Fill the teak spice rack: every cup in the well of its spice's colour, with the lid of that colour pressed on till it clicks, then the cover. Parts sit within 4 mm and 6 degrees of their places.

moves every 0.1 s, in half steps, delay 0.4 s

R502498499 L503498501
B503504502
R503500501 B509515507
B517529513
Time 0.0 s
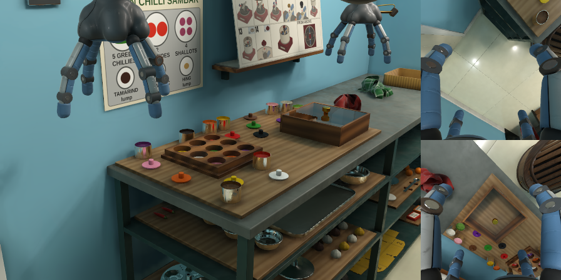C520 R626562640500600500430500429196t500390679i609500679m500609679r391500679e718442643 L456553455500600500570500571195t500610679i610500679m500390679r390500679e552495413

L491506494 B523539517
B524541518
B521536516
B514525511
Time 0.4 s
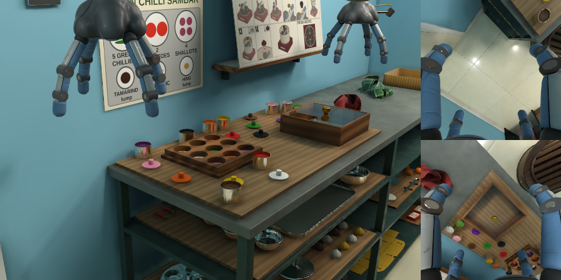C520 R620562639499600500431499428196t500390679i609500679m500609679r391500679e713442643 L454551451499600500569501572195t500610679i610500679m500390679r390500679e550494412

hold
hold
hold
hold
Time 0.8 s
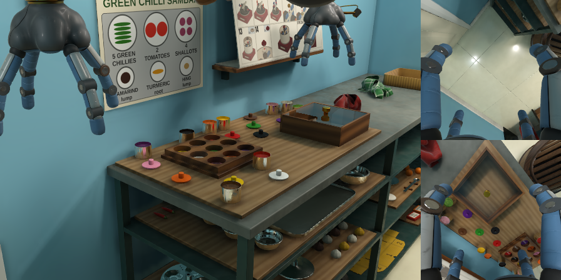C520 R588562628501600500435501424196t500390679i609500679m500609679r391500679e682442639 L432555432501600500565499576195t500610679i610500679m500390679r390500679e533494398

hold
hold
hold
hold
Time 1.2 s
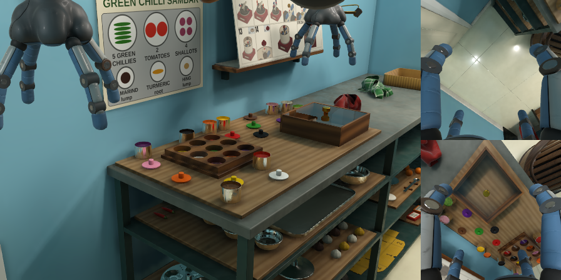C520 R594562630500600500435500424196t500390679i609500679m500609679r391500679e685441639 L437551434499600500565500576195t500610679i610500679m500390679r390500679e534495398

hold
hold
R501498495500506500500t500503500i497500500m500497500r503500500 L508492502500516500500t500497500i496500500m500504500r504500500
R487496482500510500500t500509500i491500500m500491500r509500500 L501496502500530500500t500491500i491500500m500509500r509500500
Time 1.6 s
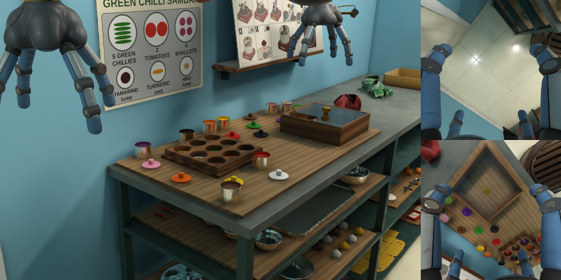C520 R590562629501600500435500424196t500390679i609500679m500609679r391500679e682442639 L434554433501600500565500576195t500610679i610500679m500390679r390500679e533494398

R477494469500512500500t500512500i488500500m500488500r512500500 L497500499500536500500t500488500i488500500m500512500r512500500
R472492461501512502500t500510500i489500500m500489500r511500500 L499502498500536500500t500490500i489500500m500511500r511500500
R471490455501512502500t500507500i489500500m500489500r511500500 L501498497500536500500t500493500i489500500m500511500r511500500
R473488453500512500500t500505500i489500500m500489500r511500500 L503494498500536500500t500495500i489500500m500511500r511500500e490486487
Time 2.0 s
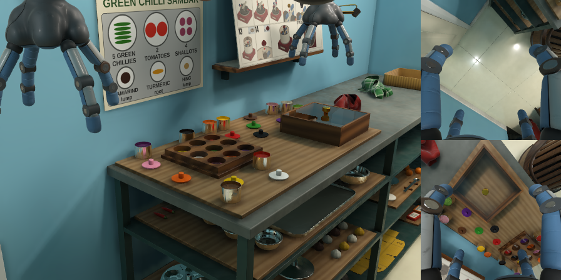C520 R591562628500600500433500426195t500392679i607500679m500607679r393500679e682442639 L435552433500600500571500570195t500608679i607500679m500393679r393500679e533494398

R475488457500512500500t500505500i489500500m500489500r511500500e464506498 L504494500500536500500t500495500i489500500m500511500r511500500
R474490455499512503500t500506500i489500500m500489500r511500500 L504494500500536500500t500494500i489500500m500511500r511500500
R474490455499512503500t500508500i489500500m500489500r511500500 L504494502500536500500t500492500i489500500m500511500r511500500
R474490455500512500500t500508500i489500500m500489500r511500500 L503494501500536500500t500492500i489500500m500511500r511500500
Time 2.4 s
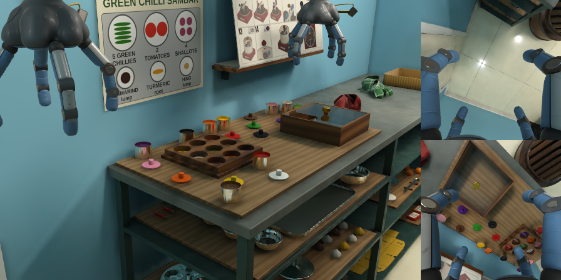C520 R583560619500600500425500434165t500406679i590500679m500590679r410500679e677445638 L434553433500600500589500545164t500594679i590500679m500410679r410500679e532492395

R472490456500510500500t500509500i489500500m500489500r511500500 L503496501500536500500t500491500i488500500m500512500r512500500
R471490454500510500500t500509500i489500500m500489500r511500500 L504496500501536502500t500491500i488500500m500512500r512500500
R471490454501512502500t500509500i488500500m500488500r512500500e461510493 L504496500503536501500t500491500i488500500m500512500r512500500e491484489
R473490453499512503500t500509500i488500500m500488500r512500500e460510491 L503494498500536500500t500491500i488500500m500512500r512500500
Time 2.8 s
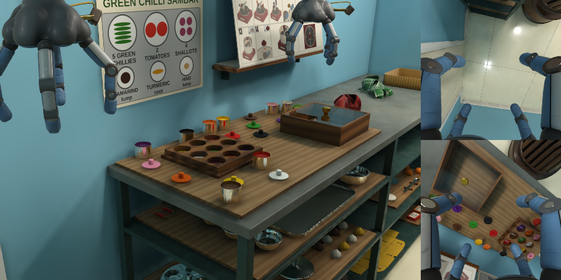C520 R578558610499600500420500440145t500414679i579500679m500579679r421500679e672447637 L435552433500600499598500522145t500586679i579500679m500421679r421500679e531490393

R474490455498512501500t500509500i488500500m500488500r512500500 L503494498500536500500t500491500i488500500m500512500r512500500
R475490457500512500500t500511500i487500500m500487500r513500500 L504494502500536500500t500489500i488500500m500512500r512500500
R472490456501512502500t500512500i487500500m500487500r513500500 L503494501500534500500t500488500i487500500m500513500r513500500
R472490456501512502500t500512500i487500500m500487500r513500500 L503494501500534500500t500488500i488500500m500512500r512500500
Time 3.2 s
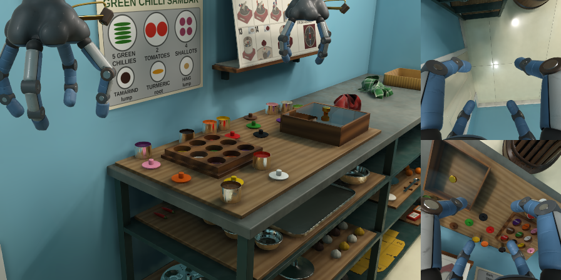C520 R571556600499600501415500447120t500425679i565500679m500565679r435500679e664449636 L435552433500600500600500494119t500575679i564500679m500436679r436500679e531488390

R471490454498512501500t500513500i493500500m500493500r507500500e457510486 L504496500500536500500t500487500i494500500m500506500r506500500
R474488455498512501500t500513499i494500499m500494499r506500499 L504496500500536500500t500487500i496500500m500504500r504500500
R474490455501512502500t500513500i496500500m500496500r504500500 L503494498500536500500t500498499i497500499m500503499r503500499
R472490456501512502500t500503499i493500498m500493498r507500498 L503494501500536500500t500495498i489500497m500511497r511500497e488482491
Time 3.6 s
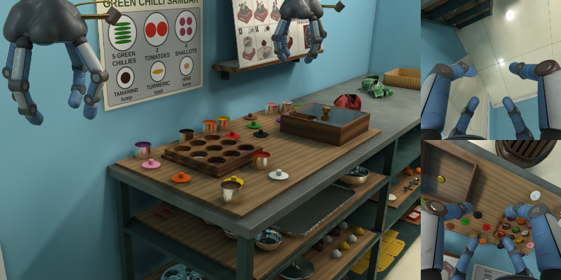C520 R564554590499600501410499456091t500439679i550500679m500550679r450500679e656452634 L435551433500600500595500468091t500561679i550500679m500450679r450500679e529485388

R472490456500512500500t500508497i483500495m500483495r517500495 L503496501500536500500t500497500i499500500m500501500r501500500
R474490455498512501500t500504500i499500500m500499500r501500500 L503494501500536500500i502500501m500498501r498500501
R474488455499512503500t500507498i495500498m500495498r505500498 L504494500500536500500t500497501
R474488455501512502500t500498502i508500503m500508503r492500503e455506478 L505494501500536500500
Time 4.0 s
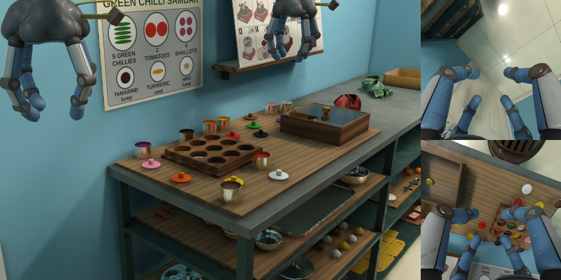C520 R557552581498600501407499464067t500455679i542500679m500542679r458500679e648455630 L435551433500600499582500443074t500550679i543500679m500457679r457500679e529483386

R474490455501512502500t500499501i506500502m500506502r494500502e452504477 L504496500500536500500t500498500
R472490456501510502500e453506475 L502496499500536500500
R472490456498510501500e456510473 L503494501502536499500
R472488456498512501500e456508473 L504494500502536499500
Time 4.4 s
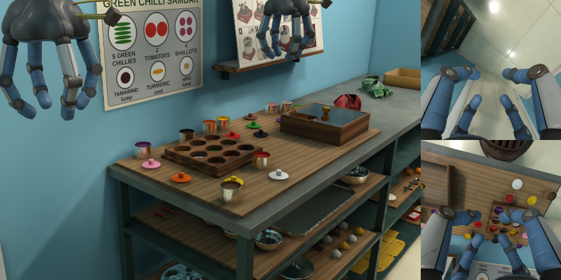C520 R551550571498600501404498473054t500461677i534500677m500534677r466500677e640458626 L435550433500600499563500422068t500545679i543500679m500457679r457500679e527480383

R476490459501512502500e459508473 L504496500500536500500
R478492462501512502500e461508474 L504494500501536502500
R482492469499512503500e471506478 L504494500501536502500
R489494477499512503500 L504496500500532500500
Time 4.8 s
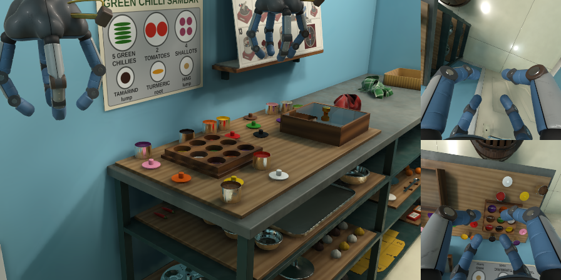C520 R544548561498600501402498482062t500459679i540500679m500540679r460500679e630459621 L435550433500600500539500408067t500544679i543500679m500457679r457500679e526477382

R496496489 L504496502500520500500
R501498497500502500500
hold
hold
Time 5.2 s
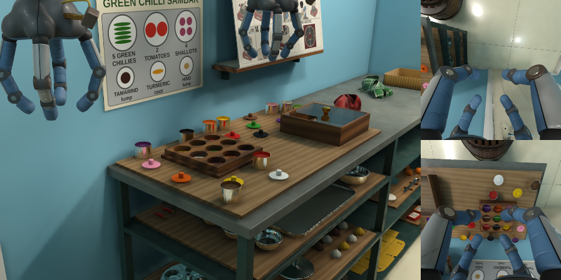C520 R538546553497600502400497492062t500459679i541500679m500541679r459500679e622461616 L435549433500600500510500401067t500544679i543500679m500457679r457500679e525474379

R504498500
L503496498
R503496498 L505494497
hold
hold
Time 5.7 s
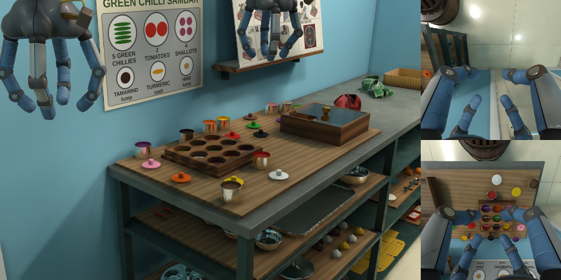C520 R538546553497600502400497493062t500459679i541500679m500541679r459500679e621461615 L435549433500600500507500400067t500544679i543500679m500457679r457500679e525474379

hold
R505500501 L503500501
R504506500e496508498 L503506501e491502505
R504516500e496518498 L504514500e491512505
R503524501e495528499 L504522500e493524504
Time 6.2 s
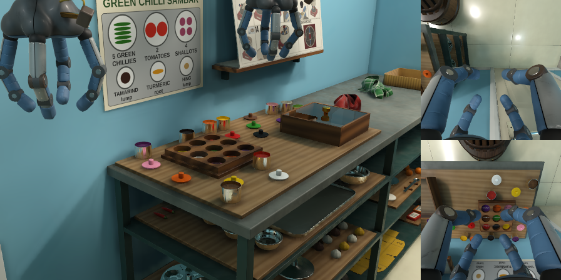C520 R538546552497600502400497493062t500459679i541500679m500541679r459500679e621461615 L435549433500600500507500400067t500544679i543500679m500457679r457500679e526474379

R503532501e495534499 L503530501e494534506
R503540501e495540496 L503538501e493540509
R503548501e497544495 L503546501e494542510
R504546500e497544495 L504546500e495542508
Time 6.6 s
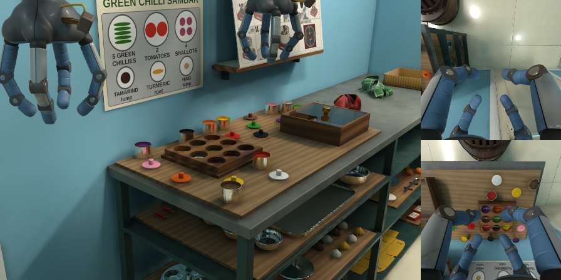C520 R538549552497600502400497493062t500459679i541500679m500541679r459500679e622464615 L435552433500600500507500400067t500544679i543500679m500457679r457500679e525476379

R504542500e495542496 L504542500e494540506
R504538500e496542498 L504536500e494540506
R503538501e496542498 L504536500e492540507
R503540501e496542498 L503538501e492540507
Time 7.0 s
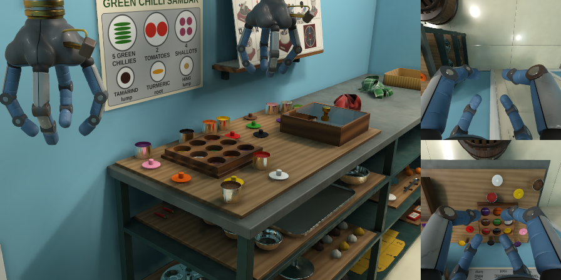C520 R538558552497600502400497493062t500459679i541500679m500541679r459500679e622471615 L435561433500600500507500400067t500544679i543500679m500457679r457500679e525483379

R503542501e495542496 L503540501e492540507
R503538501e496540498 L503538501e494540506
R503538501e496540498 L503538498e494540506
R504538500e496540498 L503536498e494540506
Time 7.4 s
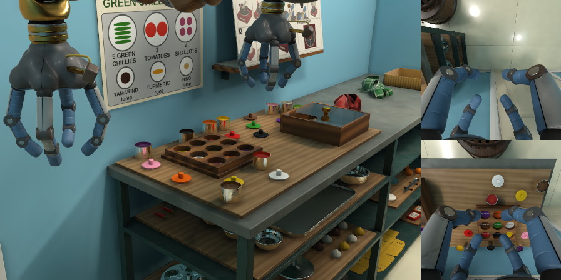C520 R538567552497600502400497493062t500459679i541500679m500541679r459500679e622480615 L435570433500600500507500400067t500544679i543500679m500457679r457500679e526492379

R503538498e496540498 L504536500e494540506
R502540499e495542496 L503538501e492540507
R503538501e496542498 L503538501e492540507
R503540501e496542498 L503538501e492540507
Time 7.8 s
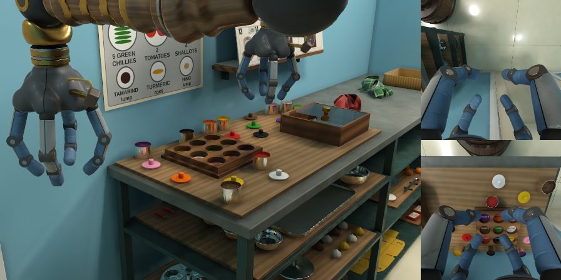C520 R538577552497600502400497493062t500459679i541500679m500541679r459500679e622489615 L435580432500600500507500400067t500544679i543500679m500457679r457500679e525501379

R503542501e496542498 L503540501e494540506
R504538500e496542498 L503538501e494540506
R504536500e496540498 L504536500e494540506
R503538501e496540498 L504536500e494540506
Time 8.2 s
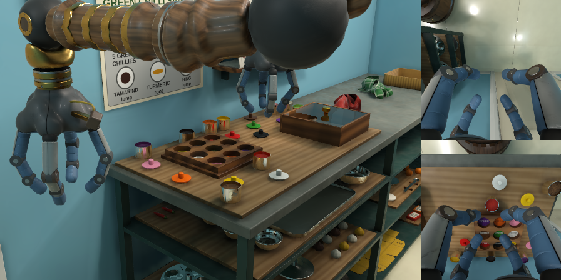C520 R538585552497600502400497493062t500459679i541500679m500541679r459500679e622498615 L435588433500600500507500400067t500544679i543500679m500457679r457500679e525510379

R503540501e496540498 L503538501e494540506
R503540501e496542498 L503538501e494540506
R503538501e496542498 L502538499e494540506
R503540501e496542498 L502538499e494540506
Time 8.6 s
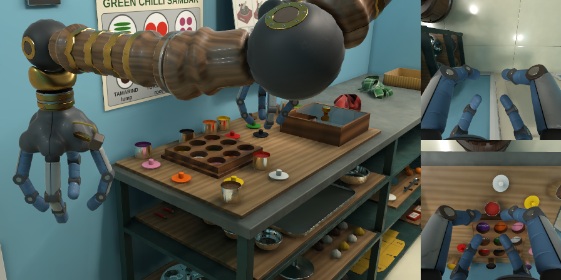C520 R538594552497600502400497493062t500459679i541500679m500541679r459500679e622507615 L435597433500600500507500400067t500544679i543500679m500457679r457500679e525519379

R502540499e496542498 L503538501e494540506
R502538499e496542498 L504538500e494540506
R503534501e496538498 L504532500e494538506
R503526501e496532500 L503524501e493534504
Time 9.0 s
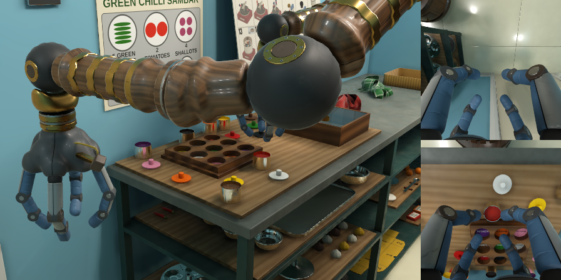C520 R538603552497600502400497493062t500459679i541500679m500541679r459500679e622516615 L435606432500600500507500400067t500544679i543500679m500457679r457500679e525528379

R503518501e496524500 L503516501e493524504
L503508501e493512504
hold
hold
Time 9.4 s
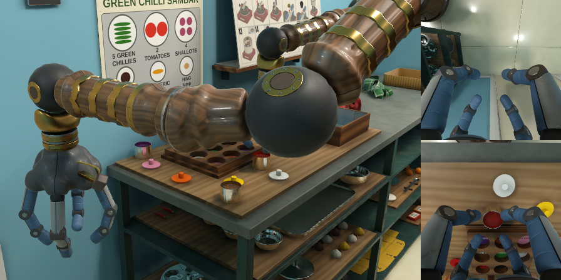C520 R538612552497600502400497493062t500459679i541500679m500541679r459500679e621525615 L435614433500600500507500400067t500544679i543500679m500457679r457500679e525537379

hold
hold
R502502499
R500504496t500497500i503500500m500503500r497500500
R497510495
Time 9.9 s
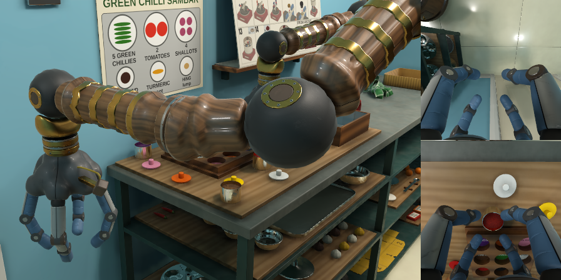C520 R538613552497600502400497493062t500459679i541500679m500541679r459500679e621528615 L435616433500600500507500400067t500544679i543500679m500457679r457500679e525540379

R498522497
R500532500
R503528501
R503518501
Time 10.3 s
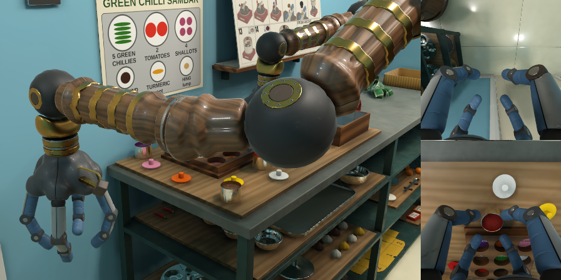C520 R538614552497600502400497493065t500458679i542500679m500542679r458500679e621529615 L435616433500600500507500400067t500544679i543500679m500457679r457500679e525540379

R503508501
hold
hold
R503500501t500502500i497500500m500497500r503500500
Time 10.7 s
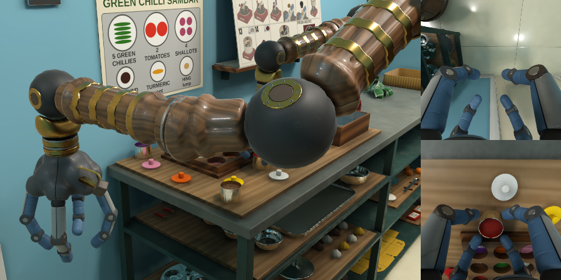C520 R537620551497600502400498493068t500456679i543500679m500543679r457500679e621532613 L435616433500600500507500400067t500544679i543500679m500457679r457500679e525540379

Rt500508500i491500500m500491500r509500500
R502500499t500512500i488500500m500488500r512500500
Rt500512500i487500500m500487500r513500500
Rt500501500i496500499m500496499r504500499
Rt500506496i488500494m500489494r511500494
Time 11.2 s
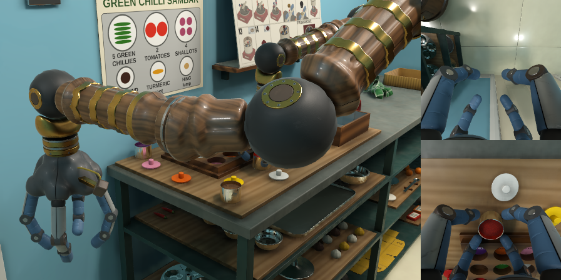C520 R537621552497600502400497493065t500457679i542500679m500542679r458500679e621532613 L435616433500600500507500400067t500544679i543500679m500457679r457500679e525540379

Rt500513492i479500488m500479488r521500488
R501496502t500517491i474500486m500475487r525500486
R502476503i475501487m500477488e490484503
R497456506r524500488e489472509
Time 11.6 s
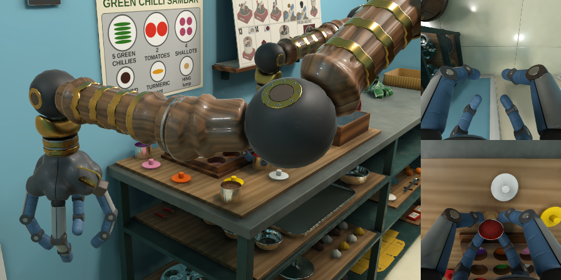C520 R537621551497600502400497493049t500465679i534500680m500534680r466500680e621532613 L435616433500600500507500400067t500544679i543500679m500457679r457500679e525540379

R483442522
R468438540
R451452563
R440472575e477468500
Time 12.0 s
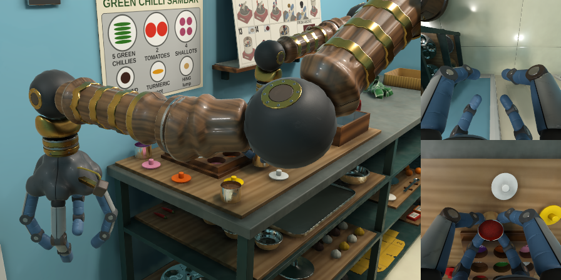C520 R537618552497600502400497493045t500467678i533500678m500532678r468500678e621531613 L435616433500600500507500400067t500544679i543500679m500457679r457500679e525541379

R434488581e473474493
R434496581e471482487
R435504582e469486483
R436506580e463488477
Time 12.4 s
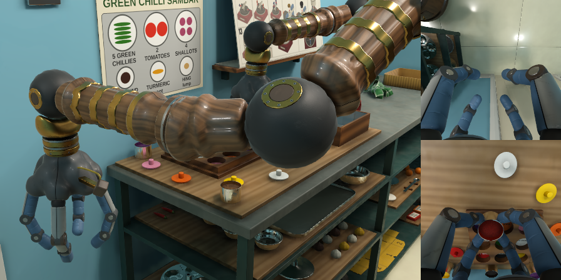C520 R528607562497600502400498493045t500467678i533500678m500532678r468500678e619524616 L435616433500600500507500400067t500544679i543500679m500457679r457500679e525540379

R439506578e460492472
R444506570e458492469
R460512554
R474516534
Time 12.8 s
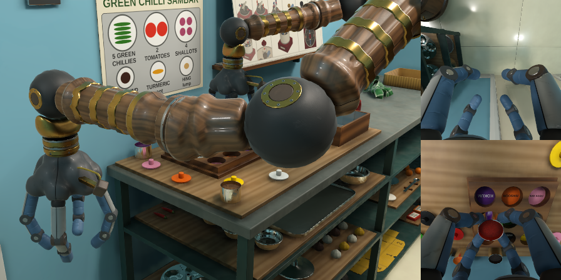C520 R513607580498600502400498493045t500467678i533500678m500532678r468500678e613519614 L435617433500600500507500400067t500544679i543500679m500457679r457500679e525540379

R490512515m499477488r523499488
R500502504
hold
hold
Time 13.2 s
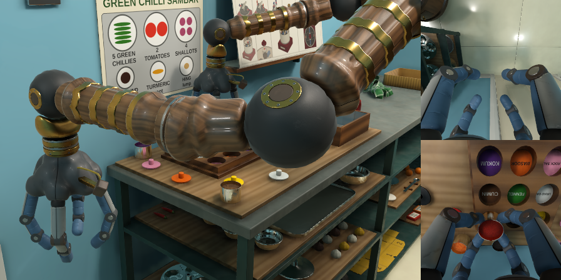C520 R502609593498600501400498493045t500467678i533500678m500532678r468500678e606517608 L435617433500600500507500400067t500544679i543500679m500457679r457500679e525540379

R503508501
R503518501
R503524501
R503524501
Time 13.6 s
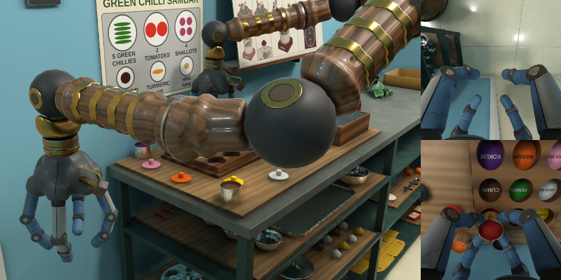C520 R501610595497600502400497493045t500467678i533500678m500532678r468500678e605518607 L435616433500600500507500400067t500544679i543500679m500457679r457500679e525540379

R504524500
R504522500
R503514501
hold
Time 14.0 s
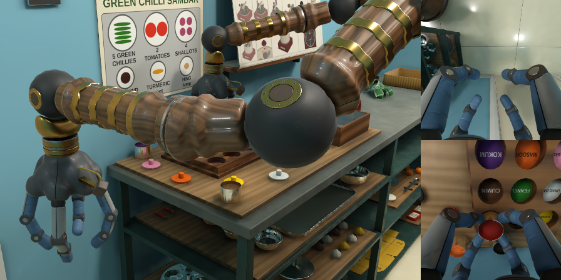C520 R500615595497600502400497493045t500467678i533500678m500532678r468500678e604520606 L435616433500600500507500400067t500544679i543500679m500457679r457500679e525540379

hold
hold
R503502501t500508497i487500495m500488495r512499495 L516496516t500494500i494500500m500506500r506500500
R504500500t500501500i499500500m500499500r501500500 L534496534t500489500i488500500m500512500r512500500
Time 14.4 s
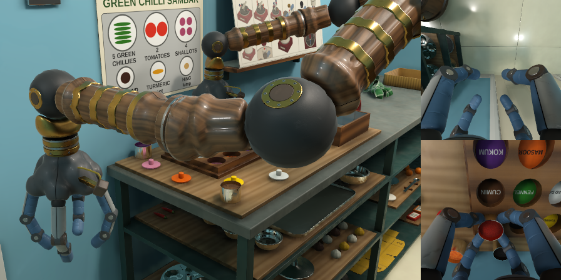C520 R500618595497600502400497493045t500467677i532500678m500532678r468500678e604522604 L435616433500600500507500400067t500544679i543500679m500457679r457500679e525540379

R504500500t500499500i501500500m500501500r499500500 L548496550t500488500i487500500m500513500r513500500
Rt500499500i501500500m500501500r499500500 L558496563t500488500i487500500m500513500r513500500
Rt500498499i502500499m500502499r499500499 L566496573t500496499i495500498m500505498r505500498
Rt500497500i502500500m500502500r498500500 L570496575t500489496i484500493m500516493r516500493e506522518
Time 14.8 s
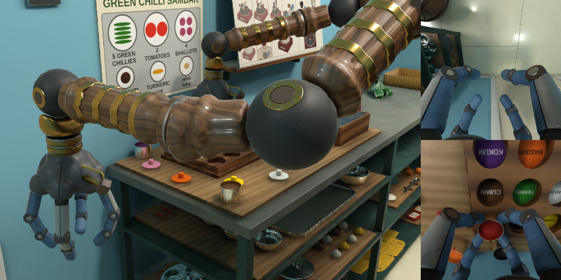C520 R500618595497600502400498493046t500467678i533500678m500532678r467500678e604522604 L437616435500600500507500400061t500540679i541500679m500459679r459500679e526541379

Rt500497500i503500500m500502500r498500500 L573496577t500497500i497500500m500503500r503500500e502520520
R503496501 L573496577t500494498i492500497m500508497r508500497e501522525
R503486501t500498500 L572498578t500503502i505500503m500495503r495500503e499524531
R503472501t500499500 L572498578t500498499i497500499m500503499r503500499
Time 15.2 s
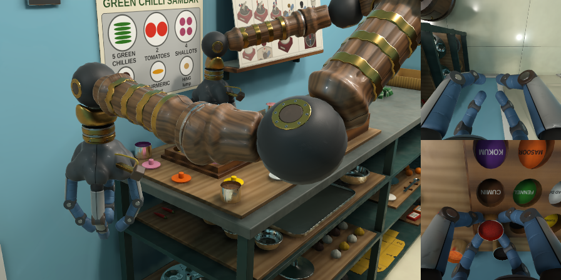C520 R501618595497600502400497493051t500464677i535500678m500535678r465500678e604522604 L450616449499600500507500400036t500528678i527500678m500473678r473500678e529546380

R505458501i502500500m500502500r498500500e496476509 L573496577t500493496i490500495m500510495r510500495
R508450505t500499501m500503500 L573496577t500499500i500500501m500500501r500500501
R515446514499500498500r498500500 L572496578t500498500i497500499m500503499r503500499
R522452522t500499501i501500501m500502501 L573496580t500506504i509500505m500491505r491500505
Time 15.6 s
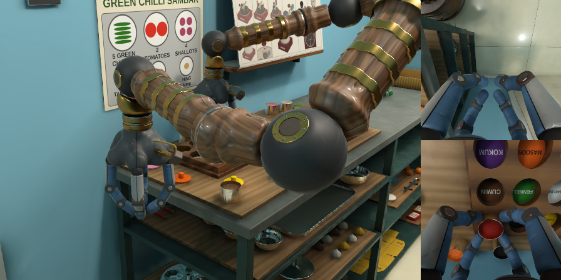C520 R500617595497600502400497493055t500462677i537500678m500536678r463500678e604522605 L465616466499600500507500400026t500524678i522500677m500478677r478500677e531551384

R532470535r499500501 L572496578e485514546
R539492542499500498500 L573498577e465492539
R541510543 L572496576e465492544
R539520542 L571496577i501500500m500499500r499500500e464490549
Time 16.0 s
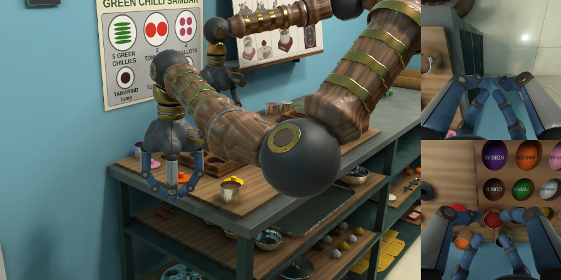C520 R503605598498600502400498493059t500461678i539500678m500539678r461500678e607516611 L482615485499600500507500400020t500521677i519500676m500481676r481500676e532559394

R538528540499500498500 L572496578e461486556
R537532539 L571498577e472498563
R531536533499500498500 L568500572e488514567
R524538525 L562504566
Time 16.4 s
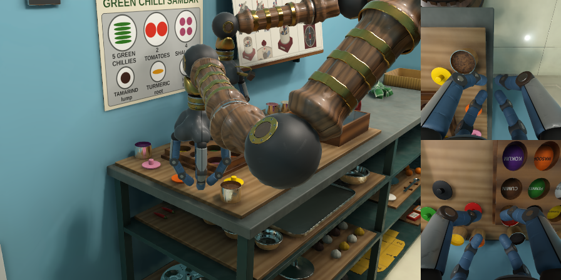C520 R510606606498600501400498493060t500460679i539500679m500540679r461500679e613516615 L496615500499600500507500400030t500525679i524500679m500476679r475500679e527558400

R516534516 L547516549
R511526507500500500500 L532524530
R505514501 L514516512
hold
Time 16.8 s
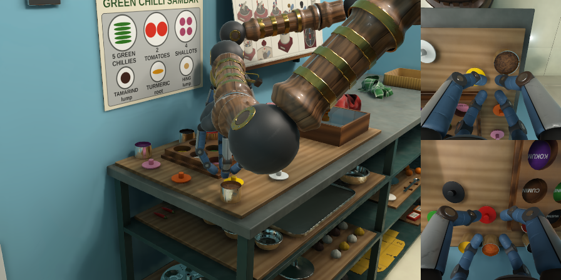C520 R517614614500600501400500493060t500460679i539500679m500540679r461500679e619520618 L510615517499600500507500400030t500525679i525500679m500475679r475500679e522558412

L502500499
hold
hold
hold
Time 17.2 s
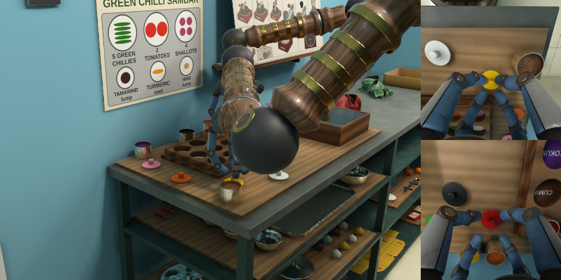C520 R518619615500600500400500493060t500460679i539500679m500540679r461500679e621523618 L516619523500600500507500400030t500525679i525500679m500475679r475500679e523561419

R500498500e490494494 L500498500
hold
hold
hold
hold
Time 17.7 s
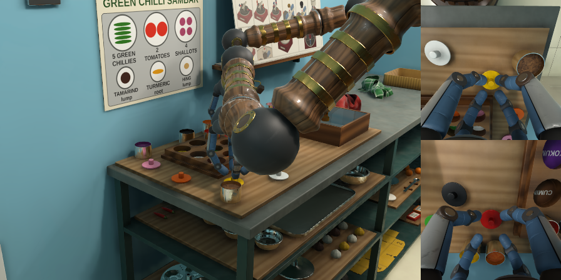C520 R518619615500600500400500493060t500460679i539500679m500540679r461500679e620523618 L516619523500600500507500400030t500525679i525500679m500475679r475500679e523561419

L501512502
L501524502499502498500
L502520499
L502512499
hold
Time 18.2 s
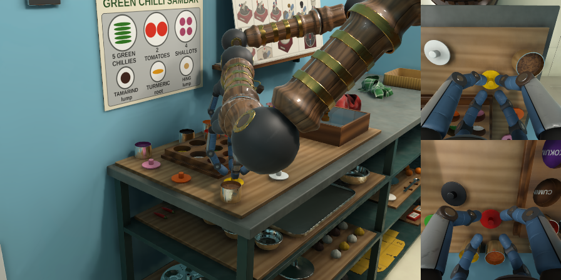C520 R518619615500600500400500493060t500460679i539500679m500540679r461500679e620522617 L515619523500600500507500400030t500525679i525500679m500475679r475500679e523561419

hold
hold
Rt500505500i494500500m500494500r506500500 L502500499t500494500i495500500m500505500r505500500
Rt500511500i488500500m500488500r512500500 L503500498499498503500
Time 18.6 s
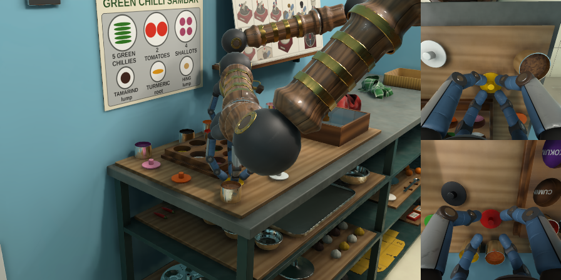C520 R518619615500600500400500493060t500460679i539500679m500540679r461500679e620522617 L515623523501600500506500400030t500525679i525500679m500475679r475500679e524562419

Rt500512501i487500500m500487500r513500500 L503500498t500494500i495500500m500505500r505500500
Rt500503500i497500499m500497499r503500499 Lt500494500i494500500m500506500r506500500
Rt500504498i492500497m500492497r508500497 Lt500494500i494500500m500506500r506500500
Rt500504500i497500500m500497500r503500500 Lt500494500i494500500m500506500r506500500
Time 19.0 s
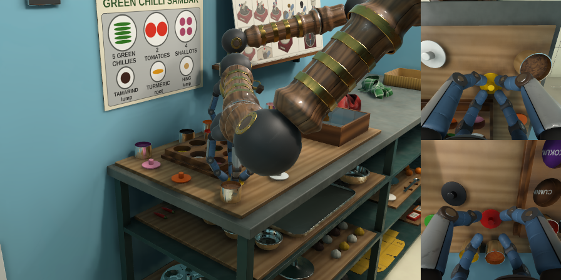C520 R518619615500600500400500493054t500463679i537500679m500537679r463500679e620522617 L515624523500600500507500400025t500522679i523500679m500477679r477500679e524562419

Rt500504499i496500499m500496499r504500499 Lt500499499i494500499m500506499r506500499
Rt500506498i493500497m500493497r507500497 Lt500497499i498500499m500503499r503500499
Rt500501500i500500501m500499500r500500501 Lt500493496i493500495m500508495r508500495
Rt500501499i498500499m500498499r502500499 L502498499t500489494i487500492m500513492r513500492
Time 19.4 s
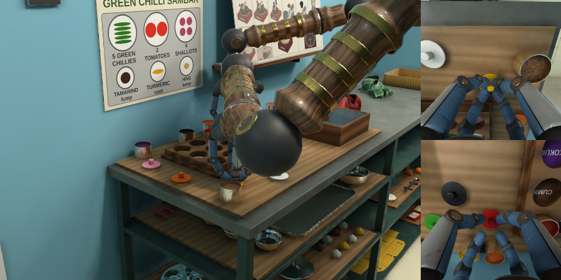C520 R518619615500600500400500493035t500472678i526500678m500527678r474500678e620522617 L515624523500600499507500400012t500515680i516500680m500483680r483500680e524562419

Rt500504498i494500497m500495497r506500497 L504488500t500488493i484500490m500517490r516500490
Rt500499501i502500501m500502502r498500501 L508480498i485500491r515500491
L523484491
L537492488i485500492
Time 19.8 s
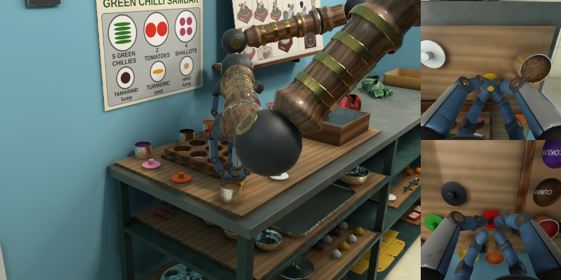C520 R518619615500600500400500493027t500477678i523500678m500523677r477500678e620522617 L515624523500600499507499400009t500514679i515500679m500485679r485500679e524562419

L543500486
L540508486
L531514489
L519516493
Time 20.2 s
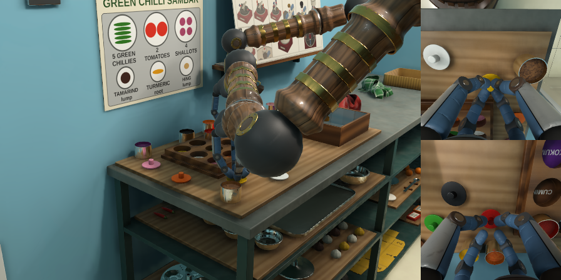C520 R518619615500600500400500493028t500476678i524500678m500524679r476500678e620522617 L518621521500600500507500400009t500513679i514500679m500485679r486500679e524562419

L510510497
hold
hold
Lt500492496i489500494m500512494r511500494
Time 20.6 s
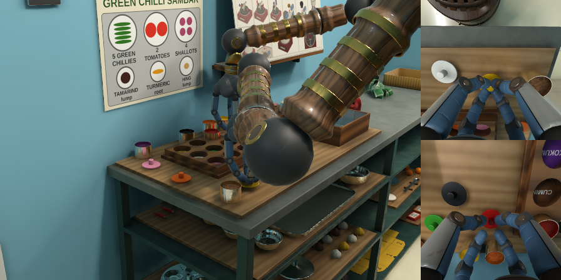C520 R518619615500600500400500493029t500476679i525500679m500524679r475500679e620522617 L526623519499600500507500400009t500513679i514500679m500485679r486500679e528565416

L502498499t500497499i496500498m500504498r504500498
Lt500501500i501500500m500499500r499500500
Lt500501500i501500500m500499500r499500500
Lt500502500i502500500m500498500r498500500
Lt500502499i502500499m500498499r498500499
Lt500506499i506500499m500494499r495500499
L501496502t500511500i510500500m500489500r490500500
L499480505t500515500i515500500m500485500r485500500e484490509
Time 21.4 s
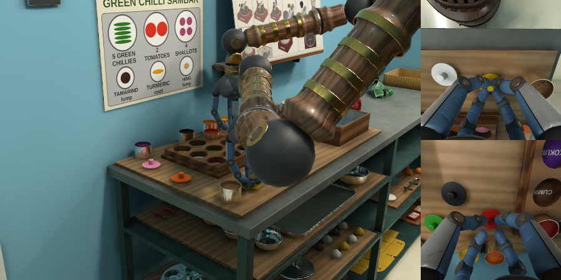C520 R518619615500600500400500493029t500476679i525500679m500524679r475500679e620522617 L526624519500600500507500400012t500515680i516500679m500483680r484500679e529565415

L491464512t500516500i517500501m500483501r482500501e459470517
L475464536t500514500i515500501m500486501r485500501e442458539
L458476562m500491500r490500500e448466565
L447488580i505500500r495500500e461474579
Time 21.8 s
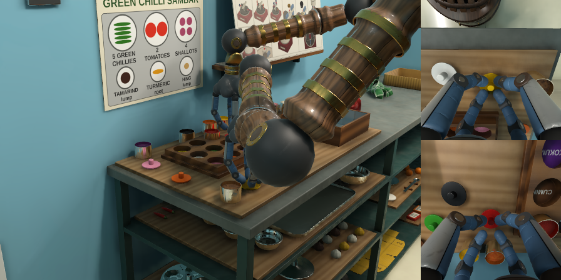C520 R518619615500600500400500493029t500476679i525500679m500524679r475500679e620522617 L526623519500600499507500400028t500524679i523500678m500476679r477500678e528565416

L444494586502500499500e468476584
L441496588e470474587
L441498588e473470588
L441498588e477468588
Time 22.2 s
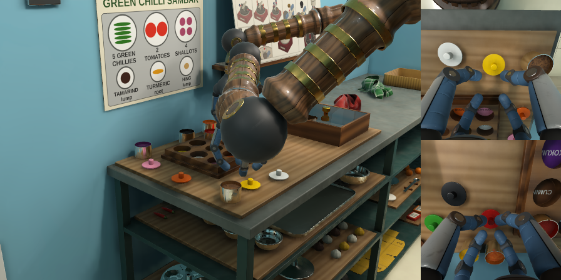C520 R518619615500600501400500493029t500476679i525500679m500524679r475500679e620522617 L519617529500600499507499400060t500540679i539500679m500460679r461500679e519558424

L440498587e482464587
L444498582e485464585
L449498574
L457498560
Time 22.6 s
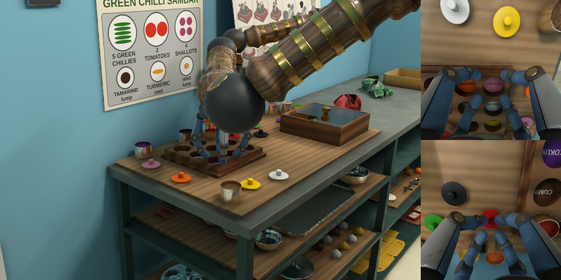C520 R518619615500600500400500493029t500476679i525500679m500524679r475500679e620522618 L506617548501600499507499400061t500540679i541500679m500459679r459500679e512552442

L468498544
L483498522
hold
hold
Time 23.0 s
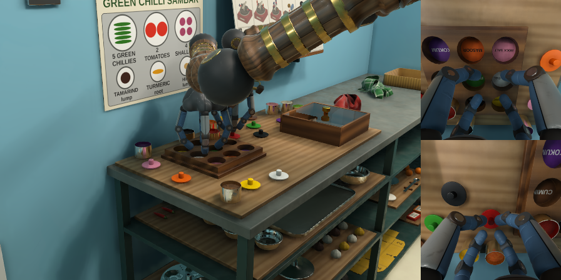C520 R518619615500600500400500493029t500476679i525500679m500524679r475500679e620522618 L494617566501600499507499400061t500540679i541500679m500459679r459500679e508544461

hold
hold
hold
L501500497
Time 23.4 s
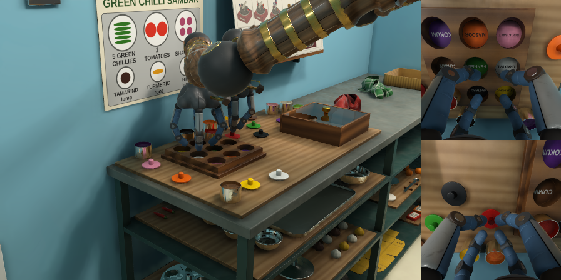C520 R518619615500600500400500493029t500476679i525500679m500524679r475500679e620522618 L490616570500600499507499400061t500541679i541500679m500459679r459500679e508541467

hold
hold
hold
L501514497
L501528497500502500500
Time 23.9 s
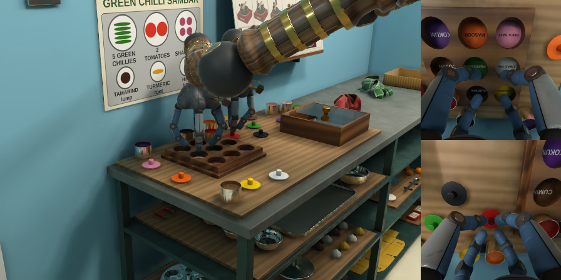C520 R518619615500600500400500493029t500476679i525500679m500524679r475500679e620522618 L490617570500600500507500400061t500541679i541500679m500459679r459500679e508542467

L503528498
L503518498
L513508490
L523500480501502502500e500506484
L535498468500504500500e499510470
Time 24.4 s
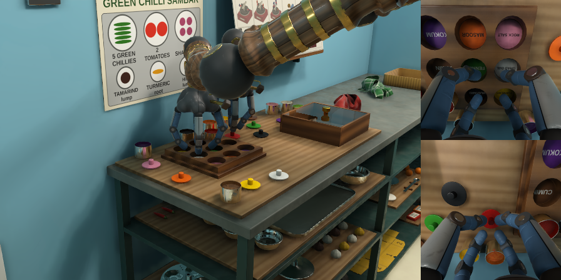C520 R518619615500600500400500493029t500476679i525500679m500524679r475500679e620522618 L490620570500600500507500400061t500541679i541500679m500459679r459500679e509543467

L541498464500504500500e504516467
L542500466499504498500
L535500472499506498500m504504499r502502499
L520500483r502502499
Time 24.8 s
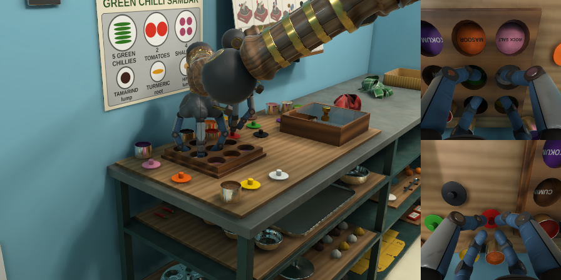C520 R518619615500600500400500493029t500476679i525500679m500524679r475500679e620522618 L492623568500600500506500400061t500541679i541500679m500459679r459500679e510545464

L508496493m505505499r502501499
L503486501m506505499
L498476504m505505499
L496472505m504505499
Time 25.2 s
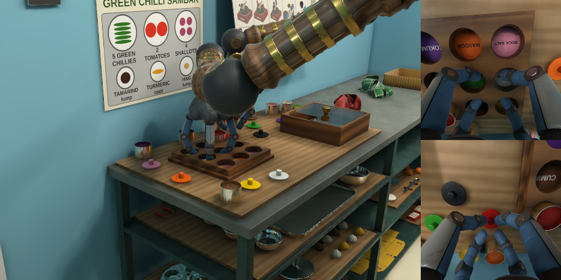C520 R518619615500600500400500493029t500476679i525500679m500524679r475500679e620522618 L500622561500600501503501400064t500541679i540499679m497457679r458500679e511548457

L496472505r500500501
L498482504m499499500
L498492501m497498500
hold
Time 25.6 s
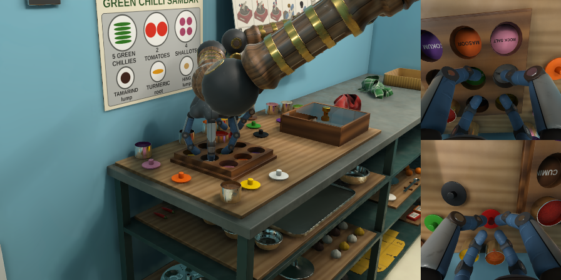C520 R518619615500600500400500493029t500476679i525500679m500524679r475500679e620522618 L500620561500600500502500400062t500541679i540500679m501459679r460500678e510548457

hold
R503512498 Lm500499500
R503524498
R503524498
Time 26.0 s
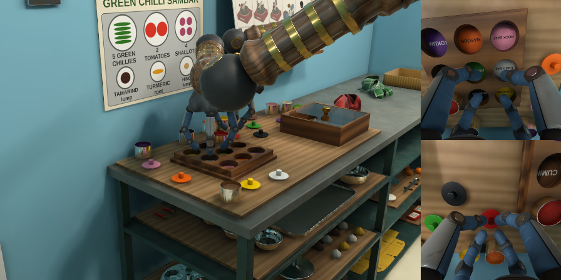C520 R518619615500600500400500493029t500476679i525500679m500524679r475500679e620522618 L499616562500600500502500400060t500541679i540500679m501460679r459500679e509546458

R502512499500500500500
R502504499
hold
hold
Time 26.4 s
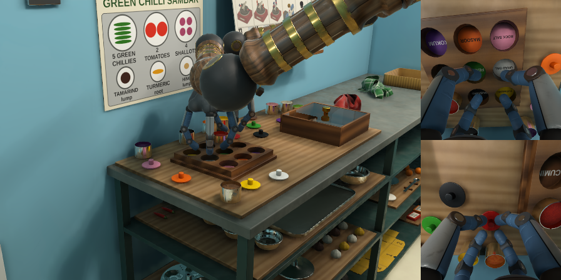C520 R518621615500600500400500493029t500476679i525500679m500524679r475500679e620523617 L499616562500600500502500400061t500541679i540500679m500460679r459500679e509546458

hold
R503498501t500504500i496500500m500495500r505500500 L494494501502498503500t500504500i504500500m500496500r496500500
R503500501 L485488502506498506500
Rt500505500i495500500m500494500r505500500 L473488502506498506500
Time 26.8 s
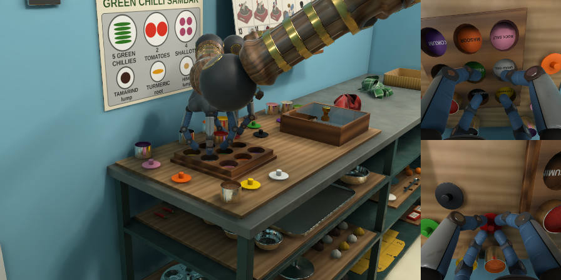C520 R518624615500600500400500493029t500476679i525500679m500524679r475500679e619525616 L499616562500600500502500400061t500541679i540500679m500459679r459500679e509546458

Rt500504500i495500500m500494500r505500500 L463492503506498506500i502500500
Rt500504500i495500500m500494500r505500500 L456496505506498506500e490486503
Rt500504500i495500500m500494499r505500500 L452500505506498506500e490486503
Rt500505500i495500500m500494500r506500500 L452500505507498508500e493488504
Rt500499500i499500500m500499500r506500500 L450498506507498508500
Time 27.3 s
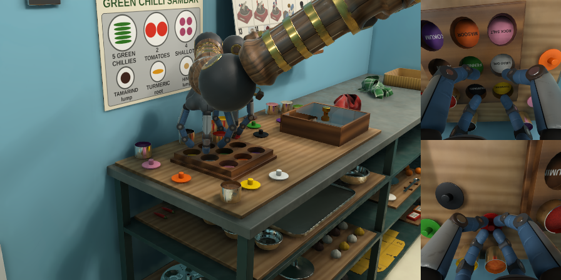C520 R518624615500600500400500493019t500481679i520500679m500519679r480500679e620525616 L494615563497600503503503400069t500544679i544500679m500456679r456500679e508545456

Rt500502499i497500499m500497499r502500499 L452498505505498509500
R502496499t500506497i492500495m500492495r507500495 L452500505505498509500
R501480495t500510495i486500492m500486492r511500492 L452498505507498508500
R499460491t500508496i488500493m500488493r511500494 L452498505506498506500
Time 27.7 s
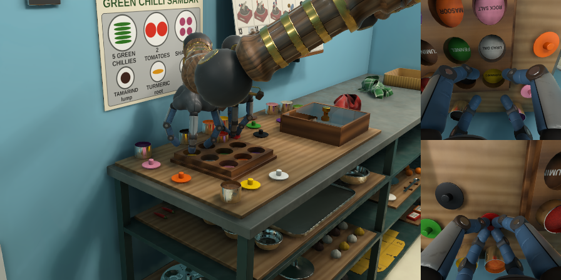C520 R518624615500600500400500493011t500484679i517500680m500514680r485500680e620525616 L484615564493599507505507400069t500544679i545500679m500456679r456500679e507543456

R492446475i489500494e486474504 L452498505506498506500
R483442452 L452500505507498508500
R474446432t500508496i488500494m500488493r511500494 L450498506507496508500
R470454422 L452498505507498508500
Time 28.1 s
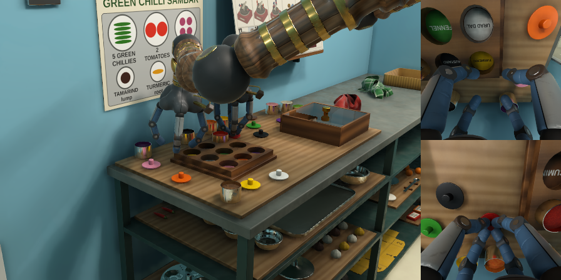C520 R518622615500600500400500493010t500484679i516500679m500513679r486500679e620524616 L473615566487599511505511401069t500544679i545500679m500456679r456500679e506542456

R471462420t500509495i487500493m500487492r512500493e454486474 L455498506507498508500
R473468427e457484474 L458500504507498508500e495488512
R479482445m500486492 L467498503505498509500
R489498465i486500492r513500493 L478498502504498507500
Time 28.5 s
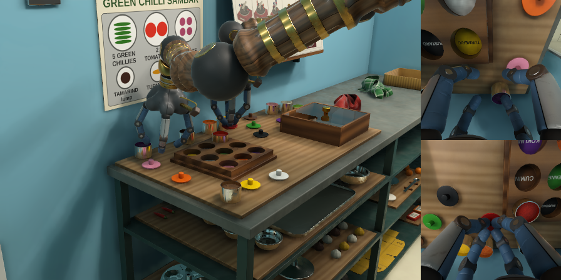C520 R514611606499600500400500493009t500485679i515500679m500513679r486500679e617519617 L462615567483598514507516401069t500544679i545500679m500456679r456500679e505540457

R498502485 L491498501505498504500
hold
R503498501498500501500
Rt500509495r513500492
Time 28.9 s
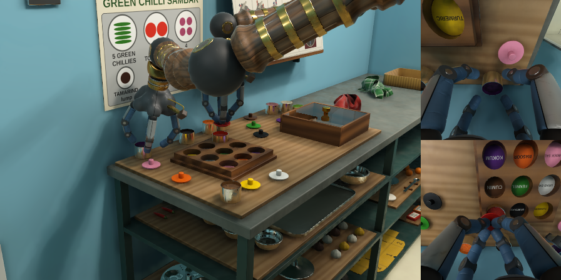C520 R508604591500600501400500493009t500485679i515500679m500513679r487500679e609516612 L452615568478596518507520402069t500544679i545500679m500455679r456500679e504539458

Rt500510495m501485492
Rm501485491r514500492 L503498501
R503500501t500510494i485500491m501484491 L504508502
R503502501 L502524503498500501500
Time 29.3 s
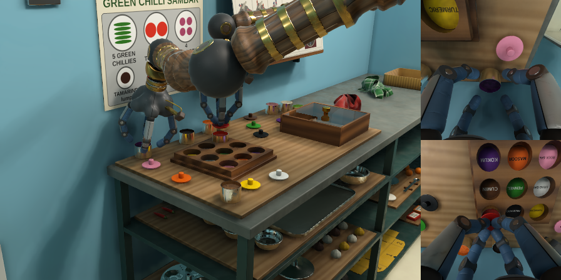C520 R507605589500600500400500493009t500485679i515500679m500513679r486500679e608517611 L450615569476595520508522403069t500544679i545500679m500455679r456500679e505539457

R503504498 L500530504
R503506498 L499524503
R503506501 L502512499
R503506501 L509502495
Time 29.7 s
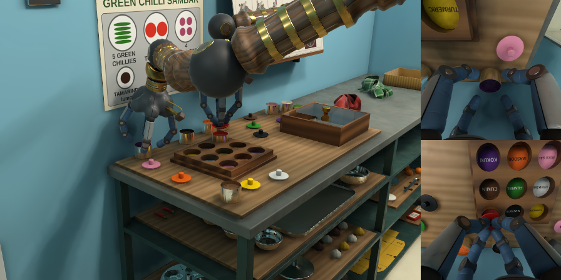C520 R507605589500600500400500493009t500485679i515500679m500513679r487500679e608517611 L450616569476595520508522403069t500544679i545500679m500455679r456500679e505539457

R503504498 L518496494497500495500
R503504498 L528492497490500487500
R503506501 L536490502484500481500
R504508502 L538494505481500479500
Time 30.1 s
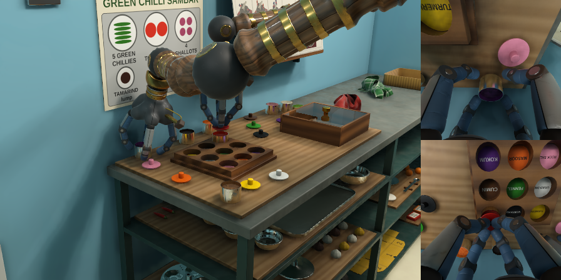C520 R507607589500600500400500493009t500485679i515500679m500513679r487500679e608518611 L450622570476595519508521403069t500544679i545500679m500455679r456500679e506541460

R503506501 L537496504481500479500
R503504501 L537496504482500478500r500499499
R503508498 L529496502487500482500
R503516498 L516496500
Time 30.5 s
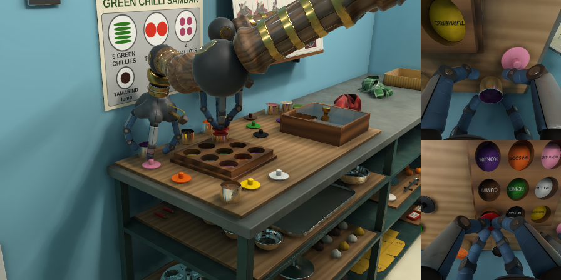C520 R507608588500600500400500493009t500485679i515500679m500513679r487500679e608518610 L455621569484598513509515402069t500544679i545500679m500455679r455501679e506539463

R503524498 L500496504
R502530499 L485496514
R503532501 L481496516
R504532500
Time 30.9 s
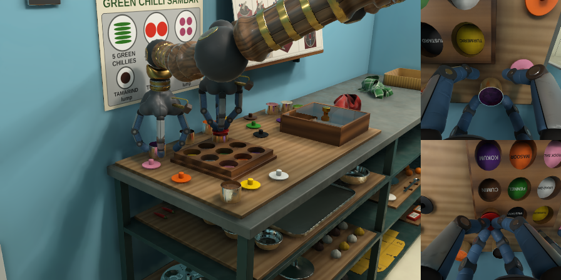C520 R507610589500600500400500493009t500485679i515500679m500513679r487500679e608519610 L462621569499600501510501401069t500544679i545500679m500455679r455500679e507535474

Re492508491
hold
hold
hold
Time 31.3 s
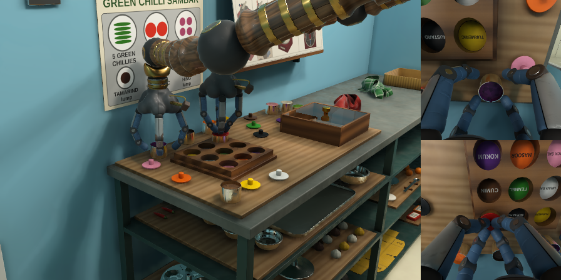C520 R507612589499600500400499493009t500485678i515499678m500513679r487499678e608521609 L461620571500600500510500401069t500544679i545500679m500455679r455500678e508532479

hold
hold
L499498503
hold
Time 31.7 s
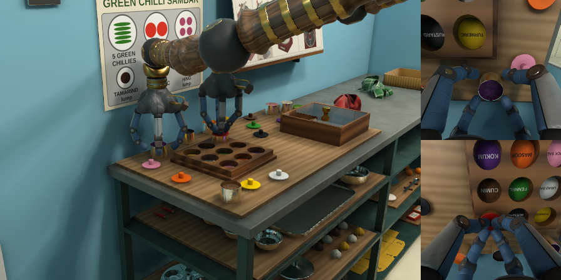C520 R507612589499600500400499493009t500484678i515499678m500513678r487499678e608520609 L460620571500600500510500401069t500544679i545500679m500455679r455500678e508532480

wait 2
R504516500t500505497i492500496m500492496r507500496 L503500501499500498500t500494500i494500500m500505500r505500500
R504502500t500499500i499500500m500499500r501500500 L501502502t500488500i489500500m500511500r510500500
R504500500i501500500m500501500r499500500 Lt500487500i488500500m500512500r511500500
Rt500499500i502500500m500502500r498500500 L503496498t500488500i488500500m500512500r511500500
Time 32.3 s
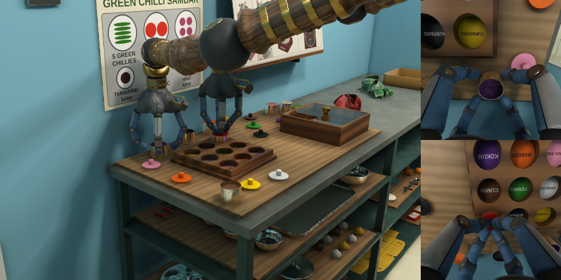C520 R507612589499600500400499493009t500484678i515499678m500513678r487499678e607520609 L460620572500600500510500401069t500544679i545500679m500455679r455500678e508532480

Rt500498500i502500500m500503500r498500500 Lt500498499i498500499m500502499r501500499
Rt500497500i503500500m500503500r497500500 Lt500493496i490500495m500511495r508500496
R503500498t500490500i509500500m500512500r489500500 Lt500486492i481500489m500521489r517500491
R504496500t500484500i517501500m500520500r481500500 Lt500482490i475500487m500526486r523500488
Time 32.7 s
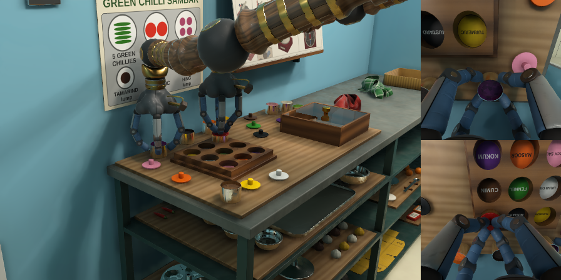C520 R507612589500600500400500493012t500483679i517499679m500514679r486499679e608520609 L459621572501600500510500401048t500533680i535500679m500465679r465500679e508532481

R508480502t500482500 Lt500483491r522500489
R516462507t500490500i508501500m500510500r491501500 L503494498i477500489
R541462518t500500501m500502501r497501501 L506480499r521500490e495486508
R569472531e555492546 L512464497
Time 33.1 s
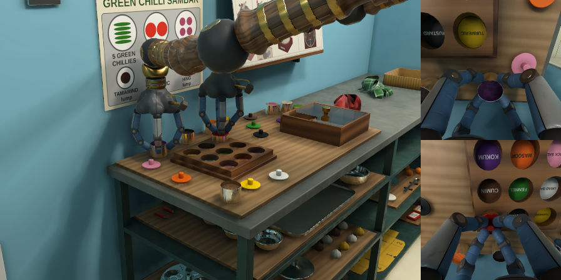C520 R507612589500600500400500493024t500477678i522499678m500520678r479499678e608520610 L460621572501600500510500401045t500531678i532500678m500466678r467500677e508532480

R588482543e573496552 L528454497
R595490546r501500500e582504549 L549452497
R598496544e584506544 L570464496
R596496545e586504540 L582476493
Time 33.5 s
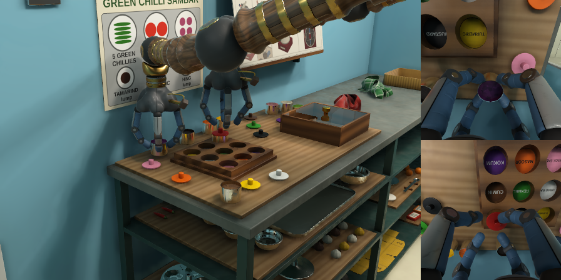C520 R515605592499600500400499493048t500466679i533500678m500533679r467500679e617518617 L461617572500600500510500401045t500531678i532500678m500466678r467500677e506531478

R597496547e586502535 L586486493
R597494547e587502530 L588492492
R596494545e587498525 L589498494
R596496545e587496521 L589500494
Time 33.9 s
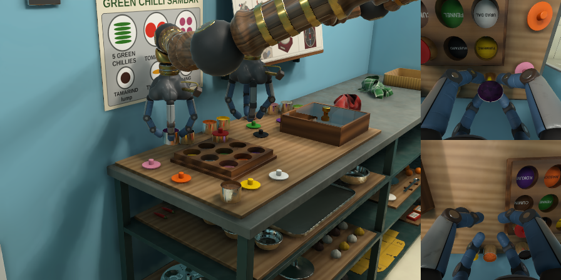C520 R536604602499600500400499493047t500467679i533500678m500533679r467500679e637518628 L474609571500600500510500401045t500531678i532500678m500466678r467500677e505534470

R596496545e587494518 L586500493
R594494545e587492514 L588500492
R594494545e587492509 L588498492
R595496544501500497500e586490505 L586498493
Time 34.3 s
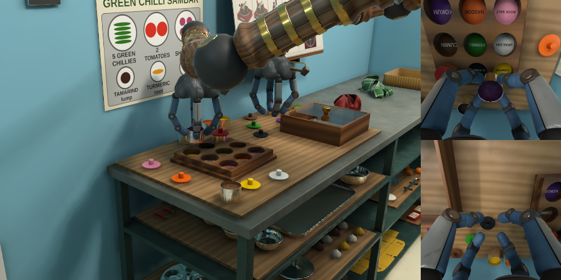C520 R557603613499600500400499493047t500467679i533500678m500533679r467500679e659517635 L493608570500600500510500401045t500531678i532500678m500466678r467500677e507539466

R595496544e589490501 L586500493m501525487
R594494545e587486498 L586500493
R587494542e580486494 L581500492
R580496537e572486492 L574500491
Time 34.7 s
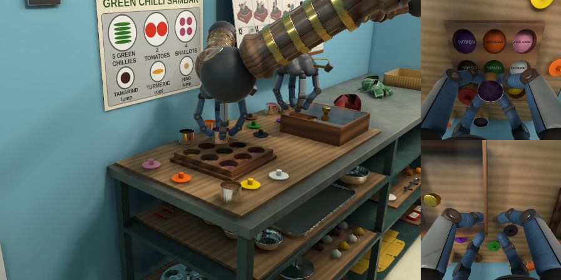C520 R575602622499600500400499493047t500467679i533500678m500533679r467500679e675516637 L510608569500600500510500401045t500531678i532500678m500466678r467500677e509544464

R563504528 L554506494
R544508520 L532512495
R521506508 L514510496
R507502500
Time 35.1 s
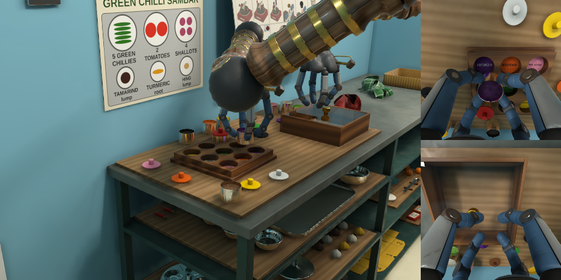C520 R596601632499600500400499493047t500467679i533500678m500533679r467500679e700512636 L530609568500600500510500401045t500531678i532500678m500466678r468500677e514550465

hold
hold
hold
hold
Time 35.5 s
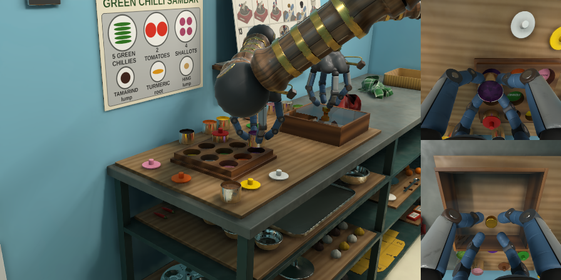C520 R603603635500600500400500493047t500467679i533500678m500533679r467500679e705512634 L534611567500600500510500401045t500531678i532500678m500466678r468499677e516552465

R498498497
L500498496
hold
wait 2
R501514497 L501508495
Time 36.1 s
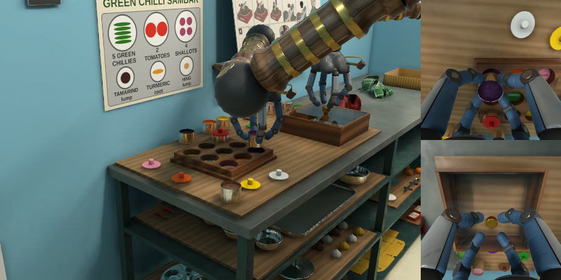C520 R603603635500600500400500493047t500467679i533500678m500533679r467500679e705512634 L534611567500600500510500401045t500531678i532500678m500466678r468499677e516552465

R501530497 L500518493m501526487r520500491
R501528497 L501524495
R501516497 L501524497
R501506497 L501526497
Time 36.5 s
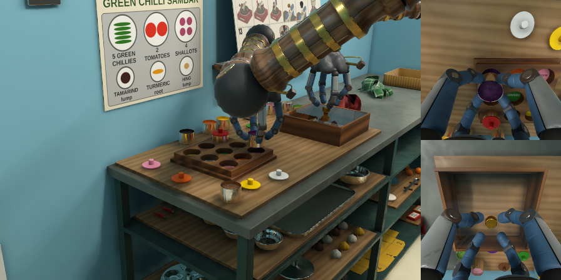C520 R602603635500600500400500493047t500467679i533500678m500533679r467500679e705512634 L534611567500600500510500401045t500531678i532500678m500466678r468499677e516552465

L501524497
R499498498 L501514497
L501504497
hold
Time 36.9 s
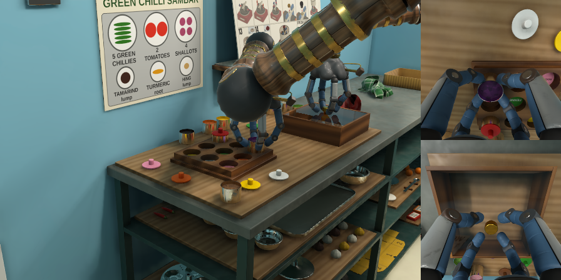C520 R602609635500600500400500493047t500467679i533500678m500533679r467500679e705515634 L534616567501600500510500401045t500531678i532500678m500466678r468499677e517554464

hold
R500500496t500506500i496500501m500494500r505500500 L501500497t500492496i488500495m501514494r510500496
R500502496 L501498497t500499500i499500500m500501500r501500500
Rt500506500i496500501m500494500r505500500 Lt500501500i501500500m500499500r499500500
Rt500506500i494500500m500494500r506500500 Lt500501500i501500500m500499500r499500500
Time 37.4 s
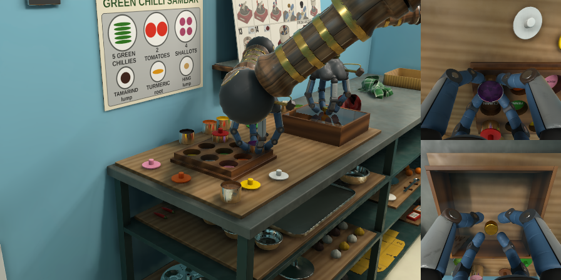C520 R602609635500600500400500493047t500467679i533500678m500533679r467500679e704516634 L534619567500600500510500401045t500531678i532500678m500466678r468499677e518555464

Rt500506500i494500500m500494500r505500500 Lt500502500i501500500m500498500r498500500
Rt500506499i493500499m500494499r506500499 Lt500502500i502500500m500497500r498500500
Rt500501499i493500499m500493499r506500499 Lt500511500i510500500m500490500r490500500
Ri494500499m500497499r505500500 L501496497t500513500i511500500m500488500r490500501
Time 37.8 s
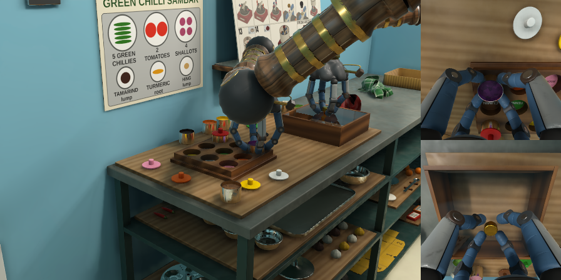C520 R602609635500600500400500493034t500473679i529500680m500527679r472500679e704516633 L534618567500600500510500401048t500533678i534500678m500465678r466499678e518555464

Rt500502499i498500499m500498499r501500500 L500478500t500513500i508500500m500488500r493500501
Rt500511495i487500493m500487493r512500493 L496456505501500502500t500504501m500496501e486478515
Rt500519490i475500485m500475485r524500485 L488444523503500505500t500499501m500501501e481468530
Rt500524486i467500478m500467478r532500478 L479442547508500509500e483464542
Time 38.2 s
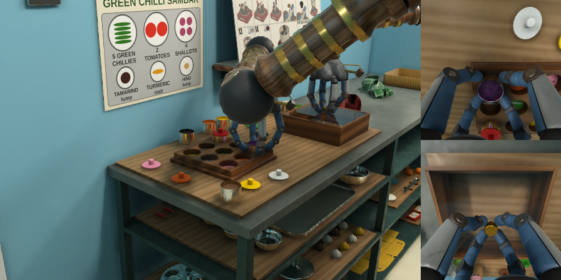C520 R602609635500600500400500493025t500477679i523500680m500522680r478500679e704516633 L534618567500600500510500401060t500540678i540500678m500460678r460499678e518555464

Rr531499479 L470460571509500511500t500498500i500500501m500503500e491462556
Rt500522487 L463480587510500513500e499464566
L459498592510500513500m500501500e506468569
R501494497r530499480 L457508593513500513500e511472566
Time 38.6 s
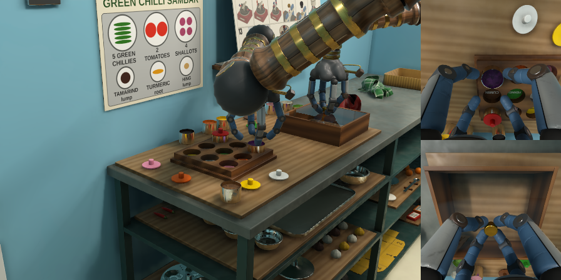C520 R602609635500600500400500493022t500479678i521500679m500520679r480500678e704516633 L532609571498600502510502401073t500546679i545500678m500453679r456499678e515551466

R504486495t500519489i472499482m501471482r527499483 L457516593513500513500e515474565
R510476489t500516491i476499486m501475485r523499486 L456518591513500513500e520476565
R524478477t500519489i473499483m501472482r526499483 L454518587513500513500e524476565
R535484465t500521488i470500481m500469480r529499481 L450520585513500513500
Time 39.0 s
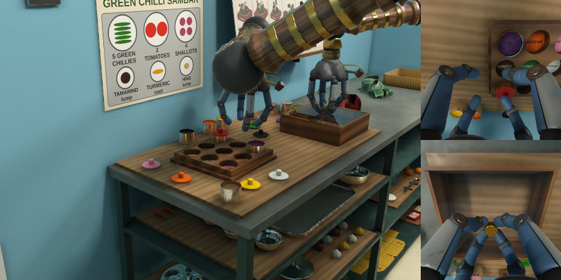C520 R602609635500600500400500493021t500480678i521500678m500520679r480500678e704516633 L524606590489599508510509401070t500545679i545500679m500455679r456499678e515543480

R539496461t500522487i469500479m500468479r530499480 L448522577513500513500
R539504463500502500500e531504489 L449522567513500513500
R529512471e520506491 L455520550510502508500
R518512483m501468479e510506494 L462516534
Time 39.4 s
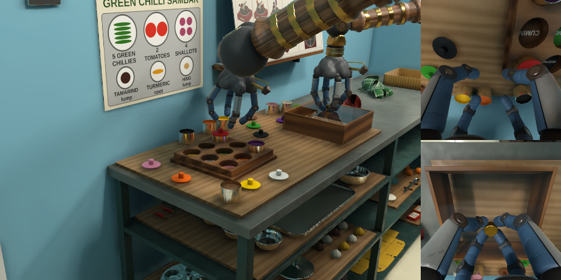C520 R607606631500600500400500493021t500480678i521500679m500520679r480500678e709515632 L512611613479597515509517402070t500545679i545500679m500455679r456499678e520536498

R507506489e501506497 L477508516504500502500
Re496504500
hold
hold
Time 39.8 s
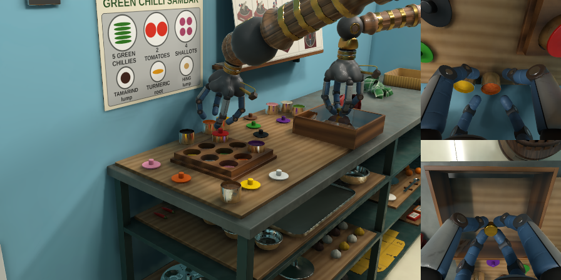C520 R613609626500600500400500494021t500480678i521500678m500520679r480500678e715516630 L503615626474595520507523403070t500545679i545500679m500455679r456499678e526532508

hold
R501496497
L497508499
L496524500
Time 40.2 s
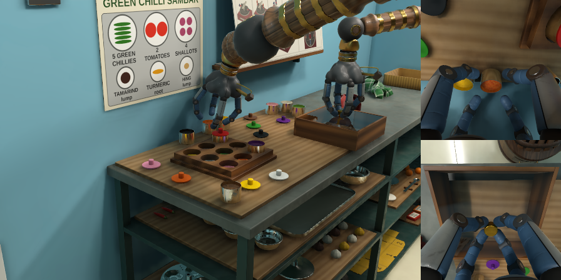C520 R613609625500600500400500494021t500480678i521500678m500520679r480500678e715516630 L502616626473594521507524403070t500545679i545500679m500455679r456499678e527532508

L496530500
L497524499
L499512498
L505504492
L509496483497500495500
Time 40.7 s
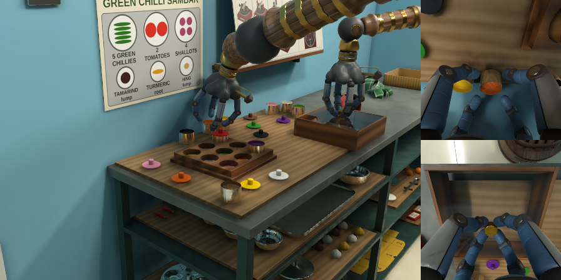C520 R614609625500600500400500494021t500480678i521500678m500520679r480500678e715516630 L501618627474594521507524403070t500545679i545500679m500455679r456499678e528533509

L507492473490500487500
L504490467484500481500
L503492466482500478500
Rr531499479 L504492472487500482500
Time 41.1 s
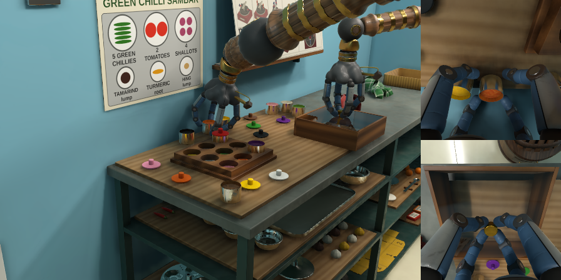C520 R614609625500600500400500494021t500480678i521500678m500520679r480500678e715516630 L501622627473594521507524403070t500545679i545500679m500455679r456499678e530534510

hold
L496496498
L483492510
L482490513
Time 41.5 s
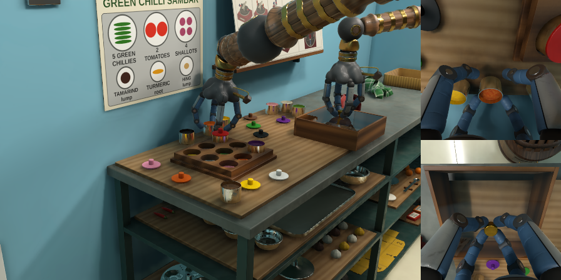C520 R614609625500600500400500494021t500480678i521500678m500520679r480500678e715516630 L502621621485598512509513401070t500545679i545500679m500455679r456499678e529532511

L491492505500500500500
L499496498
hold
hold
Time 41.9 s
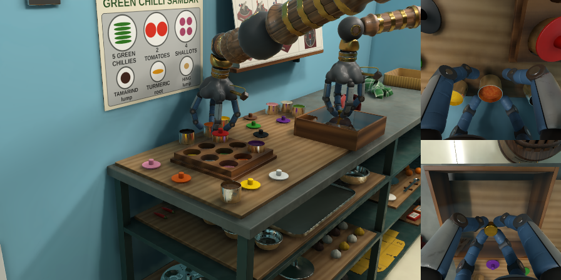C520 R614609625500600500400500494021t500480678i521500678m500520679r480500678e715516630 L501620621489599509510510401070t500545679i545500679m500455679r456499678e531529515

hold
hold
L501498495
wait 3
R501498497t500511494i484499491m501483490r517500490 L501498497t500494500i494500500m500506500r505501501
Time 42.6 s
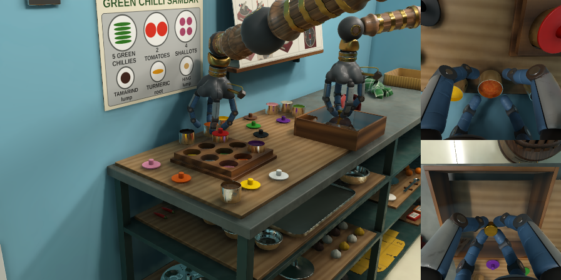C520 R614609625500600500400500494021t500480678i521500678m500520679r480500678e715516630 L500620622489599509510510401070t500545679i545500679m500455679r456499678e531529515

Rt500499500i499500500m500499500r501500500 Lt500488500i488500500m500512500r510501501
Ri501500500m500501500r499500500 L501498497t500487500i487500500m500513500r512500500
R501498497t500499500i501500500m500501500r499500500 L501498497t500488499i487500499m500513499r513500499
Rt500499499i501500499m500502499r499500499 Lt500496498i493500497m500507497r507500497
Rt500498499i502500499m500502499r498500499 Lt500490494i484500492m500516492r514500493
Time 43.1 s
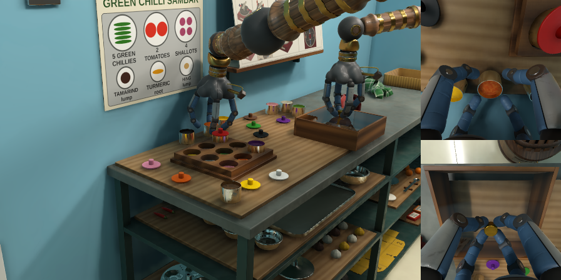C520 R613609625500600500400500494021t500479678i521500678m500520679r480500678e715516630 L500620622489599509510510401067t500544679i544500679m500456679r456500679e531529515

Rt500491500i509500500m500510500r491500500 Lt500484491i475500486m500525486r523500487
R501496497t500491500i510500500m500510500r490500500 Lt500482491i474499486m501526486r524499487
R501484497t500493501i507500501r492500501 Lm501525487r523499488
R499470498i503500500m500503500 Lt500483492r522499489
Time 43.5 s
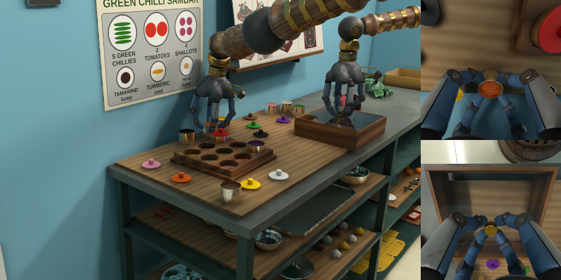C520 R614609625500600500400500494027t500477678i523500679m500523679r477500678e715516630 L500620622489599509510510401048t500533679i534500680m500466680r467500679e532529516

R494456501
R488450507500498500500 L501494495
R473458518e472472519 L508480490
R459472529 L518464483e477496481
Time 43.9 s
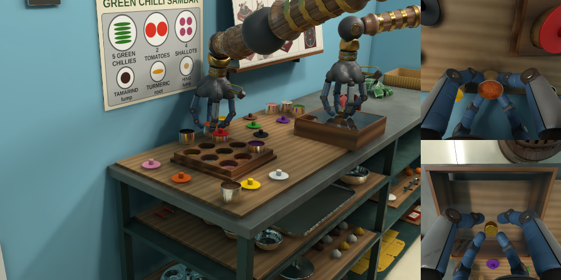C520 R614608625500600500400500494044t500468678i532500679m500532678r469500678e716516630 L500620622489599509510510401046t500532678i533501679m500467678r468501678e532529516

R449490535 L533454469e463504464
R450506537500498500500 L546448456
R450516537 L554446442
R452520537 L553448432
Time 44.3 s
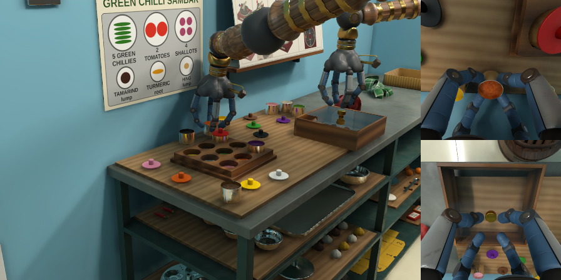C520 R611599628500600500400500493046t500467679i532500679m500533679r468500679e713511632 L501619621489599509510510401046t500532678i533501679m500467678r468501678e530529514

R453522535 L546462417
R453524535501498502500 L538476408e472528428
R454524536 L530488401e474528425
R454524536 L522494399m502524488e482532422
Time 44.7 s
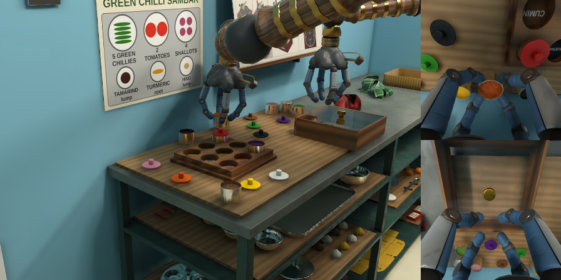C520 R599600636500600499400500492046t500467679i532500679m500533679r468500679e702511636 L509608613488599510510511401046t500532678i533501679m500467678r468501678e521532501

R454526536 L518502397e487536419
R454528536503498501500 L514506397e492534419
R456528535 L514508397e495532417
R457526537 L512508398
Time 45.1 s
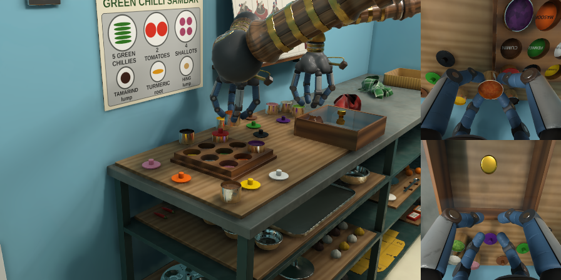C520 R589605645500600499400500491046t500467679i532500679m500533679r468500679e691514637 L518602594488599510510511401046t500532678i533501679m500467678r468501678e514540483

R460526535e441510495 L510510403
R463524531e443508494 L511514412
R470518524e452508493 L507524438
R478514518e462508495 L504530463
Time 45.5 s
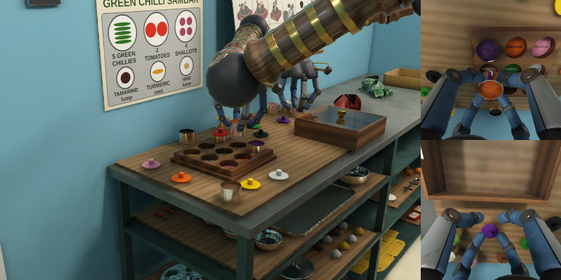C520 R578613654500600499400500490046t500467679i532500679m500533679r468500679e676517637 L522604570489599510510511401046t500532678i534501679m500467678r468500678e512550458

R487506510 L502520483497500499500r521500490
hold
hold
R502498496
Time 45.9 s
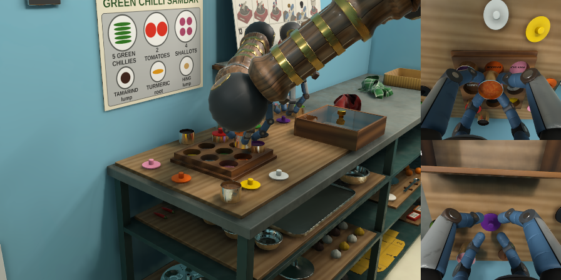C520 R570618661500600499400500490046t500467679i532500679m500533679r468500679e667518636 L524608554489599510510511401046t500532678i534501679m500467678r468500678e514554445

hold
R501498497500498500500
hold
L500500500
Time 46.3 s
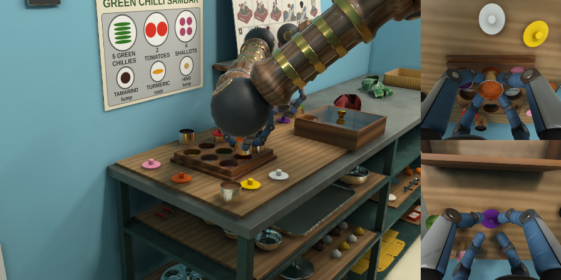C520 R569618662500600500400500490046t500467679i532500679m500533679r468500679e667518636 L524610553489599509510510401046t500532678i534501679m500467678r468500678e514555445

hold
hold
hold
R501510497t500502500i499500500m500499500r502500500 L500506496
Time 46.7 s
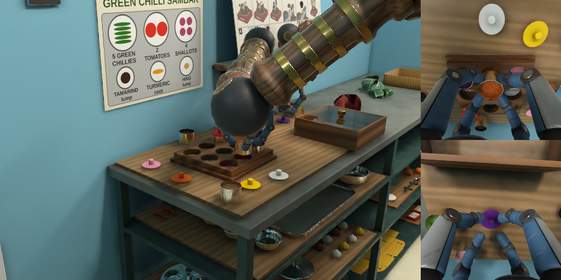C520 R569619662500600500401500489046t500467679i532500679m500533679r468500679e667519636 L524610553489599509510510401046t500532678i534501679m500467678r468500678e514555445

R501522495t500505498i494500498m500494498r506500498 L501516495
R501522495t500502500i499500500m500499500r502500500 L501522495t500483491i474498486m503524487
R501512497t500504498i495500498m500495498r505500498 L501522497
Rt500499501i501500501m500501501r498500501 L499524498
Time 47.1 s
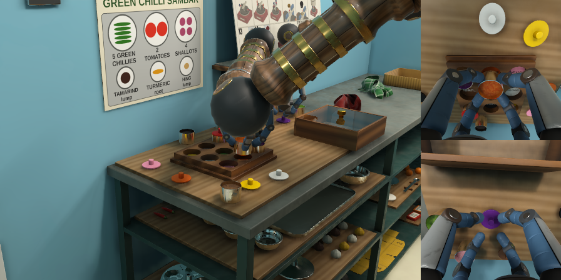C520 R569619662500600500401500489046t500467679i532500679m500533679r468500679e667519636 L524610554489599509510510401046t500532678i534501679m500467678r468500678e514555445

L501524497
L501516497
L501504497
hold
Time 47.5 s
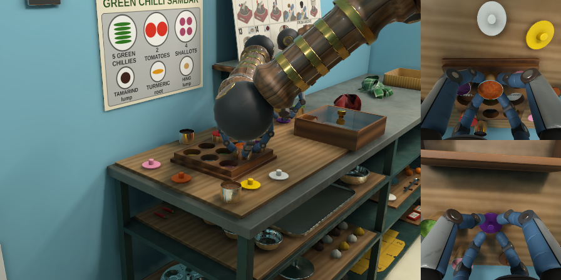C520 R569623662500600500401500489038t500471678i529500677m500529677r472500678e666521635 L524615553489599509510510401046t500532678i534501679m501467678r468500678e516556444

hold
R499500498t500505500i496500500m500496500r505500500 L501500497t500492497i487499495m501513495r511500496
R499500498502502499500 Lt500501500i499500500m500501500r501500500
R501500497t500505500i496500500m500496500r505500500 L502500499i501500500m500499500r499500500
Rt500505500i495500500m500495500r505500500 Lt500502500i501500500m500499500r499500500
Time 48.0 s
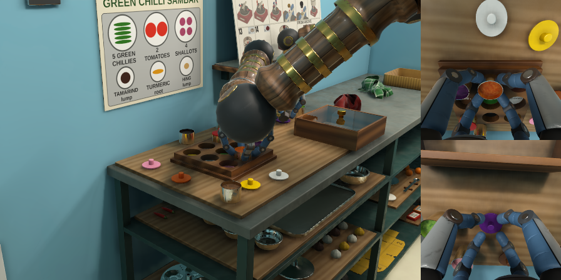C520 R569623662500600500401500489041t500470679i530500678m500530678r470500679e666521635 L524618553489599509510510401046t500532677i533500678m501466678r468500678e517557444

Rt500505500r505500500 L501500497t500502500i502500500m500499500r499500500
Rt500505500i495500500m500495500r505500500 Lt500503500i502500500m500498499r498500499
Rt500505500i495500500m500495500r506500500 Lt500506500i505500500m500496499r494500499
Rt500505500i495500500m500495500r506500500 L502498499t500508501i506500500m500496500r494500500
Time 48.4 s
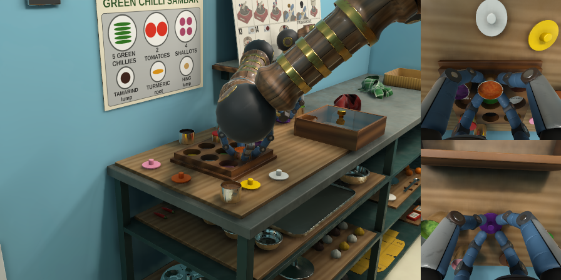C520 R569623662500600500400500490033t500475679i527500679m500527679r474500679e665521634 L523618553489599509510510401049t500533678i535500679m500464679r466500678e517557444

Rt500506500i495500500m500495500r506500500 L502488499t500509502i507500501r496500501
Rt500506500i495500500m500495500r506500500 L501476497t500507502i506500501
Rt500506500i495500500m500495500r506500500 L497462499t500501501i501500501
Rt500501499i494500499m500499499r502500499 L495454503t500498500e483478515
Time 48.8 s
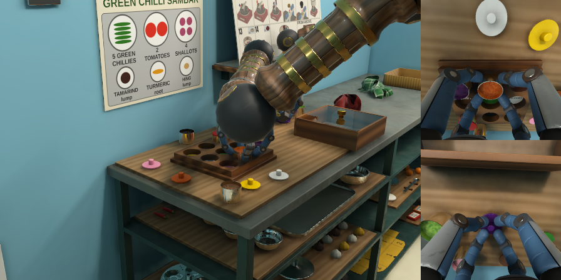C520 R569624662500600500400500490021t500481679i521500679m500521679r479500679e665521634 L523618553489599509510510401053t500535677i536500678m500462678r464500678e517557444

Rt500504497i496500497m500495497r506500496 L488450512501500502500i498500500e480474521
R500496496t500508495i491500494m500489494r511500493 L482454520e481474527
R498482489t500510494i488500492m500485492r515500491 L475462529t500499500e482476532
R494468478t500508496i490500494m500488494r512499494 L469470534501500502500e484476535
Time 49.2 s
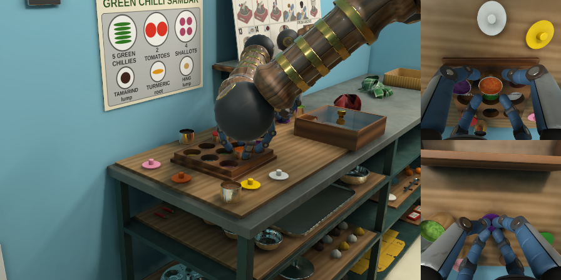C520 R569623662500600500400500490011t500486680i516500680m500517680r485500680e666521634 L523613553489599509510510401064t500544679i543500679m500459679r460500679e516556445

R483468452 L466480536e486478536
R473474427 L464488537503500501500e488476535
R467478413i490500495r511500494 L462494538503500501500
R466480406e472500496 L461498539
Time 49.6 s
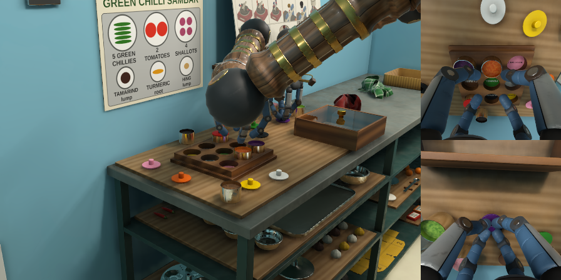C520 R569622661500600500400500490009t500487679i515500678m500516679r486500679e666521635 L519604558488599509510510401062t500541679i541500679m500459679r460500679e512551450

R466482404e469500495 L465502539504500502500
R466482404t500509495i488500494m500487493r513500493e464502494 L465504539
R465482405t500510495i487500493m500486492r514500492e460504491 L463506540
R466482406t500510494i486500492m500485491r515500491e456506489 L463508540502500503500
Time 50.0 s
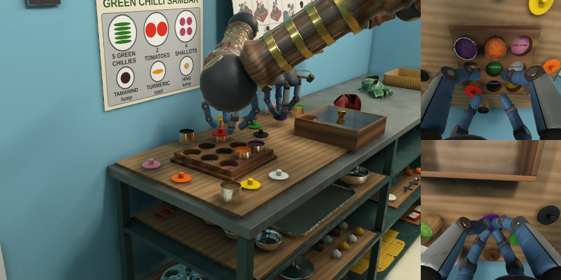C520 R564616647500600501400500490009t500487679i515500678m500516679r486500679e665519635 L511601567488599510510511401061t500541679i541500679m500459679r460500679e509546457

R466484406m500484491e453506488 L465508539
R466484404t500510494e450506486 L464510537
R466482404e446506483 L463510540504500502500
R465482405e445506481 L465508539
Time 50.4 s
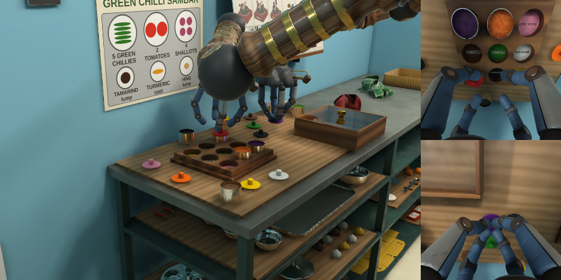C520 R556613627500600501400500490009t500488679i515500679m500516679r486501679e658519634 L503602576487599510510512401061t500541679i541500679m500459679r460500679e508542465

R466484404e443508478 L467510538
R466484404e442506476 L465508539
R466482404e440506473 L464510537502500503500
R466482406e439506471 L466514536
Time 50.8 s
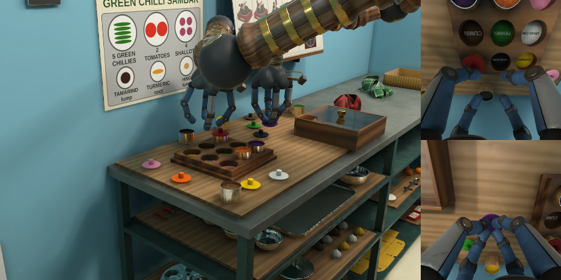C520 R549609607500600501400500490009t500488679i515500678m500516679r487500679e648520631 L495605586486598511510512401061t500541679i541500679m500459679r460500679e508538473

R469484412e441504470 L469516534504500502500
R473486418e445504470 L473518530504500502500
R480496438e459506473 L482522520
R486506460e474508480 L492522510
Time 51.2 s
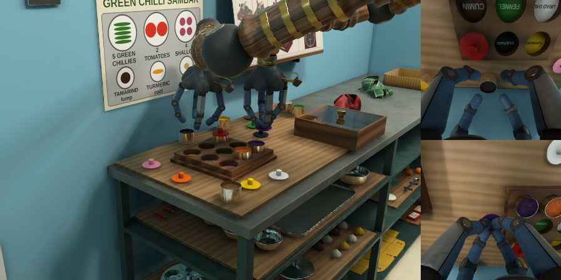C520 R541606586500600501400500490009t500488679i515500678m500516679r487500679e636521627 L487607595485598511509513401061t500541679i541500679m500459679r460500679e510534482

R494506482 L499512503
hold
hold
R502498499
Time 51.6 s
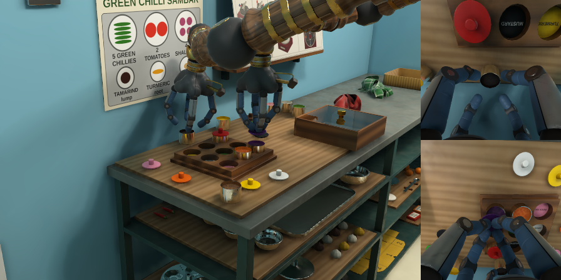C520 R535604569501600501400501490009t500488679i515500678m500516679r487500679e624522620 L481612601485598513509514401061t500541679i541500679m500459679r460500679e513532490

hold
R503510498 L499508498
R506528499 L498526501
R506536499 L498532501
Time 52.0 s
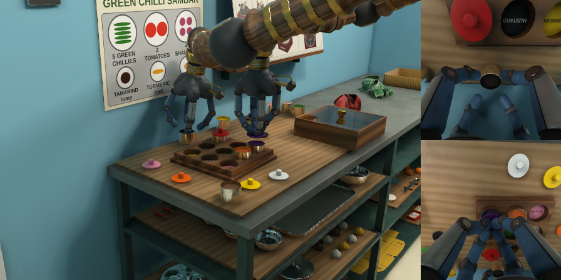C520 R534605567500600500400500490009t500488679i515500678m500516679r487500679e623522619 L480613602484598513509515402061t500541679i541500679m500459679r460500679e513532491

R504530500 L501522502
R502526499 L502510499
R502530499
R502532499
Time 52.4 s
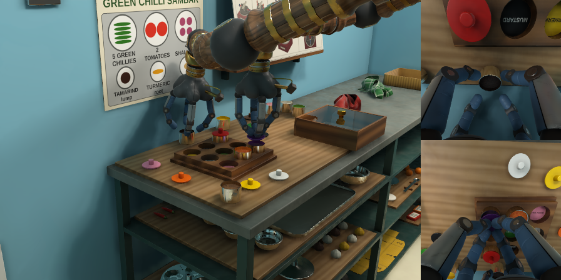C520 R534608567500600500400500490009t500488679i515500678m500516679r487500679e623524619 L480616602484598513509515402061t500541679i541500679m500459679r460500679e514533492

R502532499500500500500
hold
hold
hold
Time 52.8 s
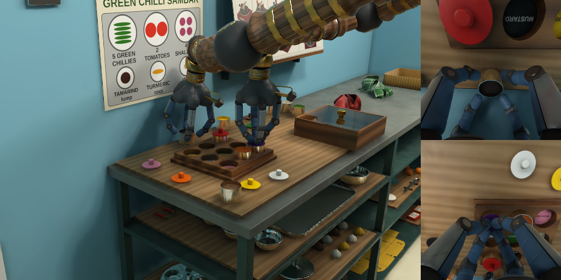C520 R534612567500600500400500490009t500488678i515500678m500516678r487500678e624527618 L480619602484598513509515402061t500541679i541500679m500459679r460500679e516534493

hold
hold
L498498501
hold
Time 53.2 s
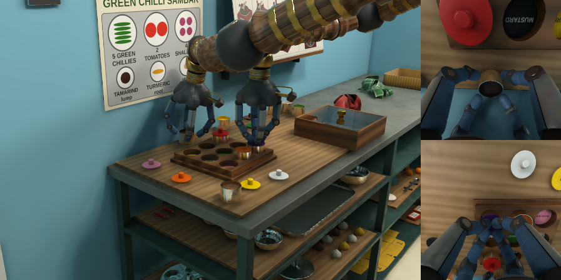C520 R534612567500600500400500490009t500488678i515500678m500516678r487500678e624527617 L480620602484598513509515402061t500541679i541500679m500459679r460500679e516534493

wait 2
R502516499t500505497i493500496m500492496r508500496e497500499 Lt500494500i494500500m500505500r505500500
R502504499t500500499i499500500m500499500r501500500 L499500498t500489500i489500500m500510500r511500500
R502502499t500499500i501500500m500501500r499500500 L501500497t500488500i488500500m500511500r512500500
R503502498t500499500i501500500m500502500r498500500 Lt500499499i498500499m500501499r501500499
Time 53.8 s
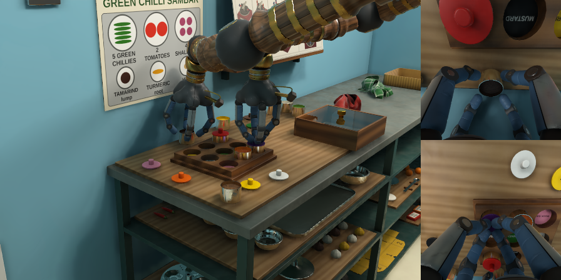C520 R534612567500600500400500490009t500488678i515500678m500516678r487500678e624527617 L480620603484598513509515402061t500541679i541500679m500459679r460500679e516534493

Rt500499500i502501500m500503500r497501500 Lt500495495i490500494m500510494r508500494
Rt500497500i503500500m500503500r497500500 Lt500488492i480500489m500520489r518500489
Rt500489500i510500500m500510500r490500500 Lt500484492i476500487m500524488r523500488
R502498499t500483500i518500500m500517500r482500500 Li477500488m500522489r521500490
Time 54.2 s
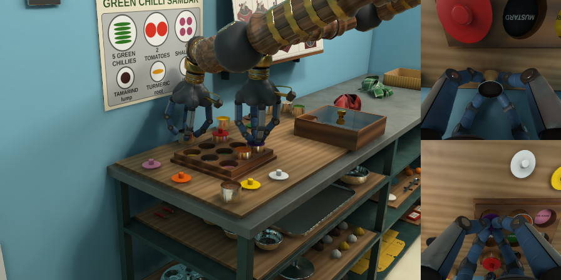C520 R534612567500600500400500490011t500486679i516499679m500516679r486500679e624526618 L479620603484598513509515402048t500533680i535500680m500465680r466500680e516534493

R504480502t500475501i525500500m500524500r475500500 Lm500521490
R508462509t500476499i521500500m500521500r479500500
R522458533t500487500i512500501m500513501r486500501 L502490499
R536468560500504500500t500496500i504500501m500504501r494500501e545480534 L503482498
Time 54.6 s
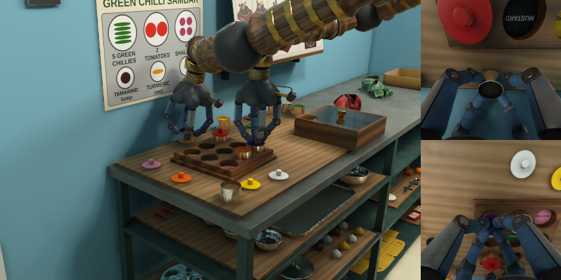C520 R534612567500600500400500490023t500480678i522500678m500522678r480500678e624526618 L480620603484598513509515402046t500533677i533500678m500467677r468500677e516535493

R545482580t500501501e559484537 L504476495
R548496590500504500500e567490535 L507474491
R549504592500504500500e569494531 L508472486
R549506592503504501500e566494526 L512472481
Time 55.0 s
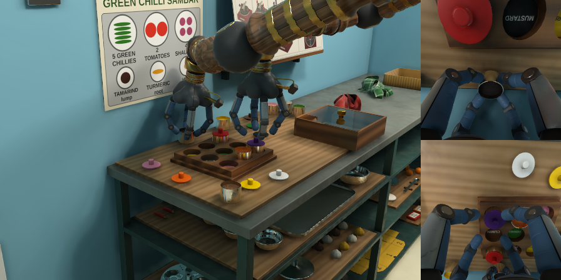C520 R537605572500600501400500490070t500455678i544500678m500545678r457500678e630522623 L480619603484598513509515402046t500532677i533500678m500467677r468500677e515534492

R548506590503504501500e566496521 L515478475
R550506589502504499500e562494519 L519484473
R551506591502504499500e560494516 L517488469
R549506592502504499500e558490515 L517490469
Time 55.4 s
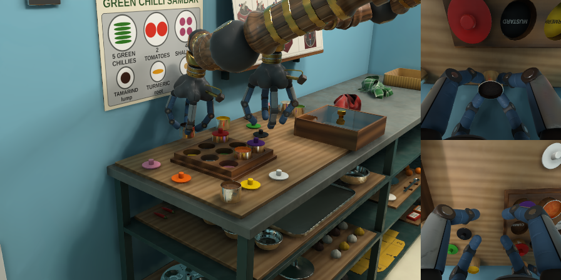C520 R548605592499600500400499494069t500456679i544500679m500544679r456500679e646520631 L481613601484598513509515402046t500532677i533500678m500467677r468500677e513534488

R548506590500506500500e553494511 L517492469
R548506590e552494509 L519494470
R548504590503504501500e548492507 L519492470
R548504590503504501500e542492505 L518494468
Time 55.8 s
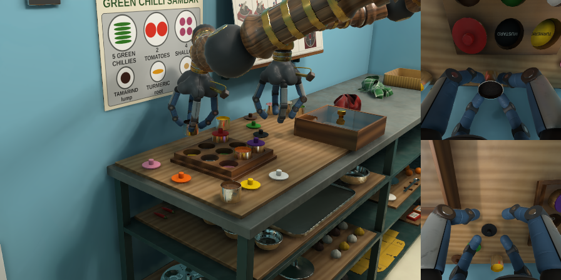C520 R557606609499600501400499496069t500456679i544500679m500544679r456500679e658519634 L484610596484598513509515402046t500532677i533500678m500467677r468500677e511536483

R549504587503504501500e540494504 L518496468
R548506590503504501500e536496502 L518498468
R548504590502506499500e531496501 L517496469
R548504590e526494501 L517496469i477499488r520501491
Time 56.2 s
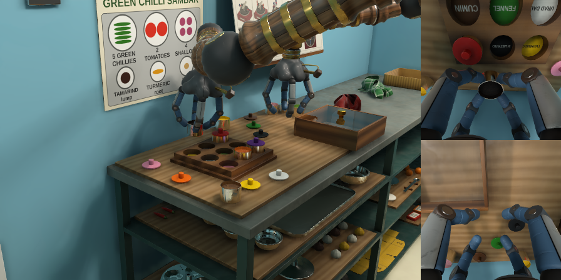C520 R567608630499600502400499500069t500456679i544500679m500544679r456500679e671517636 L488609590484598513509515402046t500532677i533500678m500467677r468500677e510538476

R548506590503504501500e522496501 L517496467
R544508590503504501500e516498500 L518496468
R535512586503504501500e497504499 L518498471
R523516579503504501500e486506499 L515500475
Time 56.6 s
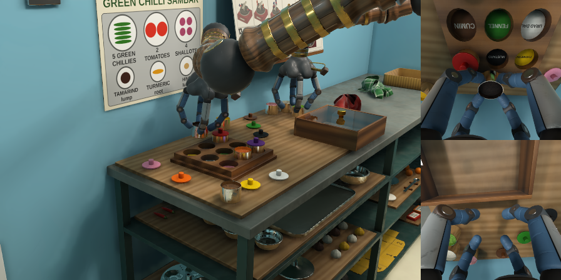C520 R578609650499600502400499503069t500456679i544500679m500544679r456500679e681516637 L492608583484598513509515402046t500532677i533500678m500467677r468500677e509541469

R509518562e469510499 L508506482
R496518544e464510498 L504510491
R493512520e469508499 L500508496
Re484504500
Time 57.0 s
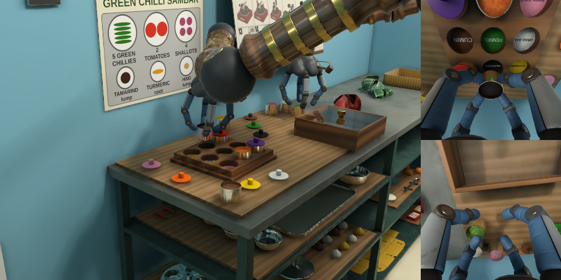C520 R587612670499600503400498506069t500456679i544500679m500544679r456500679e685515637 L496608577484598513509515402046t500532677i533500677m500467677r468500677e509544463

hold
hold
hold
hold
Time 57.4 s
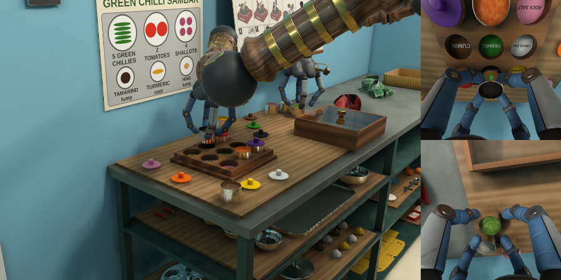C520 R588616681499600503400498507069t500456679i544500679m500544679r456500679e681516637 L497610575484598513509515402046t500532677i533500677m500467677r468500677e510546461

R499498498
hold
hold
hold
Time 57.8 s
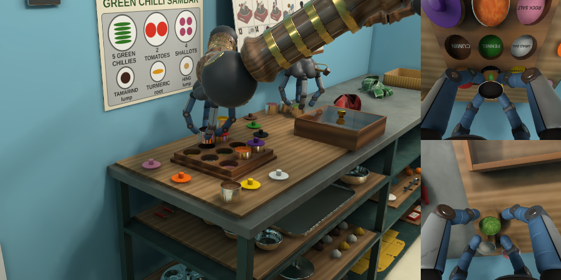C520 R588616681498600504400498507069t500456679i544500679m500544679r456500679e681516637 L497610575484598513509515402046t500532677i533500677m500467677r468500677e510545461

R497510499 L503508494
R497522502500502500500 L505518492
R499522503 L503524494
R499512503 L500522496
R500504500 L499524498e503502505
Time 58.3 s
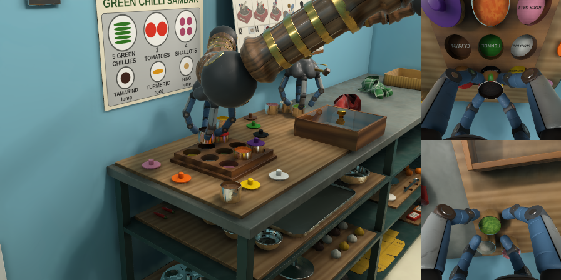C520 R588616681498600504400498507069t500456679i544500679m500544679r456500679e680517637 L497610575484598513509515402046t500532677i533500677m500467677r468500677e510546461

R501498497500500500500 L501524497
L501514497
hold
hold
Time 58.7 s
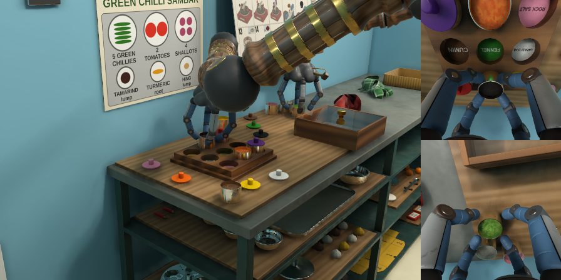C520 R587620682498600503400498507069t500456679i544500679m500544679r456500679e679519636 L497615574484598513509514401046t500532677i533500677m500467677r467500677e511548460

Rt500502500i497500500m500497500r502500500 Lt500489495i482501492m501517493r515500494
R501500497t500508500i492500500m500492500r508500500 L502500496t500496499i494500498m500506498r505500498
Rt500512500i488500500m500488500r512500500 Lt500501500i501500500m500499500r499500500
Rt500512500i488500500m500488500r512500500 Li501500500
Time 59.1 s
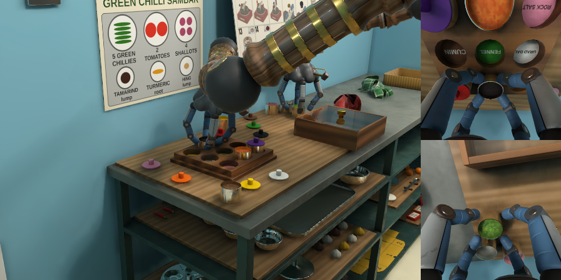C520 R587620682498600503400498507069t500456679i544500679m500544679r456500679e679519636 L497618574484598513509514401045t500532677i533499677m500467677r467500677e511548461

Rt500505500i495500500m500495500r505500500 Lt500503500i501500500m500499500r499501500
R501496497t500505497i492500496m500492496r508500496 Lt500503500i502501499m500499499r498501499
Rt500511494i483500491m500482491r517500491 Lt500508501i507501500m500495500r494500500
Rt500517491i474500486m500473486r526500486 L502498496t500513502i511501501m500492500r491500501
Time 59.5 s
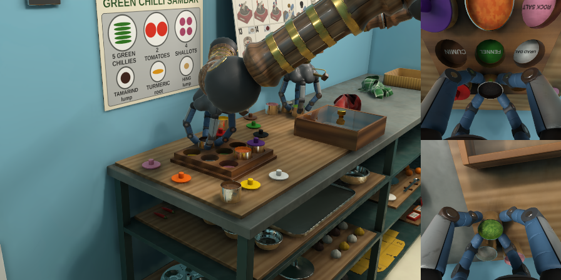C520 R587621682498600503400498507051t500465679i535500679m500535679r465500679e679519636 L497618575484598513509514401048t500532677i534499678m500464678r466499678e511548461

Ri475500487m500475487r524500487 L502492496t500515503i512501502
R502494496r524500488 L502486496t500514503i511501502m500496501
R508482486i476500488 L498478497t500510502i505501501
R512472472 L495472496499500498500t500501501i499500501
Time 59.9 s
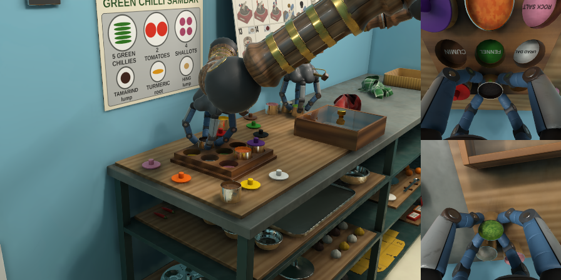C520 R587621682498600503400498507046t500468678i533500678m500533678r467500678e679519636 L497618575484598513509515402054t500534676i537499677m500461678r462500677e511548460

R500474449500498500500e514488504 L490468494496502498500t500495499i497500500
R480480426499496498500e495492503 L484470493496502498500t500494499
R455486413499496498500e475500501 L477474488498500497500
R440490410500496500500e458506499 L474480487497498495500
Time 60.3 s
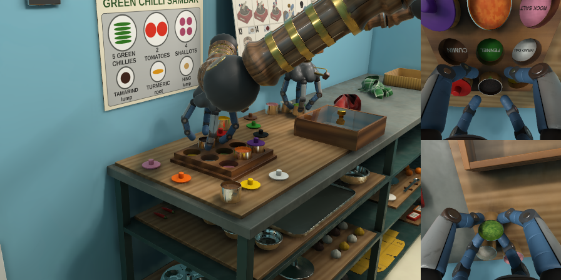C520 R588619681498600503400498507045t500468678i532500678m500532678r468500678e680519636 L497614574484598513509514401076t500551679i548500679m500455679r456500678e511547460

R437492409500496500500e452508498 L470482488
R438492411500496500500e447510496 L470484488498500497500
R440492410500496500500e444508496 L470486485498500497500
R438492411498496501500e440508493 L470488485498500497500
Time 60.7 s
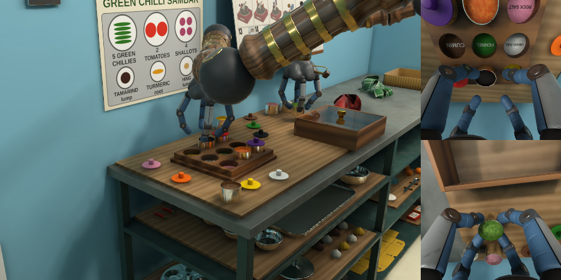C520 R582615665499600503400498505045t500468678i532500678m500532678r468500678e682517637 L493609573487599511509512401070t500545679i545500679m500455679r456500678e508544461

R438492411498496501500e437510491 L469490486498500497500
R438492411500496500500e433510488 L467492487496500498500
R438492411500496500500e429510486 L469494486496500498500
R439492413498496501500e428508484 L469494486498500497500
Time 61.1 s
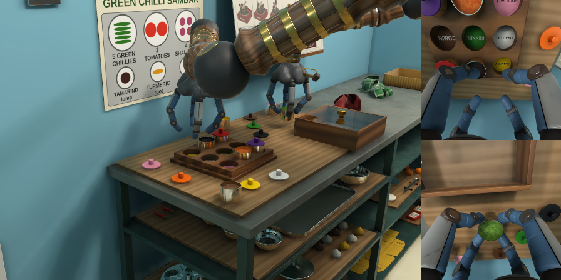C520 R569614646499600504400499502045t500468678i532500678m500532678r468500678e673518636 L487606570489599509510510401070t500545679i545500679m500455679r456500678e506541460

R439492413498496501500e427506483 L469494486498500497500
R438492411500496500500 L469494486
R438492411500496500500 L469494486499500498500
R439492413500496500500e423506471 L469494486498500497500
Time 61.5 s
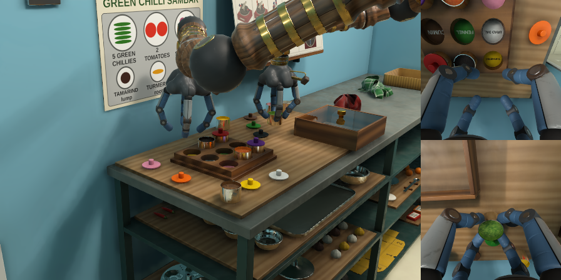C520 R555613627499600503400499499045t500468678i532500678m500532678r468500678e660519634 L479604568492599506510507401070t500545679i545500679m500455679r456500678e504538460

R439492413499496503500e421504468 L470494488496500498500
R439492413499496503500e420504463 L470496488496500498500
R441492412500496500500e420504459 L470494488498500497500
R441492412500496500500e420502454 L469494486498500497500
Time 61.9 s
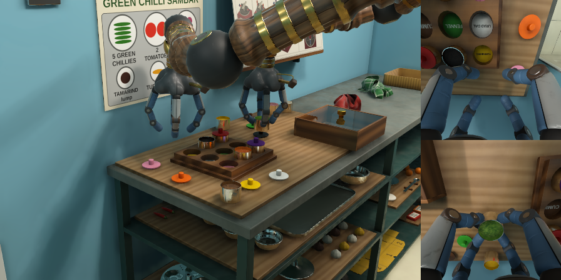C520 R541612608499600503400499496045t500468678i532500678m500532678r468500678e644521630 L472604565494600505510505401070t500545679i545500679m500455679r456500678e503536460

R439490413501496502500e420500452 L469494486
R440492414499496503500e423500448 L471494487497500499500
R445492419499496503500e430500448 L474496487496500498500
R450494427499496503500e435500448 L473494490498500497500
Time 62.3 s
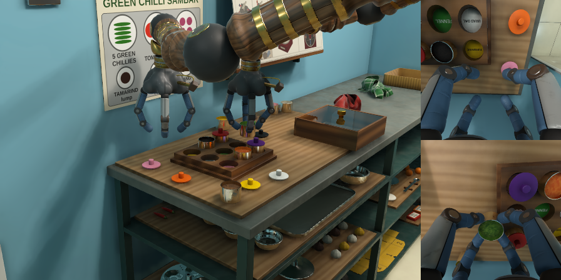C520 R526610587499600503400499493045t500468678i532500678m500532678r468500678e623521620 L464603562497600502510502401070t500545679i545500679m500455679r456500678e501532462

R465502444 L480496493
R479508464 L487496494
R491506484 L496496498
R500500496
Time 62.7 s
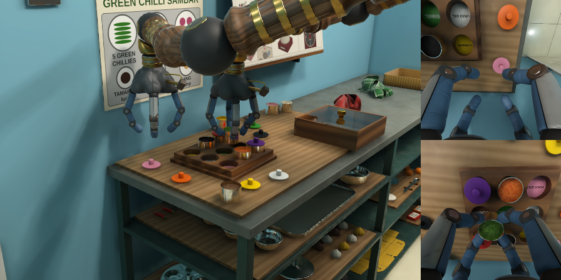C520 R513609569498600503400499490045t500468678i532500678m500532678r468500678e608521609 L457602559500600500510500400070t500545679i545500679m500455679r456500678e500529463

hold
R503498501500500500500
hold
hold
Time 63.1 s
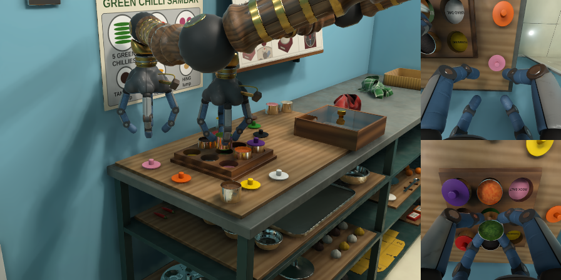C520 R509611564498600503401498490045t500468678i532500678m500532678r468500678e605522605 L455602559500600501510501400070t500545679i545500679m500455679r456500678e500528463

hold
hold
R505496501r523500489 L504496500
R508496502 L507496500
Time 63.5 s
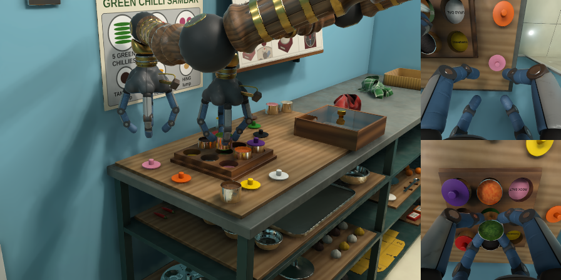C520 R509611564498600503401498490045t500468678i532500678m500532678r468500678e604522605 L455602559500600500510500401070t500545679i545500679m500455679r456500678e500528463

R506498503
hold
hold
hold
R503506498
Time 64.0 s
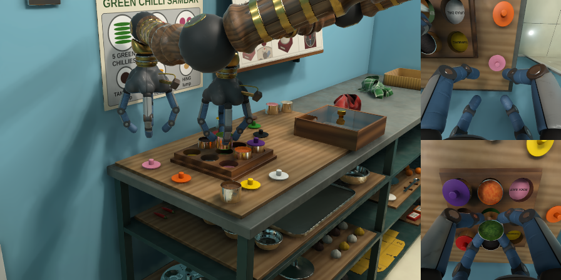C520 R510610564498600503401498490045t500468678i532500678m500532678r468500678e605522606 L455602559500600500510500401070t500545679i545500679m500455679r456500678e500529463

R503516498
R503522498
R503522501
R503524501
R503524501
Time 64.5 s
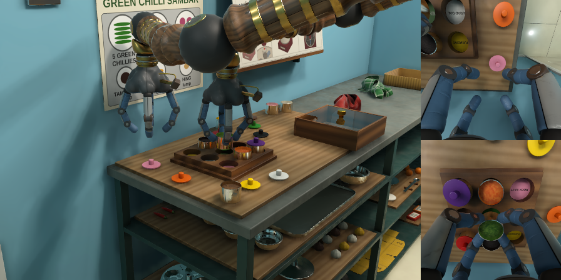C520 R510611564498600503401498490045t500468678i532500678m500532678r468500678e605522606 L455602559500600500510500401070t500545679i545500679m500455679r456500678e500529463

R504514500
R504504500
hold
hold
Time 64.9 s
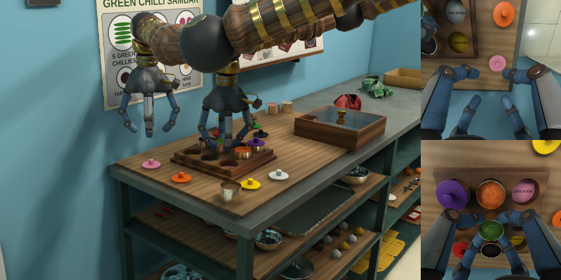C520 R510617564498600503401499490045t500468678i532500678m500532678r468500678e605525604 L456602559500600500510500401070t500545679i545500679m500455679r456500678e500529463

R503500501t500508496i487500495m500487495r512500495
Rt500501500i499500500m500499500r501500500
Rt500499500i501500500m500501500r499500500
R504500500t500499500i501500500m500501500r499500500
Rt500498499i502500499m500502499r498500499
Rt500498500i502500500m500502500r498500500
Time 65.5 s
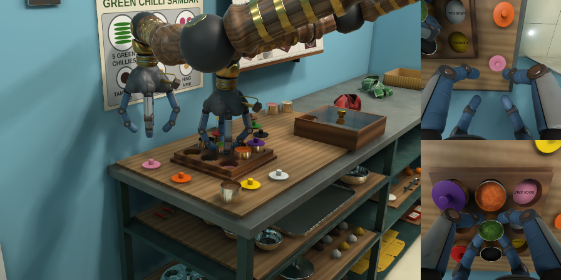C520 R510618564498600503401498490046t500467678i533500678m500533678r467500678e605526604 L456602559500600500510500401070t500545679i545500679m500455679r456500678e500529463

Rt500491500i510500500m500509500r491500500
R503494501t500490501i512500501m500509501r491500501 L505496501
R504478502t500490501i513500501e493484504 L512490509502500503500
R507458508t500497500i506500500 L522486517504500507500
R522450529504502502500i500501500 L534490526505500509500e502502508
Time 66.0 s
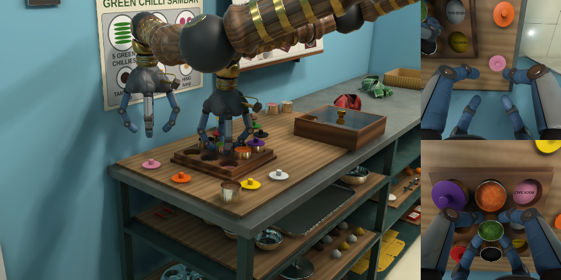C520 R510618564498600503401498490051t500465678i535500678m500535678r465500678e605526604 L455602559500600500510500401070t500545679i545500679m500455679r456500678e500529463

R538456552505504504500t500501500i498500500 L543498537505500509500
R549472576506504506500 L551502547506500506500
R554488587506504506500e565494552 L554506549506500506500
R555498589506506506500i499500500e568494548 L554506549507500508500
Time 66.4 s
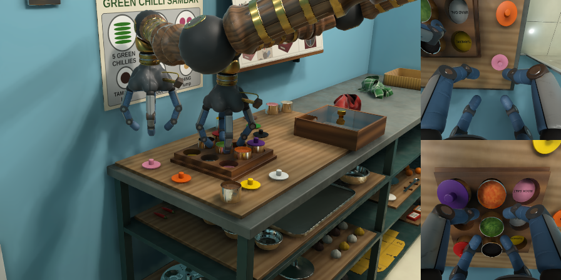C520 R511613566498600503401498490070t500455679i547500678m500544679r456500679e607522608 L458600562497600502510503401070t500545679i545500679m500455679r456500678e500529463

R555502589505506504500e567498542 L553506547507500508500
R555506586505504504500e569502538 L553506547506500506500
R556506588508504505500e571502535 L552506546507500508500
R556506588508506505500e572498532 L553506547507500508500
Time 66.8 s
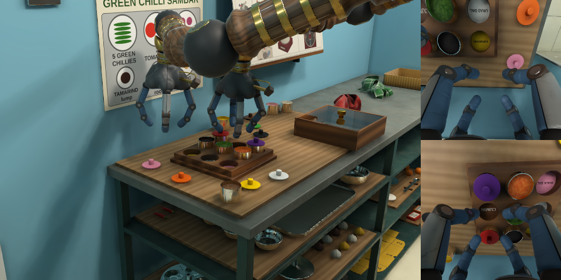C520 R520608580494600508400494493069t500455679i546500679m500544679r456500679e618520617 L467601570492600506510507401070t500545679i545500679m500455679r456500678e502532465

R555504586506506506500e570498528 L553506547507500508500
R555504586506506506500e571498526 L552508548506500506500
R555504589506506506500e570498521 L551508547506500506500
R555506589508506505500e568498518 L552506546507500508500
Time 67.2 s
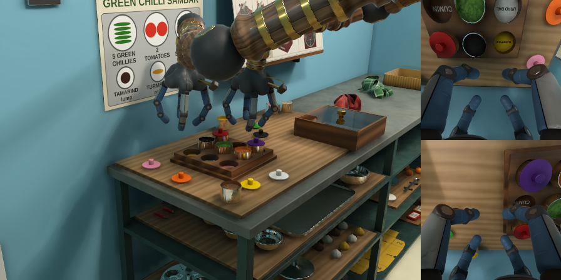C520 R531609600490599512401490496069t500455679i545500679m500544679r456500679e635520627 L478603581487599511510512401070t500545679i545500679m500455679r456500678e505534470

R555506586508504505500e566498514 L553506547507500508500
R554504584506504506500e565496513 L552508546507502508500
R553504587506506506500e563496509 L551506547507502508500
R555506586508506505500e560498507 L552508546507500508500
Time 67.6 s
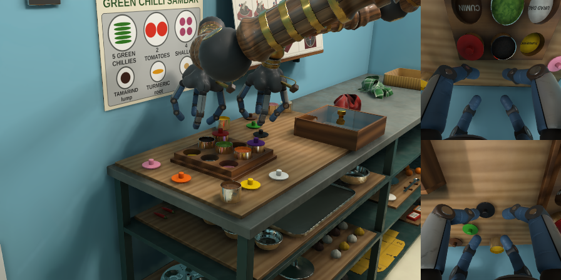C520 R543610619486598517401486500069t500455679i545500679m500544679r456500679e652519633 L489605592482597514509516402070t500545679i545500679m500455679r456500678e509536477

R555504586509506507500e560500504 L551508547507500508500
R552504585507506508500e557500501 L550512545507500508500
R552504585506506506500e551500500 L548518542507500508500
R554504584508504505500e547500498 L538534533507500508500
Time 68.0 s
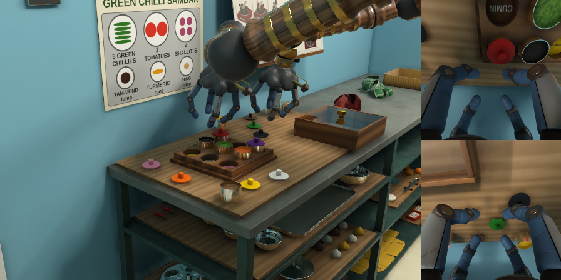C520 R556612641482596522402481503069t500455679i545500679m500544679r456500679e671518636 L501607605476595519507522403070t500545679i545500679m500455679r456500678e515538487

R554504584508504505500e545500497 L527546530507500508500
R552504585507506508500e542500496 L519540540507500508500
R550504584507506508500 L514526552506500506500
R544504586508506505500 L511510558507500508500
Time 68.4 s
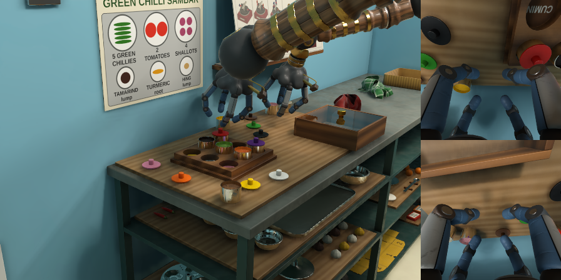C520 R566613658479594527403477506069t500455679i545500679m500544679r456500679e681518636 L511610614471593523506526404070t500545679i545500679m500455679r456500678e519539494

R532504578508504505500 L512502556507502508500
R511500563505502504500 L510498545507502508500
R497498546e475496505 L508498533509500507500
R493496523 L505498516
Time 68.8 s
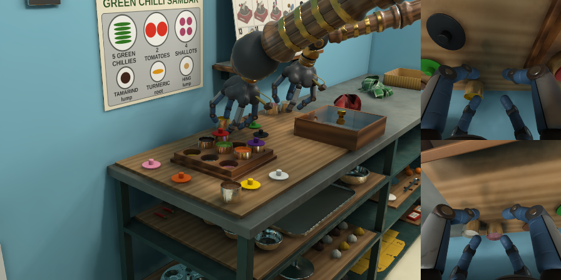C520 R577615678476592532404472508069t500455679i545500679m500544679r456500679e692517635 L515618624466590526505530405070t500545679i545500679m500455679r456500678e527540502

R496496505
R501496497
hold
hold
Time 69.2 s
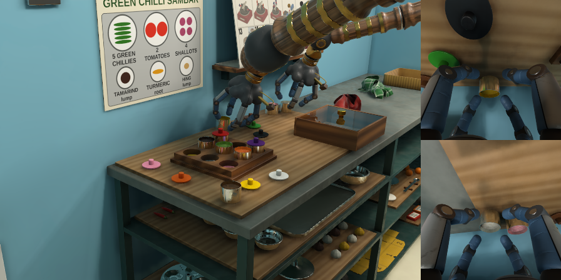C520 R581616693474590535405469509069t500455679i545500679m500544679r456500679e693517635 L518619635461587530503534406070t500545679i545500679m500455679r456500678e534538510

hold
R498498497 L498498497
R497498495 L497498495
R497496495 L497498495
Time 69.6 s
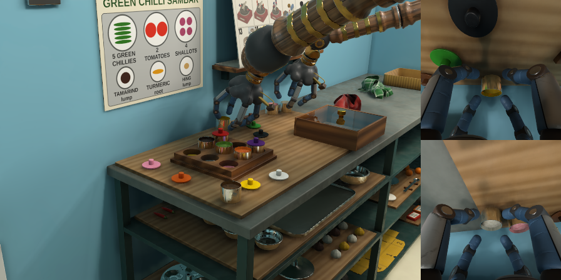C520 R580616694474590535405469509069t500455679i545500679m500544679r456500679e692517636 L518619635461587531503535406070t500545679i545500679m500455679r456500678e534538510

hold
hold
R501498497
L497500499
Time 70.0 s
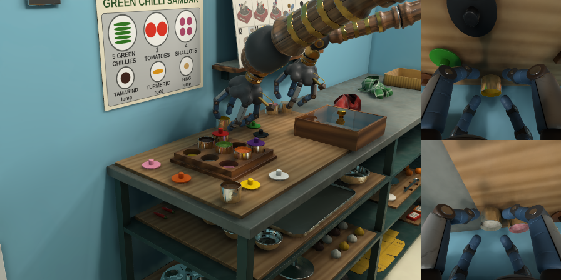C520 R580616694474590535405469509069t500455679i545500679m500544679r456500679e692517636 L517619635461587531503535406070t500545679i545500679m500455679r456500678e534538510

L486508508
L479512515
L482510513
L490506506
L499500498
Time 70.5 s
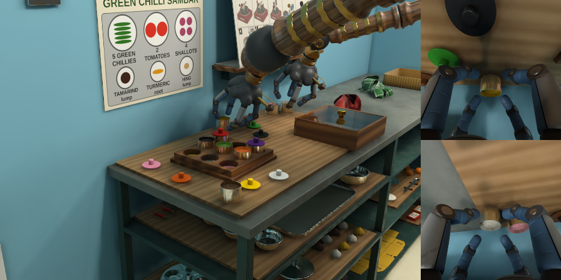C520 R580616694474590535405469509069t500455679i545500679m500544679r456500679e692517636 L516620636461587531503535406070t500545679i545500679m500455679r456500678e534538510

L507498484499500498500e498496504
L510500462490500487500
L511500445481500476500t500501501
L509494437479500473500
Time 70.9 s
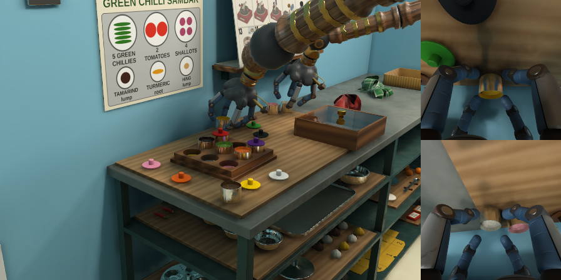C520 R580616694474590535405469509069t500455679i545500679m500544679r456500679e692517636 L513622638461587531503535406069t500544678i545500679m500455679r456500678e537537514

L511488436478500471500
L508490435477500472500
L509492437477500472500
L510494438477500472500
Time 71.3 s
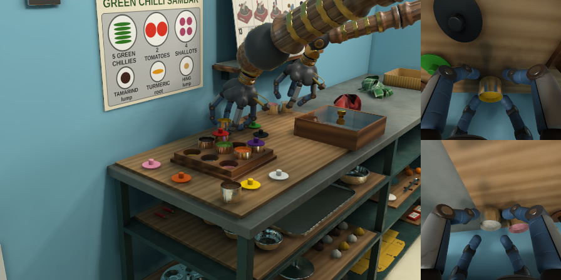C520 R580616694474590535405469509069t500455679i545500679m500544679r456500679e692517636 L516622630471593523506526404070t500545679i545500679m500455679r456500678e533537511

L508496447479500475500
L504498467486500485500
L498498489
L487496505
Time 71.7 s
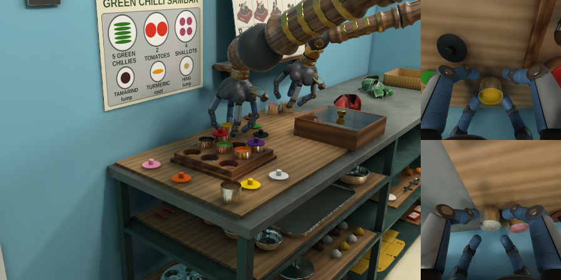C520 R580616694474590535405469509069t500455679i545500679m500544679r456500679e692517636 L518621616491599508510509401070t500545679i545500679m500455679r456500678e529537507

L480494514
L486496508
hold
hold
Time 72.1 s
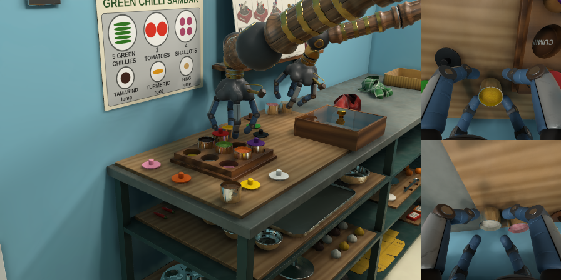C520 R580616694474590535405469509069t500455679i545500679m500544679r456500679e692517636 L518621611500600500510500400070t500545679i545500679m500455679r456500678e528536507

L501498497t500498499i499500500m500501500
L499498498t500492499i493500500m500507500r506500500
Lt500487500i488500500m500512500r511500500
Lt500489500i488500500m500512500r511500500
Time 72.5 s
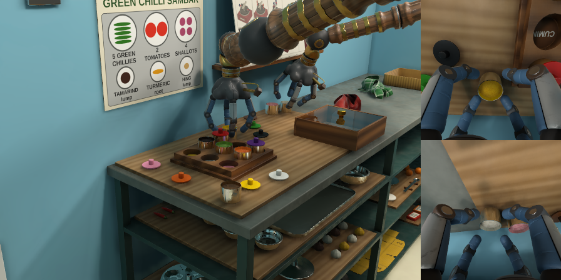C520 R580616694474590535405469509069t500455679i545500679m500544679r456500679e692517636 L516621613500600499510499401070t500545679i545500679m500455679r456500678e530534510

Lt500489500i488500500m500513500r511500500
Lt500499500i498500500m500502500r505500500
Lt500497498i495500497m500506497r504500498
Lt500490494i484500492m500516491r513500493
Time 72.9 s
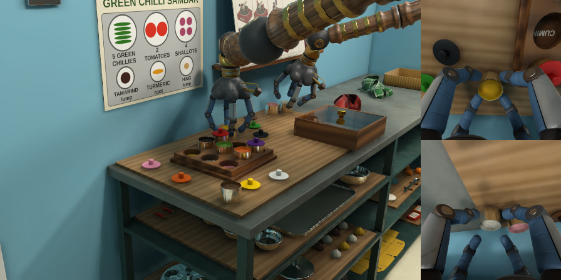C520 R580616694474590535405469509069t500455679i545500679m500544679r456500679e692517636 L516621613500600500510500401053t500535679i537500679m500463679r462500679e530534511

L501500497t500483491i475500487m500525487r522500488
L501494497t500481491i473500486m500527486r525500487
L503474494e494488501
L507452489e483486491
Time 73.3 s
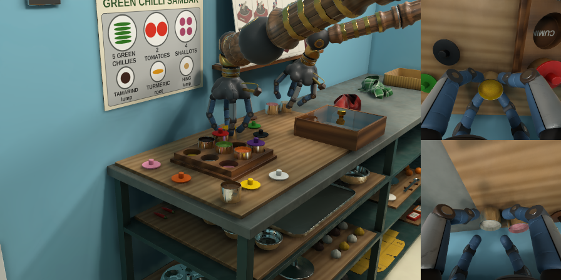C520 R580616694474590535405469509069t500455679i545500679m500544679r456500679e692517636 L516621613500600500510500401046t500532679i533500679m500467679r467500678e530534510

L512430481i474500487e474486483
L511418471m501527487e467484475
L491426445
L468446422
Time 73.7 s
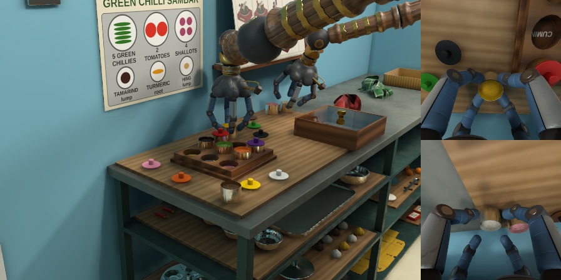C520 R580616694474590535405469509069t500455679i545500679m500544679r456500679e692517636 L516618613499600500510500401045t500531678i532500678m500467679r468500678e529533510

L448470408499498498500
L439488404
L435498406499500498500e465514421
L435504406e469510423
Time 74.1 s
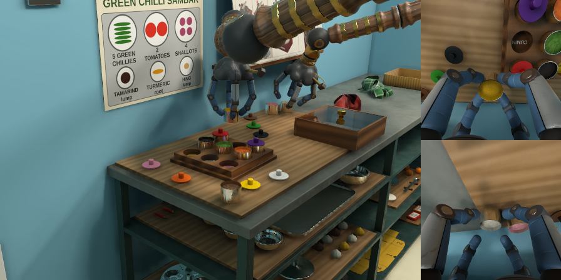C520 R580616694474590535405469509069t500455679i545500679m500544679r456500679e692517636 L516602605499600500510501401044t500531678i532500678m500467679r468500678e520532501

L434504407e474510425
L436508408e481512428
L441518416e487514435
L450532427e495514447
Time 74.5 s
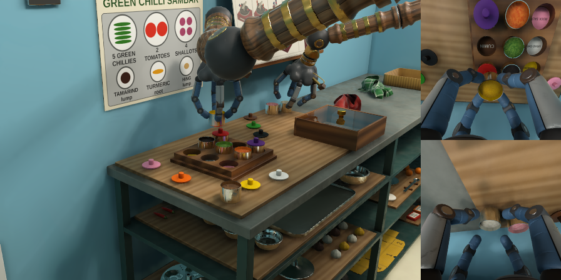C520 R580616694474590535405469509069t500455679i545500679m500544679r456500679e692517636 L503600585499600501511501401044t500531678i532500678m500467679r468500678e511536482

L467542452
L483542475
L497528490
hold
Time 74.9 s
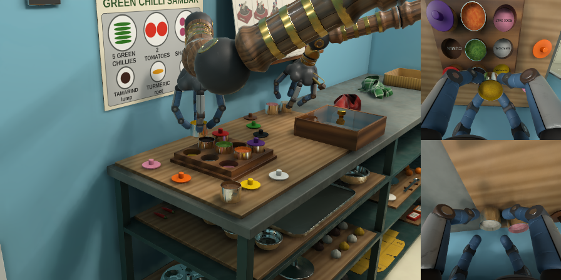C520 R580616694474590535405469509069t500455679i545500679m500544679r456500679e692517636 L489603566500600501511501401044t500531678i532500678m500467679r468500678e506540464

hold
hold
R498514501
R498530504500502500500 L501500497
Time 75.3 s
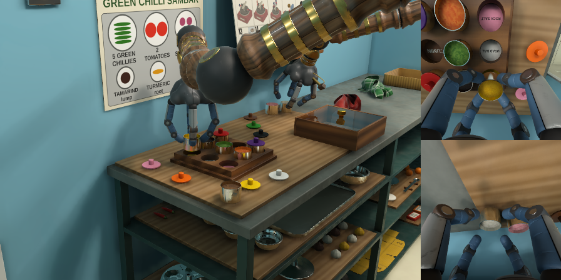C520 R580616694474590535405469509069t500455679i545500679m500544679r456500679e692517636 L486611562500600500511500401044t500531678i532500678m500467679r468500678e507543459

R498530504
R497518502 L499502498
R502506496
R508500486499500498500 L501500497
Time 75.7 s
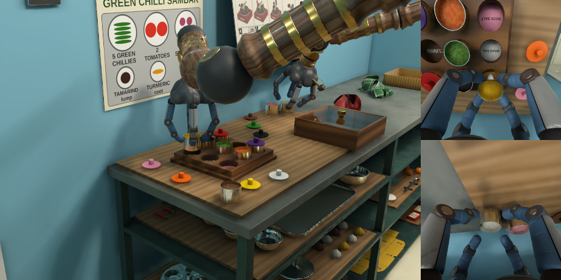C520 R580618694474590535405469509069t500455679i545500679m500544679r456500679e691518635 L486610562500600500511500401044t500531678i532500678m500467679r468500678e507543459

R517496474491500493500 L502500496
R524494462481500488500e487478510
R528490460475500482500 L500500496
R528488460474500480500 L498502497
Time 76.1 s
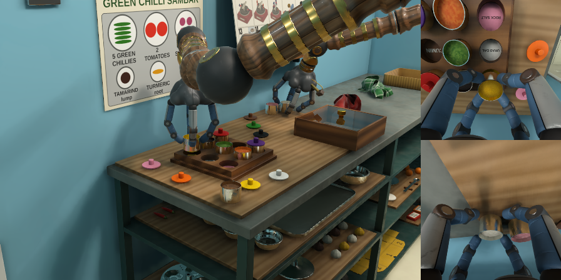C520 R580622695475590535405469510070t500455679i545500679m500544679r456500679e689521634 L486611562500600500511500401044t500531678i532500678m500467679r468500678e507543459

R528490458475500482500
R528492458475500482500 L501500497
R528494458473500481500
R526496461475500482500e464494505 L501502497
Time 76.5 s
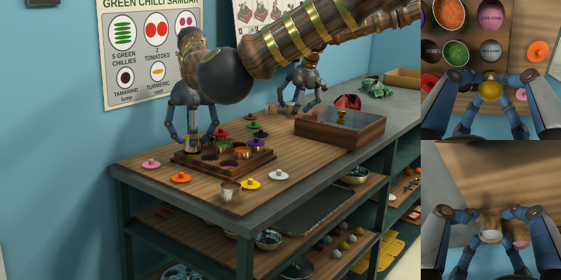C520 R586621686486597520403483514070t500455679i545500679m500545679r455500679e688516636 L486612562500600500511500401044t500531678i532500678m500467679r468500678e508544459

R515498475484500489500e472496503 L501512497
R504498491e479500501 L501520497
R492496510 L501524497
R484494521 L501524497
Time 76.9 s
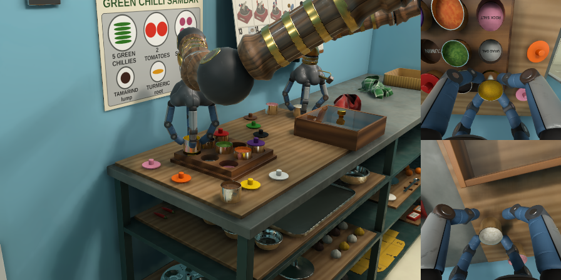C520 R592621678497600505401496516070t500455679i545500679m500545679r455500679e687515637 L486612562500600500511500401044t500531678i532500678m500467679r468500678e508544459

R488496514 L501516497
hold
hold
hold
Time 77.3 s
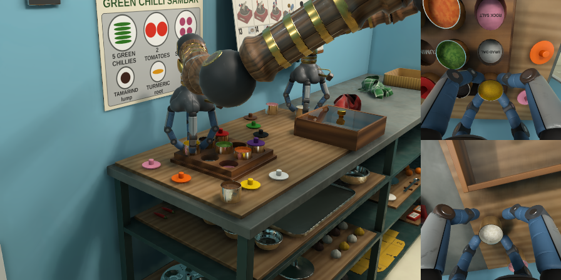C520 R592620677500600500401500516070t500455679i545500679m500545679r455500679e683514637 L486617562500600500511500401044t500531678i532500678m500467679r468500678e509545459

R499498498t500505500i495500500m500494500r506500500 L501500497t500491496i486500494m500514494r513500495
Rt500511500i490500500m500488500r511500500 L501498497t500501500i499500500m500501500r501500500
Rt500512500i489500500m500487500r512500500 Li501500500m500499500r499500500
Rt500512500i488500500m500487499r513500499 Lt500501500i501500500m500499500r499500500
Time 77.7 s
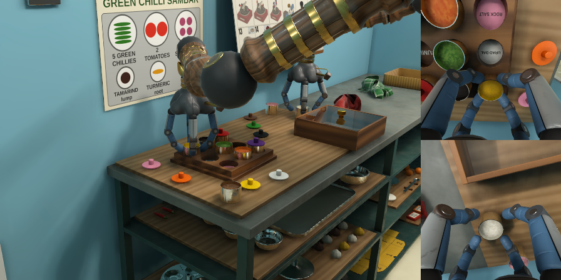C520 R591620679500600500401500516070t500455679i545500679m500545679r455500679e681514637 L486618562500600500511500401044t500531678i532500678m500467679r468500678e509545459

Rt500505500i490500500m500494499r506500499 Lt500501499i502500499m500498499r498500499
Rt500502499i499500499m500496498r502500499 Lt500502500i502500500m500498500r498500500
Rt500508496i490500495m500486494r512500495 Lt500510500i509500500m500491500r491500500
Rt500515493i481500490m500477489r522500490 L501496497
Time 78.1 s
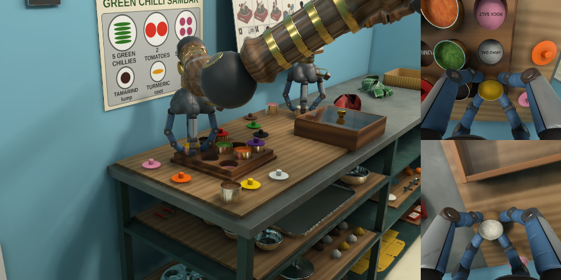C520 R591621679500600500401500516049t500466679i535500679m500534680r465500679e680514637 L486618562500600500511500401048t500533679i534500679m500465679r466500678e509545459

Rt500520490i474500486m500471485r528500485 L501488497m500494500
R500494496 L501478497
R493480488i475500487r527500486 L501468495
R483468475503498501500t500518491 L504462491
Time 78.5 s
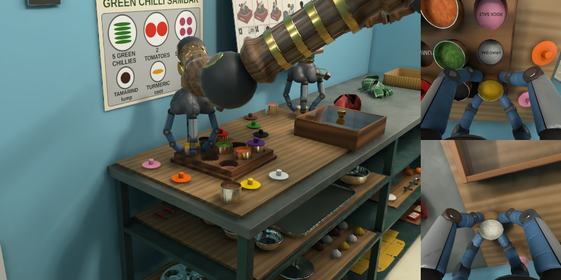C520 R591621679500600500401500516046t500467679i533500679m500533680r467500679e680514637 L486618562500600500511500401060t500540678i539500679m500460679r461500678e509546459

R467470452502496499500e481488504 L508460482
R454476430500496500500e470492504 L512464472e489492481
R441482416500496500500e462496502 L514470464
R437486409500494500500e455502499 L515478459
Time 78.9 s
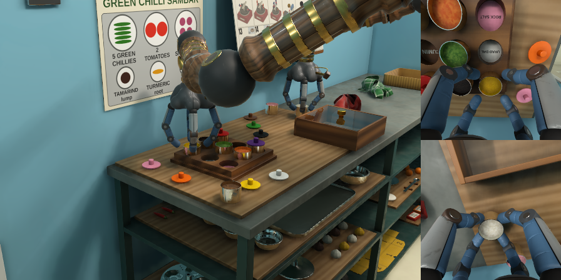C520 R589618678500600500401500516045t500468679i532500678m500532679r468500679e681514638 L486613561499600500511500401068t500544678i544500679m500456679r457500678e509545459

R436488408500494500500e447504496 L519486457
R437488409498494501500e444504496 L520490456
R436488408498494501500e440508493 L520496456
R436488408e435506492 L519498454
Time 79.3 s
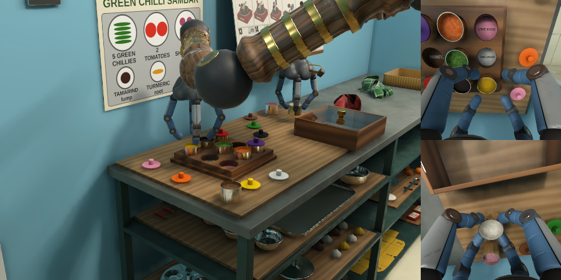C520 R579614663500600501401500513045t500468679i532500678m500532679r468500679e677511639 L488606555499600501511501401068t500544678i544500679m500456679r457500678e507544453

R437486409500496500500e431504490 L519500454
R437486409500494500500e432506487 L520504456
R438488407498494501500e428506484 L520506456
R438488407498494501500e426506481 L520506456
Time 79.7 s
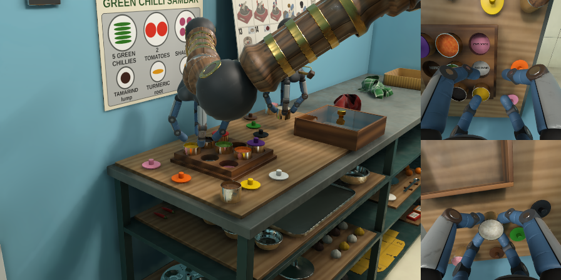C520 R565612643500600501400500508045t500468679i532500678m500532679r468500679e667511638 L493604546499600501511501401068t500544678i544500679m500456679r457500678e508547444

R437488409500494500500e424504477 L519506457e501498462
R437488409500494500500e421506472 L520508456e492484458
R437488409498494501500e422504470 L519508454e497490460
R438488411498494501500e422504467 L520508456
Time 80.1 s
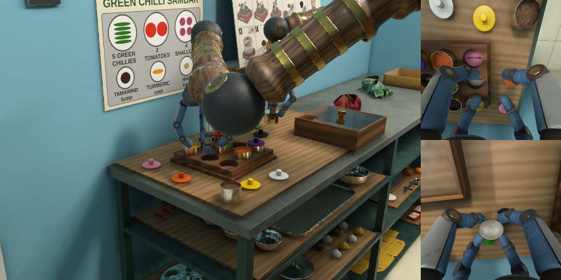C520 R551610623500600500400500505045t500468679i532500678m500532679r468500679e653512636 L497605537499600501511501401068t500544678i544500679m500456679r457500678e511550435

R438486411501494502500e419504462 L521510457
R437486409501496502500e419502457 L521510457
R440488410500496500500e419502453 L520510458
R440488410498494501500e422500451 L520508458
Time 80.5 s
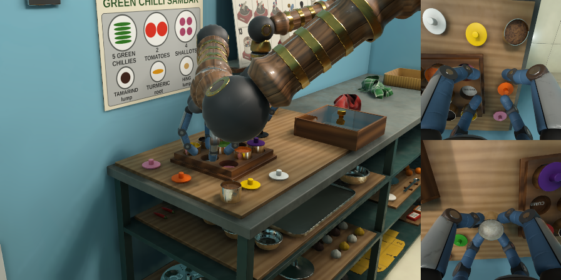C520 R537608603500600500400500500045t500468679i532500678m500532679r468500679e637512630 L501607527499600500511501401068t500544678i544500679m500456679r457500678e511550425

R438488411499494503500e421500444 L521508457
R438486411501494502500e422500439 L521510457
R440490410501494502500e425500435 L521510457
R441494412499494503500e424500431 L520508458
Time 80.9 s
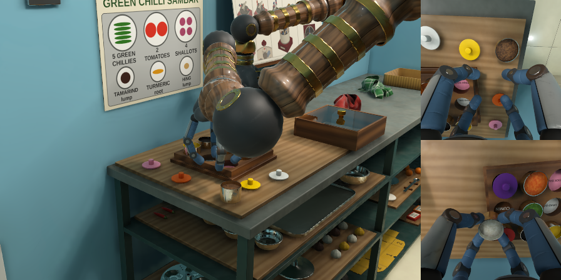C520 R523605584501600500400501497045t500468679i532500678m500532679r468500679e620512622 L505610518499600501511501401068t500544678i544500679m500456679r457500678e515552415

R444504417 L519508461
R451516429498496501500 L518508464
R470532453 L518506471
R487538478501498502500 L513502478
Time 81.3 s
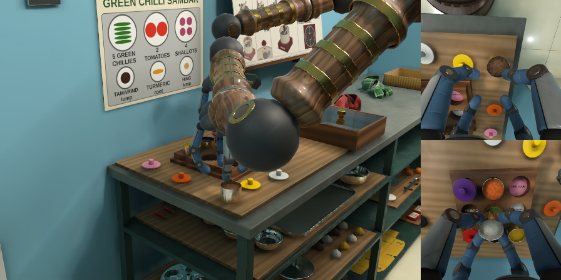C520 R509603564500600501400500492045t500468679i532500678m500532679r468500679e603512609 L509612508500600501511501401068t500544678i544500679m500456679r457500678e520554406

R500526496 L507500489
R504508502
hold
L503498501
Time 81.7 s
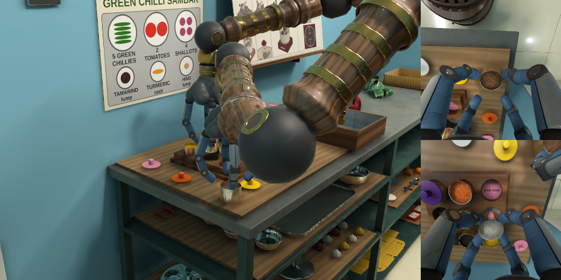C520 R499608551501600500401501490045t500468679i532500678m500532679r468500679e592514595 L512614501500600501511501401068t500544678i544500679m500456679r457500678e525555399

R502496499
hold
R504496500 L505498501
R505496501
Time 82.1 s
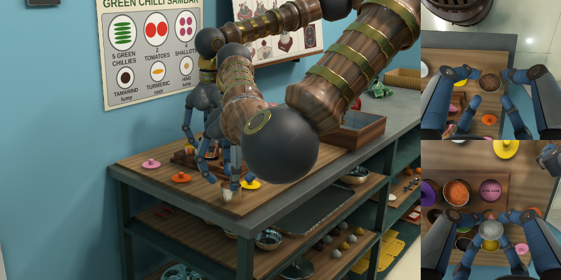C520 R499611551500600500401500489045t500468679i532500678m500532679r468500679e591516593 L512614500500600500511500401068t500544678i544500679m500456679r457500678e525555397

hold
hold
hold
R501506502 L503518501
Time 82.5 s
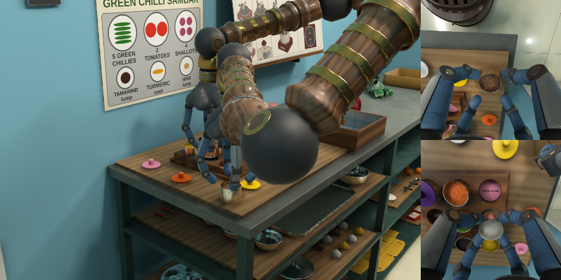C520 R499611550500600500401500489045t500468679i532500678m500532679r468500679e591516593 L513614500500600500511500401068t500544678i544500679m500456679r457500678e525555397

R502516503e494504490 L503534501
R504522502 L503530501
R501522502 L503516501
R503526501 L503506501
R503524501
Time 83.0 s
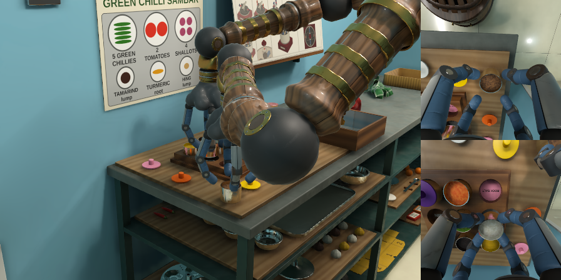C520 R499611551500600500401500489045t500468679i532500678m500532679r468500679e592516593 L513616500500600500511500401068t500544678i544500679m500456679r457500678e526555397

R502514499
hold
hold
hold
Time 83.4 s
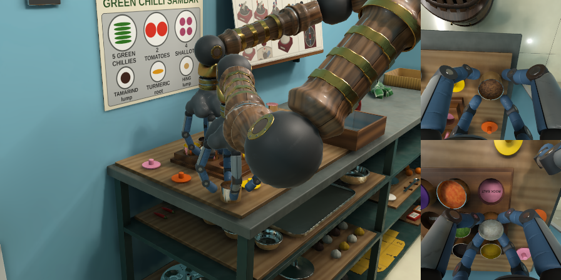C520 R499618551500600500401500489045t500468679i532500678m500532679r468500679e591519591 L513621501500600500511500401068t500544678i544500679m500456679r457500678e527556397

R504506500
Rt500514494i482500492m499479490r520500491 Lt500498500i497500500m500503500r502500500
R504502500t500505498i493500497m500492497r507500497 Lt500493500i492500500m500509500r507500500
R503500498t500499500i501500500m500501500r499500500 L500500500t500489500i488500500m500512500r511500500
R502500499t500499500i501500500m500501500r499500500 Lt500489501i488500500m500512500r511500501
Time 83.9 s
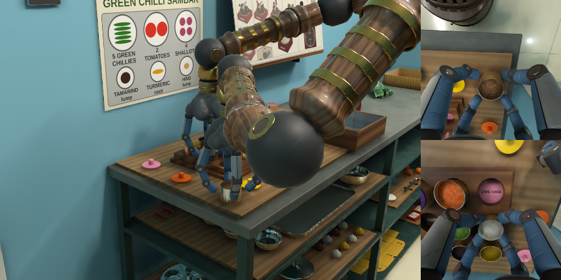C520 R499618551500600500401500489045t500468679i532500678m500532679r468500679e591519591 L513621501500600500511500401068t500544678i544500679m500456679r457500678e527556398

Rt500498500i501500500m500501500r499500500 Lt500490501i490500500m500506500r511500501
Rt500498500i502500500m500502500r498500500 L504498500500502500500t500498499i496500498m500505498r503500499
R504498500t500495500i505500500m500506500r494500500 Lt500492494i486500492m500516492r513500492
Ri506500500 Lt500486491i477500487m501525487r522500487
R503494501i504500501 Lt500483491i475500487m501526486r524499487
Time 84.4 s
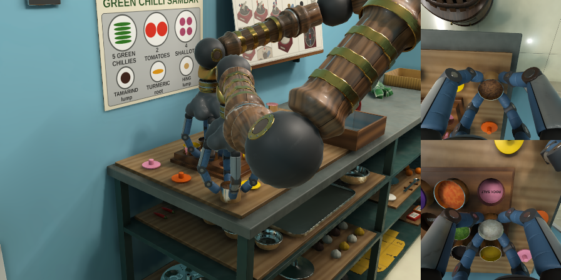C520 R499618551500600500401500489049t500466679i534500678m500534679r466500679e591519591 L512621501500600500511500401048t500534679i534500679m500466680r465500679e527556397

R503476501
R505454501e497476511 L503494501
R509436511502500503500i499500500e504464526 L502480503
R516432528506500506500 L503464510
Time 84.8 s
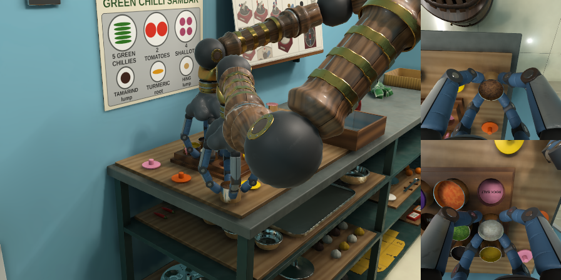C520 R499618551500600500401500489058t500461679i538500678m500538679r461500679e591519591 L513621501500600500510500400046t500533678i532500678m499468679r467501678e527556397

R530458559507500508500 L508454533
R544490586507500508500e554494564 L510454557e451478559
R548508602505500509500e564498565 L511464577e435466575
R547510600504500507500e565500559 L510474587e447476587
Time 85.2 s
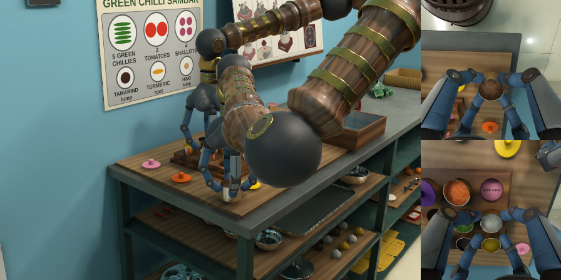C520 R499610552499600501401499489060t500460679i540500679m500540679r460500679e592515595 L512619501500600500510500400045t500533678i532500678m499468678r467501678e526556398

R548512597506500506500e564504553 L512482591e467492594
R549510594507500508500e566502549 L513484590e477498595
R550512596507502508500e570502547 L513484590e481496595
R548510597507502508500e569502543 L513486590e483492594
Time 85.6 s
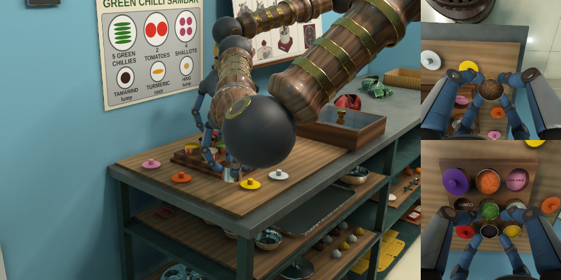C520 R507605569492600506401493489060t500460679i540500679m500540679r460500679e604511609 L514611512500600500510500400045t500533678i532500678m499468678r467501678e517552409

R549512599507500508500e569502538 L512486591e486488594
R548512597507500508500e570502536 L512486591e490486594
R550512596507500508500e569502531 L514486591e495484594
R548512597507500508500e567502528 L513486590e497480593
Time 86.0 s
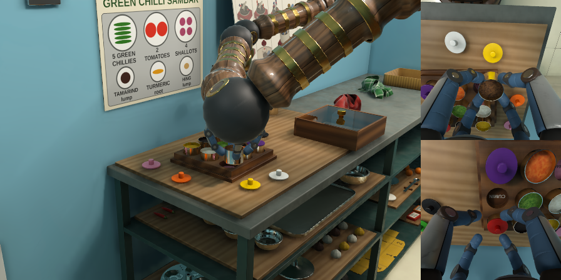C520 R516608590487599511401488489060t500460679i540500679m500540679r460500679e619512621 L516607532500600499510499400045t500533678i532500678m499468678r467501678e511550429

R548512597507500508500e567502523 L512488591e500478591
R547510595507500508500e565504520 L511494589e504478590
R546510589507500508500e560504516 L511508582e511482582
R541512581507500508500e551506512 L508520569
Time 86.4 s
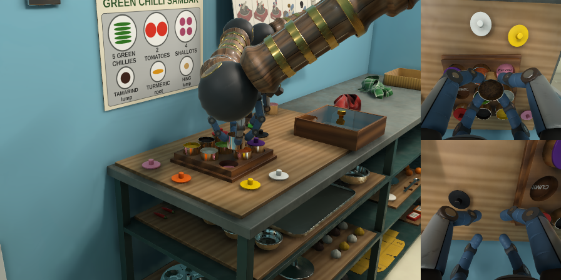C520 R526611612481597515402483488060t500460679i540500679m500540679r460500679e636512630 L518605552500600499510499400045t500533678i532500678m499468678r467501678e509547449

R531516561e534508506 L507530543
R522520541e516512500 L503534517
R511512519e503510498 L498524501
Re496504498
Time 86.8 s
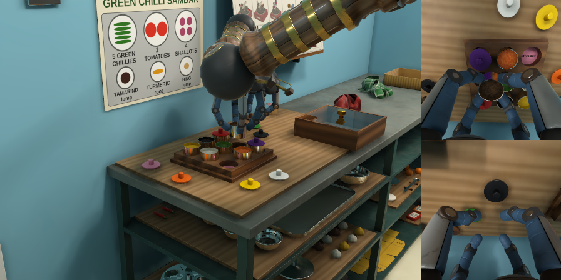C520 R536614633476595520403478487060t500460679i540500679m500540679r460500679e651512635 L521604572500600499510499400045t500533678i532500678m499468678r467501678e510543469

hold
hold
Li476501488m502525488
hold
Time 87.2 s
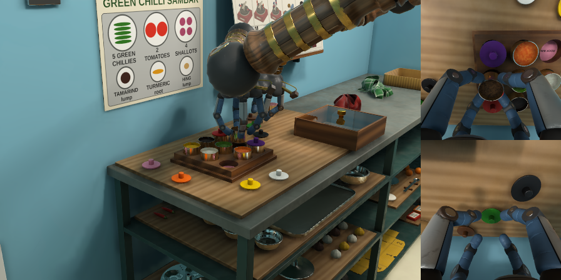C520 R541618643474594521404476487060t500460679i540500679m500540679r460500679e657513636 L522611578500600499510499400045t500533678i532500678m499468678r467501678e512543474

R498500497
L498498497
hold
hold
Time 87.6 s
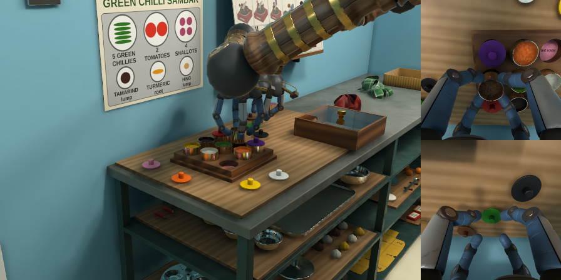C520 R541618643474594521404476487060t500460679i540500679m500540679r460500679e657513636 L521611578500600500510500400045t500533678i532501678m500468678r468500678e512544474

hold
Rt500506500i494500500m500493500r507500500
R501496497501500502500t500512500i488500500m500487500r512500500
Rt500513500i487500500m500486500r513500500 L501500497
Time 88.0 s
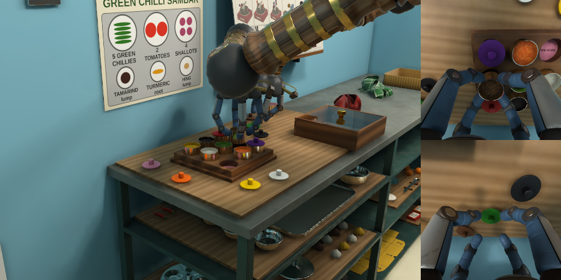C520 R541618643474594521404476487060t500460679i540500679m500540679r460500679e657513636 L521611578500600500510500400045t500533678i532501678m500468678r468500678e512543474

R501498497t500513499i486500499m500486499r514500499
Rt500507499i493500499m500493499r508500499 L501500497
R499500498t500506497i491500496m500491496r509500496
Rt500501500i498500500m500497500r502500500 L501500497
Rt500503501i497500501m500496501r504500501
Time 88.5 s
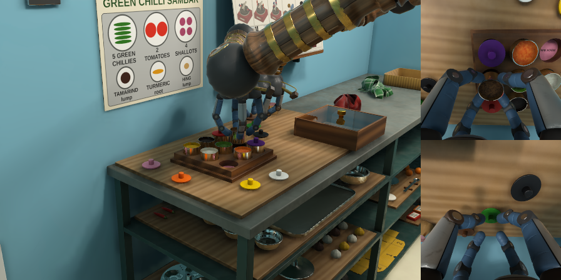C520 R541618643473594522404476487032t500475679i526500679m500526680r473500680e657513636 L521611578500600500510500400045t500533678i532501678m500468678r468500678e512544474

R501498497i498500502 L501500497
Rt500501500i498500499m500497499r503500499
Rt500508496i487500493m500487493r512500493
R501500497t500501500i499500500m500499500r501500500 L501500497
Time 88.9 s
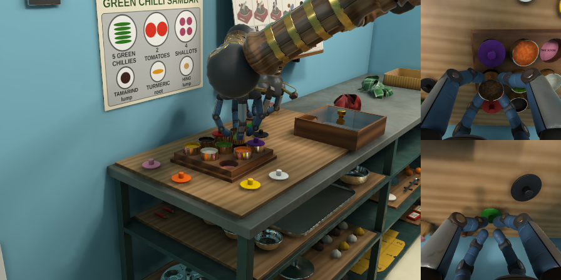C520 R541618643473594522404476487021t500479678i521500678m500520678r479500678e657513636 L521611578500600500510500400045t500533678i532501678m500468678r468500678e512544474

R499510498m500503502
R497518499
R497518502m500503501 L501500497
R497514499
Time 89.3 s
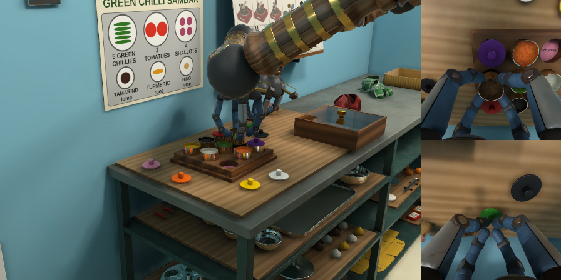C520 R541618643473594522404475487008t500485677i514500676m500512676r487500676e657513636 L521612578500600500510500400045t500533678i532501678m500468678r468500678e512544474

R499510498
R503508498499502498500 L501498497
R509504492492502491500 L501500497
R517504485484500481500e466488497
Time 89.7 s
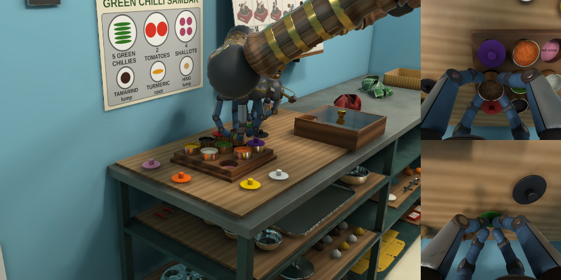C520 R540622644473594522404476487016t500482679i517500679m500518679r483499679e656516635 L521612578500600500510500400045t500533678i532501678m500468678r468500678e512544473

R519504482481500476500
R521504481480500474500t500497502r500501500 L499500498
R523504480480500474500 L501500497
R521504481481500476500t500496503i503499502m500499500 L501502497
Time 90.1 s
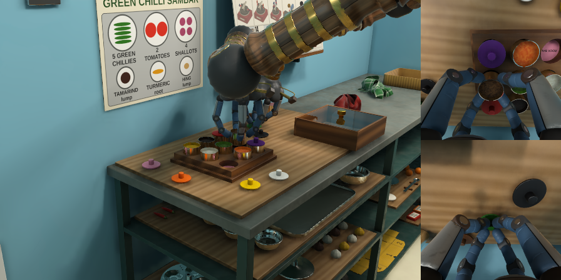C520 R541623643478596518403479488014t500484678i517500678m500518679r483499679e655516634 L521612578500600500510500400045t500533678i532501678m500468678r468500678e513544473

R513504487486500485500t500495503 L501510497
R505502492 L501518497
R501498497 L501524497
R501494497 L502524499
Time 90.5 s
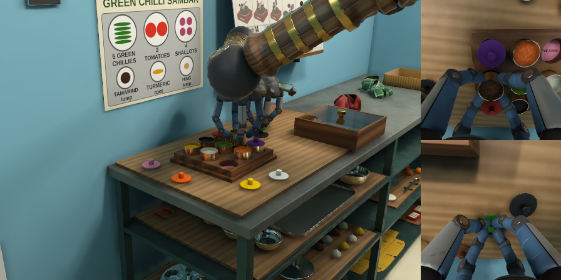C520 R546624639495600504401496490015t500484678i516500678m500518679r482500679e648514633 L521613578500600500510500400045t500533678i532501678m500468678r468500678e513544474

R501494497i501501500 L502516499
R501494497t500498500i500501500
Rt500501499i499500499
R500498500t500502499
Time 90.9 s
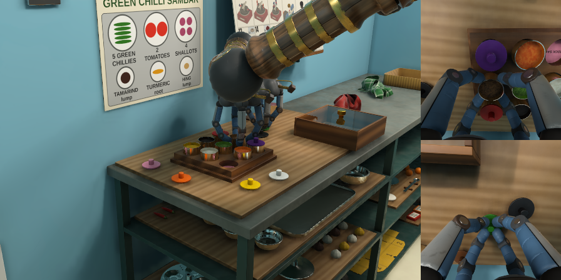C520 R547624638500600500401500490017t500482680i518499680m500518679r482500679e645514632 L521617578500600500510500400045t500533678i532501678m500468678r468500678e514546473

Rt500505499i496500500m500497500r503500500 Lt500487494i481500491m501519491r517500492
Rt500507499i495500500m500494500r505500500 L501500497t500496499i493500498m500507498r506500498
R501500497i495500500r505500500 Lt500501500i501500500m500499500r499500500
Rt500501499i498500499m500498499r502500499 L501500497t500501500i501500500m500499500r499500500
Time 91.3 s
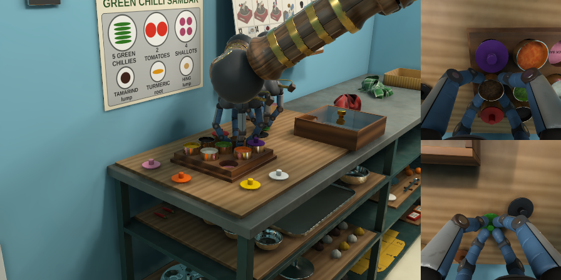C520 R547623638500600500400500490018t500480680i518500679m500518679r482500679e645514632 L521618578500600500510500400045t500533678i532501678m500468678r468500678e514547473

Rt500505497i492500496m500493495r507500496 Lt500502500i502500500m500498500r499500500
Rt500509495i487500492m500487492r512500492 Li502500500m500498500r498500500
R502496496t500511494i484500491m500484491r515500491 Lt500503500i503500500m500497500r497500500
R510480489i485500491e500486504 Li503500500m500496500
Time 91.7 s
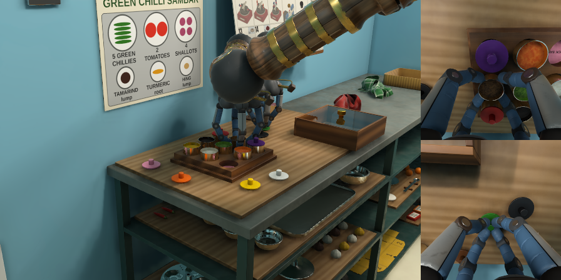C520 R547623638500600500400500490011t500485680i516500680m500515680r485500680e645514632 L521618578500600500510500400048t500535679i534501679m500467679r466501678e514547473

R516464479 L501494497t500503500i503500500
R507460456 L501476497i503500500m500497500
R491466429 L500454496t500501500m500497500r499500500
R469470412e459492489 L492436486m500498500e480474498
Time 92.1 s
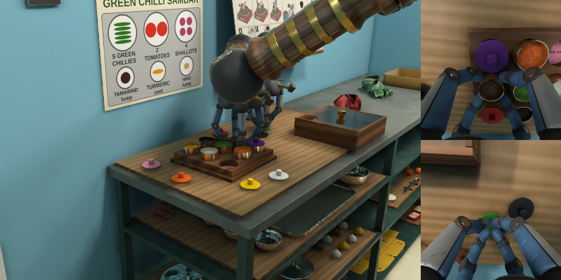C520 R547623638500600500401500490009t500486679i514500679m500514679r486500679e645514632 L521618578500600500510500400052t500537678i536501678m500465678r463501678e514547473

R451476406e438494481 L478434471i501499500r498500500e475472485
R445480402e429498474 L455460447e475486457
R445480402e430502472 L438492423e479502433
R446480404e430502467 L432508412499498498500e484508421
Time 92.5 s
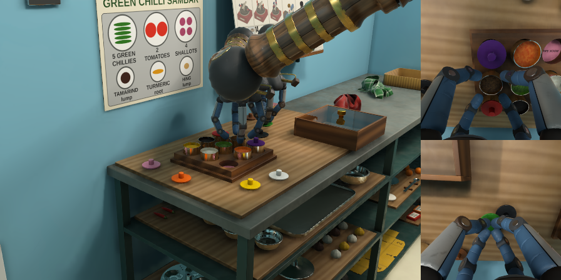C520 R547615627499600500400499490009t500486679i514500679m500514679r486500679e647510634 L521612577500600500510500400058t500539678i539501678m500461679r462501678e513545473

R446480404500498500500e428502464 L431512411e488506421
R445480407e428500461 L430512413
R445480407 L431512415
R447480406 L431512415
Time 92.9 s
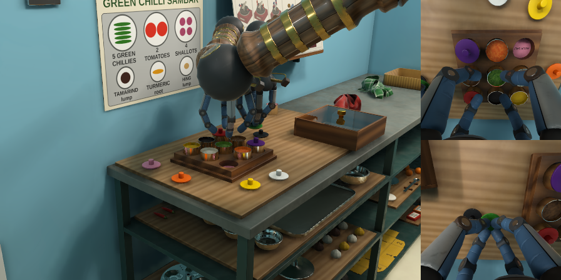C520 R533611604500600500400500490009t500486679i514500679m500514679r486500679e630508629 L508606563500600500510500401059t500539679i540500678m500460679r460501678e507543458

R448482408e428502449 L431514415
R451482413e433498449 L437522421
R456484421e441498451 L446530432
R467494440 L464536454
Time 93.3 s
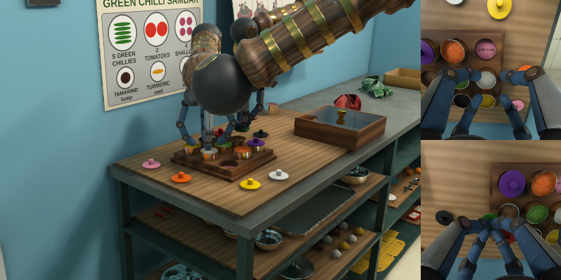C520 R523607586500600500401500489009t500486679i514500679m500514679r486500679e619508622 L495608546500600500510500401059t500539679i540500678m500460679r460501678e506544444

R479504461 L482538473
R493506483 L497524490
L502506499
hold
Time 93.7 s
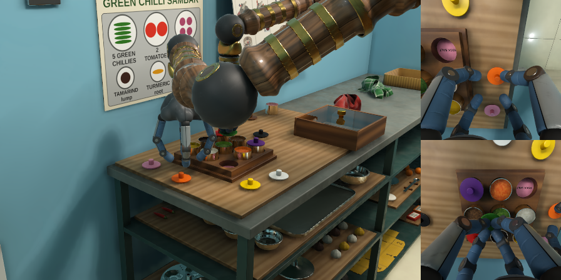C520 R511604566500600500401500489009t500486679i514500679m500514679r486500679e603508610 L481615529501600500511500401059t500539679i540500678m500460679r460501678e508546428

hold
hold
hold
L503498501
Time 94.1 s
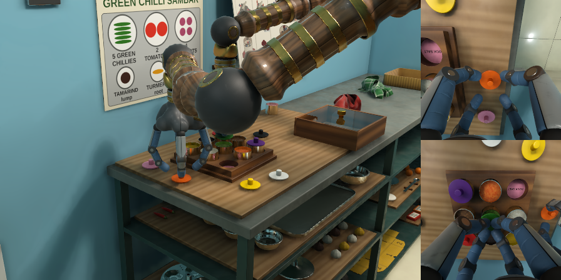C520 R510605564500600500401500489009t500486679i514500679m500514679r486500679e601509608 L480619528500600500511500401059t500539679i540500678m500460679r460501678e509547427

R506498503 L504496502
hold
hold
hold
hold
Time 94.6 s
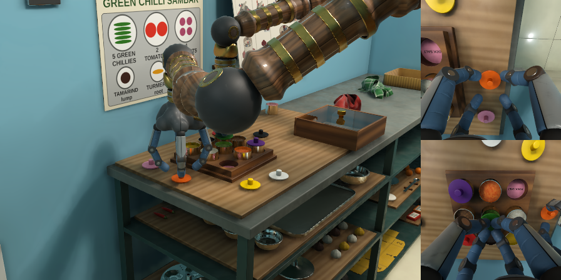C520 R510605564500600500401500489009t500486679i514500679m500514679r486500679e601509608 L480619528500600500511500401059t500539679i540500678m500460679r460501678e509547427

R502508499 L503504501t500496500i496500500m500504500r504499500
R501518497 L504508502
R501522497 L505510501t500496500i496500500m500504500r504500500e497498506
R500520500 L502508499t500496500i496500500m500505500r504500500
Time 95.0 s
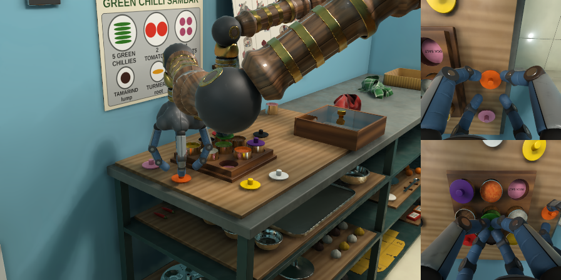C520 R510605564500600500401500489009t500486679i514500679m500514679r486500679e602509609 L480618528500600500511500401059t500539679i540500678m500460679r460501678e508547428

R502522499 L502508499t500496500i496500500r504500500
R503524498e493510488 L504508500i496500500m500504500r504500500
R502528499r514499492 L504508500t500498499i497500499m500503499r503500499
R503534501 L502508499t500495498i492500497m500508497r508500497
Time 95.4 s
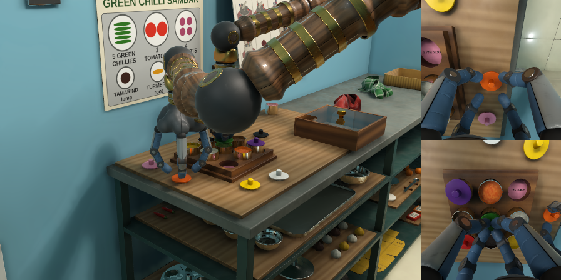C520 R510609564500600500401500489009t500486679i514500679m500514679r486500679e601511607 L480620528500600500511500401051t500535678i536500678m500464679r464500678e509547428

R503534501 L500508500t500500501i499500500m500501500r501500500
Lt500498500i496500499m500505499r504500499
Lt500502501i503500502m500497502r497500502
R504532500 L499498503
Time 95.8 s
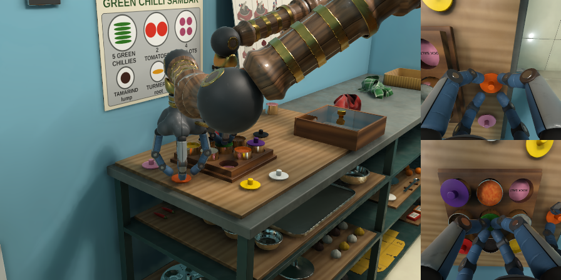C520 R509612564500600500401500489008t500486678i514499678m500514678r486500678e601512606 L480622528500600500511500401042t500531678i531500678m500469678r469500678e509547428

hold
hold
hold
L498498501
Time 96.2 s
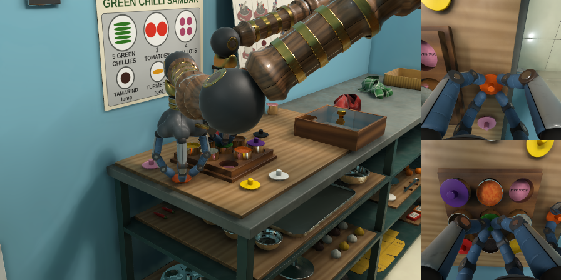C520 R509612564500600500401500489008t500485678i514499678m500513678r486500678e601513606 L480623528500600500511500401039t500530678i529500678m500472678r471500678e509547428

hold
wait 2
R504516500t500505497i493500496m500493496r507500496 L501500502t500496500i495500500m500505500r505500500
R504504500t500499500i499500500m500499500r501500500 L501502502
R504502500i501500500m500501500r499500500 Lt500496500i495500500m500506500r505500500
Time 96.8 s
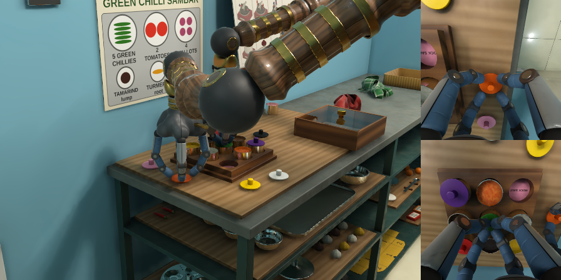C520 R509612564500600500401500489008t500486678i514499678m500513678r486500678e600513606 L480623528500600500511500401041t500531678i531500679m500470679r469500679e509547429

Rt500499500i501500500m500502500r499500500 Lt500496501i495500500m500506500r505500500
Rt500499500i502500500m500502500r498500500 Lt500496500i495500500m500505500r505500500
Rt500497500i503500500m500503500r497500500 Lt500495500i495500500m500506500r505500500
Rt500491500i509500500m500510500r491500500 Lt500495500i494500500m500506500r506500500
R504498500t500489500i511501500m500512500r490500500 Lt500495500i494500500m500506500r505500500
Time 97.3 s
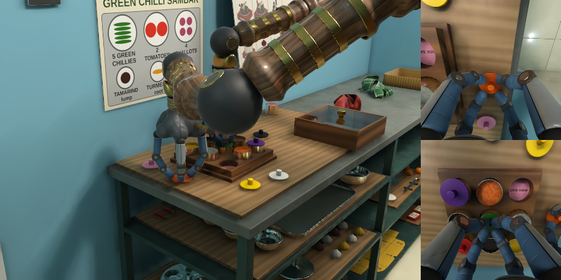C520 R509612564500600500401500489011t500484679i516499679m500515679r484500679e601513606 L479624529500600500511500401032t500526679i526500679m500475679r474500679e509548429

R503484501t500489501i511501501m500512501r489500501 Lt500495500i494500500m500506500r506500500
R505470504i505501501m500504501r496500501 Lt500495500i494500500m500506500r506500500
R515466521t500501501i500500501m500499501r500500501e511480519 Lt500495500i494500499m500506499r506500499
R528472539t500504500i498500500r502500500e522482529 Lt500500499i499500499m500502499r506500499
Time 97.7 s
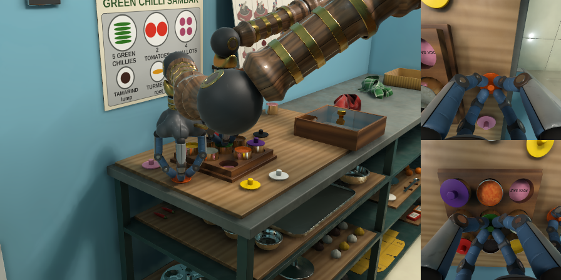C520 R510612564500600500401500489026t500477678i522499678m500522678r478500678e601513606 L480624528500600500511500401017t500520679i519500679m500482680r481500679e509548428

R537486555r502500500e535492535 Lt500496497i493500496m500507496r506500496
R541500562i498500500e542498536 L503496501t500492495i487500492m500513492r511500493
R540510564 L505480501i487500493
R539514563 L511462503
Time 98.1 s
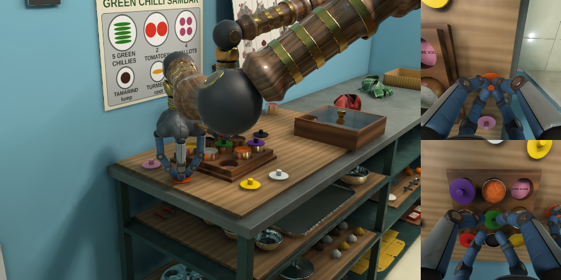C520 R512606568500600500401500489033t500473679i526500679m500526679r474500679e604509611 L480623528500600500511500401011t500517680i516500680m500486680r485500680e509548428

R541518562 L527450514m500511494
R542516563e540506525 L547446525
R542516563e539504523 L566452538t500492496m500512494r511500494
R542516563e538504522 L576462543t500491496i486500493m500513493r513500493
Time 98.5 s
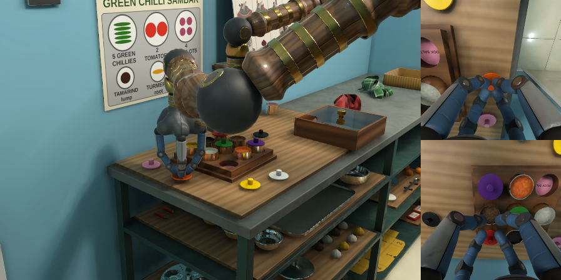C520 R519607581500600500401500489031t500475679i525500679m500525679r475500679e612508617 L480621529500600500511500401009t500516679i515500679m500487679r486500679e509547428

R542518563e540506521 L581474547t500490495i484501492m500515492r514500492
R540516564e539506519 L583480546i484501491m500516491r515500492
R539516563 L584482548t500490494
R541516562 L583482546e504504554
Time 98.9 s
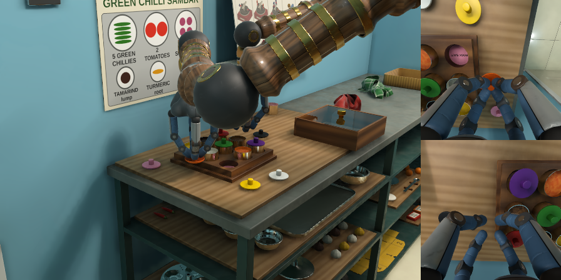C520 R528611594500600500401500489031t500475679i525500679m500525679r475500679e622510624 L491610535500600500511500401009t500516679i515500679m500487679r486500679e508546431

R539514558 L579482544r515500491e504502554
R535512551 L572486539e507504552
R527510542 L554496529e509506539
R521508532 L534506519
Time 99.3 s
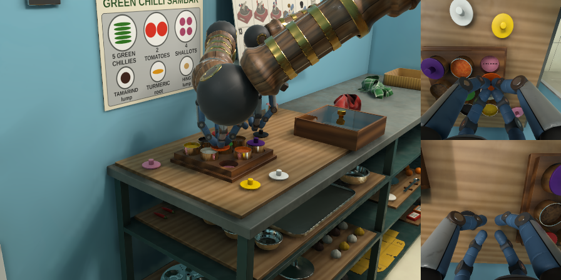C520 R536615608500600500401500489031t500475679i525500679m500525679r475500679e632511629 L509606545500600500511500401009t500516679i515500679m500487679r486500679e508548440

R512504516 L517506509
hold
hold
hold
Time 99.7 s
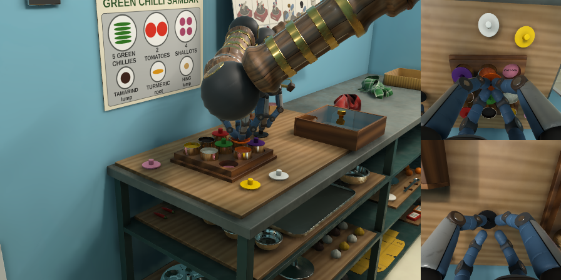C520 R543618619500600500401500489031t500475679i525500679m500525679r475500679e640511632 L522604553500600500511500401009t500516679i515500679m500487679r486500679e510549450

L501500497
R501498497
L502502496
hold
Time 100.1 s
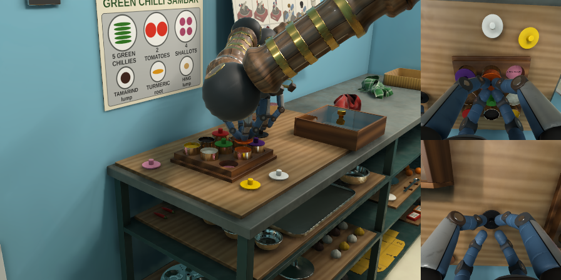C520 R544619620500600500401500489031t500475679i525500679m500525679r475500679e642512632 L523605554500600500511500401009t500516679i515500679m500487679r486500679e511549452

R501498497
L501498497
hold
R501506497 L499508498
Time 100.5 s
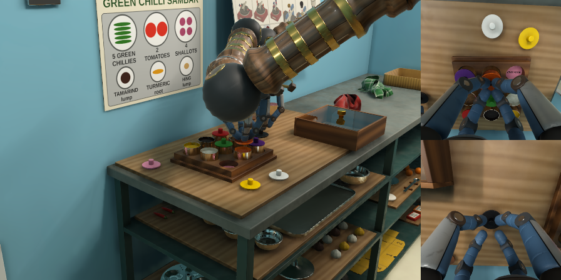C520 R544618620500600500401500489031t500475679i525500679m500525679r475500679e642512632 L523605554500600500511500401009t500516679i515500679m500487679r486500679e511549451

R501518497 L498526501
R501524497 L500534500
R502518499 L502530499
R502508499 L502528499m501515491
L502530499
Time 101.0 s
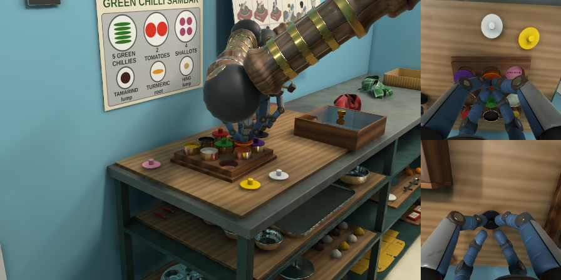C520 R544620620500600500401500489031t500475679i525500679m500525679r475500679e641512632 L523607554500600500511500401009t500516679i515500679m500487679r486500679e511550451

L502532499
L502534499
R497502499500502500500
hold
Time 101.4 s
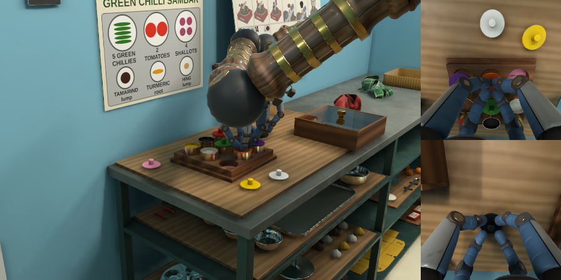C520 R544623620500600500401500489031t500475679i525500679m500525679r475500679e641515631 L523612554500600500511500401008t500516679i514500679m500488679r486501679e513552451

hold
R498500501t500504500i495500500m500494500r505500500 L502518499t500495497i492500496m500508496r508500496
L502504499t500499500i499500500m500501500r501500500e497496502
R500500500t500505500i494500500m500494500r505500500 L503502498t500501500i501500500m500499500r499500500
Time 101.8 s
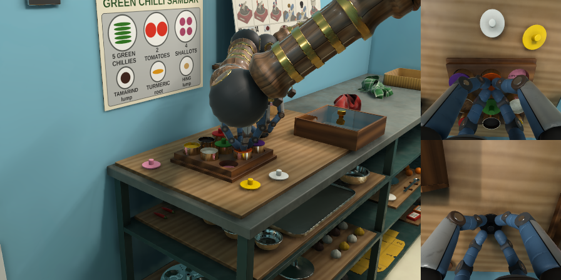C520 R544623620500600500400500490031t500475679i525500679m500525679r475500679e641515631 L523612554500600500511500401008t500516678i514500679m500488678r486501678e513552451

Rt500505500i494500499m500494499r506500499 L502502496t500501500i502500500m500498500r498500500
Rt500505500i494500500m500494500r506500500 Lt500502500i502500500m500497500r498500500
Rt500505500i495500500m500494500r505500500 Lt500503500i503500500m500497500r497500500
Rt500505500i495500500m500495500r505500500 Lt500509500i509500500m500488500r490500500
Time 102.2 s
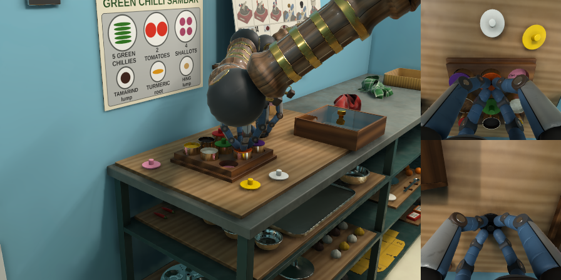C520 R543624620500600500400500490022t500479679i521500679m500520679r479500679e640515631 L523612554500600500511500401010t500517679i515501679m500487679r486501679e512552451

Rt500502499i496500498m500496498r503500498 L502500499t500510500i511500500m500486500r488499500
Rt500505496i491500494m500491494r509500494 L502490499t500510500i511499500m500486500r488499500
R500498496t500509494i486500491m500486491r514500491 L502478496t500506501i505499501m500495501r496499501
R495480491t500510494i485500491m500485491r515500491e486488499 L503466489t500499501i500500501m500501501r501500501
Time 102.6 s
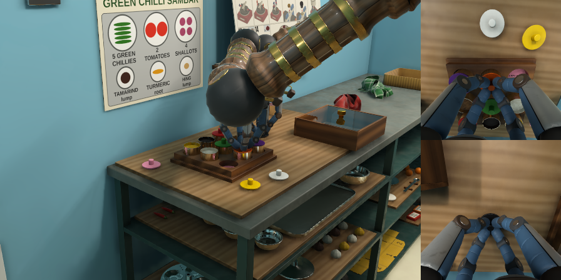C520 R543623620500600500400500490012t500484679i515500680m500515680r484500680e641515631 L523612554500600500511500401014t500519678i517500678m500485678r484501678e512552451

R485464483t500509495m500486492r514500492 L502464480t500496501i497500501
R468458465 L503476466t500495500m500503500e480478474
R449462449 L504490451e475470461
R437462437 L505504446e487484454
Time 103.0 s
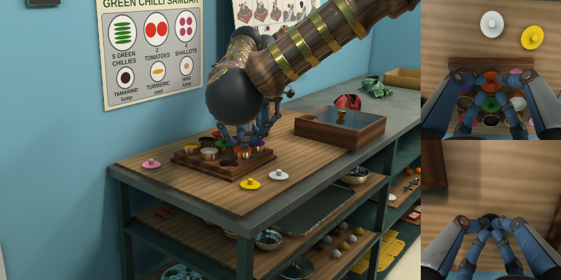C520 R543623620500600500400500490009t500485678i514500678m500514679r485500678e641515631 L523609554500600500511500401038t500530679i528500679m500472679r472500679e512551451

R433464433 L505512446
R431464429 L505518449
R432462431e420484459 L506520450
R432462431500498500500 L507520452
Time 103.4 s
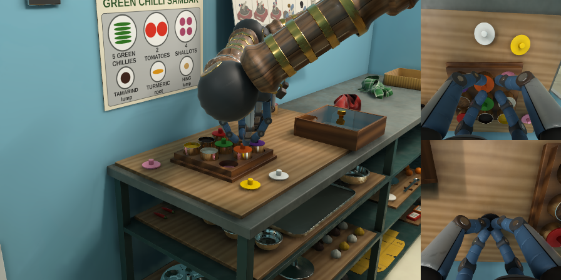C520 R533614610500600500400500490009t500485678i514500678m500513679r485500678e631510628 L524606544500600500511500401030t500525679i525500679m500475679r475500679e508547442

R432462431 L507520452
R433466430 L508520451
R433468430e426488441 L507522452
R435482434e430492437 L506522455
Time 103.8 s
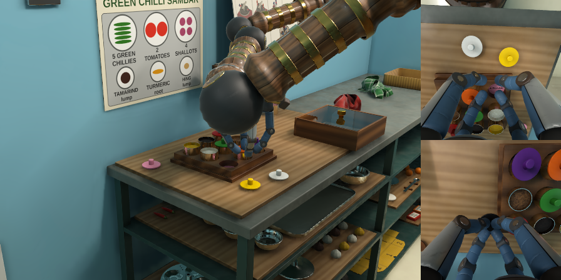C520 R519607597500600500400500490009t500485678i514500678m500513679r485500678e619508622 L525609535500600500511500401030t500525679i525500679m500475679r475500679e510549433

R442496441e437502437 L504520460
R463520461 L504520472
R483532482 L504518484
R498524497 L503510494
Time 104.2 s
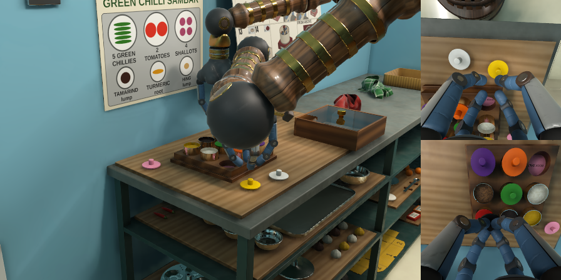C520 R504600582501600500401501489009t500485678i514500678m500513679r485500678e603505611 L525614524500600500511500401030t500525679i525500679m500475679r475500679e513551422

hold
hold
Ri486499492
hold
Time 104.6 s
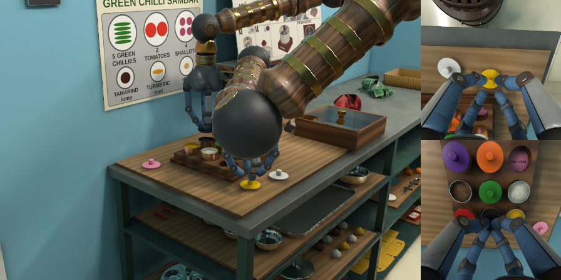C520 R496605574501600500401501489009t500485678i514500678m500513679r485500678e594507601 L526619519500600500511500401030t500525679i525500679m500475679r475500679e516553415

L502498499
hold
R504498502 L503496501
hold
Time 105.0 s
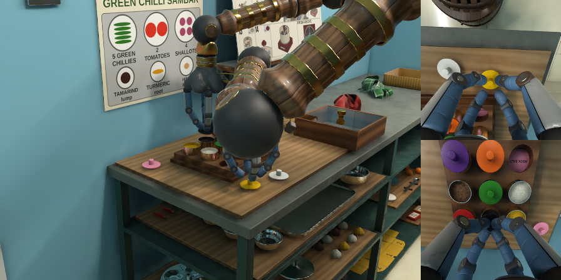C520 R496605574500600500401500489009t500485678i514500678m500513679r485500678e594508601 L526619519500600500511500401030t500525679i525500679m500475679r475500679e516553415

hold
hold
R503518498 L505512501
R502534496 L505524501501502502500
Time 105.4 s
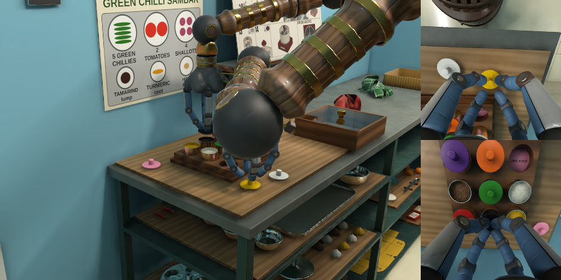C520 R496605575500600500401500489009t500485678i514500678m500513679r485500678e594508601 L526618519500600500511500401030t500525679i525500679m500475679r475500679e516553415

R503536498 L503524501
R503526501 L501512502
R504528500 L503504501
R504530500e493514483
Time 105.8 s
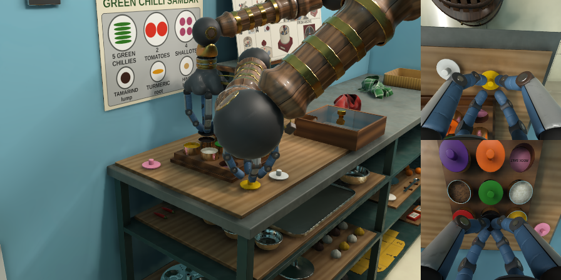C520 R497608574500600500401500489009t500485678i514500678m500513679r485500678e594509601 L526620519500600500510500401030t500525679i525500679m500475679r475500679e516553415

R504532500
hold
hold
hold
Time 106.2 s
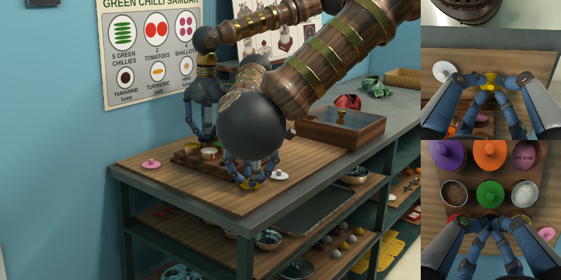C520 R496612574500600500401500489009t500485678i514500678m500513678r485500678e594512599 L526623519500600500510500400030t500525679i525500679m500475679r475500679e517554415

hold
hold
hold
L501500502
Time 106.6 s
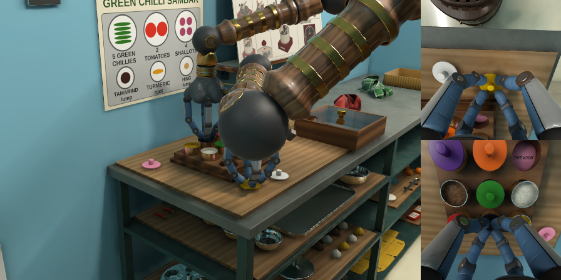C520 R496612574500600500401500489009t500485678i514500678m500513678r485499678e593512598 L526623519500600500510500400030t500525679i525500679m500475679r475500679e517554415

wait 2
L501498502
hold
R504522500t500505497i493500496m500493496r507500496 Lt500495500i494500500m500505500r505500500
R504508500t500501500i499500500m500499500r501500500 L501500502499498498500
R504502500t500499500i501500500m500501500r499500500 Lt500495500i494500500m500505500r506500500
R504500500t500498500i502500500m500502500r498500500 Lt500495500i493500499m500505500r506500500
Rt500498500i502500500m500502500r498500500 L503498498t500495500i494500500m500505500r506500500
Rt500497500i503500500m500503500r497500500 Lt500495500i494500500m500506500r506500500
Rt500490500i511500500m500512500r490500500 Lt500495500i494500500m500506500r506500500
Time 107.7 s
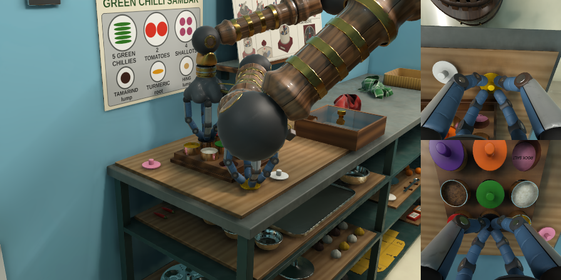C520 R496612574500600500401500489010t500484678i514500678m500513678r485499678e593512598 L526623519500600500510500401023t500521679i521500680m500478679r478500679e517554416

R503500498t500483500i519500500m500521500r482501500 Lt500499499i497500498m500502499r503500498
R506492503t500480499i524500500m500525500r477501500 L503500501t500495497i492500495m500507495r509500495
R513476511t500474499i520500501m500521501r480500501 Lt500492494i486500491m500513491r514500491
R527472530502500503500t500486501i513500501r487500501 L503494501t500489494i483500490m500515491r517500490
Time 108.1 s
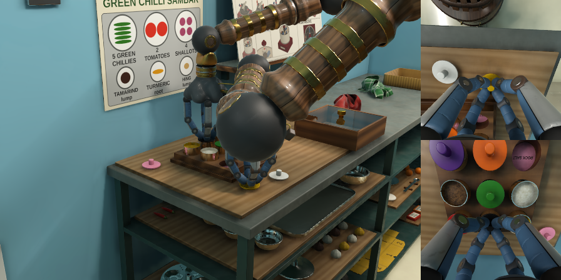C520 R496612574500600500401500489014t500482678i516500678m500515678r483499678e594512599 L526623519500600500511500401012t500516679i515500680m500483680r484500680e517554415

R546484554506500506500t500496502e546486554 L503482501t500490494
R561498573507502508500e561492564 L497470506
R569500582505500509500e576494569 L490462515
R571502586505500509500t500501500e580498564 L481462523
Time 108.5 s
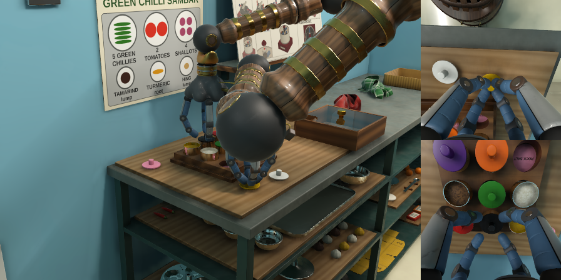C520 R497610575500600500401500489061t500459677i539500678m500539678r461500678e595511601 L526623519500600500511500401009t500514679i514500679m500485679r485500680e517554415

R571504586507500508500e580498557 L472468531
R570506584507500508500e579498551 L468474537
R570506584508500509500e582494549 L465480539
R572502583508500509500 L465482539
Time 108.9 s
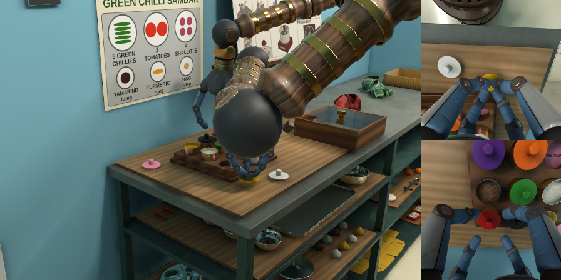C520 R509609590494600505401495490071t500455679i545500679m500545678r455500679e609508615 L525618521500600500511500401009t500514678i514500679m500485678r485500679e515552417

R573502585507500508500 L463484540e479478543
R571504586507500508500 L463486540e479476543
R570504584508500509500 L463488540501500502500
R570504584508500509500e586500524 L463488540
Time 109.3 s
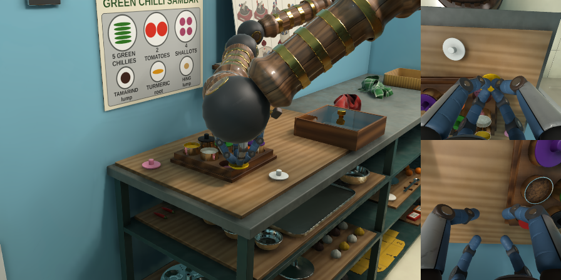C520 R523610609487599510401489489070t500455679i545500679m500545678r455500679e628507628 L518612528501600500511500401009t500514678i514500679m500485678r485500679e511549425

R572504583507500508500e581494520 L463488540
R570502584507500508500e581496515 L463488540
R570504584508502509500e581500511 L462488538
R570504584508502509500e578500507 L462486538
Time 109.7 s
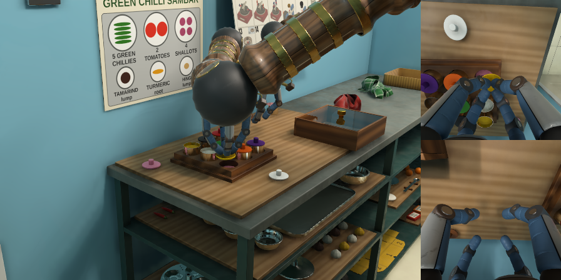C520 R538611628481597516402482488070t500455679i545500679m500545678r455500679e648506636 L509609537501600499511499401009t500514678i514500679m500485678r485500679e507545433

R569504585508500509500e574500503 L463488540
R564504585508500509500e567502500 L462488538
R558506591508500509500e561506497 L462488538
R547512591508500509500e542508496 L464490537
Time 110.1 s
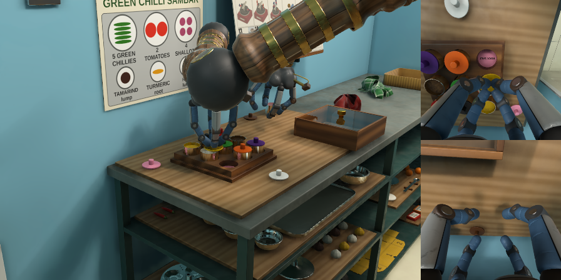C520 R553612646474594521404477487071t500455679i545500679m500545678r455500679e668505640 L501607546500600499511499401009t500514678i514500679m500485678r485500679e504541442

R528516588508500509500 L465490535
R507516575507500508500 L470494527
R486514555 L481504516
R481510530 L492508507
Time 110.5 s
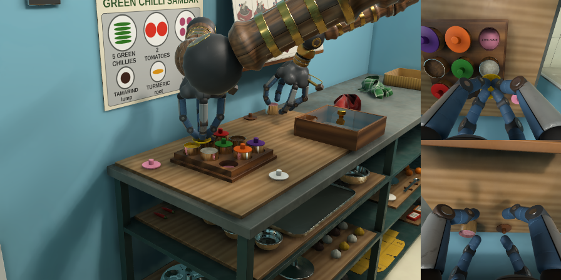C520 R567613666468591526405471486071t500455679i545500679m500545678r455500679e684504640 L493604555500600499511499401009t500514678i514500679m500485678r485500679e502536451

R489504509
hold
L502498496
R501496497
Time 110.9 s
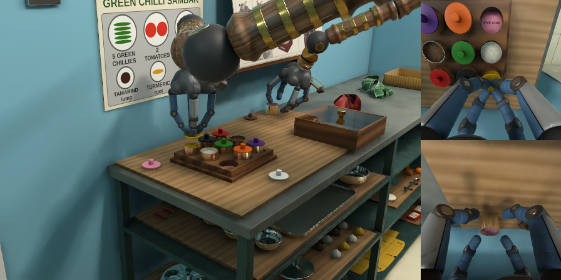C520 R569617683463588529407466484071t500455679i545500679m500545678r455500679e686507639 L486604562500600499511499401009t500514678i514500679m500485678r485500679e501533458

hold
hold
R497498495 L499500494
R495496496 Lt500491495r516501490
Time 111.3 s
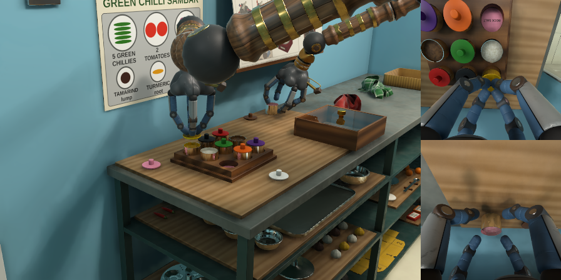C520 R568618685463588529407467484071t500455679i545500679m500545678r455500679e684508639 L486605562500600500511500401009t500514678i514500679m500485678r485500679e501533459

R498496497
hold
hold
R491510505 L500502496
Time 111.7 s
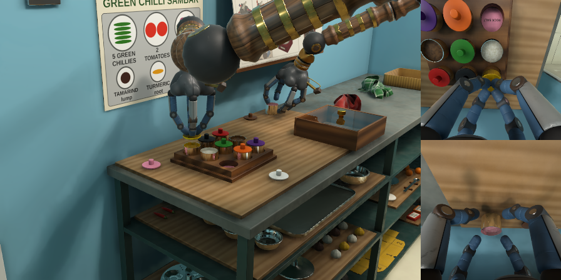C520 R567618685463588529407467484071t500455679i545500679m500545678r455500679e684508639 L486605562500600500511500401009t500514678i514500679m500485678r485500679e501533458

R482520513 L500504496
R482518513 L501506497
R488510507 L501506497
R499504498 L501504497
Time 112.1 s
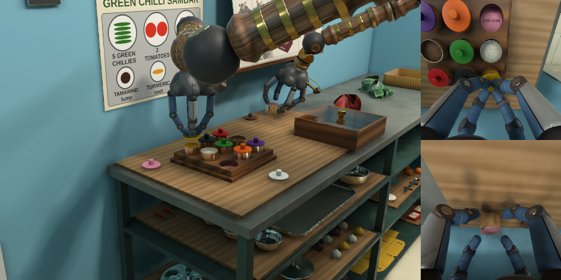C520 R567618685463588529407467484071t500455679i545500679m500545678r455500679e683508639 L486605562500600500511500401009t500514678i514500679m500485678r485500679e501533458

R510498489501500497500e496494500 L501504497
R528498477494500490500e491482505 L501504497
R540496465484500481500 L501504497
R546494459479502475500 L501504497
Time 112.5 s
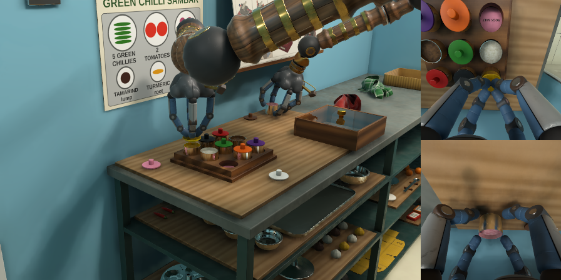C520 R564622688463588529407467484070t500455679i545500679m500545678r455500679e678511639 L486606562500600500511500401009t500514678i514500679m500485678r485500679e502534458

R547488458479500473500 L501506497
R547488458479500473500 L501506497
R546490459478500474500r501500500e474484504 L502504496m499513493
R544494460478500474500m500499500e469490502 L502504496
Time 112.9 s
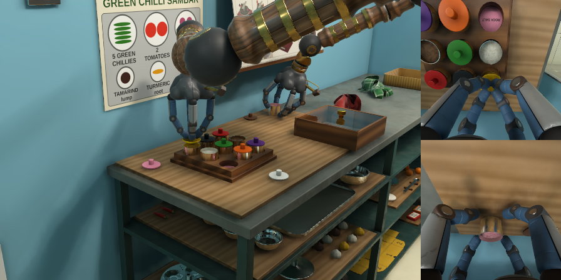C520 R569622683470592525405473486071t500455679i545500679m500545678r455500679e679507639 L486608562500600500511500401009t500514678i514500679m500485678r485500679e502534458

R540496462479500475500e468496500 L500506496
R525498476486500485500m500499501e474504499 L500514496
L501520497
R490496506 L501528497
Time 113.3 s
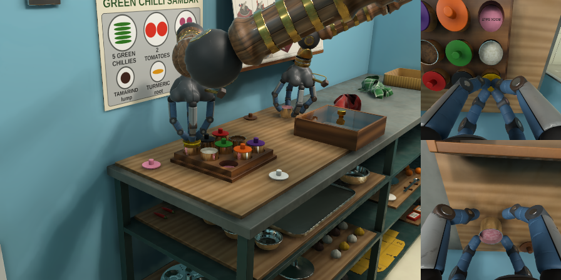C520 R580621675488599510401489489071t500455679i545500679m500545678r455500679e677502641 L486609562500600500511500401009t500514678i514500679m500485678r485500679e502535458

R479494515499500498500m500498500 L501532497
R481498511m500499499 L501532497m501514492r516500491
Rm500500499 L501532497
hold
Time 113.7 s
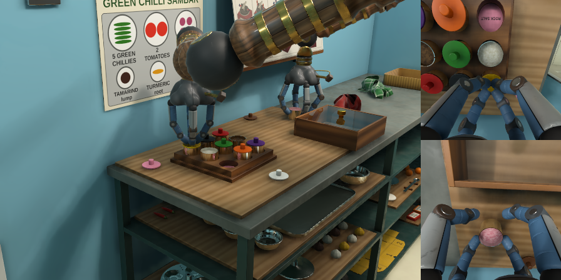C520 R586621670499600500401499490071t500455679i545500679m500545679r455500679e675501641 L486612562500600500511500401009t500514678i513500679m500485678r485500679e503536458

Rm500501500
hold
hold
hold
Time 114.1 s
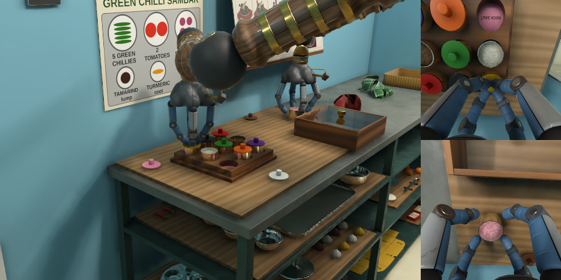C520 R583620672500600500401500490069t500455679i545500679m500544679r455500679e670502640 L486612562500600500511500401008t500514678i513500678m500486678r485500678e503537459

R500498500
hold
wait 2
R496498500t500505500i495500500m500495500r505500500 L502516496t500495497i492500496m500507496r508500496e499500503
R492500502t500511500i490500500m500489500r511500500 L502504496t500499500i499500500m500501500r501500500
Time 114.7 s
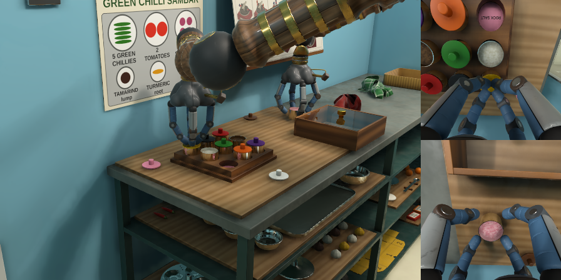C520 R583620672500600500401500490070t500455679i545500679m500544679r455500679e670502640 L486612562500600500511500401008t500514678i513500678m500486678r485500678e503537459

Rt500512500i489500500m500488500r512500500 L501500497t500501500i501500500m500499500r499500500
Rt500512500i488500500m500488500r512500500 Lt500502500i502500500m500499500r498500500
Rt500502499i498500499m500498499r503500499 Lt500502499i502500499m500498499r498500499
Rt500507496i489500495m500489494r510500495 Lt500503500i503500500m500497500r497500500
Rt500513492i480500489m500479488r519500489 Lt500508500i510500500m500491500r491500500
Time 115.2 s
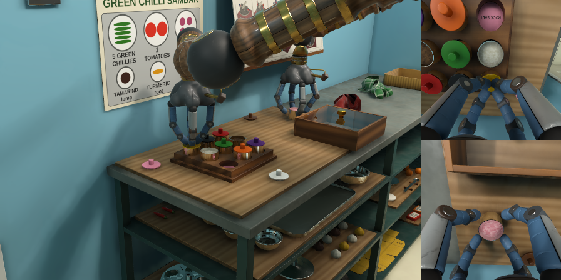C520 R582621673500600500401500490060t500460679i541500679m500540679r460500679e670503640 L486612562500600500511500401010t500515678i514500679m500485678r484500679e503536459

Rt500517491i475500487m500475487r523500487 Lt500508501r490500501
Rt500516492i476500488r522500489 L501494497t500508501m500494501r493500501
R500494496 L501488497i503500501
R495482487 L501482497t500502500r501500500
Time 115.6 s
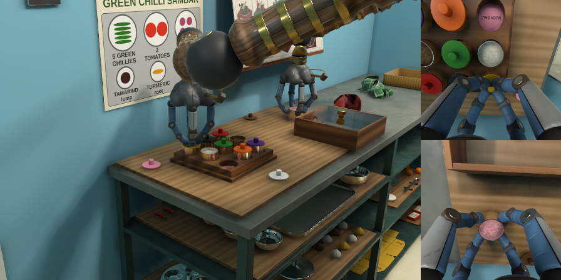C520 R582621673500600500401500490047t500467679i534500678m500534679r467500678e670503640 L486612562500600500511500401014t500517678i516500678m500483678r482500678e503536458

R488468475 L500480496t500499500
R475468450e480482502 L497476495t500498500
R465474428e470484501 L492476495
R454480411e462486499 L486482492
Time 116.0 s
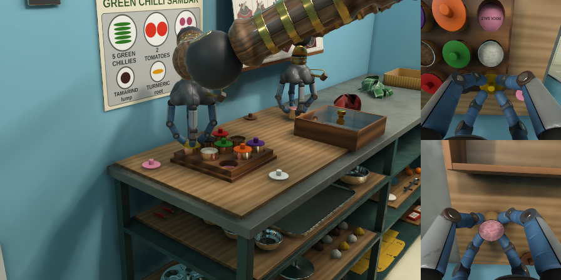C520 R582621673500600500401500490045t500468678i533500678m500533677r469500677e670502640 L486611562500600500511500401031t500526679i525500678m500475679r474500679e502536458

R451482406 L481488491
R450484404 L478492490
R452486403e452500493 L478498490
R452484403500498500500e447498492 L478502490
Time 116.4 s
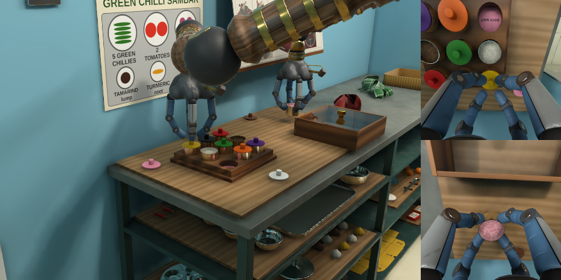C520 R577615663500600500401500490045t500468678i533500678m500533677r469500677e669498641 L485606561500600500511500401030t500525679i525500679m500475679r475500679e501534458

R450484404e443500490 L478504490
R450484404e439502487 L478506490
R450484404e440506484 L478508490
R451484406e436504482 L478508490
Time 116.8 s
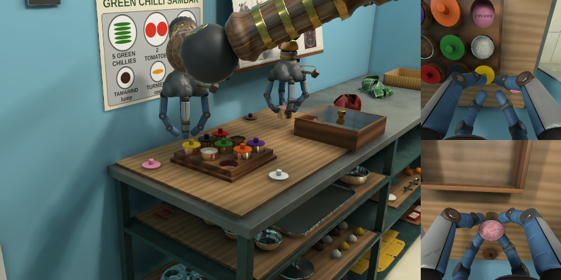C520 R566612643500600500400500490045t500468678i533500678m500533677r469500677e661496640 L480605560500600500511500401030t500525679i525500679m500475679r475500679e500532457

R453486405e432502480 L481508491
R453484405m501476489r521501490e433506477 L481510491
R450484404e431506473 L481510491
R451484406e432508471 L481508491
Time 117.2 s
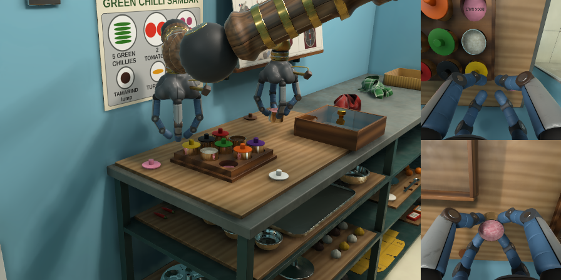C520 R555609622500600501401500489045t500468678i533500678m500533677r469500677e649495638 L475607558500600500511500401030t500525679i525500679m500475679r475500679e500532456

R453484405e426508465 L481510491
R453484405e429508463 L481508491
R453486405498500501500e430508460 L482510492
R451486406e427508455 L482510492
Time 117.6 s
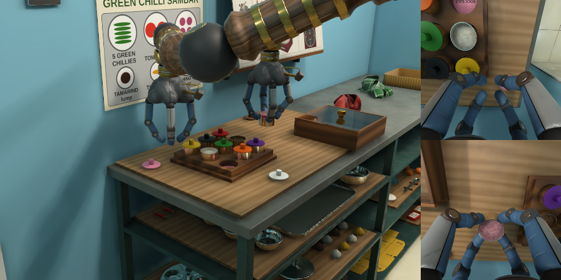C520 R544606601500600501401500489045t500468678i533500678m500533678r469500677e635495634 L470609556500600500511500401030t500525679i525500679m500475679r475500679e500532456

R451484406e427508450 L482510492
R453484405e429510447 L481510491
R454488406e429508442 L482508492
R454494406e431510438 L482510492
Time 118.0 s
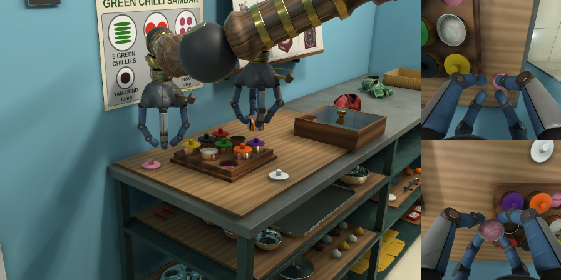C520 R534603581500600500401500489045t500468678i533500678m500533678r469500677e620495626 L466612554500600500511500401030t500525679i525500679m500475679r475500679e500532456

R455504408e433518433 L483510494
R458522418e443528434 L485512495
R468538433e452536438 L490512494
R483546459 L494512497
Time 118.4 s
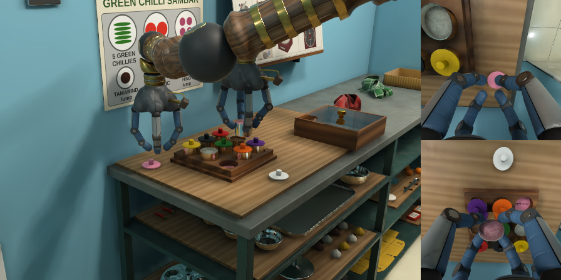C520 R521600558501600500401501489045t500468678i533500678m500533678r469500677e601496611 L460614553500600500511500401030t500525679i525500679m500475679r475500679e500532456

R495544484 L497508499
R502526499
R503506501
L503498498
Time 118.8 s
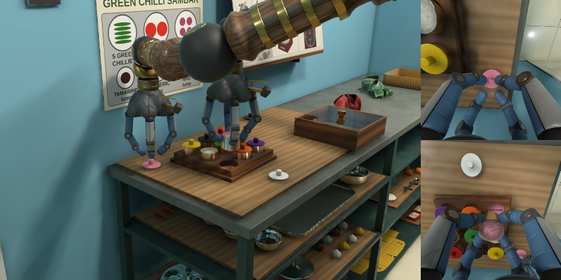C520 R513605542501600500401501489045t500468678i533500678m500533678r469500677e592500601 L457617551500600500511500401030t500525679i525500679m500475679r475500679e500532457

hold
R503498501
hold
R505498501 L505496501
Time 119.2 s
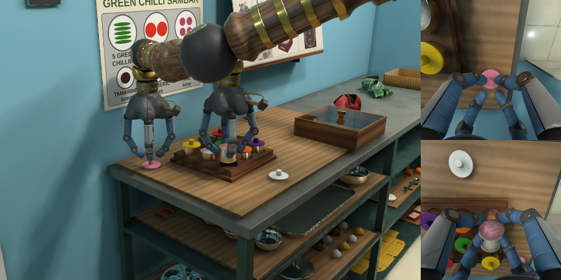C520 R512611540500600500401500489045t500468678i533500678m500533678r469500677e591505598 L456619551500600500511500401030t500525679i525500679m500475679r475500679e501532458

R508498502 L506496503
hold
hold
hold
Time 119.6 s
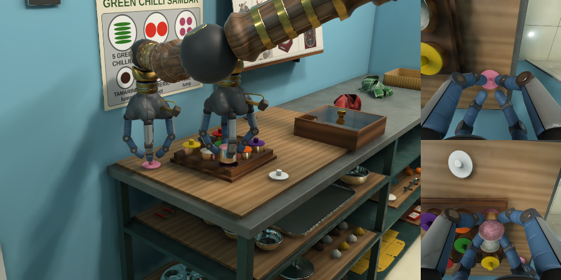C520 R512611540500600500401500489045t500468678i533500678m500533678r469500677e591505598 L456619551500600500511500401030t500525679i525500679m500475679r475500679e501532457

R503508501 L503510498
R504518502m501476488r520500490 L503522498
R505522501 L504522500
R503522501 L503512501
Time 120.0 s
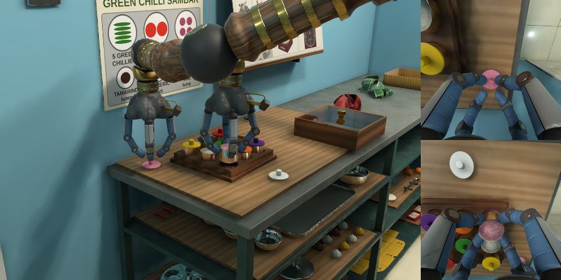C520 R513611540500600500401500489045t500468678i533500678m500533678r469500677e592505599 L456619551500600500511500401030t500525679i525500679m500475679r475500679e501532457

R502524499e492512486
R503524498
R504514500
R504506500
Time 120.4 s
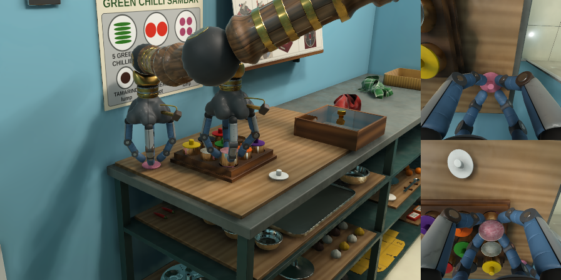C520 R513615540500600500401500489045t500468678i533500678m500533678r469500677e592507598 L457622551500600500511500401030t500525679i525500679m500475679r475500679e502534458

hold
hold
R504504500t500508497i488500495m501487495r511500496 L503500501t500495500i495500500m500505500r504500500
R504502500t500501500i499500500m500499500r501500500
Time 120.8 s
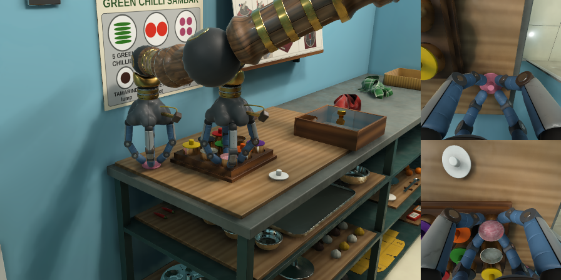C520 R513619540500600500401500489045t500468678i533500677m500532678r469500677e591509597 L456623551500600500511500401030t500525679i525500679m500475679r475500679e502534458

Rt500499500i501500500m500501500r499500500 L503500501t500495500i494500500m500506500r505500500
Rt500498500i501500500m500501500r499500500 Lt500495500i494500500m500506500r505500500
Ri501500500m500502500r498500500 Lt500495500i494500500m500506500r505500500
Rt500497500i502500500m500503500r498500500 Lt500495500i494500500m500506500r505500500
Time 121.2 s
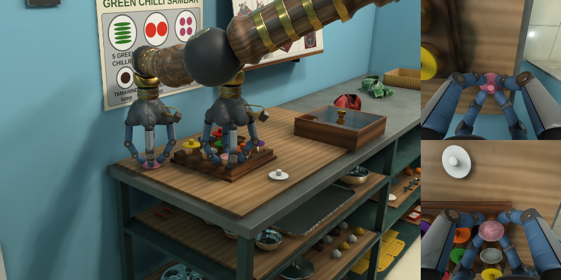C520 R513619540500600500401500489045t500468678i533500677m500533678r469500677e591509597 L456623551500600500511500401028t500524679i524500679m500476679r476500679e502534459

Rt500497500i503500500r497500500 Lt500494500i494500499m500506499r505500500
R504498500t500496500m500503500 Lt500499500i498500499m500502499r505500500
R503478501i503500500r497500500 L503498498t500497498i495500497m500506497r504500498
R504456507 L503496498t500493495i489500494m500512494r509500494
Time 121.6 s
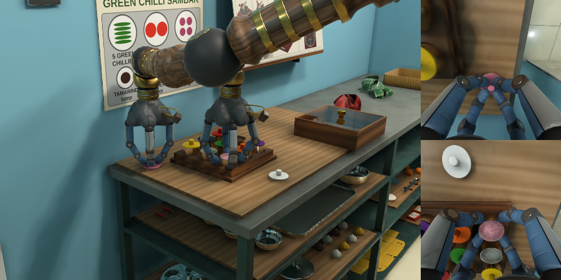C520 R513619540500600500401500489049t500466678i535500678m500534678r467500678e591509597 L456624551500600500511500401014t500517679i517500680m500483680r482500679e502534459

R512440528504500502500t500499501i501500501m500501501r498500501 L504488500t500490494i484500491m500516491r513500492
R523438554507500508500t500499501m500501501r498500501e528452548 L509476499t500492495i487500493m500513493r510500494
R532454578508500509500t500499501m500501501r498500501e541458557 L523470496t500492496i488500494
R538476596508500509500m500501500e555474563 L537470492
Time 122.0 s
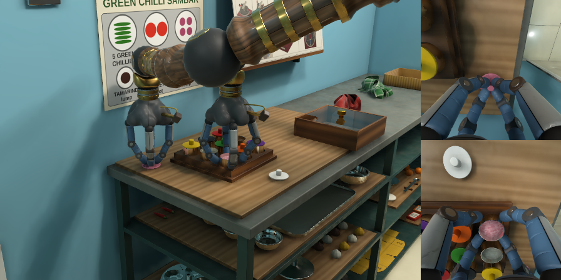C520 R513617540500600500401500489055t500462678i538500678m500537678r464500678e592508598 L456623551500600500511500401011t500515680i515500680m500484680r485500680e502534459

R539494602507500508500t500499500m500501500r498500500e561486559 L546474491i488500493r511500494e497500479
R539506605507500508500i501500500e562492554 L549478489t500491495i486500492m501514492r512500493e498502478
R538512603508500509500r499500500e562496550 L554480489t500490494i485500491m501516491r514500492e502506480
R539516602508500509500e564498546 L557482490t500489494i484500491
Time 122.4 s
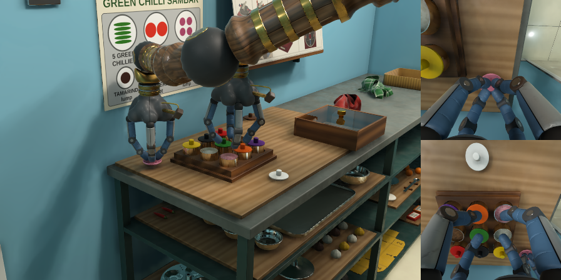C520 R516606551495600504401496489058t500461679i539500679m500539679r462500678e598499608 L458620551500600500511500401009t500514679i514500679m500486680r485500679e501534456

R539516602508500509500e564502541 L554480489
R539518602507500508500e565502539 L554480489m500517490
R538518603507502508500e561504533 L554482489
R538516603508502509500e562504531 L555482491
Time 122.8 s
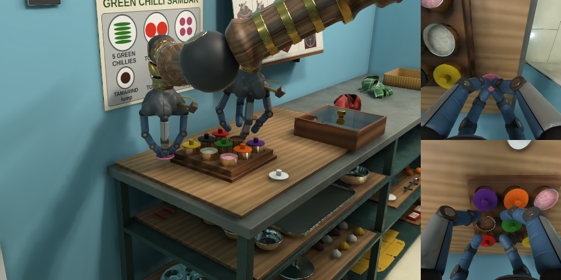C520 R524606574488599510401490489060t500460679i540500679m500540679r460500678e612496621 L469615549499600500511500401009t500514679i514500679m500486679r485500679e501535449

R537516601509500511500e563504528 L554482489
R539518602508500509500e561504525 L554482489
R537516601508500509500e559506521 L554480489
R533516604508500509500e557508518 L554482489
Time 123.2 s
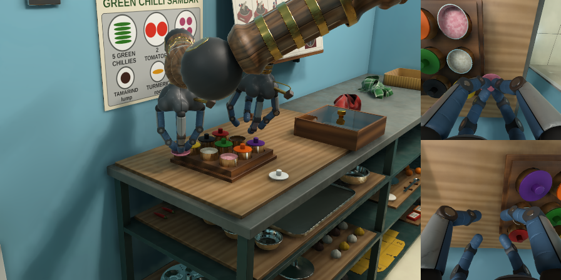C520 R532611597482597515402484488060t500460679i540500679m500540679r460500678e627495630 L480611547499600500511500401009t500514679i514500679m499486679r485500679e502537444

R529514604508500509500e550508514 L553482487
R527514605508500509500e544508511 L554482489
R521514606508500509500e542514508 L554482489
R516510606509500511500e531516505 L553484487
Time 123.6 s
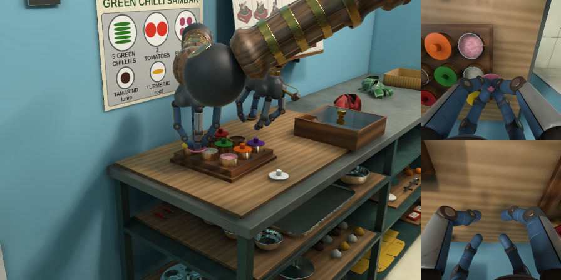C520 R540615622475594521404477487060t500460679i540500679m500540679r460500678e645496637 L493607544499600500511500401009t500514679i514500679m499486679r485500679e503540439

R509508602509500511500e520514502 L551490488
R500506591508500509500e509516499 L545496490
R494502573e494512497 L528508493
R492500553e484506496 L513518495
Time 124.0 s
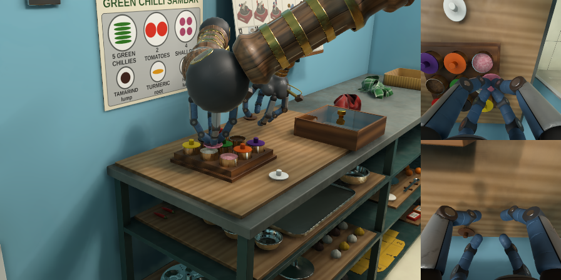C520 R544618643469592525405472486060t500460679i540500679m500540679r460500678e653497639 L503603542499600500511500401009t500514679i514500679m499486679r485500679e504541438

R491496528e484504496 L505512497
Re489504497
L502498499
hold
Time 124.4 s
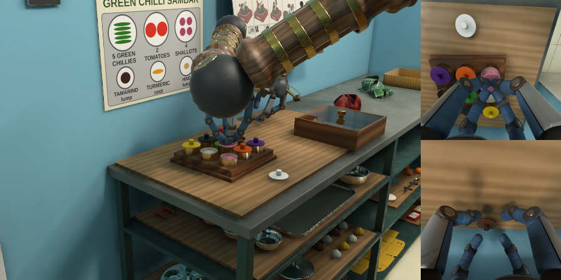C520 R544620665464589529407467484060t500460679i540500679m500540679r460500678e656498639 L512603540500600500511500401009t500514679i514500679m499486679r485500679e506544436

hold
hold
R500500496 L499500498
R499500494 L498500497
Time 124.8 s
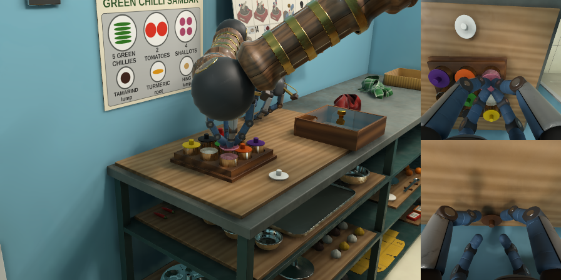C520 R543620667464589529407467484060t500460679i540500679m500540679r460500678e656498639 L513605540500600500511500401009t500514679i514500679m499486679r485500679e506544437

hold
hold
hold
R500496500t500504500i496500500m500496500r504500500 L502500499
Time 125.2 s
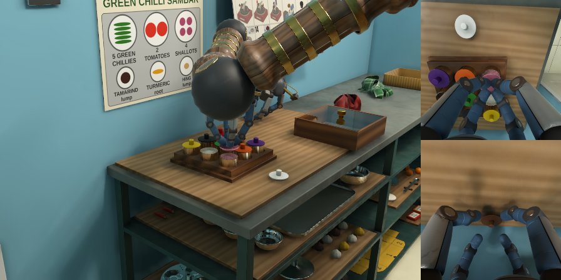C520 R543620667464588529407467484060t500460679i540500679m500540679r460500678e656499639 L513605540500600500511500401009t500514679i514500679m499486679r485500679e506544437

Rt500509500i490500500m500490500r509500500 L502502499
R500498500t500511500i488500500m500488500r511500500 L501502497
Rt500511500i488500500m500488500r512500500 L501502497
R499498498t500511500i488500500m500488500r512500500 L502502499
Rt500511500i489500500m500489500r512500500 L502502499
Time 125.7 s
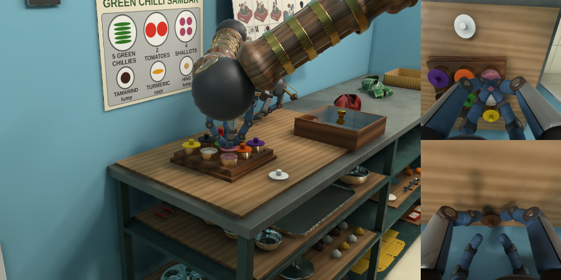C520 R543620667464588529407467484056t500462679i538500679m500538679r462500679e655499639 L512605540500600500511500401009t500514679i514500679m499486679r485500679e506544436

Rt500503499i494500498m500494498r505500498 L501502497
Rt500501500i498500499m500497499r502500499 L501502497
R502500499t500501500i498500499m500498499r502500499 L502502499
Rt500506498i493500497m500493497r507500497 L502502499
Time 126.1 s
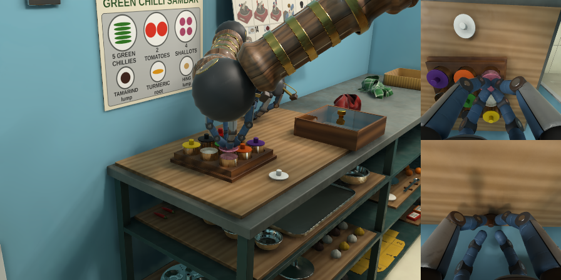C520 R542620667464588529407467484027t500477679i524500679m500524679r476500679e655499639 L512606540500600500511500401009t500514679i514500679m499486679r485500679e507545436

R499498498501500502500t500502500i498500501m500499501r502500501 L502502499
R497498499t500502499i497500499m500497499r502500499 L501502497
R493504504t500499501i502500502m500503502r498500502 L502502496i485499491m501516490r515500491
R489508509t500501500i498500499m500498499r502500499 L501502497
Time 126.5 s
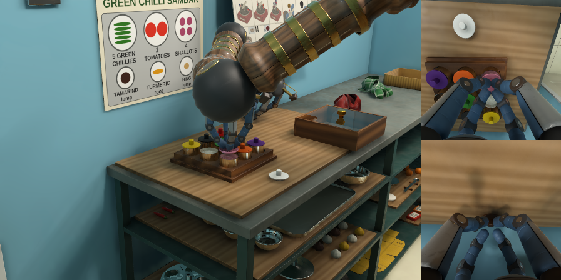C520 R542620667464588529407467484018t500481679i519500678m500518678r481500678e655499639 L512607540500600500511500401009t500514679i514500679m499486679r485500679e507545436

R488508507t500504498i494500497m500493497r506500497 L502502499
R491506505t500499501i501500501m500501501r499500501 L502502499
R497506502
R503506498499500498500m500505502 L501502497
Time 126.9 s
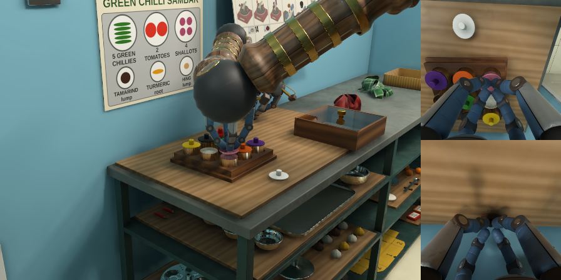C520 R541621668463588530407467484014t500483678i516500678m500516678r483500678e654500639 L513607540500600500511500401008t500514679i514500679m500486679r485500678e507545436

R520502483491500489500e483488498
R537502469483500480500e481478500 L502502499
R545502462480500474500e483484498 L502502499
R547502461479500473500i502500500e486494496 L502502499
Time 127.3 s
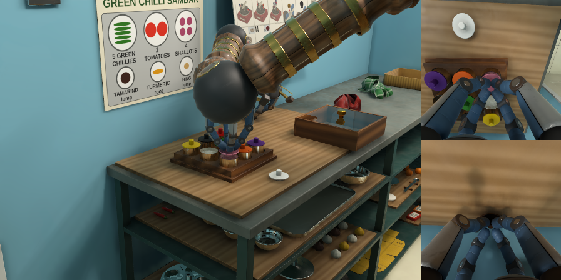C520 R539623670463588529407467484013t500483678i516500678m500516678r483500678e652502638 L513608540500600500511500401009t500514679i514500679m500486679r485500678e507546436

R547504458479500473500t500497501e488502495 L502502499
R547506458478500474500t500497501i501500500e483504494 L502502499
R548506460478500474500m500499500e483514494 L502504499
R543506463480500474500t500497502e482520492 L501504497
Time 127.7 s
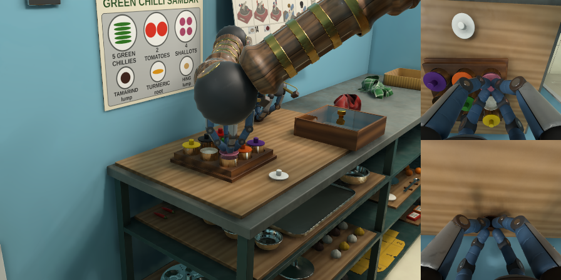C520 R547623664477595519403479487015t500484678i517500679m500518679r482500679e650497638 L513609540500600500511500401009t500514679i514500679m500486679r485500678e507546436

R529504474485500483500m499498500r502501500e484516493 L501512497
R512502488 L502520499
R502498496r502501499 L502528499
R500494500 L502532499i484500491r514500492
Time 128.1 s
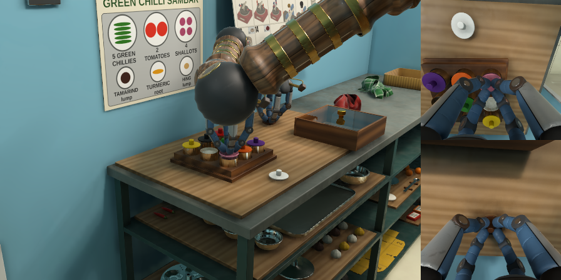C520 R557624655495600505401495489017t500483678i518500678m501519679r481499679e649496638 L513610540500600500511500401009t500514679i514500679m500486679r485500678e508546436

R498494501t500501500 L502532499
Rt500502499
Rr499500501
Rm500500499
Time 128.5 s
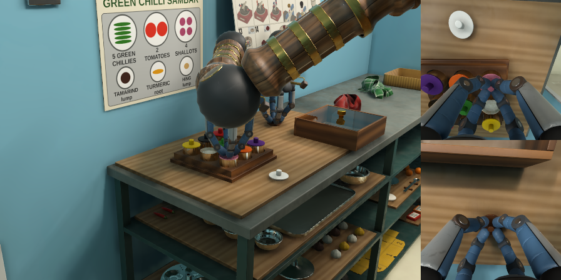C520 R560623653500600500401500489018t500480680i518500679m500518679r482500679e648497637 L513612540500600500511500401008t500514679i514500679m500486679r485500678e508547436

Rr499500500
Rm500501500
hold
R498496501
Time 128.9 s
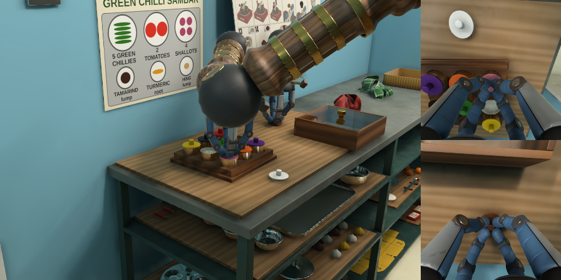C520 R560623653500600500401500489015t500482679i518500679m500517679r482500679e647498637 L513612540500600500511500401008t500514679i514500679m500486679r485500678e508548436

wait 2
L502532496
hold
R499500498t500505500i496500500m500495500r504500500 L502524496t500495497i492500496m500509496r507500496
R498502497 L502510496t500501500i499500500m500501500r501500500
Rt500506500i495500500m500495500r505500500 L502502496i501500500m500499500r499500500
Rt500502499i499500500m500498499r501500500 L502502496t500501500i502500500m500498500r499500500
Rt500505496i494500496m500492495r506500496 Lt500502500i502500500m500498500r498500500
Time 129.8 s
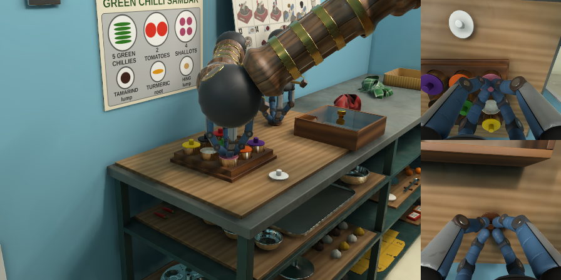C520 R560623654500600500401500489016t500482679i518500679m500518679r482500679e647497637 L513612540500600500511500401008t500513678i513500679m500486679r485500678e508548436

R503500498t500509494i488500493m500487492r511500493 Lt500503500i503500500m500497500r497500500
R508494493t500512493i485500491m500483490r515500491 Lt500510500i510500500m500490500r490500500
R518484483m500484491r514500492 Lt500511500i512500500m501489500r489500500
R513478460 L503494498t500511500i512500500m501489500r489500500
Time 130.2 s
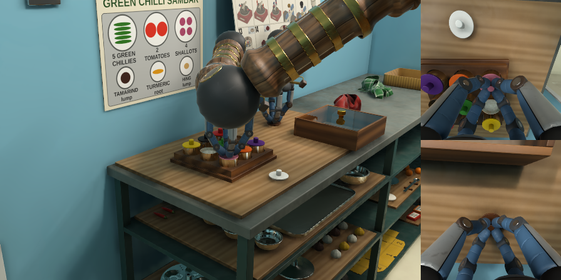C520 R559623653500600500401500489011t500485680i516500680m500516680r485500680e647497637 L513612540500600500511500401011t500515679i515500679m499484679r484500679e508548436

R494478434e486480499 L503482498t500508501i509500501m501492501r492500501e491488505
R468478414e460482491 L507470496t500501501i501500501m500499501r500500501
R451478406e442488485 L517464493t500497501i497500501m500503501r503500501
R446476404 L533472492t500496500r504500500
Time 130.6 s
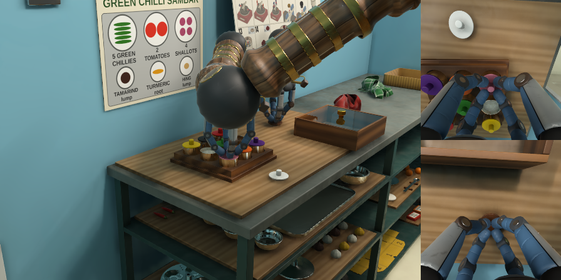C520 R561622652500600500401500489009t500486679i515500678m500514679r486501678e649496638 L513612540500600500511500401025t500522678i522500678m500478678r477500678e509548436

R446476404 L548488490r503500500
R444476405e436496475 L558504489
R444476405500500500500e433494472 L560516488t500499500
R444476405e433496470 L557520487
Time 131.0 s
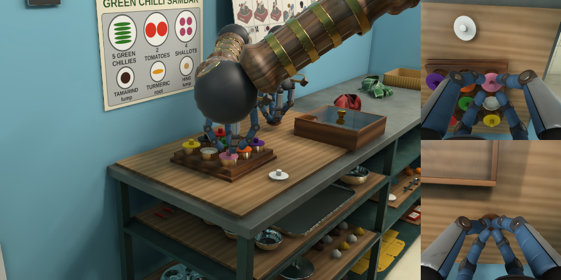C520 R555617635500600500401500489009t500486679i515500678m500514679r486501678e644490637 L515607540500600500511500401035t500528679i528500679m500472679r472500679e507546436

R444478405e434504467 L555524486
R442472409e428498461 L554522489
R445476407e429500458 L557528487
R447476410e436502459 L554524489
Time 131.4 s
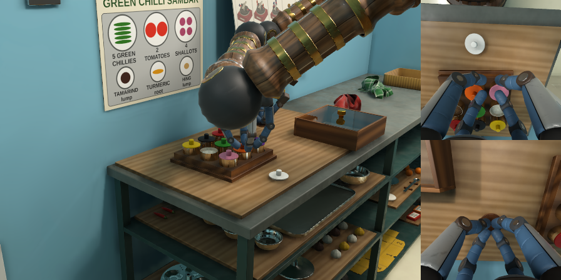C520 R543612615500600500401500490009t500486679i515500678m500514679r486501678e631488632 L526607538500600500511500401031t500525679i525500679m500475679r475500679e510549435

R451478413e441506458 L550524491
R460484428e450506462 L542522492
R472498449e461514470 L529524494
R483504471r513499493e476512479 L517516497
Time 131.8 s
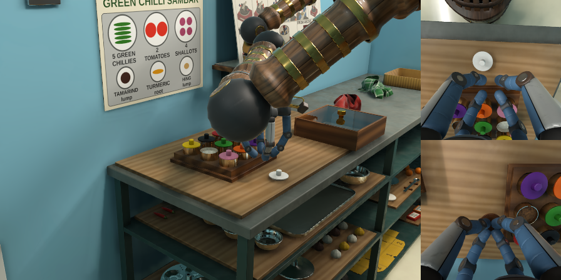C520 R529607592500600501401500489009t500486679i515500678m500514679r486501678e614487623 L539613535500600500511500401030t500525679i525500679m500475679r475500679e515555434

Re490510492
L503500501
hold
R503498501 L502498499
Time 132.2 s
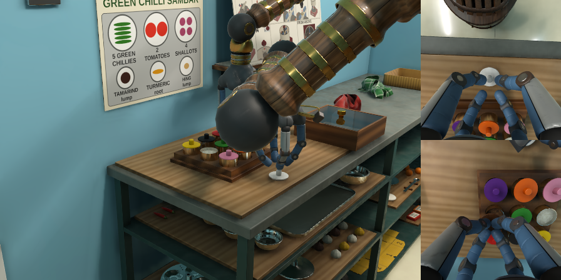C520 R521604579500600501401500490009t500486679i515500678m500514679r486501678e606487617 L546618534500600500511500401030t500525679i525500679m500475679r475500679e517558434

hold
hold
R504500500
R506500499
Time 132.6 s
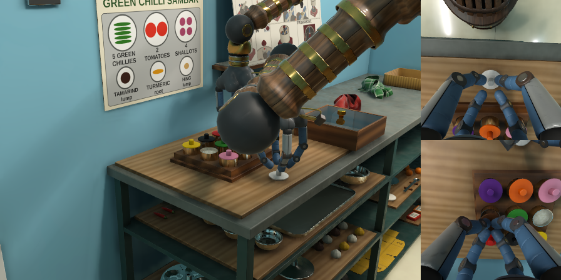C520 R520605578500600500401500489009t500486679i515500678m500514679r486500678e605488616 L547619534500600500511500401030t500525679i525500679m500475679r475500679e517559434

hold
hold
R502518499 L503512501
R500534500 L503524501
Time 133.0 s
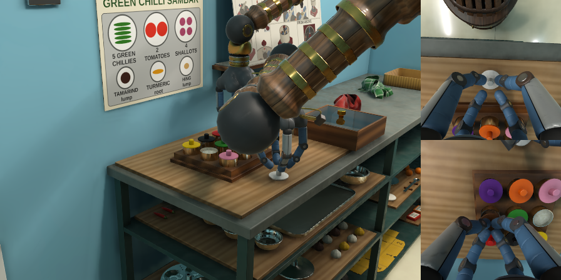C520 R520605578500600500401500489009t500486679i515500678m500514679r486500678e606488616 L547619533500600500511500401030t500525679i525500679m500475679r475500679e517559434

R501536502 L503522501
R501528502 L504512500
R504528500e488518488
R504534500
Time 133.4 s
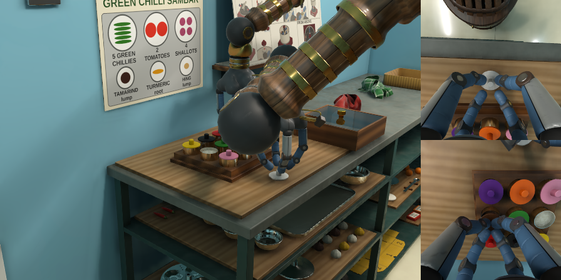C520 R521608577500600500401500489009t500486679i515500678m500514679r486500678e606489616 L547621533500600500511500401030t500525679i525500679m500475679r475500679e518559434

R503534501
R503534501 L498502501
hold
hold
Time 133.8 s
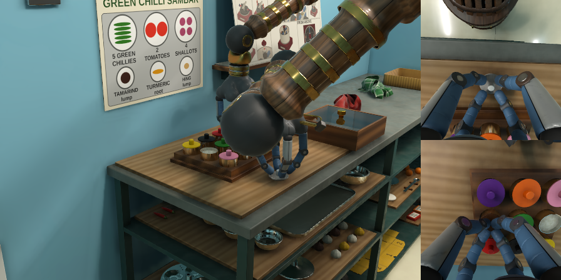C520 R520612578500600500401500489008t500486679i514500678m500514678r486500678e605493615 L548623533500600500511500401030t500525679i525500679m500475679r475500679e519559434

hold
hold
L499498503
hold
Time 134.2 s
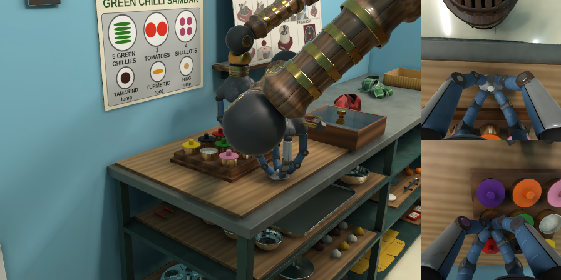C520 R520612578500600500401500490008t500486678i514500678m500514678r486500678e604493615 L547623533500600500511500401030t500525679i525500679m500475679r475500679e519559434

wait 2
R503518498t500506497i493500496m500492496r507500496 L500502500t500495500i494500500m500506500r506500500
R503506498t500501500i499500500m500499500r501500500 L500504500
R503504498t500499500i501500500m500501500r499500500 Lt500495500i494500500m500506500r506500500
Rt500499500i501500500m500502500r499500500 Lt500495500i494500500m500506500r506500500
Rt500498499i502500499m500502499r498500499 Lt500495500i494500500m500506500r506500500
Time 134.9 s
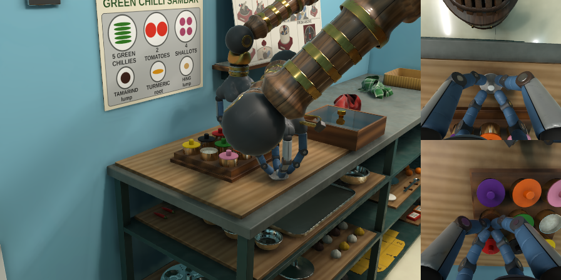C520 R520612578500600500401500490008t500486678i514500678m500514678r486500678e604493615 L547623534500600500511500401030t500525679i525500679m500475679r475500679e519559434

Rt500497500i502500500m500503500r497500500 Lt500495500i493500499m500506499r506500499
Rt500490500i510500500m500510500r490500500 Lt500499500i493500499m500507499r507500499
R504498500t500483501i515500501m500518501r485500501 Lt500498499i496500498m500504498r504500498
R508482502t500479500i517501501m500521500r486500501 Lt500494496i491500494m500509494r510500494
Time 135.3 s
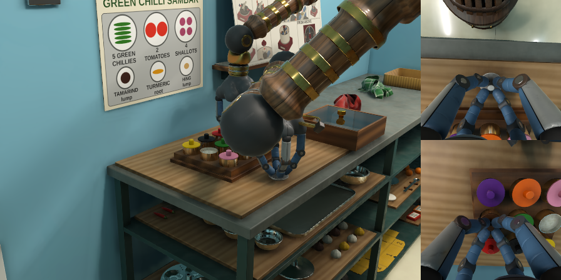C520 R520612578500600500401500489011t500484679i516499678m500515679r484500678e605493615 L547624534500600500511500401017t500518679i519500680m500481680r482500680e519559434

R516464507t500483500i509500501m500512501 L502498499t500489494i485500491m500514491r515500491
R542462520t500496501m500503501e527468526 L502486499t500489494i483500490m500515491r516500490
R568472532500502500500t500504501m500498501e549468541 L500472500i484500491
R585484543e565476548 L491460505
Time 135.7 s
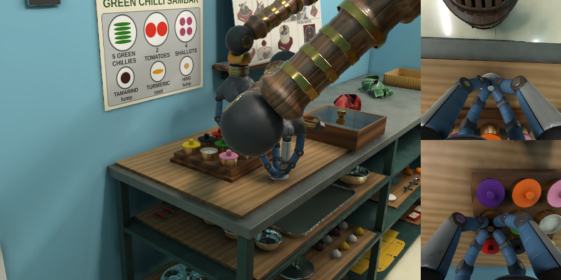C520 R520612578500600500401500489028t500476678i524500678m500524678r476500678e605493615 L547623534500600500511500401011t500516680i515500680m500485680r485500680e519559434

R592492546t500504500e572482548 L478454510r515500491
R595494546e576482546 L464456514e487492510
R595496546499502498500e578484542 L455460517e475476517
R594494545e580480537 L447464520
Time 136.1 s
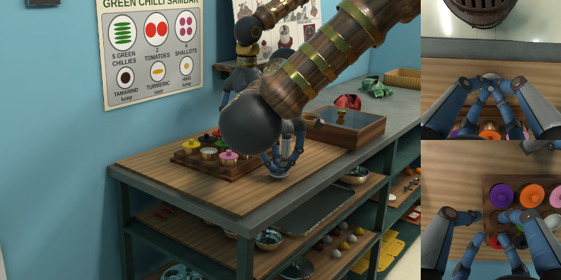C520 R528606582500600501401500490052t500464679i533500679m500535679r467500679e612486621 L547621533500600500511500401009t500515679i515500679m500486679r486500679e518559434

R594494545e577482531 L442470520
R595494546e579482528 L444476519
R595494546e585482526 L442478520
R594494545500502500500e588482523 L440480521
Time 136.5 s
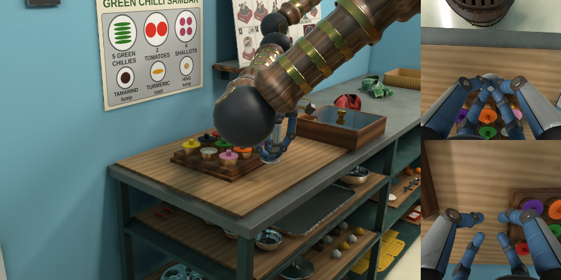C520 R548604592499600500400500491046t500467679i533500679m500533679r467500679e629480632 L539611537500600500511500401009t500515679i515500679m500486679r486500679e514555436

R594494545e585480517 L440480521501500502500
R594498545499502498500e584482513 L442484520
R592494546e581478508 L440482521
R594496545e584480504 L440484521
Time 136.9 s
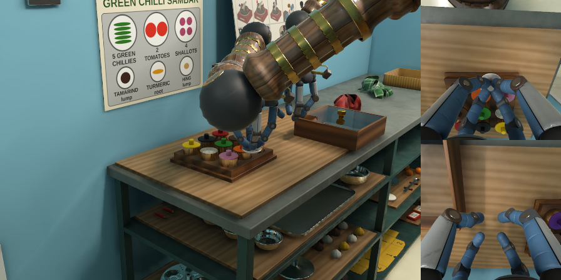C520 R569603602500600500400500491046t500467679i533500679m500533679r467500679e648475639 L527606541500600500511500401009t500515679i515500679m500486679r486500679e509549439

R592494546502502499500e582478501 L439486519
R588494543e580480497 L443496517
R580496537e571484495 L452506517
R563504528e548494495 L471520510
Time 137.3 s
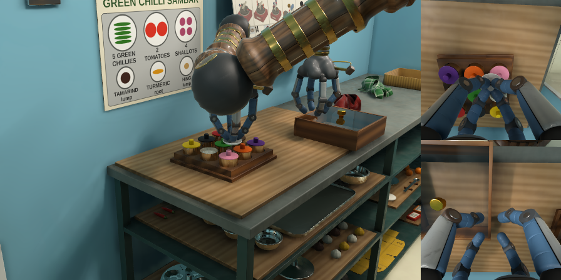C520 R589602612500600500400500492046t500467679i533500679m500533679r467500679e668470642 L513602546500600500510500401009t500515679i515500679m500486679r486500679e505543443

R544508520 L485524502
R522508510 L496518498
hold
hold
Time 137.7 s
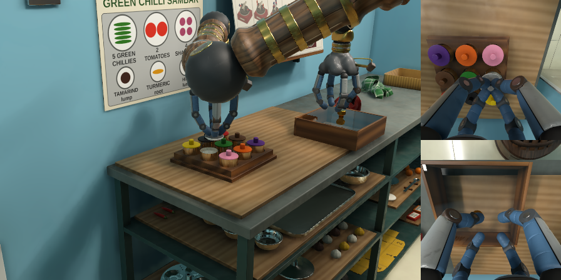C520 R608601622499600500400499493046t500467679i533500679m500533679r467500679e687465641 L501601551500600500510500401009t500515679i515500679m500486679r486500679e503539447

hold
hold
hold
R498496497 L501500495
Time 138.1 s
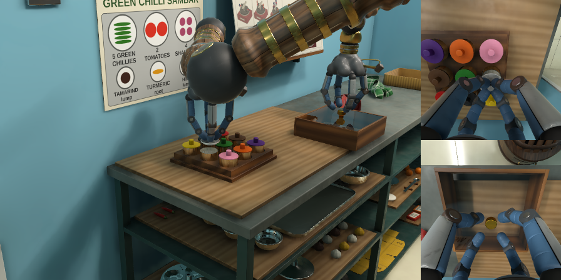C520 R614603625500600500400500493046t500467679i533500679m500533679r467500679e692465641 L499605551500600500511500401009t500515679i515500679m500486679r486500679e503540447

hold
hold
hold
R500516500 L500516500
R500530500 L498534501
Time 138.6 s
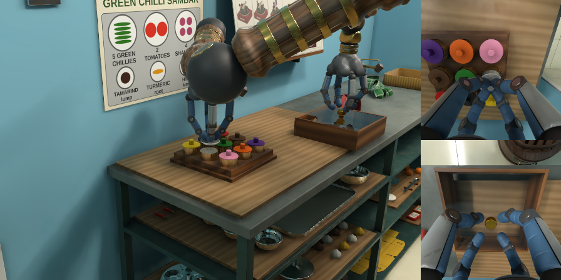C520 R613603625500600500400500493046t500467679i533500679m500533679r467500679e692465641 L499605551500600500511500401009t500515679i515500679m500486679r486500679e504540447

R501530497 L498536501
R501518497e506532503 L497526499i484501491
R502506499500500500500 L500526496
L502530496
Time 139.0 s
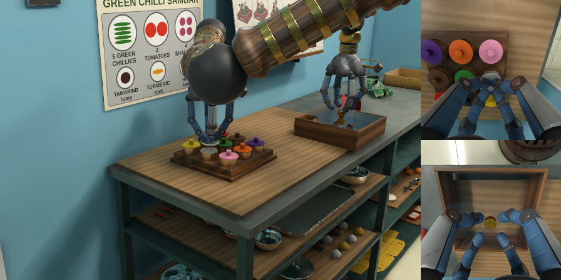C520 R613604625500600501400500493046t500467679i533500679m500533679r467500679e691466641 L499606551500600500511500401009t500515679i515500679m500486679r486500679e504540447

L501532497
R496500498
hold
hold
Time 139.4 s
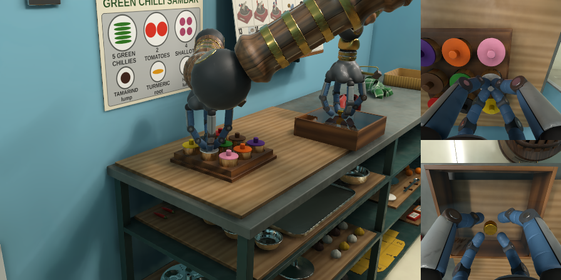C520 R613609625500600500400500493046t500467679i533500679m500533679r467500679e692471641 L499612552500600500511500401009t500515679i514500679m500486679r486500679e505543447

hold
hold
hold
R497498499
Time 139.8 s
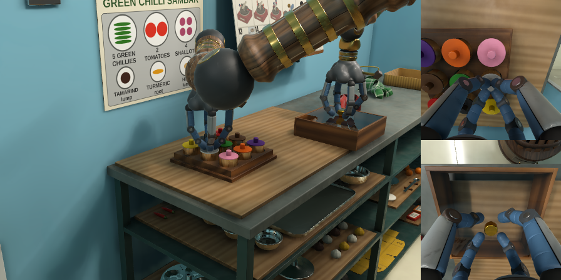C520 R614609625500600500400500493046t500467679i533500679m500533679r467500679e692472641 L499612552500600500511500401008t500514678i514500679m500486679r486500679e506543448

hold
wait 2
Rt500505500i495500500m500495500r505500500 L500516496t500495497i492500496m500508496r508500496
R499500498 L500502496t500499500i499500500m500501500r501500500
Rt500505500i495500500m500494500r505500500 L500500496t500501500i501500500m500499500r499500500
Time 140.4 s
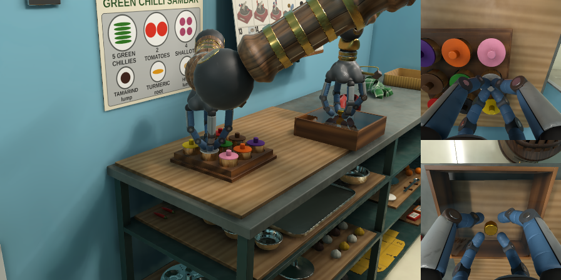C520 R613609625500600500400500493046t500467679i533500679m500533679r467500679e692472641 L499612552500600500511500401008t500514678i514500679m500486678r486500679e506543448

Rt500505500i495500500m500494500r505500500 L502500496t500502500i502500500m500498500r498500500
Rt500505500i495500500m500494500r505500500 Lt500502499i502500499m500498499r498500499
Rt500505500i495500500m500494500r505500500 Lt500503500i503500500m500497500r497500500
Rt500501500i495500500m500494500r505500500 Lt500508500i509500500m500490500r490500500
Ri495500500m500494500r505500500 Lm499492500r492500500
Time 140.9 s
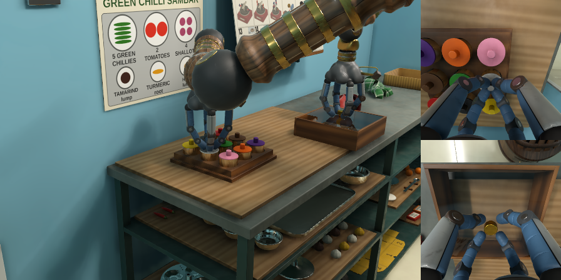C520 R613609626500600500400500493035t500473679i528500679m500528679r472500679e692472641 L499612552500600500511500401011t500516679i516500679m501485679r485500679e506543447

Ri499500499m500494499r506500499 L501496497t500506500i506500500
Rt500502499i498500499m500497499r501500499 L499492498t500502500
Rt500511495i486501493m501486492r513501493 L499486498e493490504
Rt500517491i476501487m500477486r522501487 L500482496e490488503
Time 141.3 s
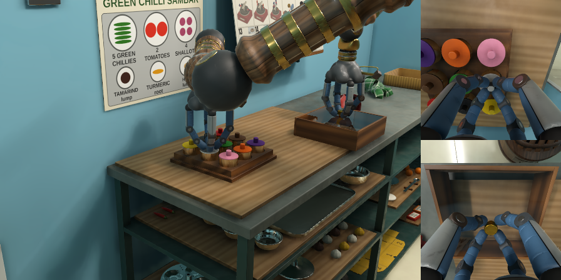C520 R613609625500600500400500493026t500476680i524500680m500521680r478500679e692472641 L499612552500600500511500401023t500522679i521500678m501479678r479500678e506543447

Rt500518490i475501485m500476485r523501486 L498482492
Ri476500486 L494484490
Rt500516491r522500487 L490486487
R501496497m501476485 L489488486
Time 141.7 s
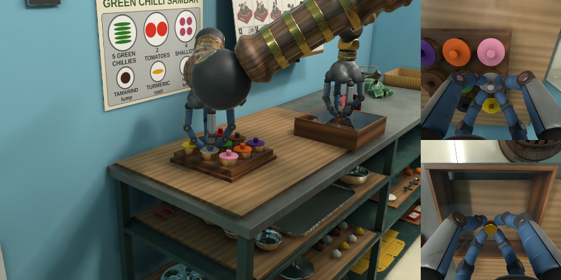C520 R613609625500600500400500493023t500477679i523499679m500519680r480499679e692472641 L499611552500600500511500401030t500525679i525500679m500476678r475500678e505542447

R498482497 L489490486
R493464492t500517490i475500485m501475484r524500485 L489490486
R476454484t500520489i472500483m501472482r527500483 L491490484
R459450473t500522487i469500480m501469479r529500481 L490490483
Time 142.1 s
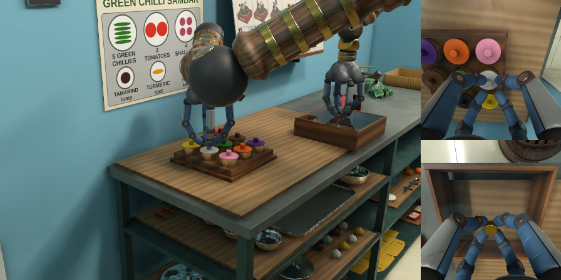C520 R613609625500600500400500493021t500478679i521500679m500519679r481500678e692472641 L498607550500600500511500401030t500525679i525500679m500476678r475500678e504541446

R442458465i467500479m501467478r531500480e446486504 L488492484
R433468461500498500500e430494504 L488492484
R428478457t500522487e426502504 L488492484
R430482456e427510501 L488490484
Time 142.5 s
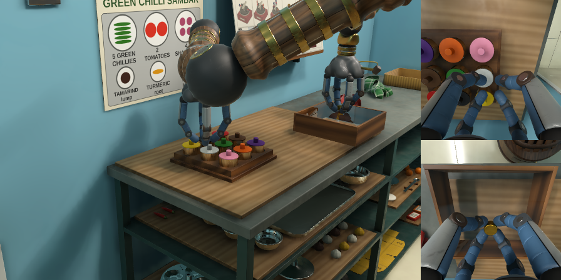C520 R611603624500600500400500493021t500478679i521500679m500519679r481500678e692468641 L495605547500600500511500401030t500525679i525500679m500476678r475500678e503540443

R430484453e425514498 L488492484
R430484456e426512497 L490492483
R431482457500498500500e424510494 L489490486
R430484456e422510490 L489490486
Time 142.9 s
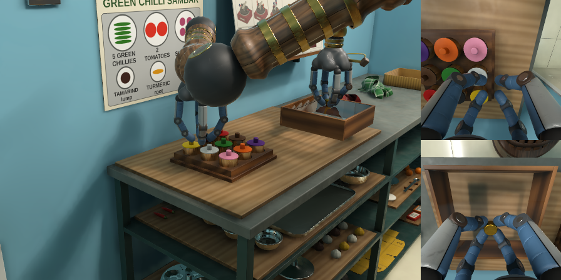C520 R597597616500600500400500492021t500478679i521499679m500518679r481500678e679466642 L492603544500600500511500401030t500525679i525500679m500476678r475500678e503539440

R430486456e423512487 L488492484
R430482456e426512485 L488490484
R430482456499498503500e427512483 L491490484
R431484457e428510480 L492490486
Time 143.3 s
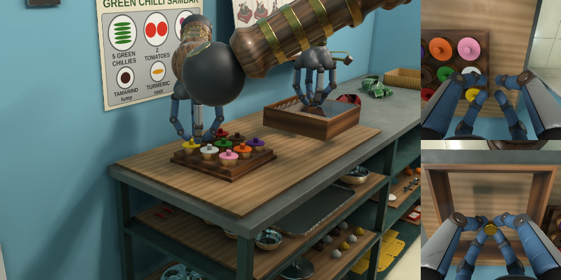C520 R581594607500600500400500492021t500478679i521500679m500518679r481500678e663468641 L490602541500600500510500401030t500525679i525500679m500476678r475500678e502538438

R431484457e426512476 L492492486
R431484457e426514474 L491492484
R431484457e427514471 L491490484
R432484456501498502500e432516471 L492490486
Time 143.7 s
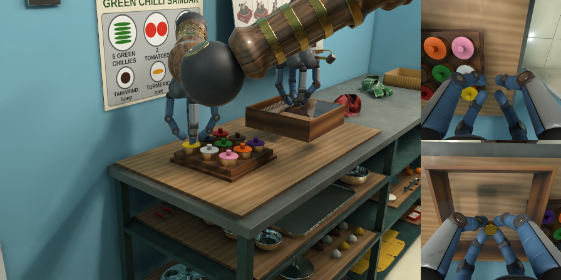C520 R566591598501600500400501491021t500478679i521500679m500518679r481500678e647470638 L487600538500600500511500401030t500525679i525500679m500476678r475500678e502537435

R431484457e432514468 L490490487
R432484459e433512465 L489490486
R431484457e434512462 L491490484
R431486457e434514460 L491490484
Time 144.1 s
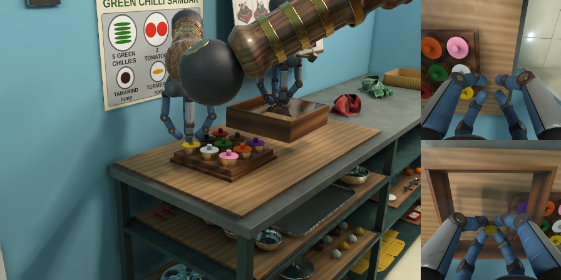C520 R550589588500600500400500491021t500478679i521500679m500518679r481500678e632471633 L485598535500600500511500401030t500525679i525500679m500476678r475500678e501536432

R433492458e435518457 L492490486
R433498458498498501500e436524454 L490490487
R432506459e436526450 L490490487
R435516461501498502500 L492490486
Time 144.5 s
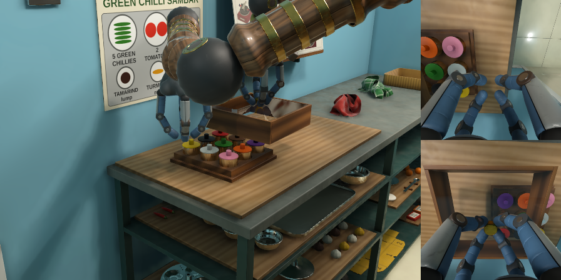C520 R534586579500600500400500490021t500478679i521499679m500518679r481500678e618473625 L482597532500600500511500401030t500525679i525500679m500476678r475500678e501535430

R448532468 L493490488e498490497
R463542477 L494490490
R482544490 L495492491
R497538495 L499494494
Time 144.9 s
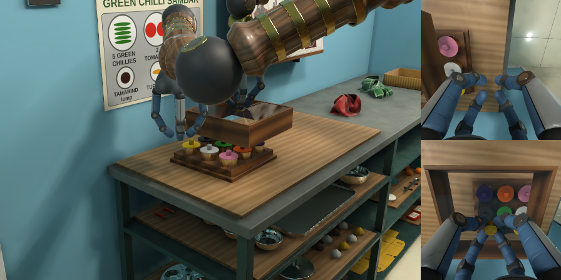C520 R519587570501600499401501489021t500478679i521499679m500518679r481500678e604477616 L479595529500600500511500401030t500525679i525500679m500476678r475500678e500535427

R502520499 L501496497
hold
L502498499
R504494500
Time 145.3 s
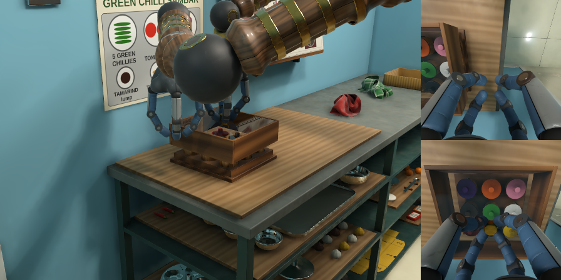C520 R509596564501600500401501489021t500478679i521499679m500518679r481500678e596485607 L477594527500600500511500401030t500525679i525500679m500476678r475500678e500533425

hold
hold
R505494501
R508494502 L505496501
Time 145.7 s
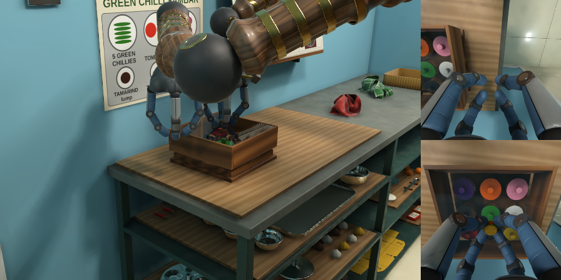C520 R509599564500600500401500489021t500478679i521499679m500518679r481500678e596487607 L477593527500600500511500401030t500525679i525500679m500476678r475500678e500533425

R507496500
R504496500
L503498501
hold
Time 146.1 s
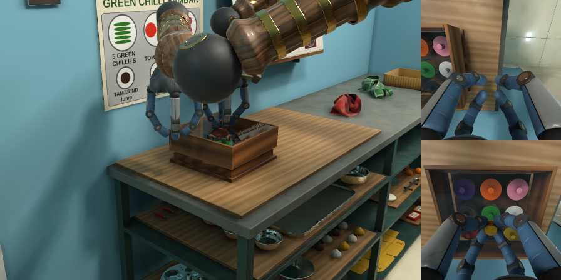C520 R509599565500600500401500489021t500478679i521499679m500518679r481500678e596487607 L477593526500600500511500401030t500525679i525500679m500476678r475500678e500533425

R502496499
R500502500499500498500
R498506501
R498510501
R500512500
R504512500e489512490
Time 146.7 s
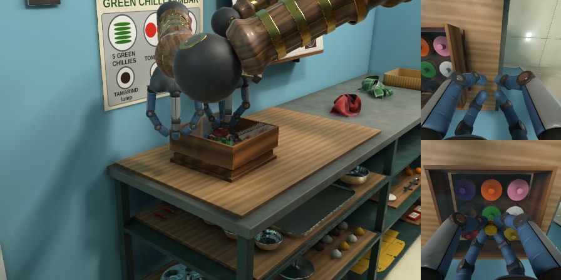C520 R510599565500600500401500489021t500478679i521499679m500518679r481500678e596488607 L477593527500600500511500401030t500525679i525500679m500476678r475500678e500533425

R504512500e492508491
R503514501
R503514501
hold
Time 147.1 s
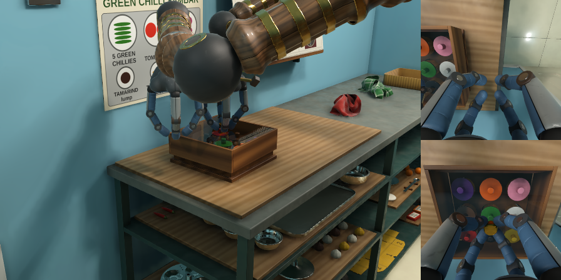C520 R509602565501600500401501489021t500478679i521499679m500518679r481500678e595490606 L477593527500600500511500401030t500525679i525500679m500476678r475500678e500533425

hold
Rt501521488i470500481m501470480r527499482
Rt500510495i486500493m500486492r513500493
Rt500499500i500500501m500500501r500500501
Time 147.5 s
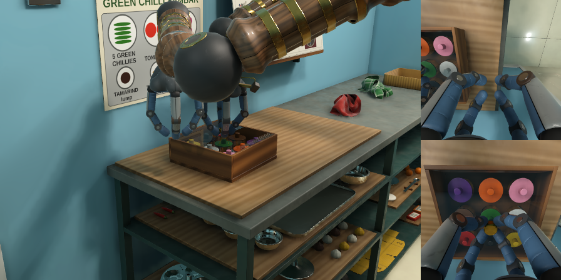C520 R509606565501600500401501489021t500478679i521499679m500518679r481500678e595492605 L477593527500600500511500401030t500525679i525500679m500476678r475500678e500533425

Rt500499500i501500500m500501500r499500500
Rt500499500i501500500m500501500r499500500
Rt500499499i502500499m500502499r498500499
Rt500497499i503500499m500503499r497500499
R504494500t500490499i510500499m500514499r488500499
R510476501t500486500i514501500m500517500r484500500
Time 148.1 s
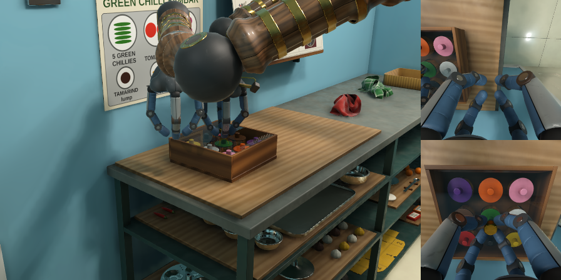C520 R509606565501600500401501489025t500476679i523499680m500520680r479499679e595491605 L477593527500600500511500401030t500525679i525500679m500476678r475500678e500533425

R518458503t500491500i511501500
R541444506m500507500r493501501e523458528
R562438510m500502500
R573436513
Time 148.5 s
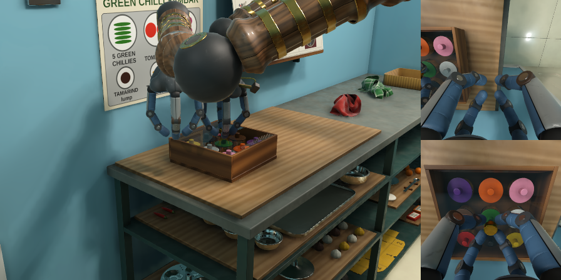C520 R509606565501600500401501489033t500472678i527499678m500524678r475499678e595491606 L477593527500600500511500401030t500525679i525500679m500476678r475500678e500533425

R573440513
R560448511e539464530
R546462508e524470516
R527478503e511486507
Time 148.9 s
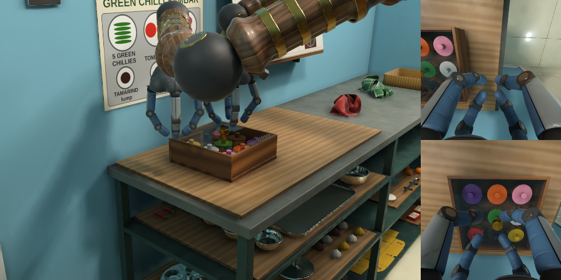C520 R516595566500600500401500489056t500462678i538500678m500538679r463500679e601482612 L477593527500600500511500401030t500525679i525500679m500476678r475500678e500532425

hold
hold
hold
hold
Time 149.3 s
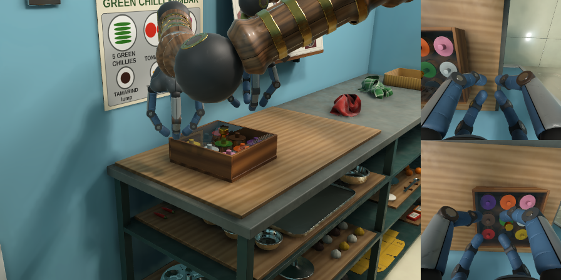C520 R529584568500600500401500489056t500462678i538500679m500538679r462500679e610473620 L477593527500600500511500401030t500525679i525500679m500476678r475500678e500533425

hold
hold
hold
hold
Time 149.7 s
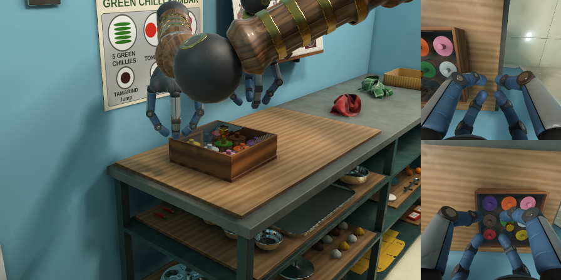C520 R530584568501600500401501489056t500462678i538500679m500538679r462500679e611472620 L477593527500600500511500401030t500525679i525500679m500476678r475500678e500533425

hold
hold
hold
hold
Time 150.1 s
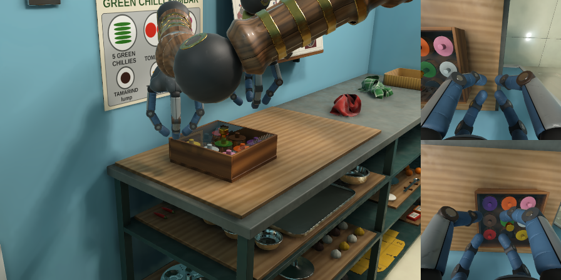C520 R530584568501600500401501489056t500462678i538500679m500538679r462500679e611472620 L477593527500600500511500401030t500525679i525500679m500476678r475500678e500533425

hold
hold
hold
hold
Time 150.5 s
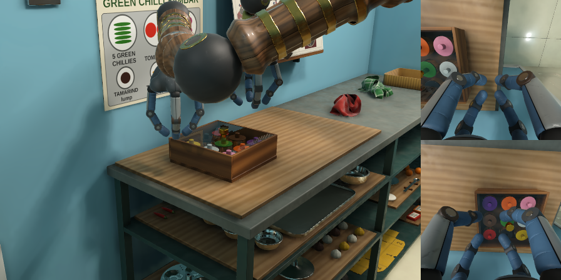C520 R530584568501600500401501489056t500462678i538500679m500538679r462500679e611472620 L477593527500600500511500401030t500525679i525500679m500476678r475500678e500533425

done
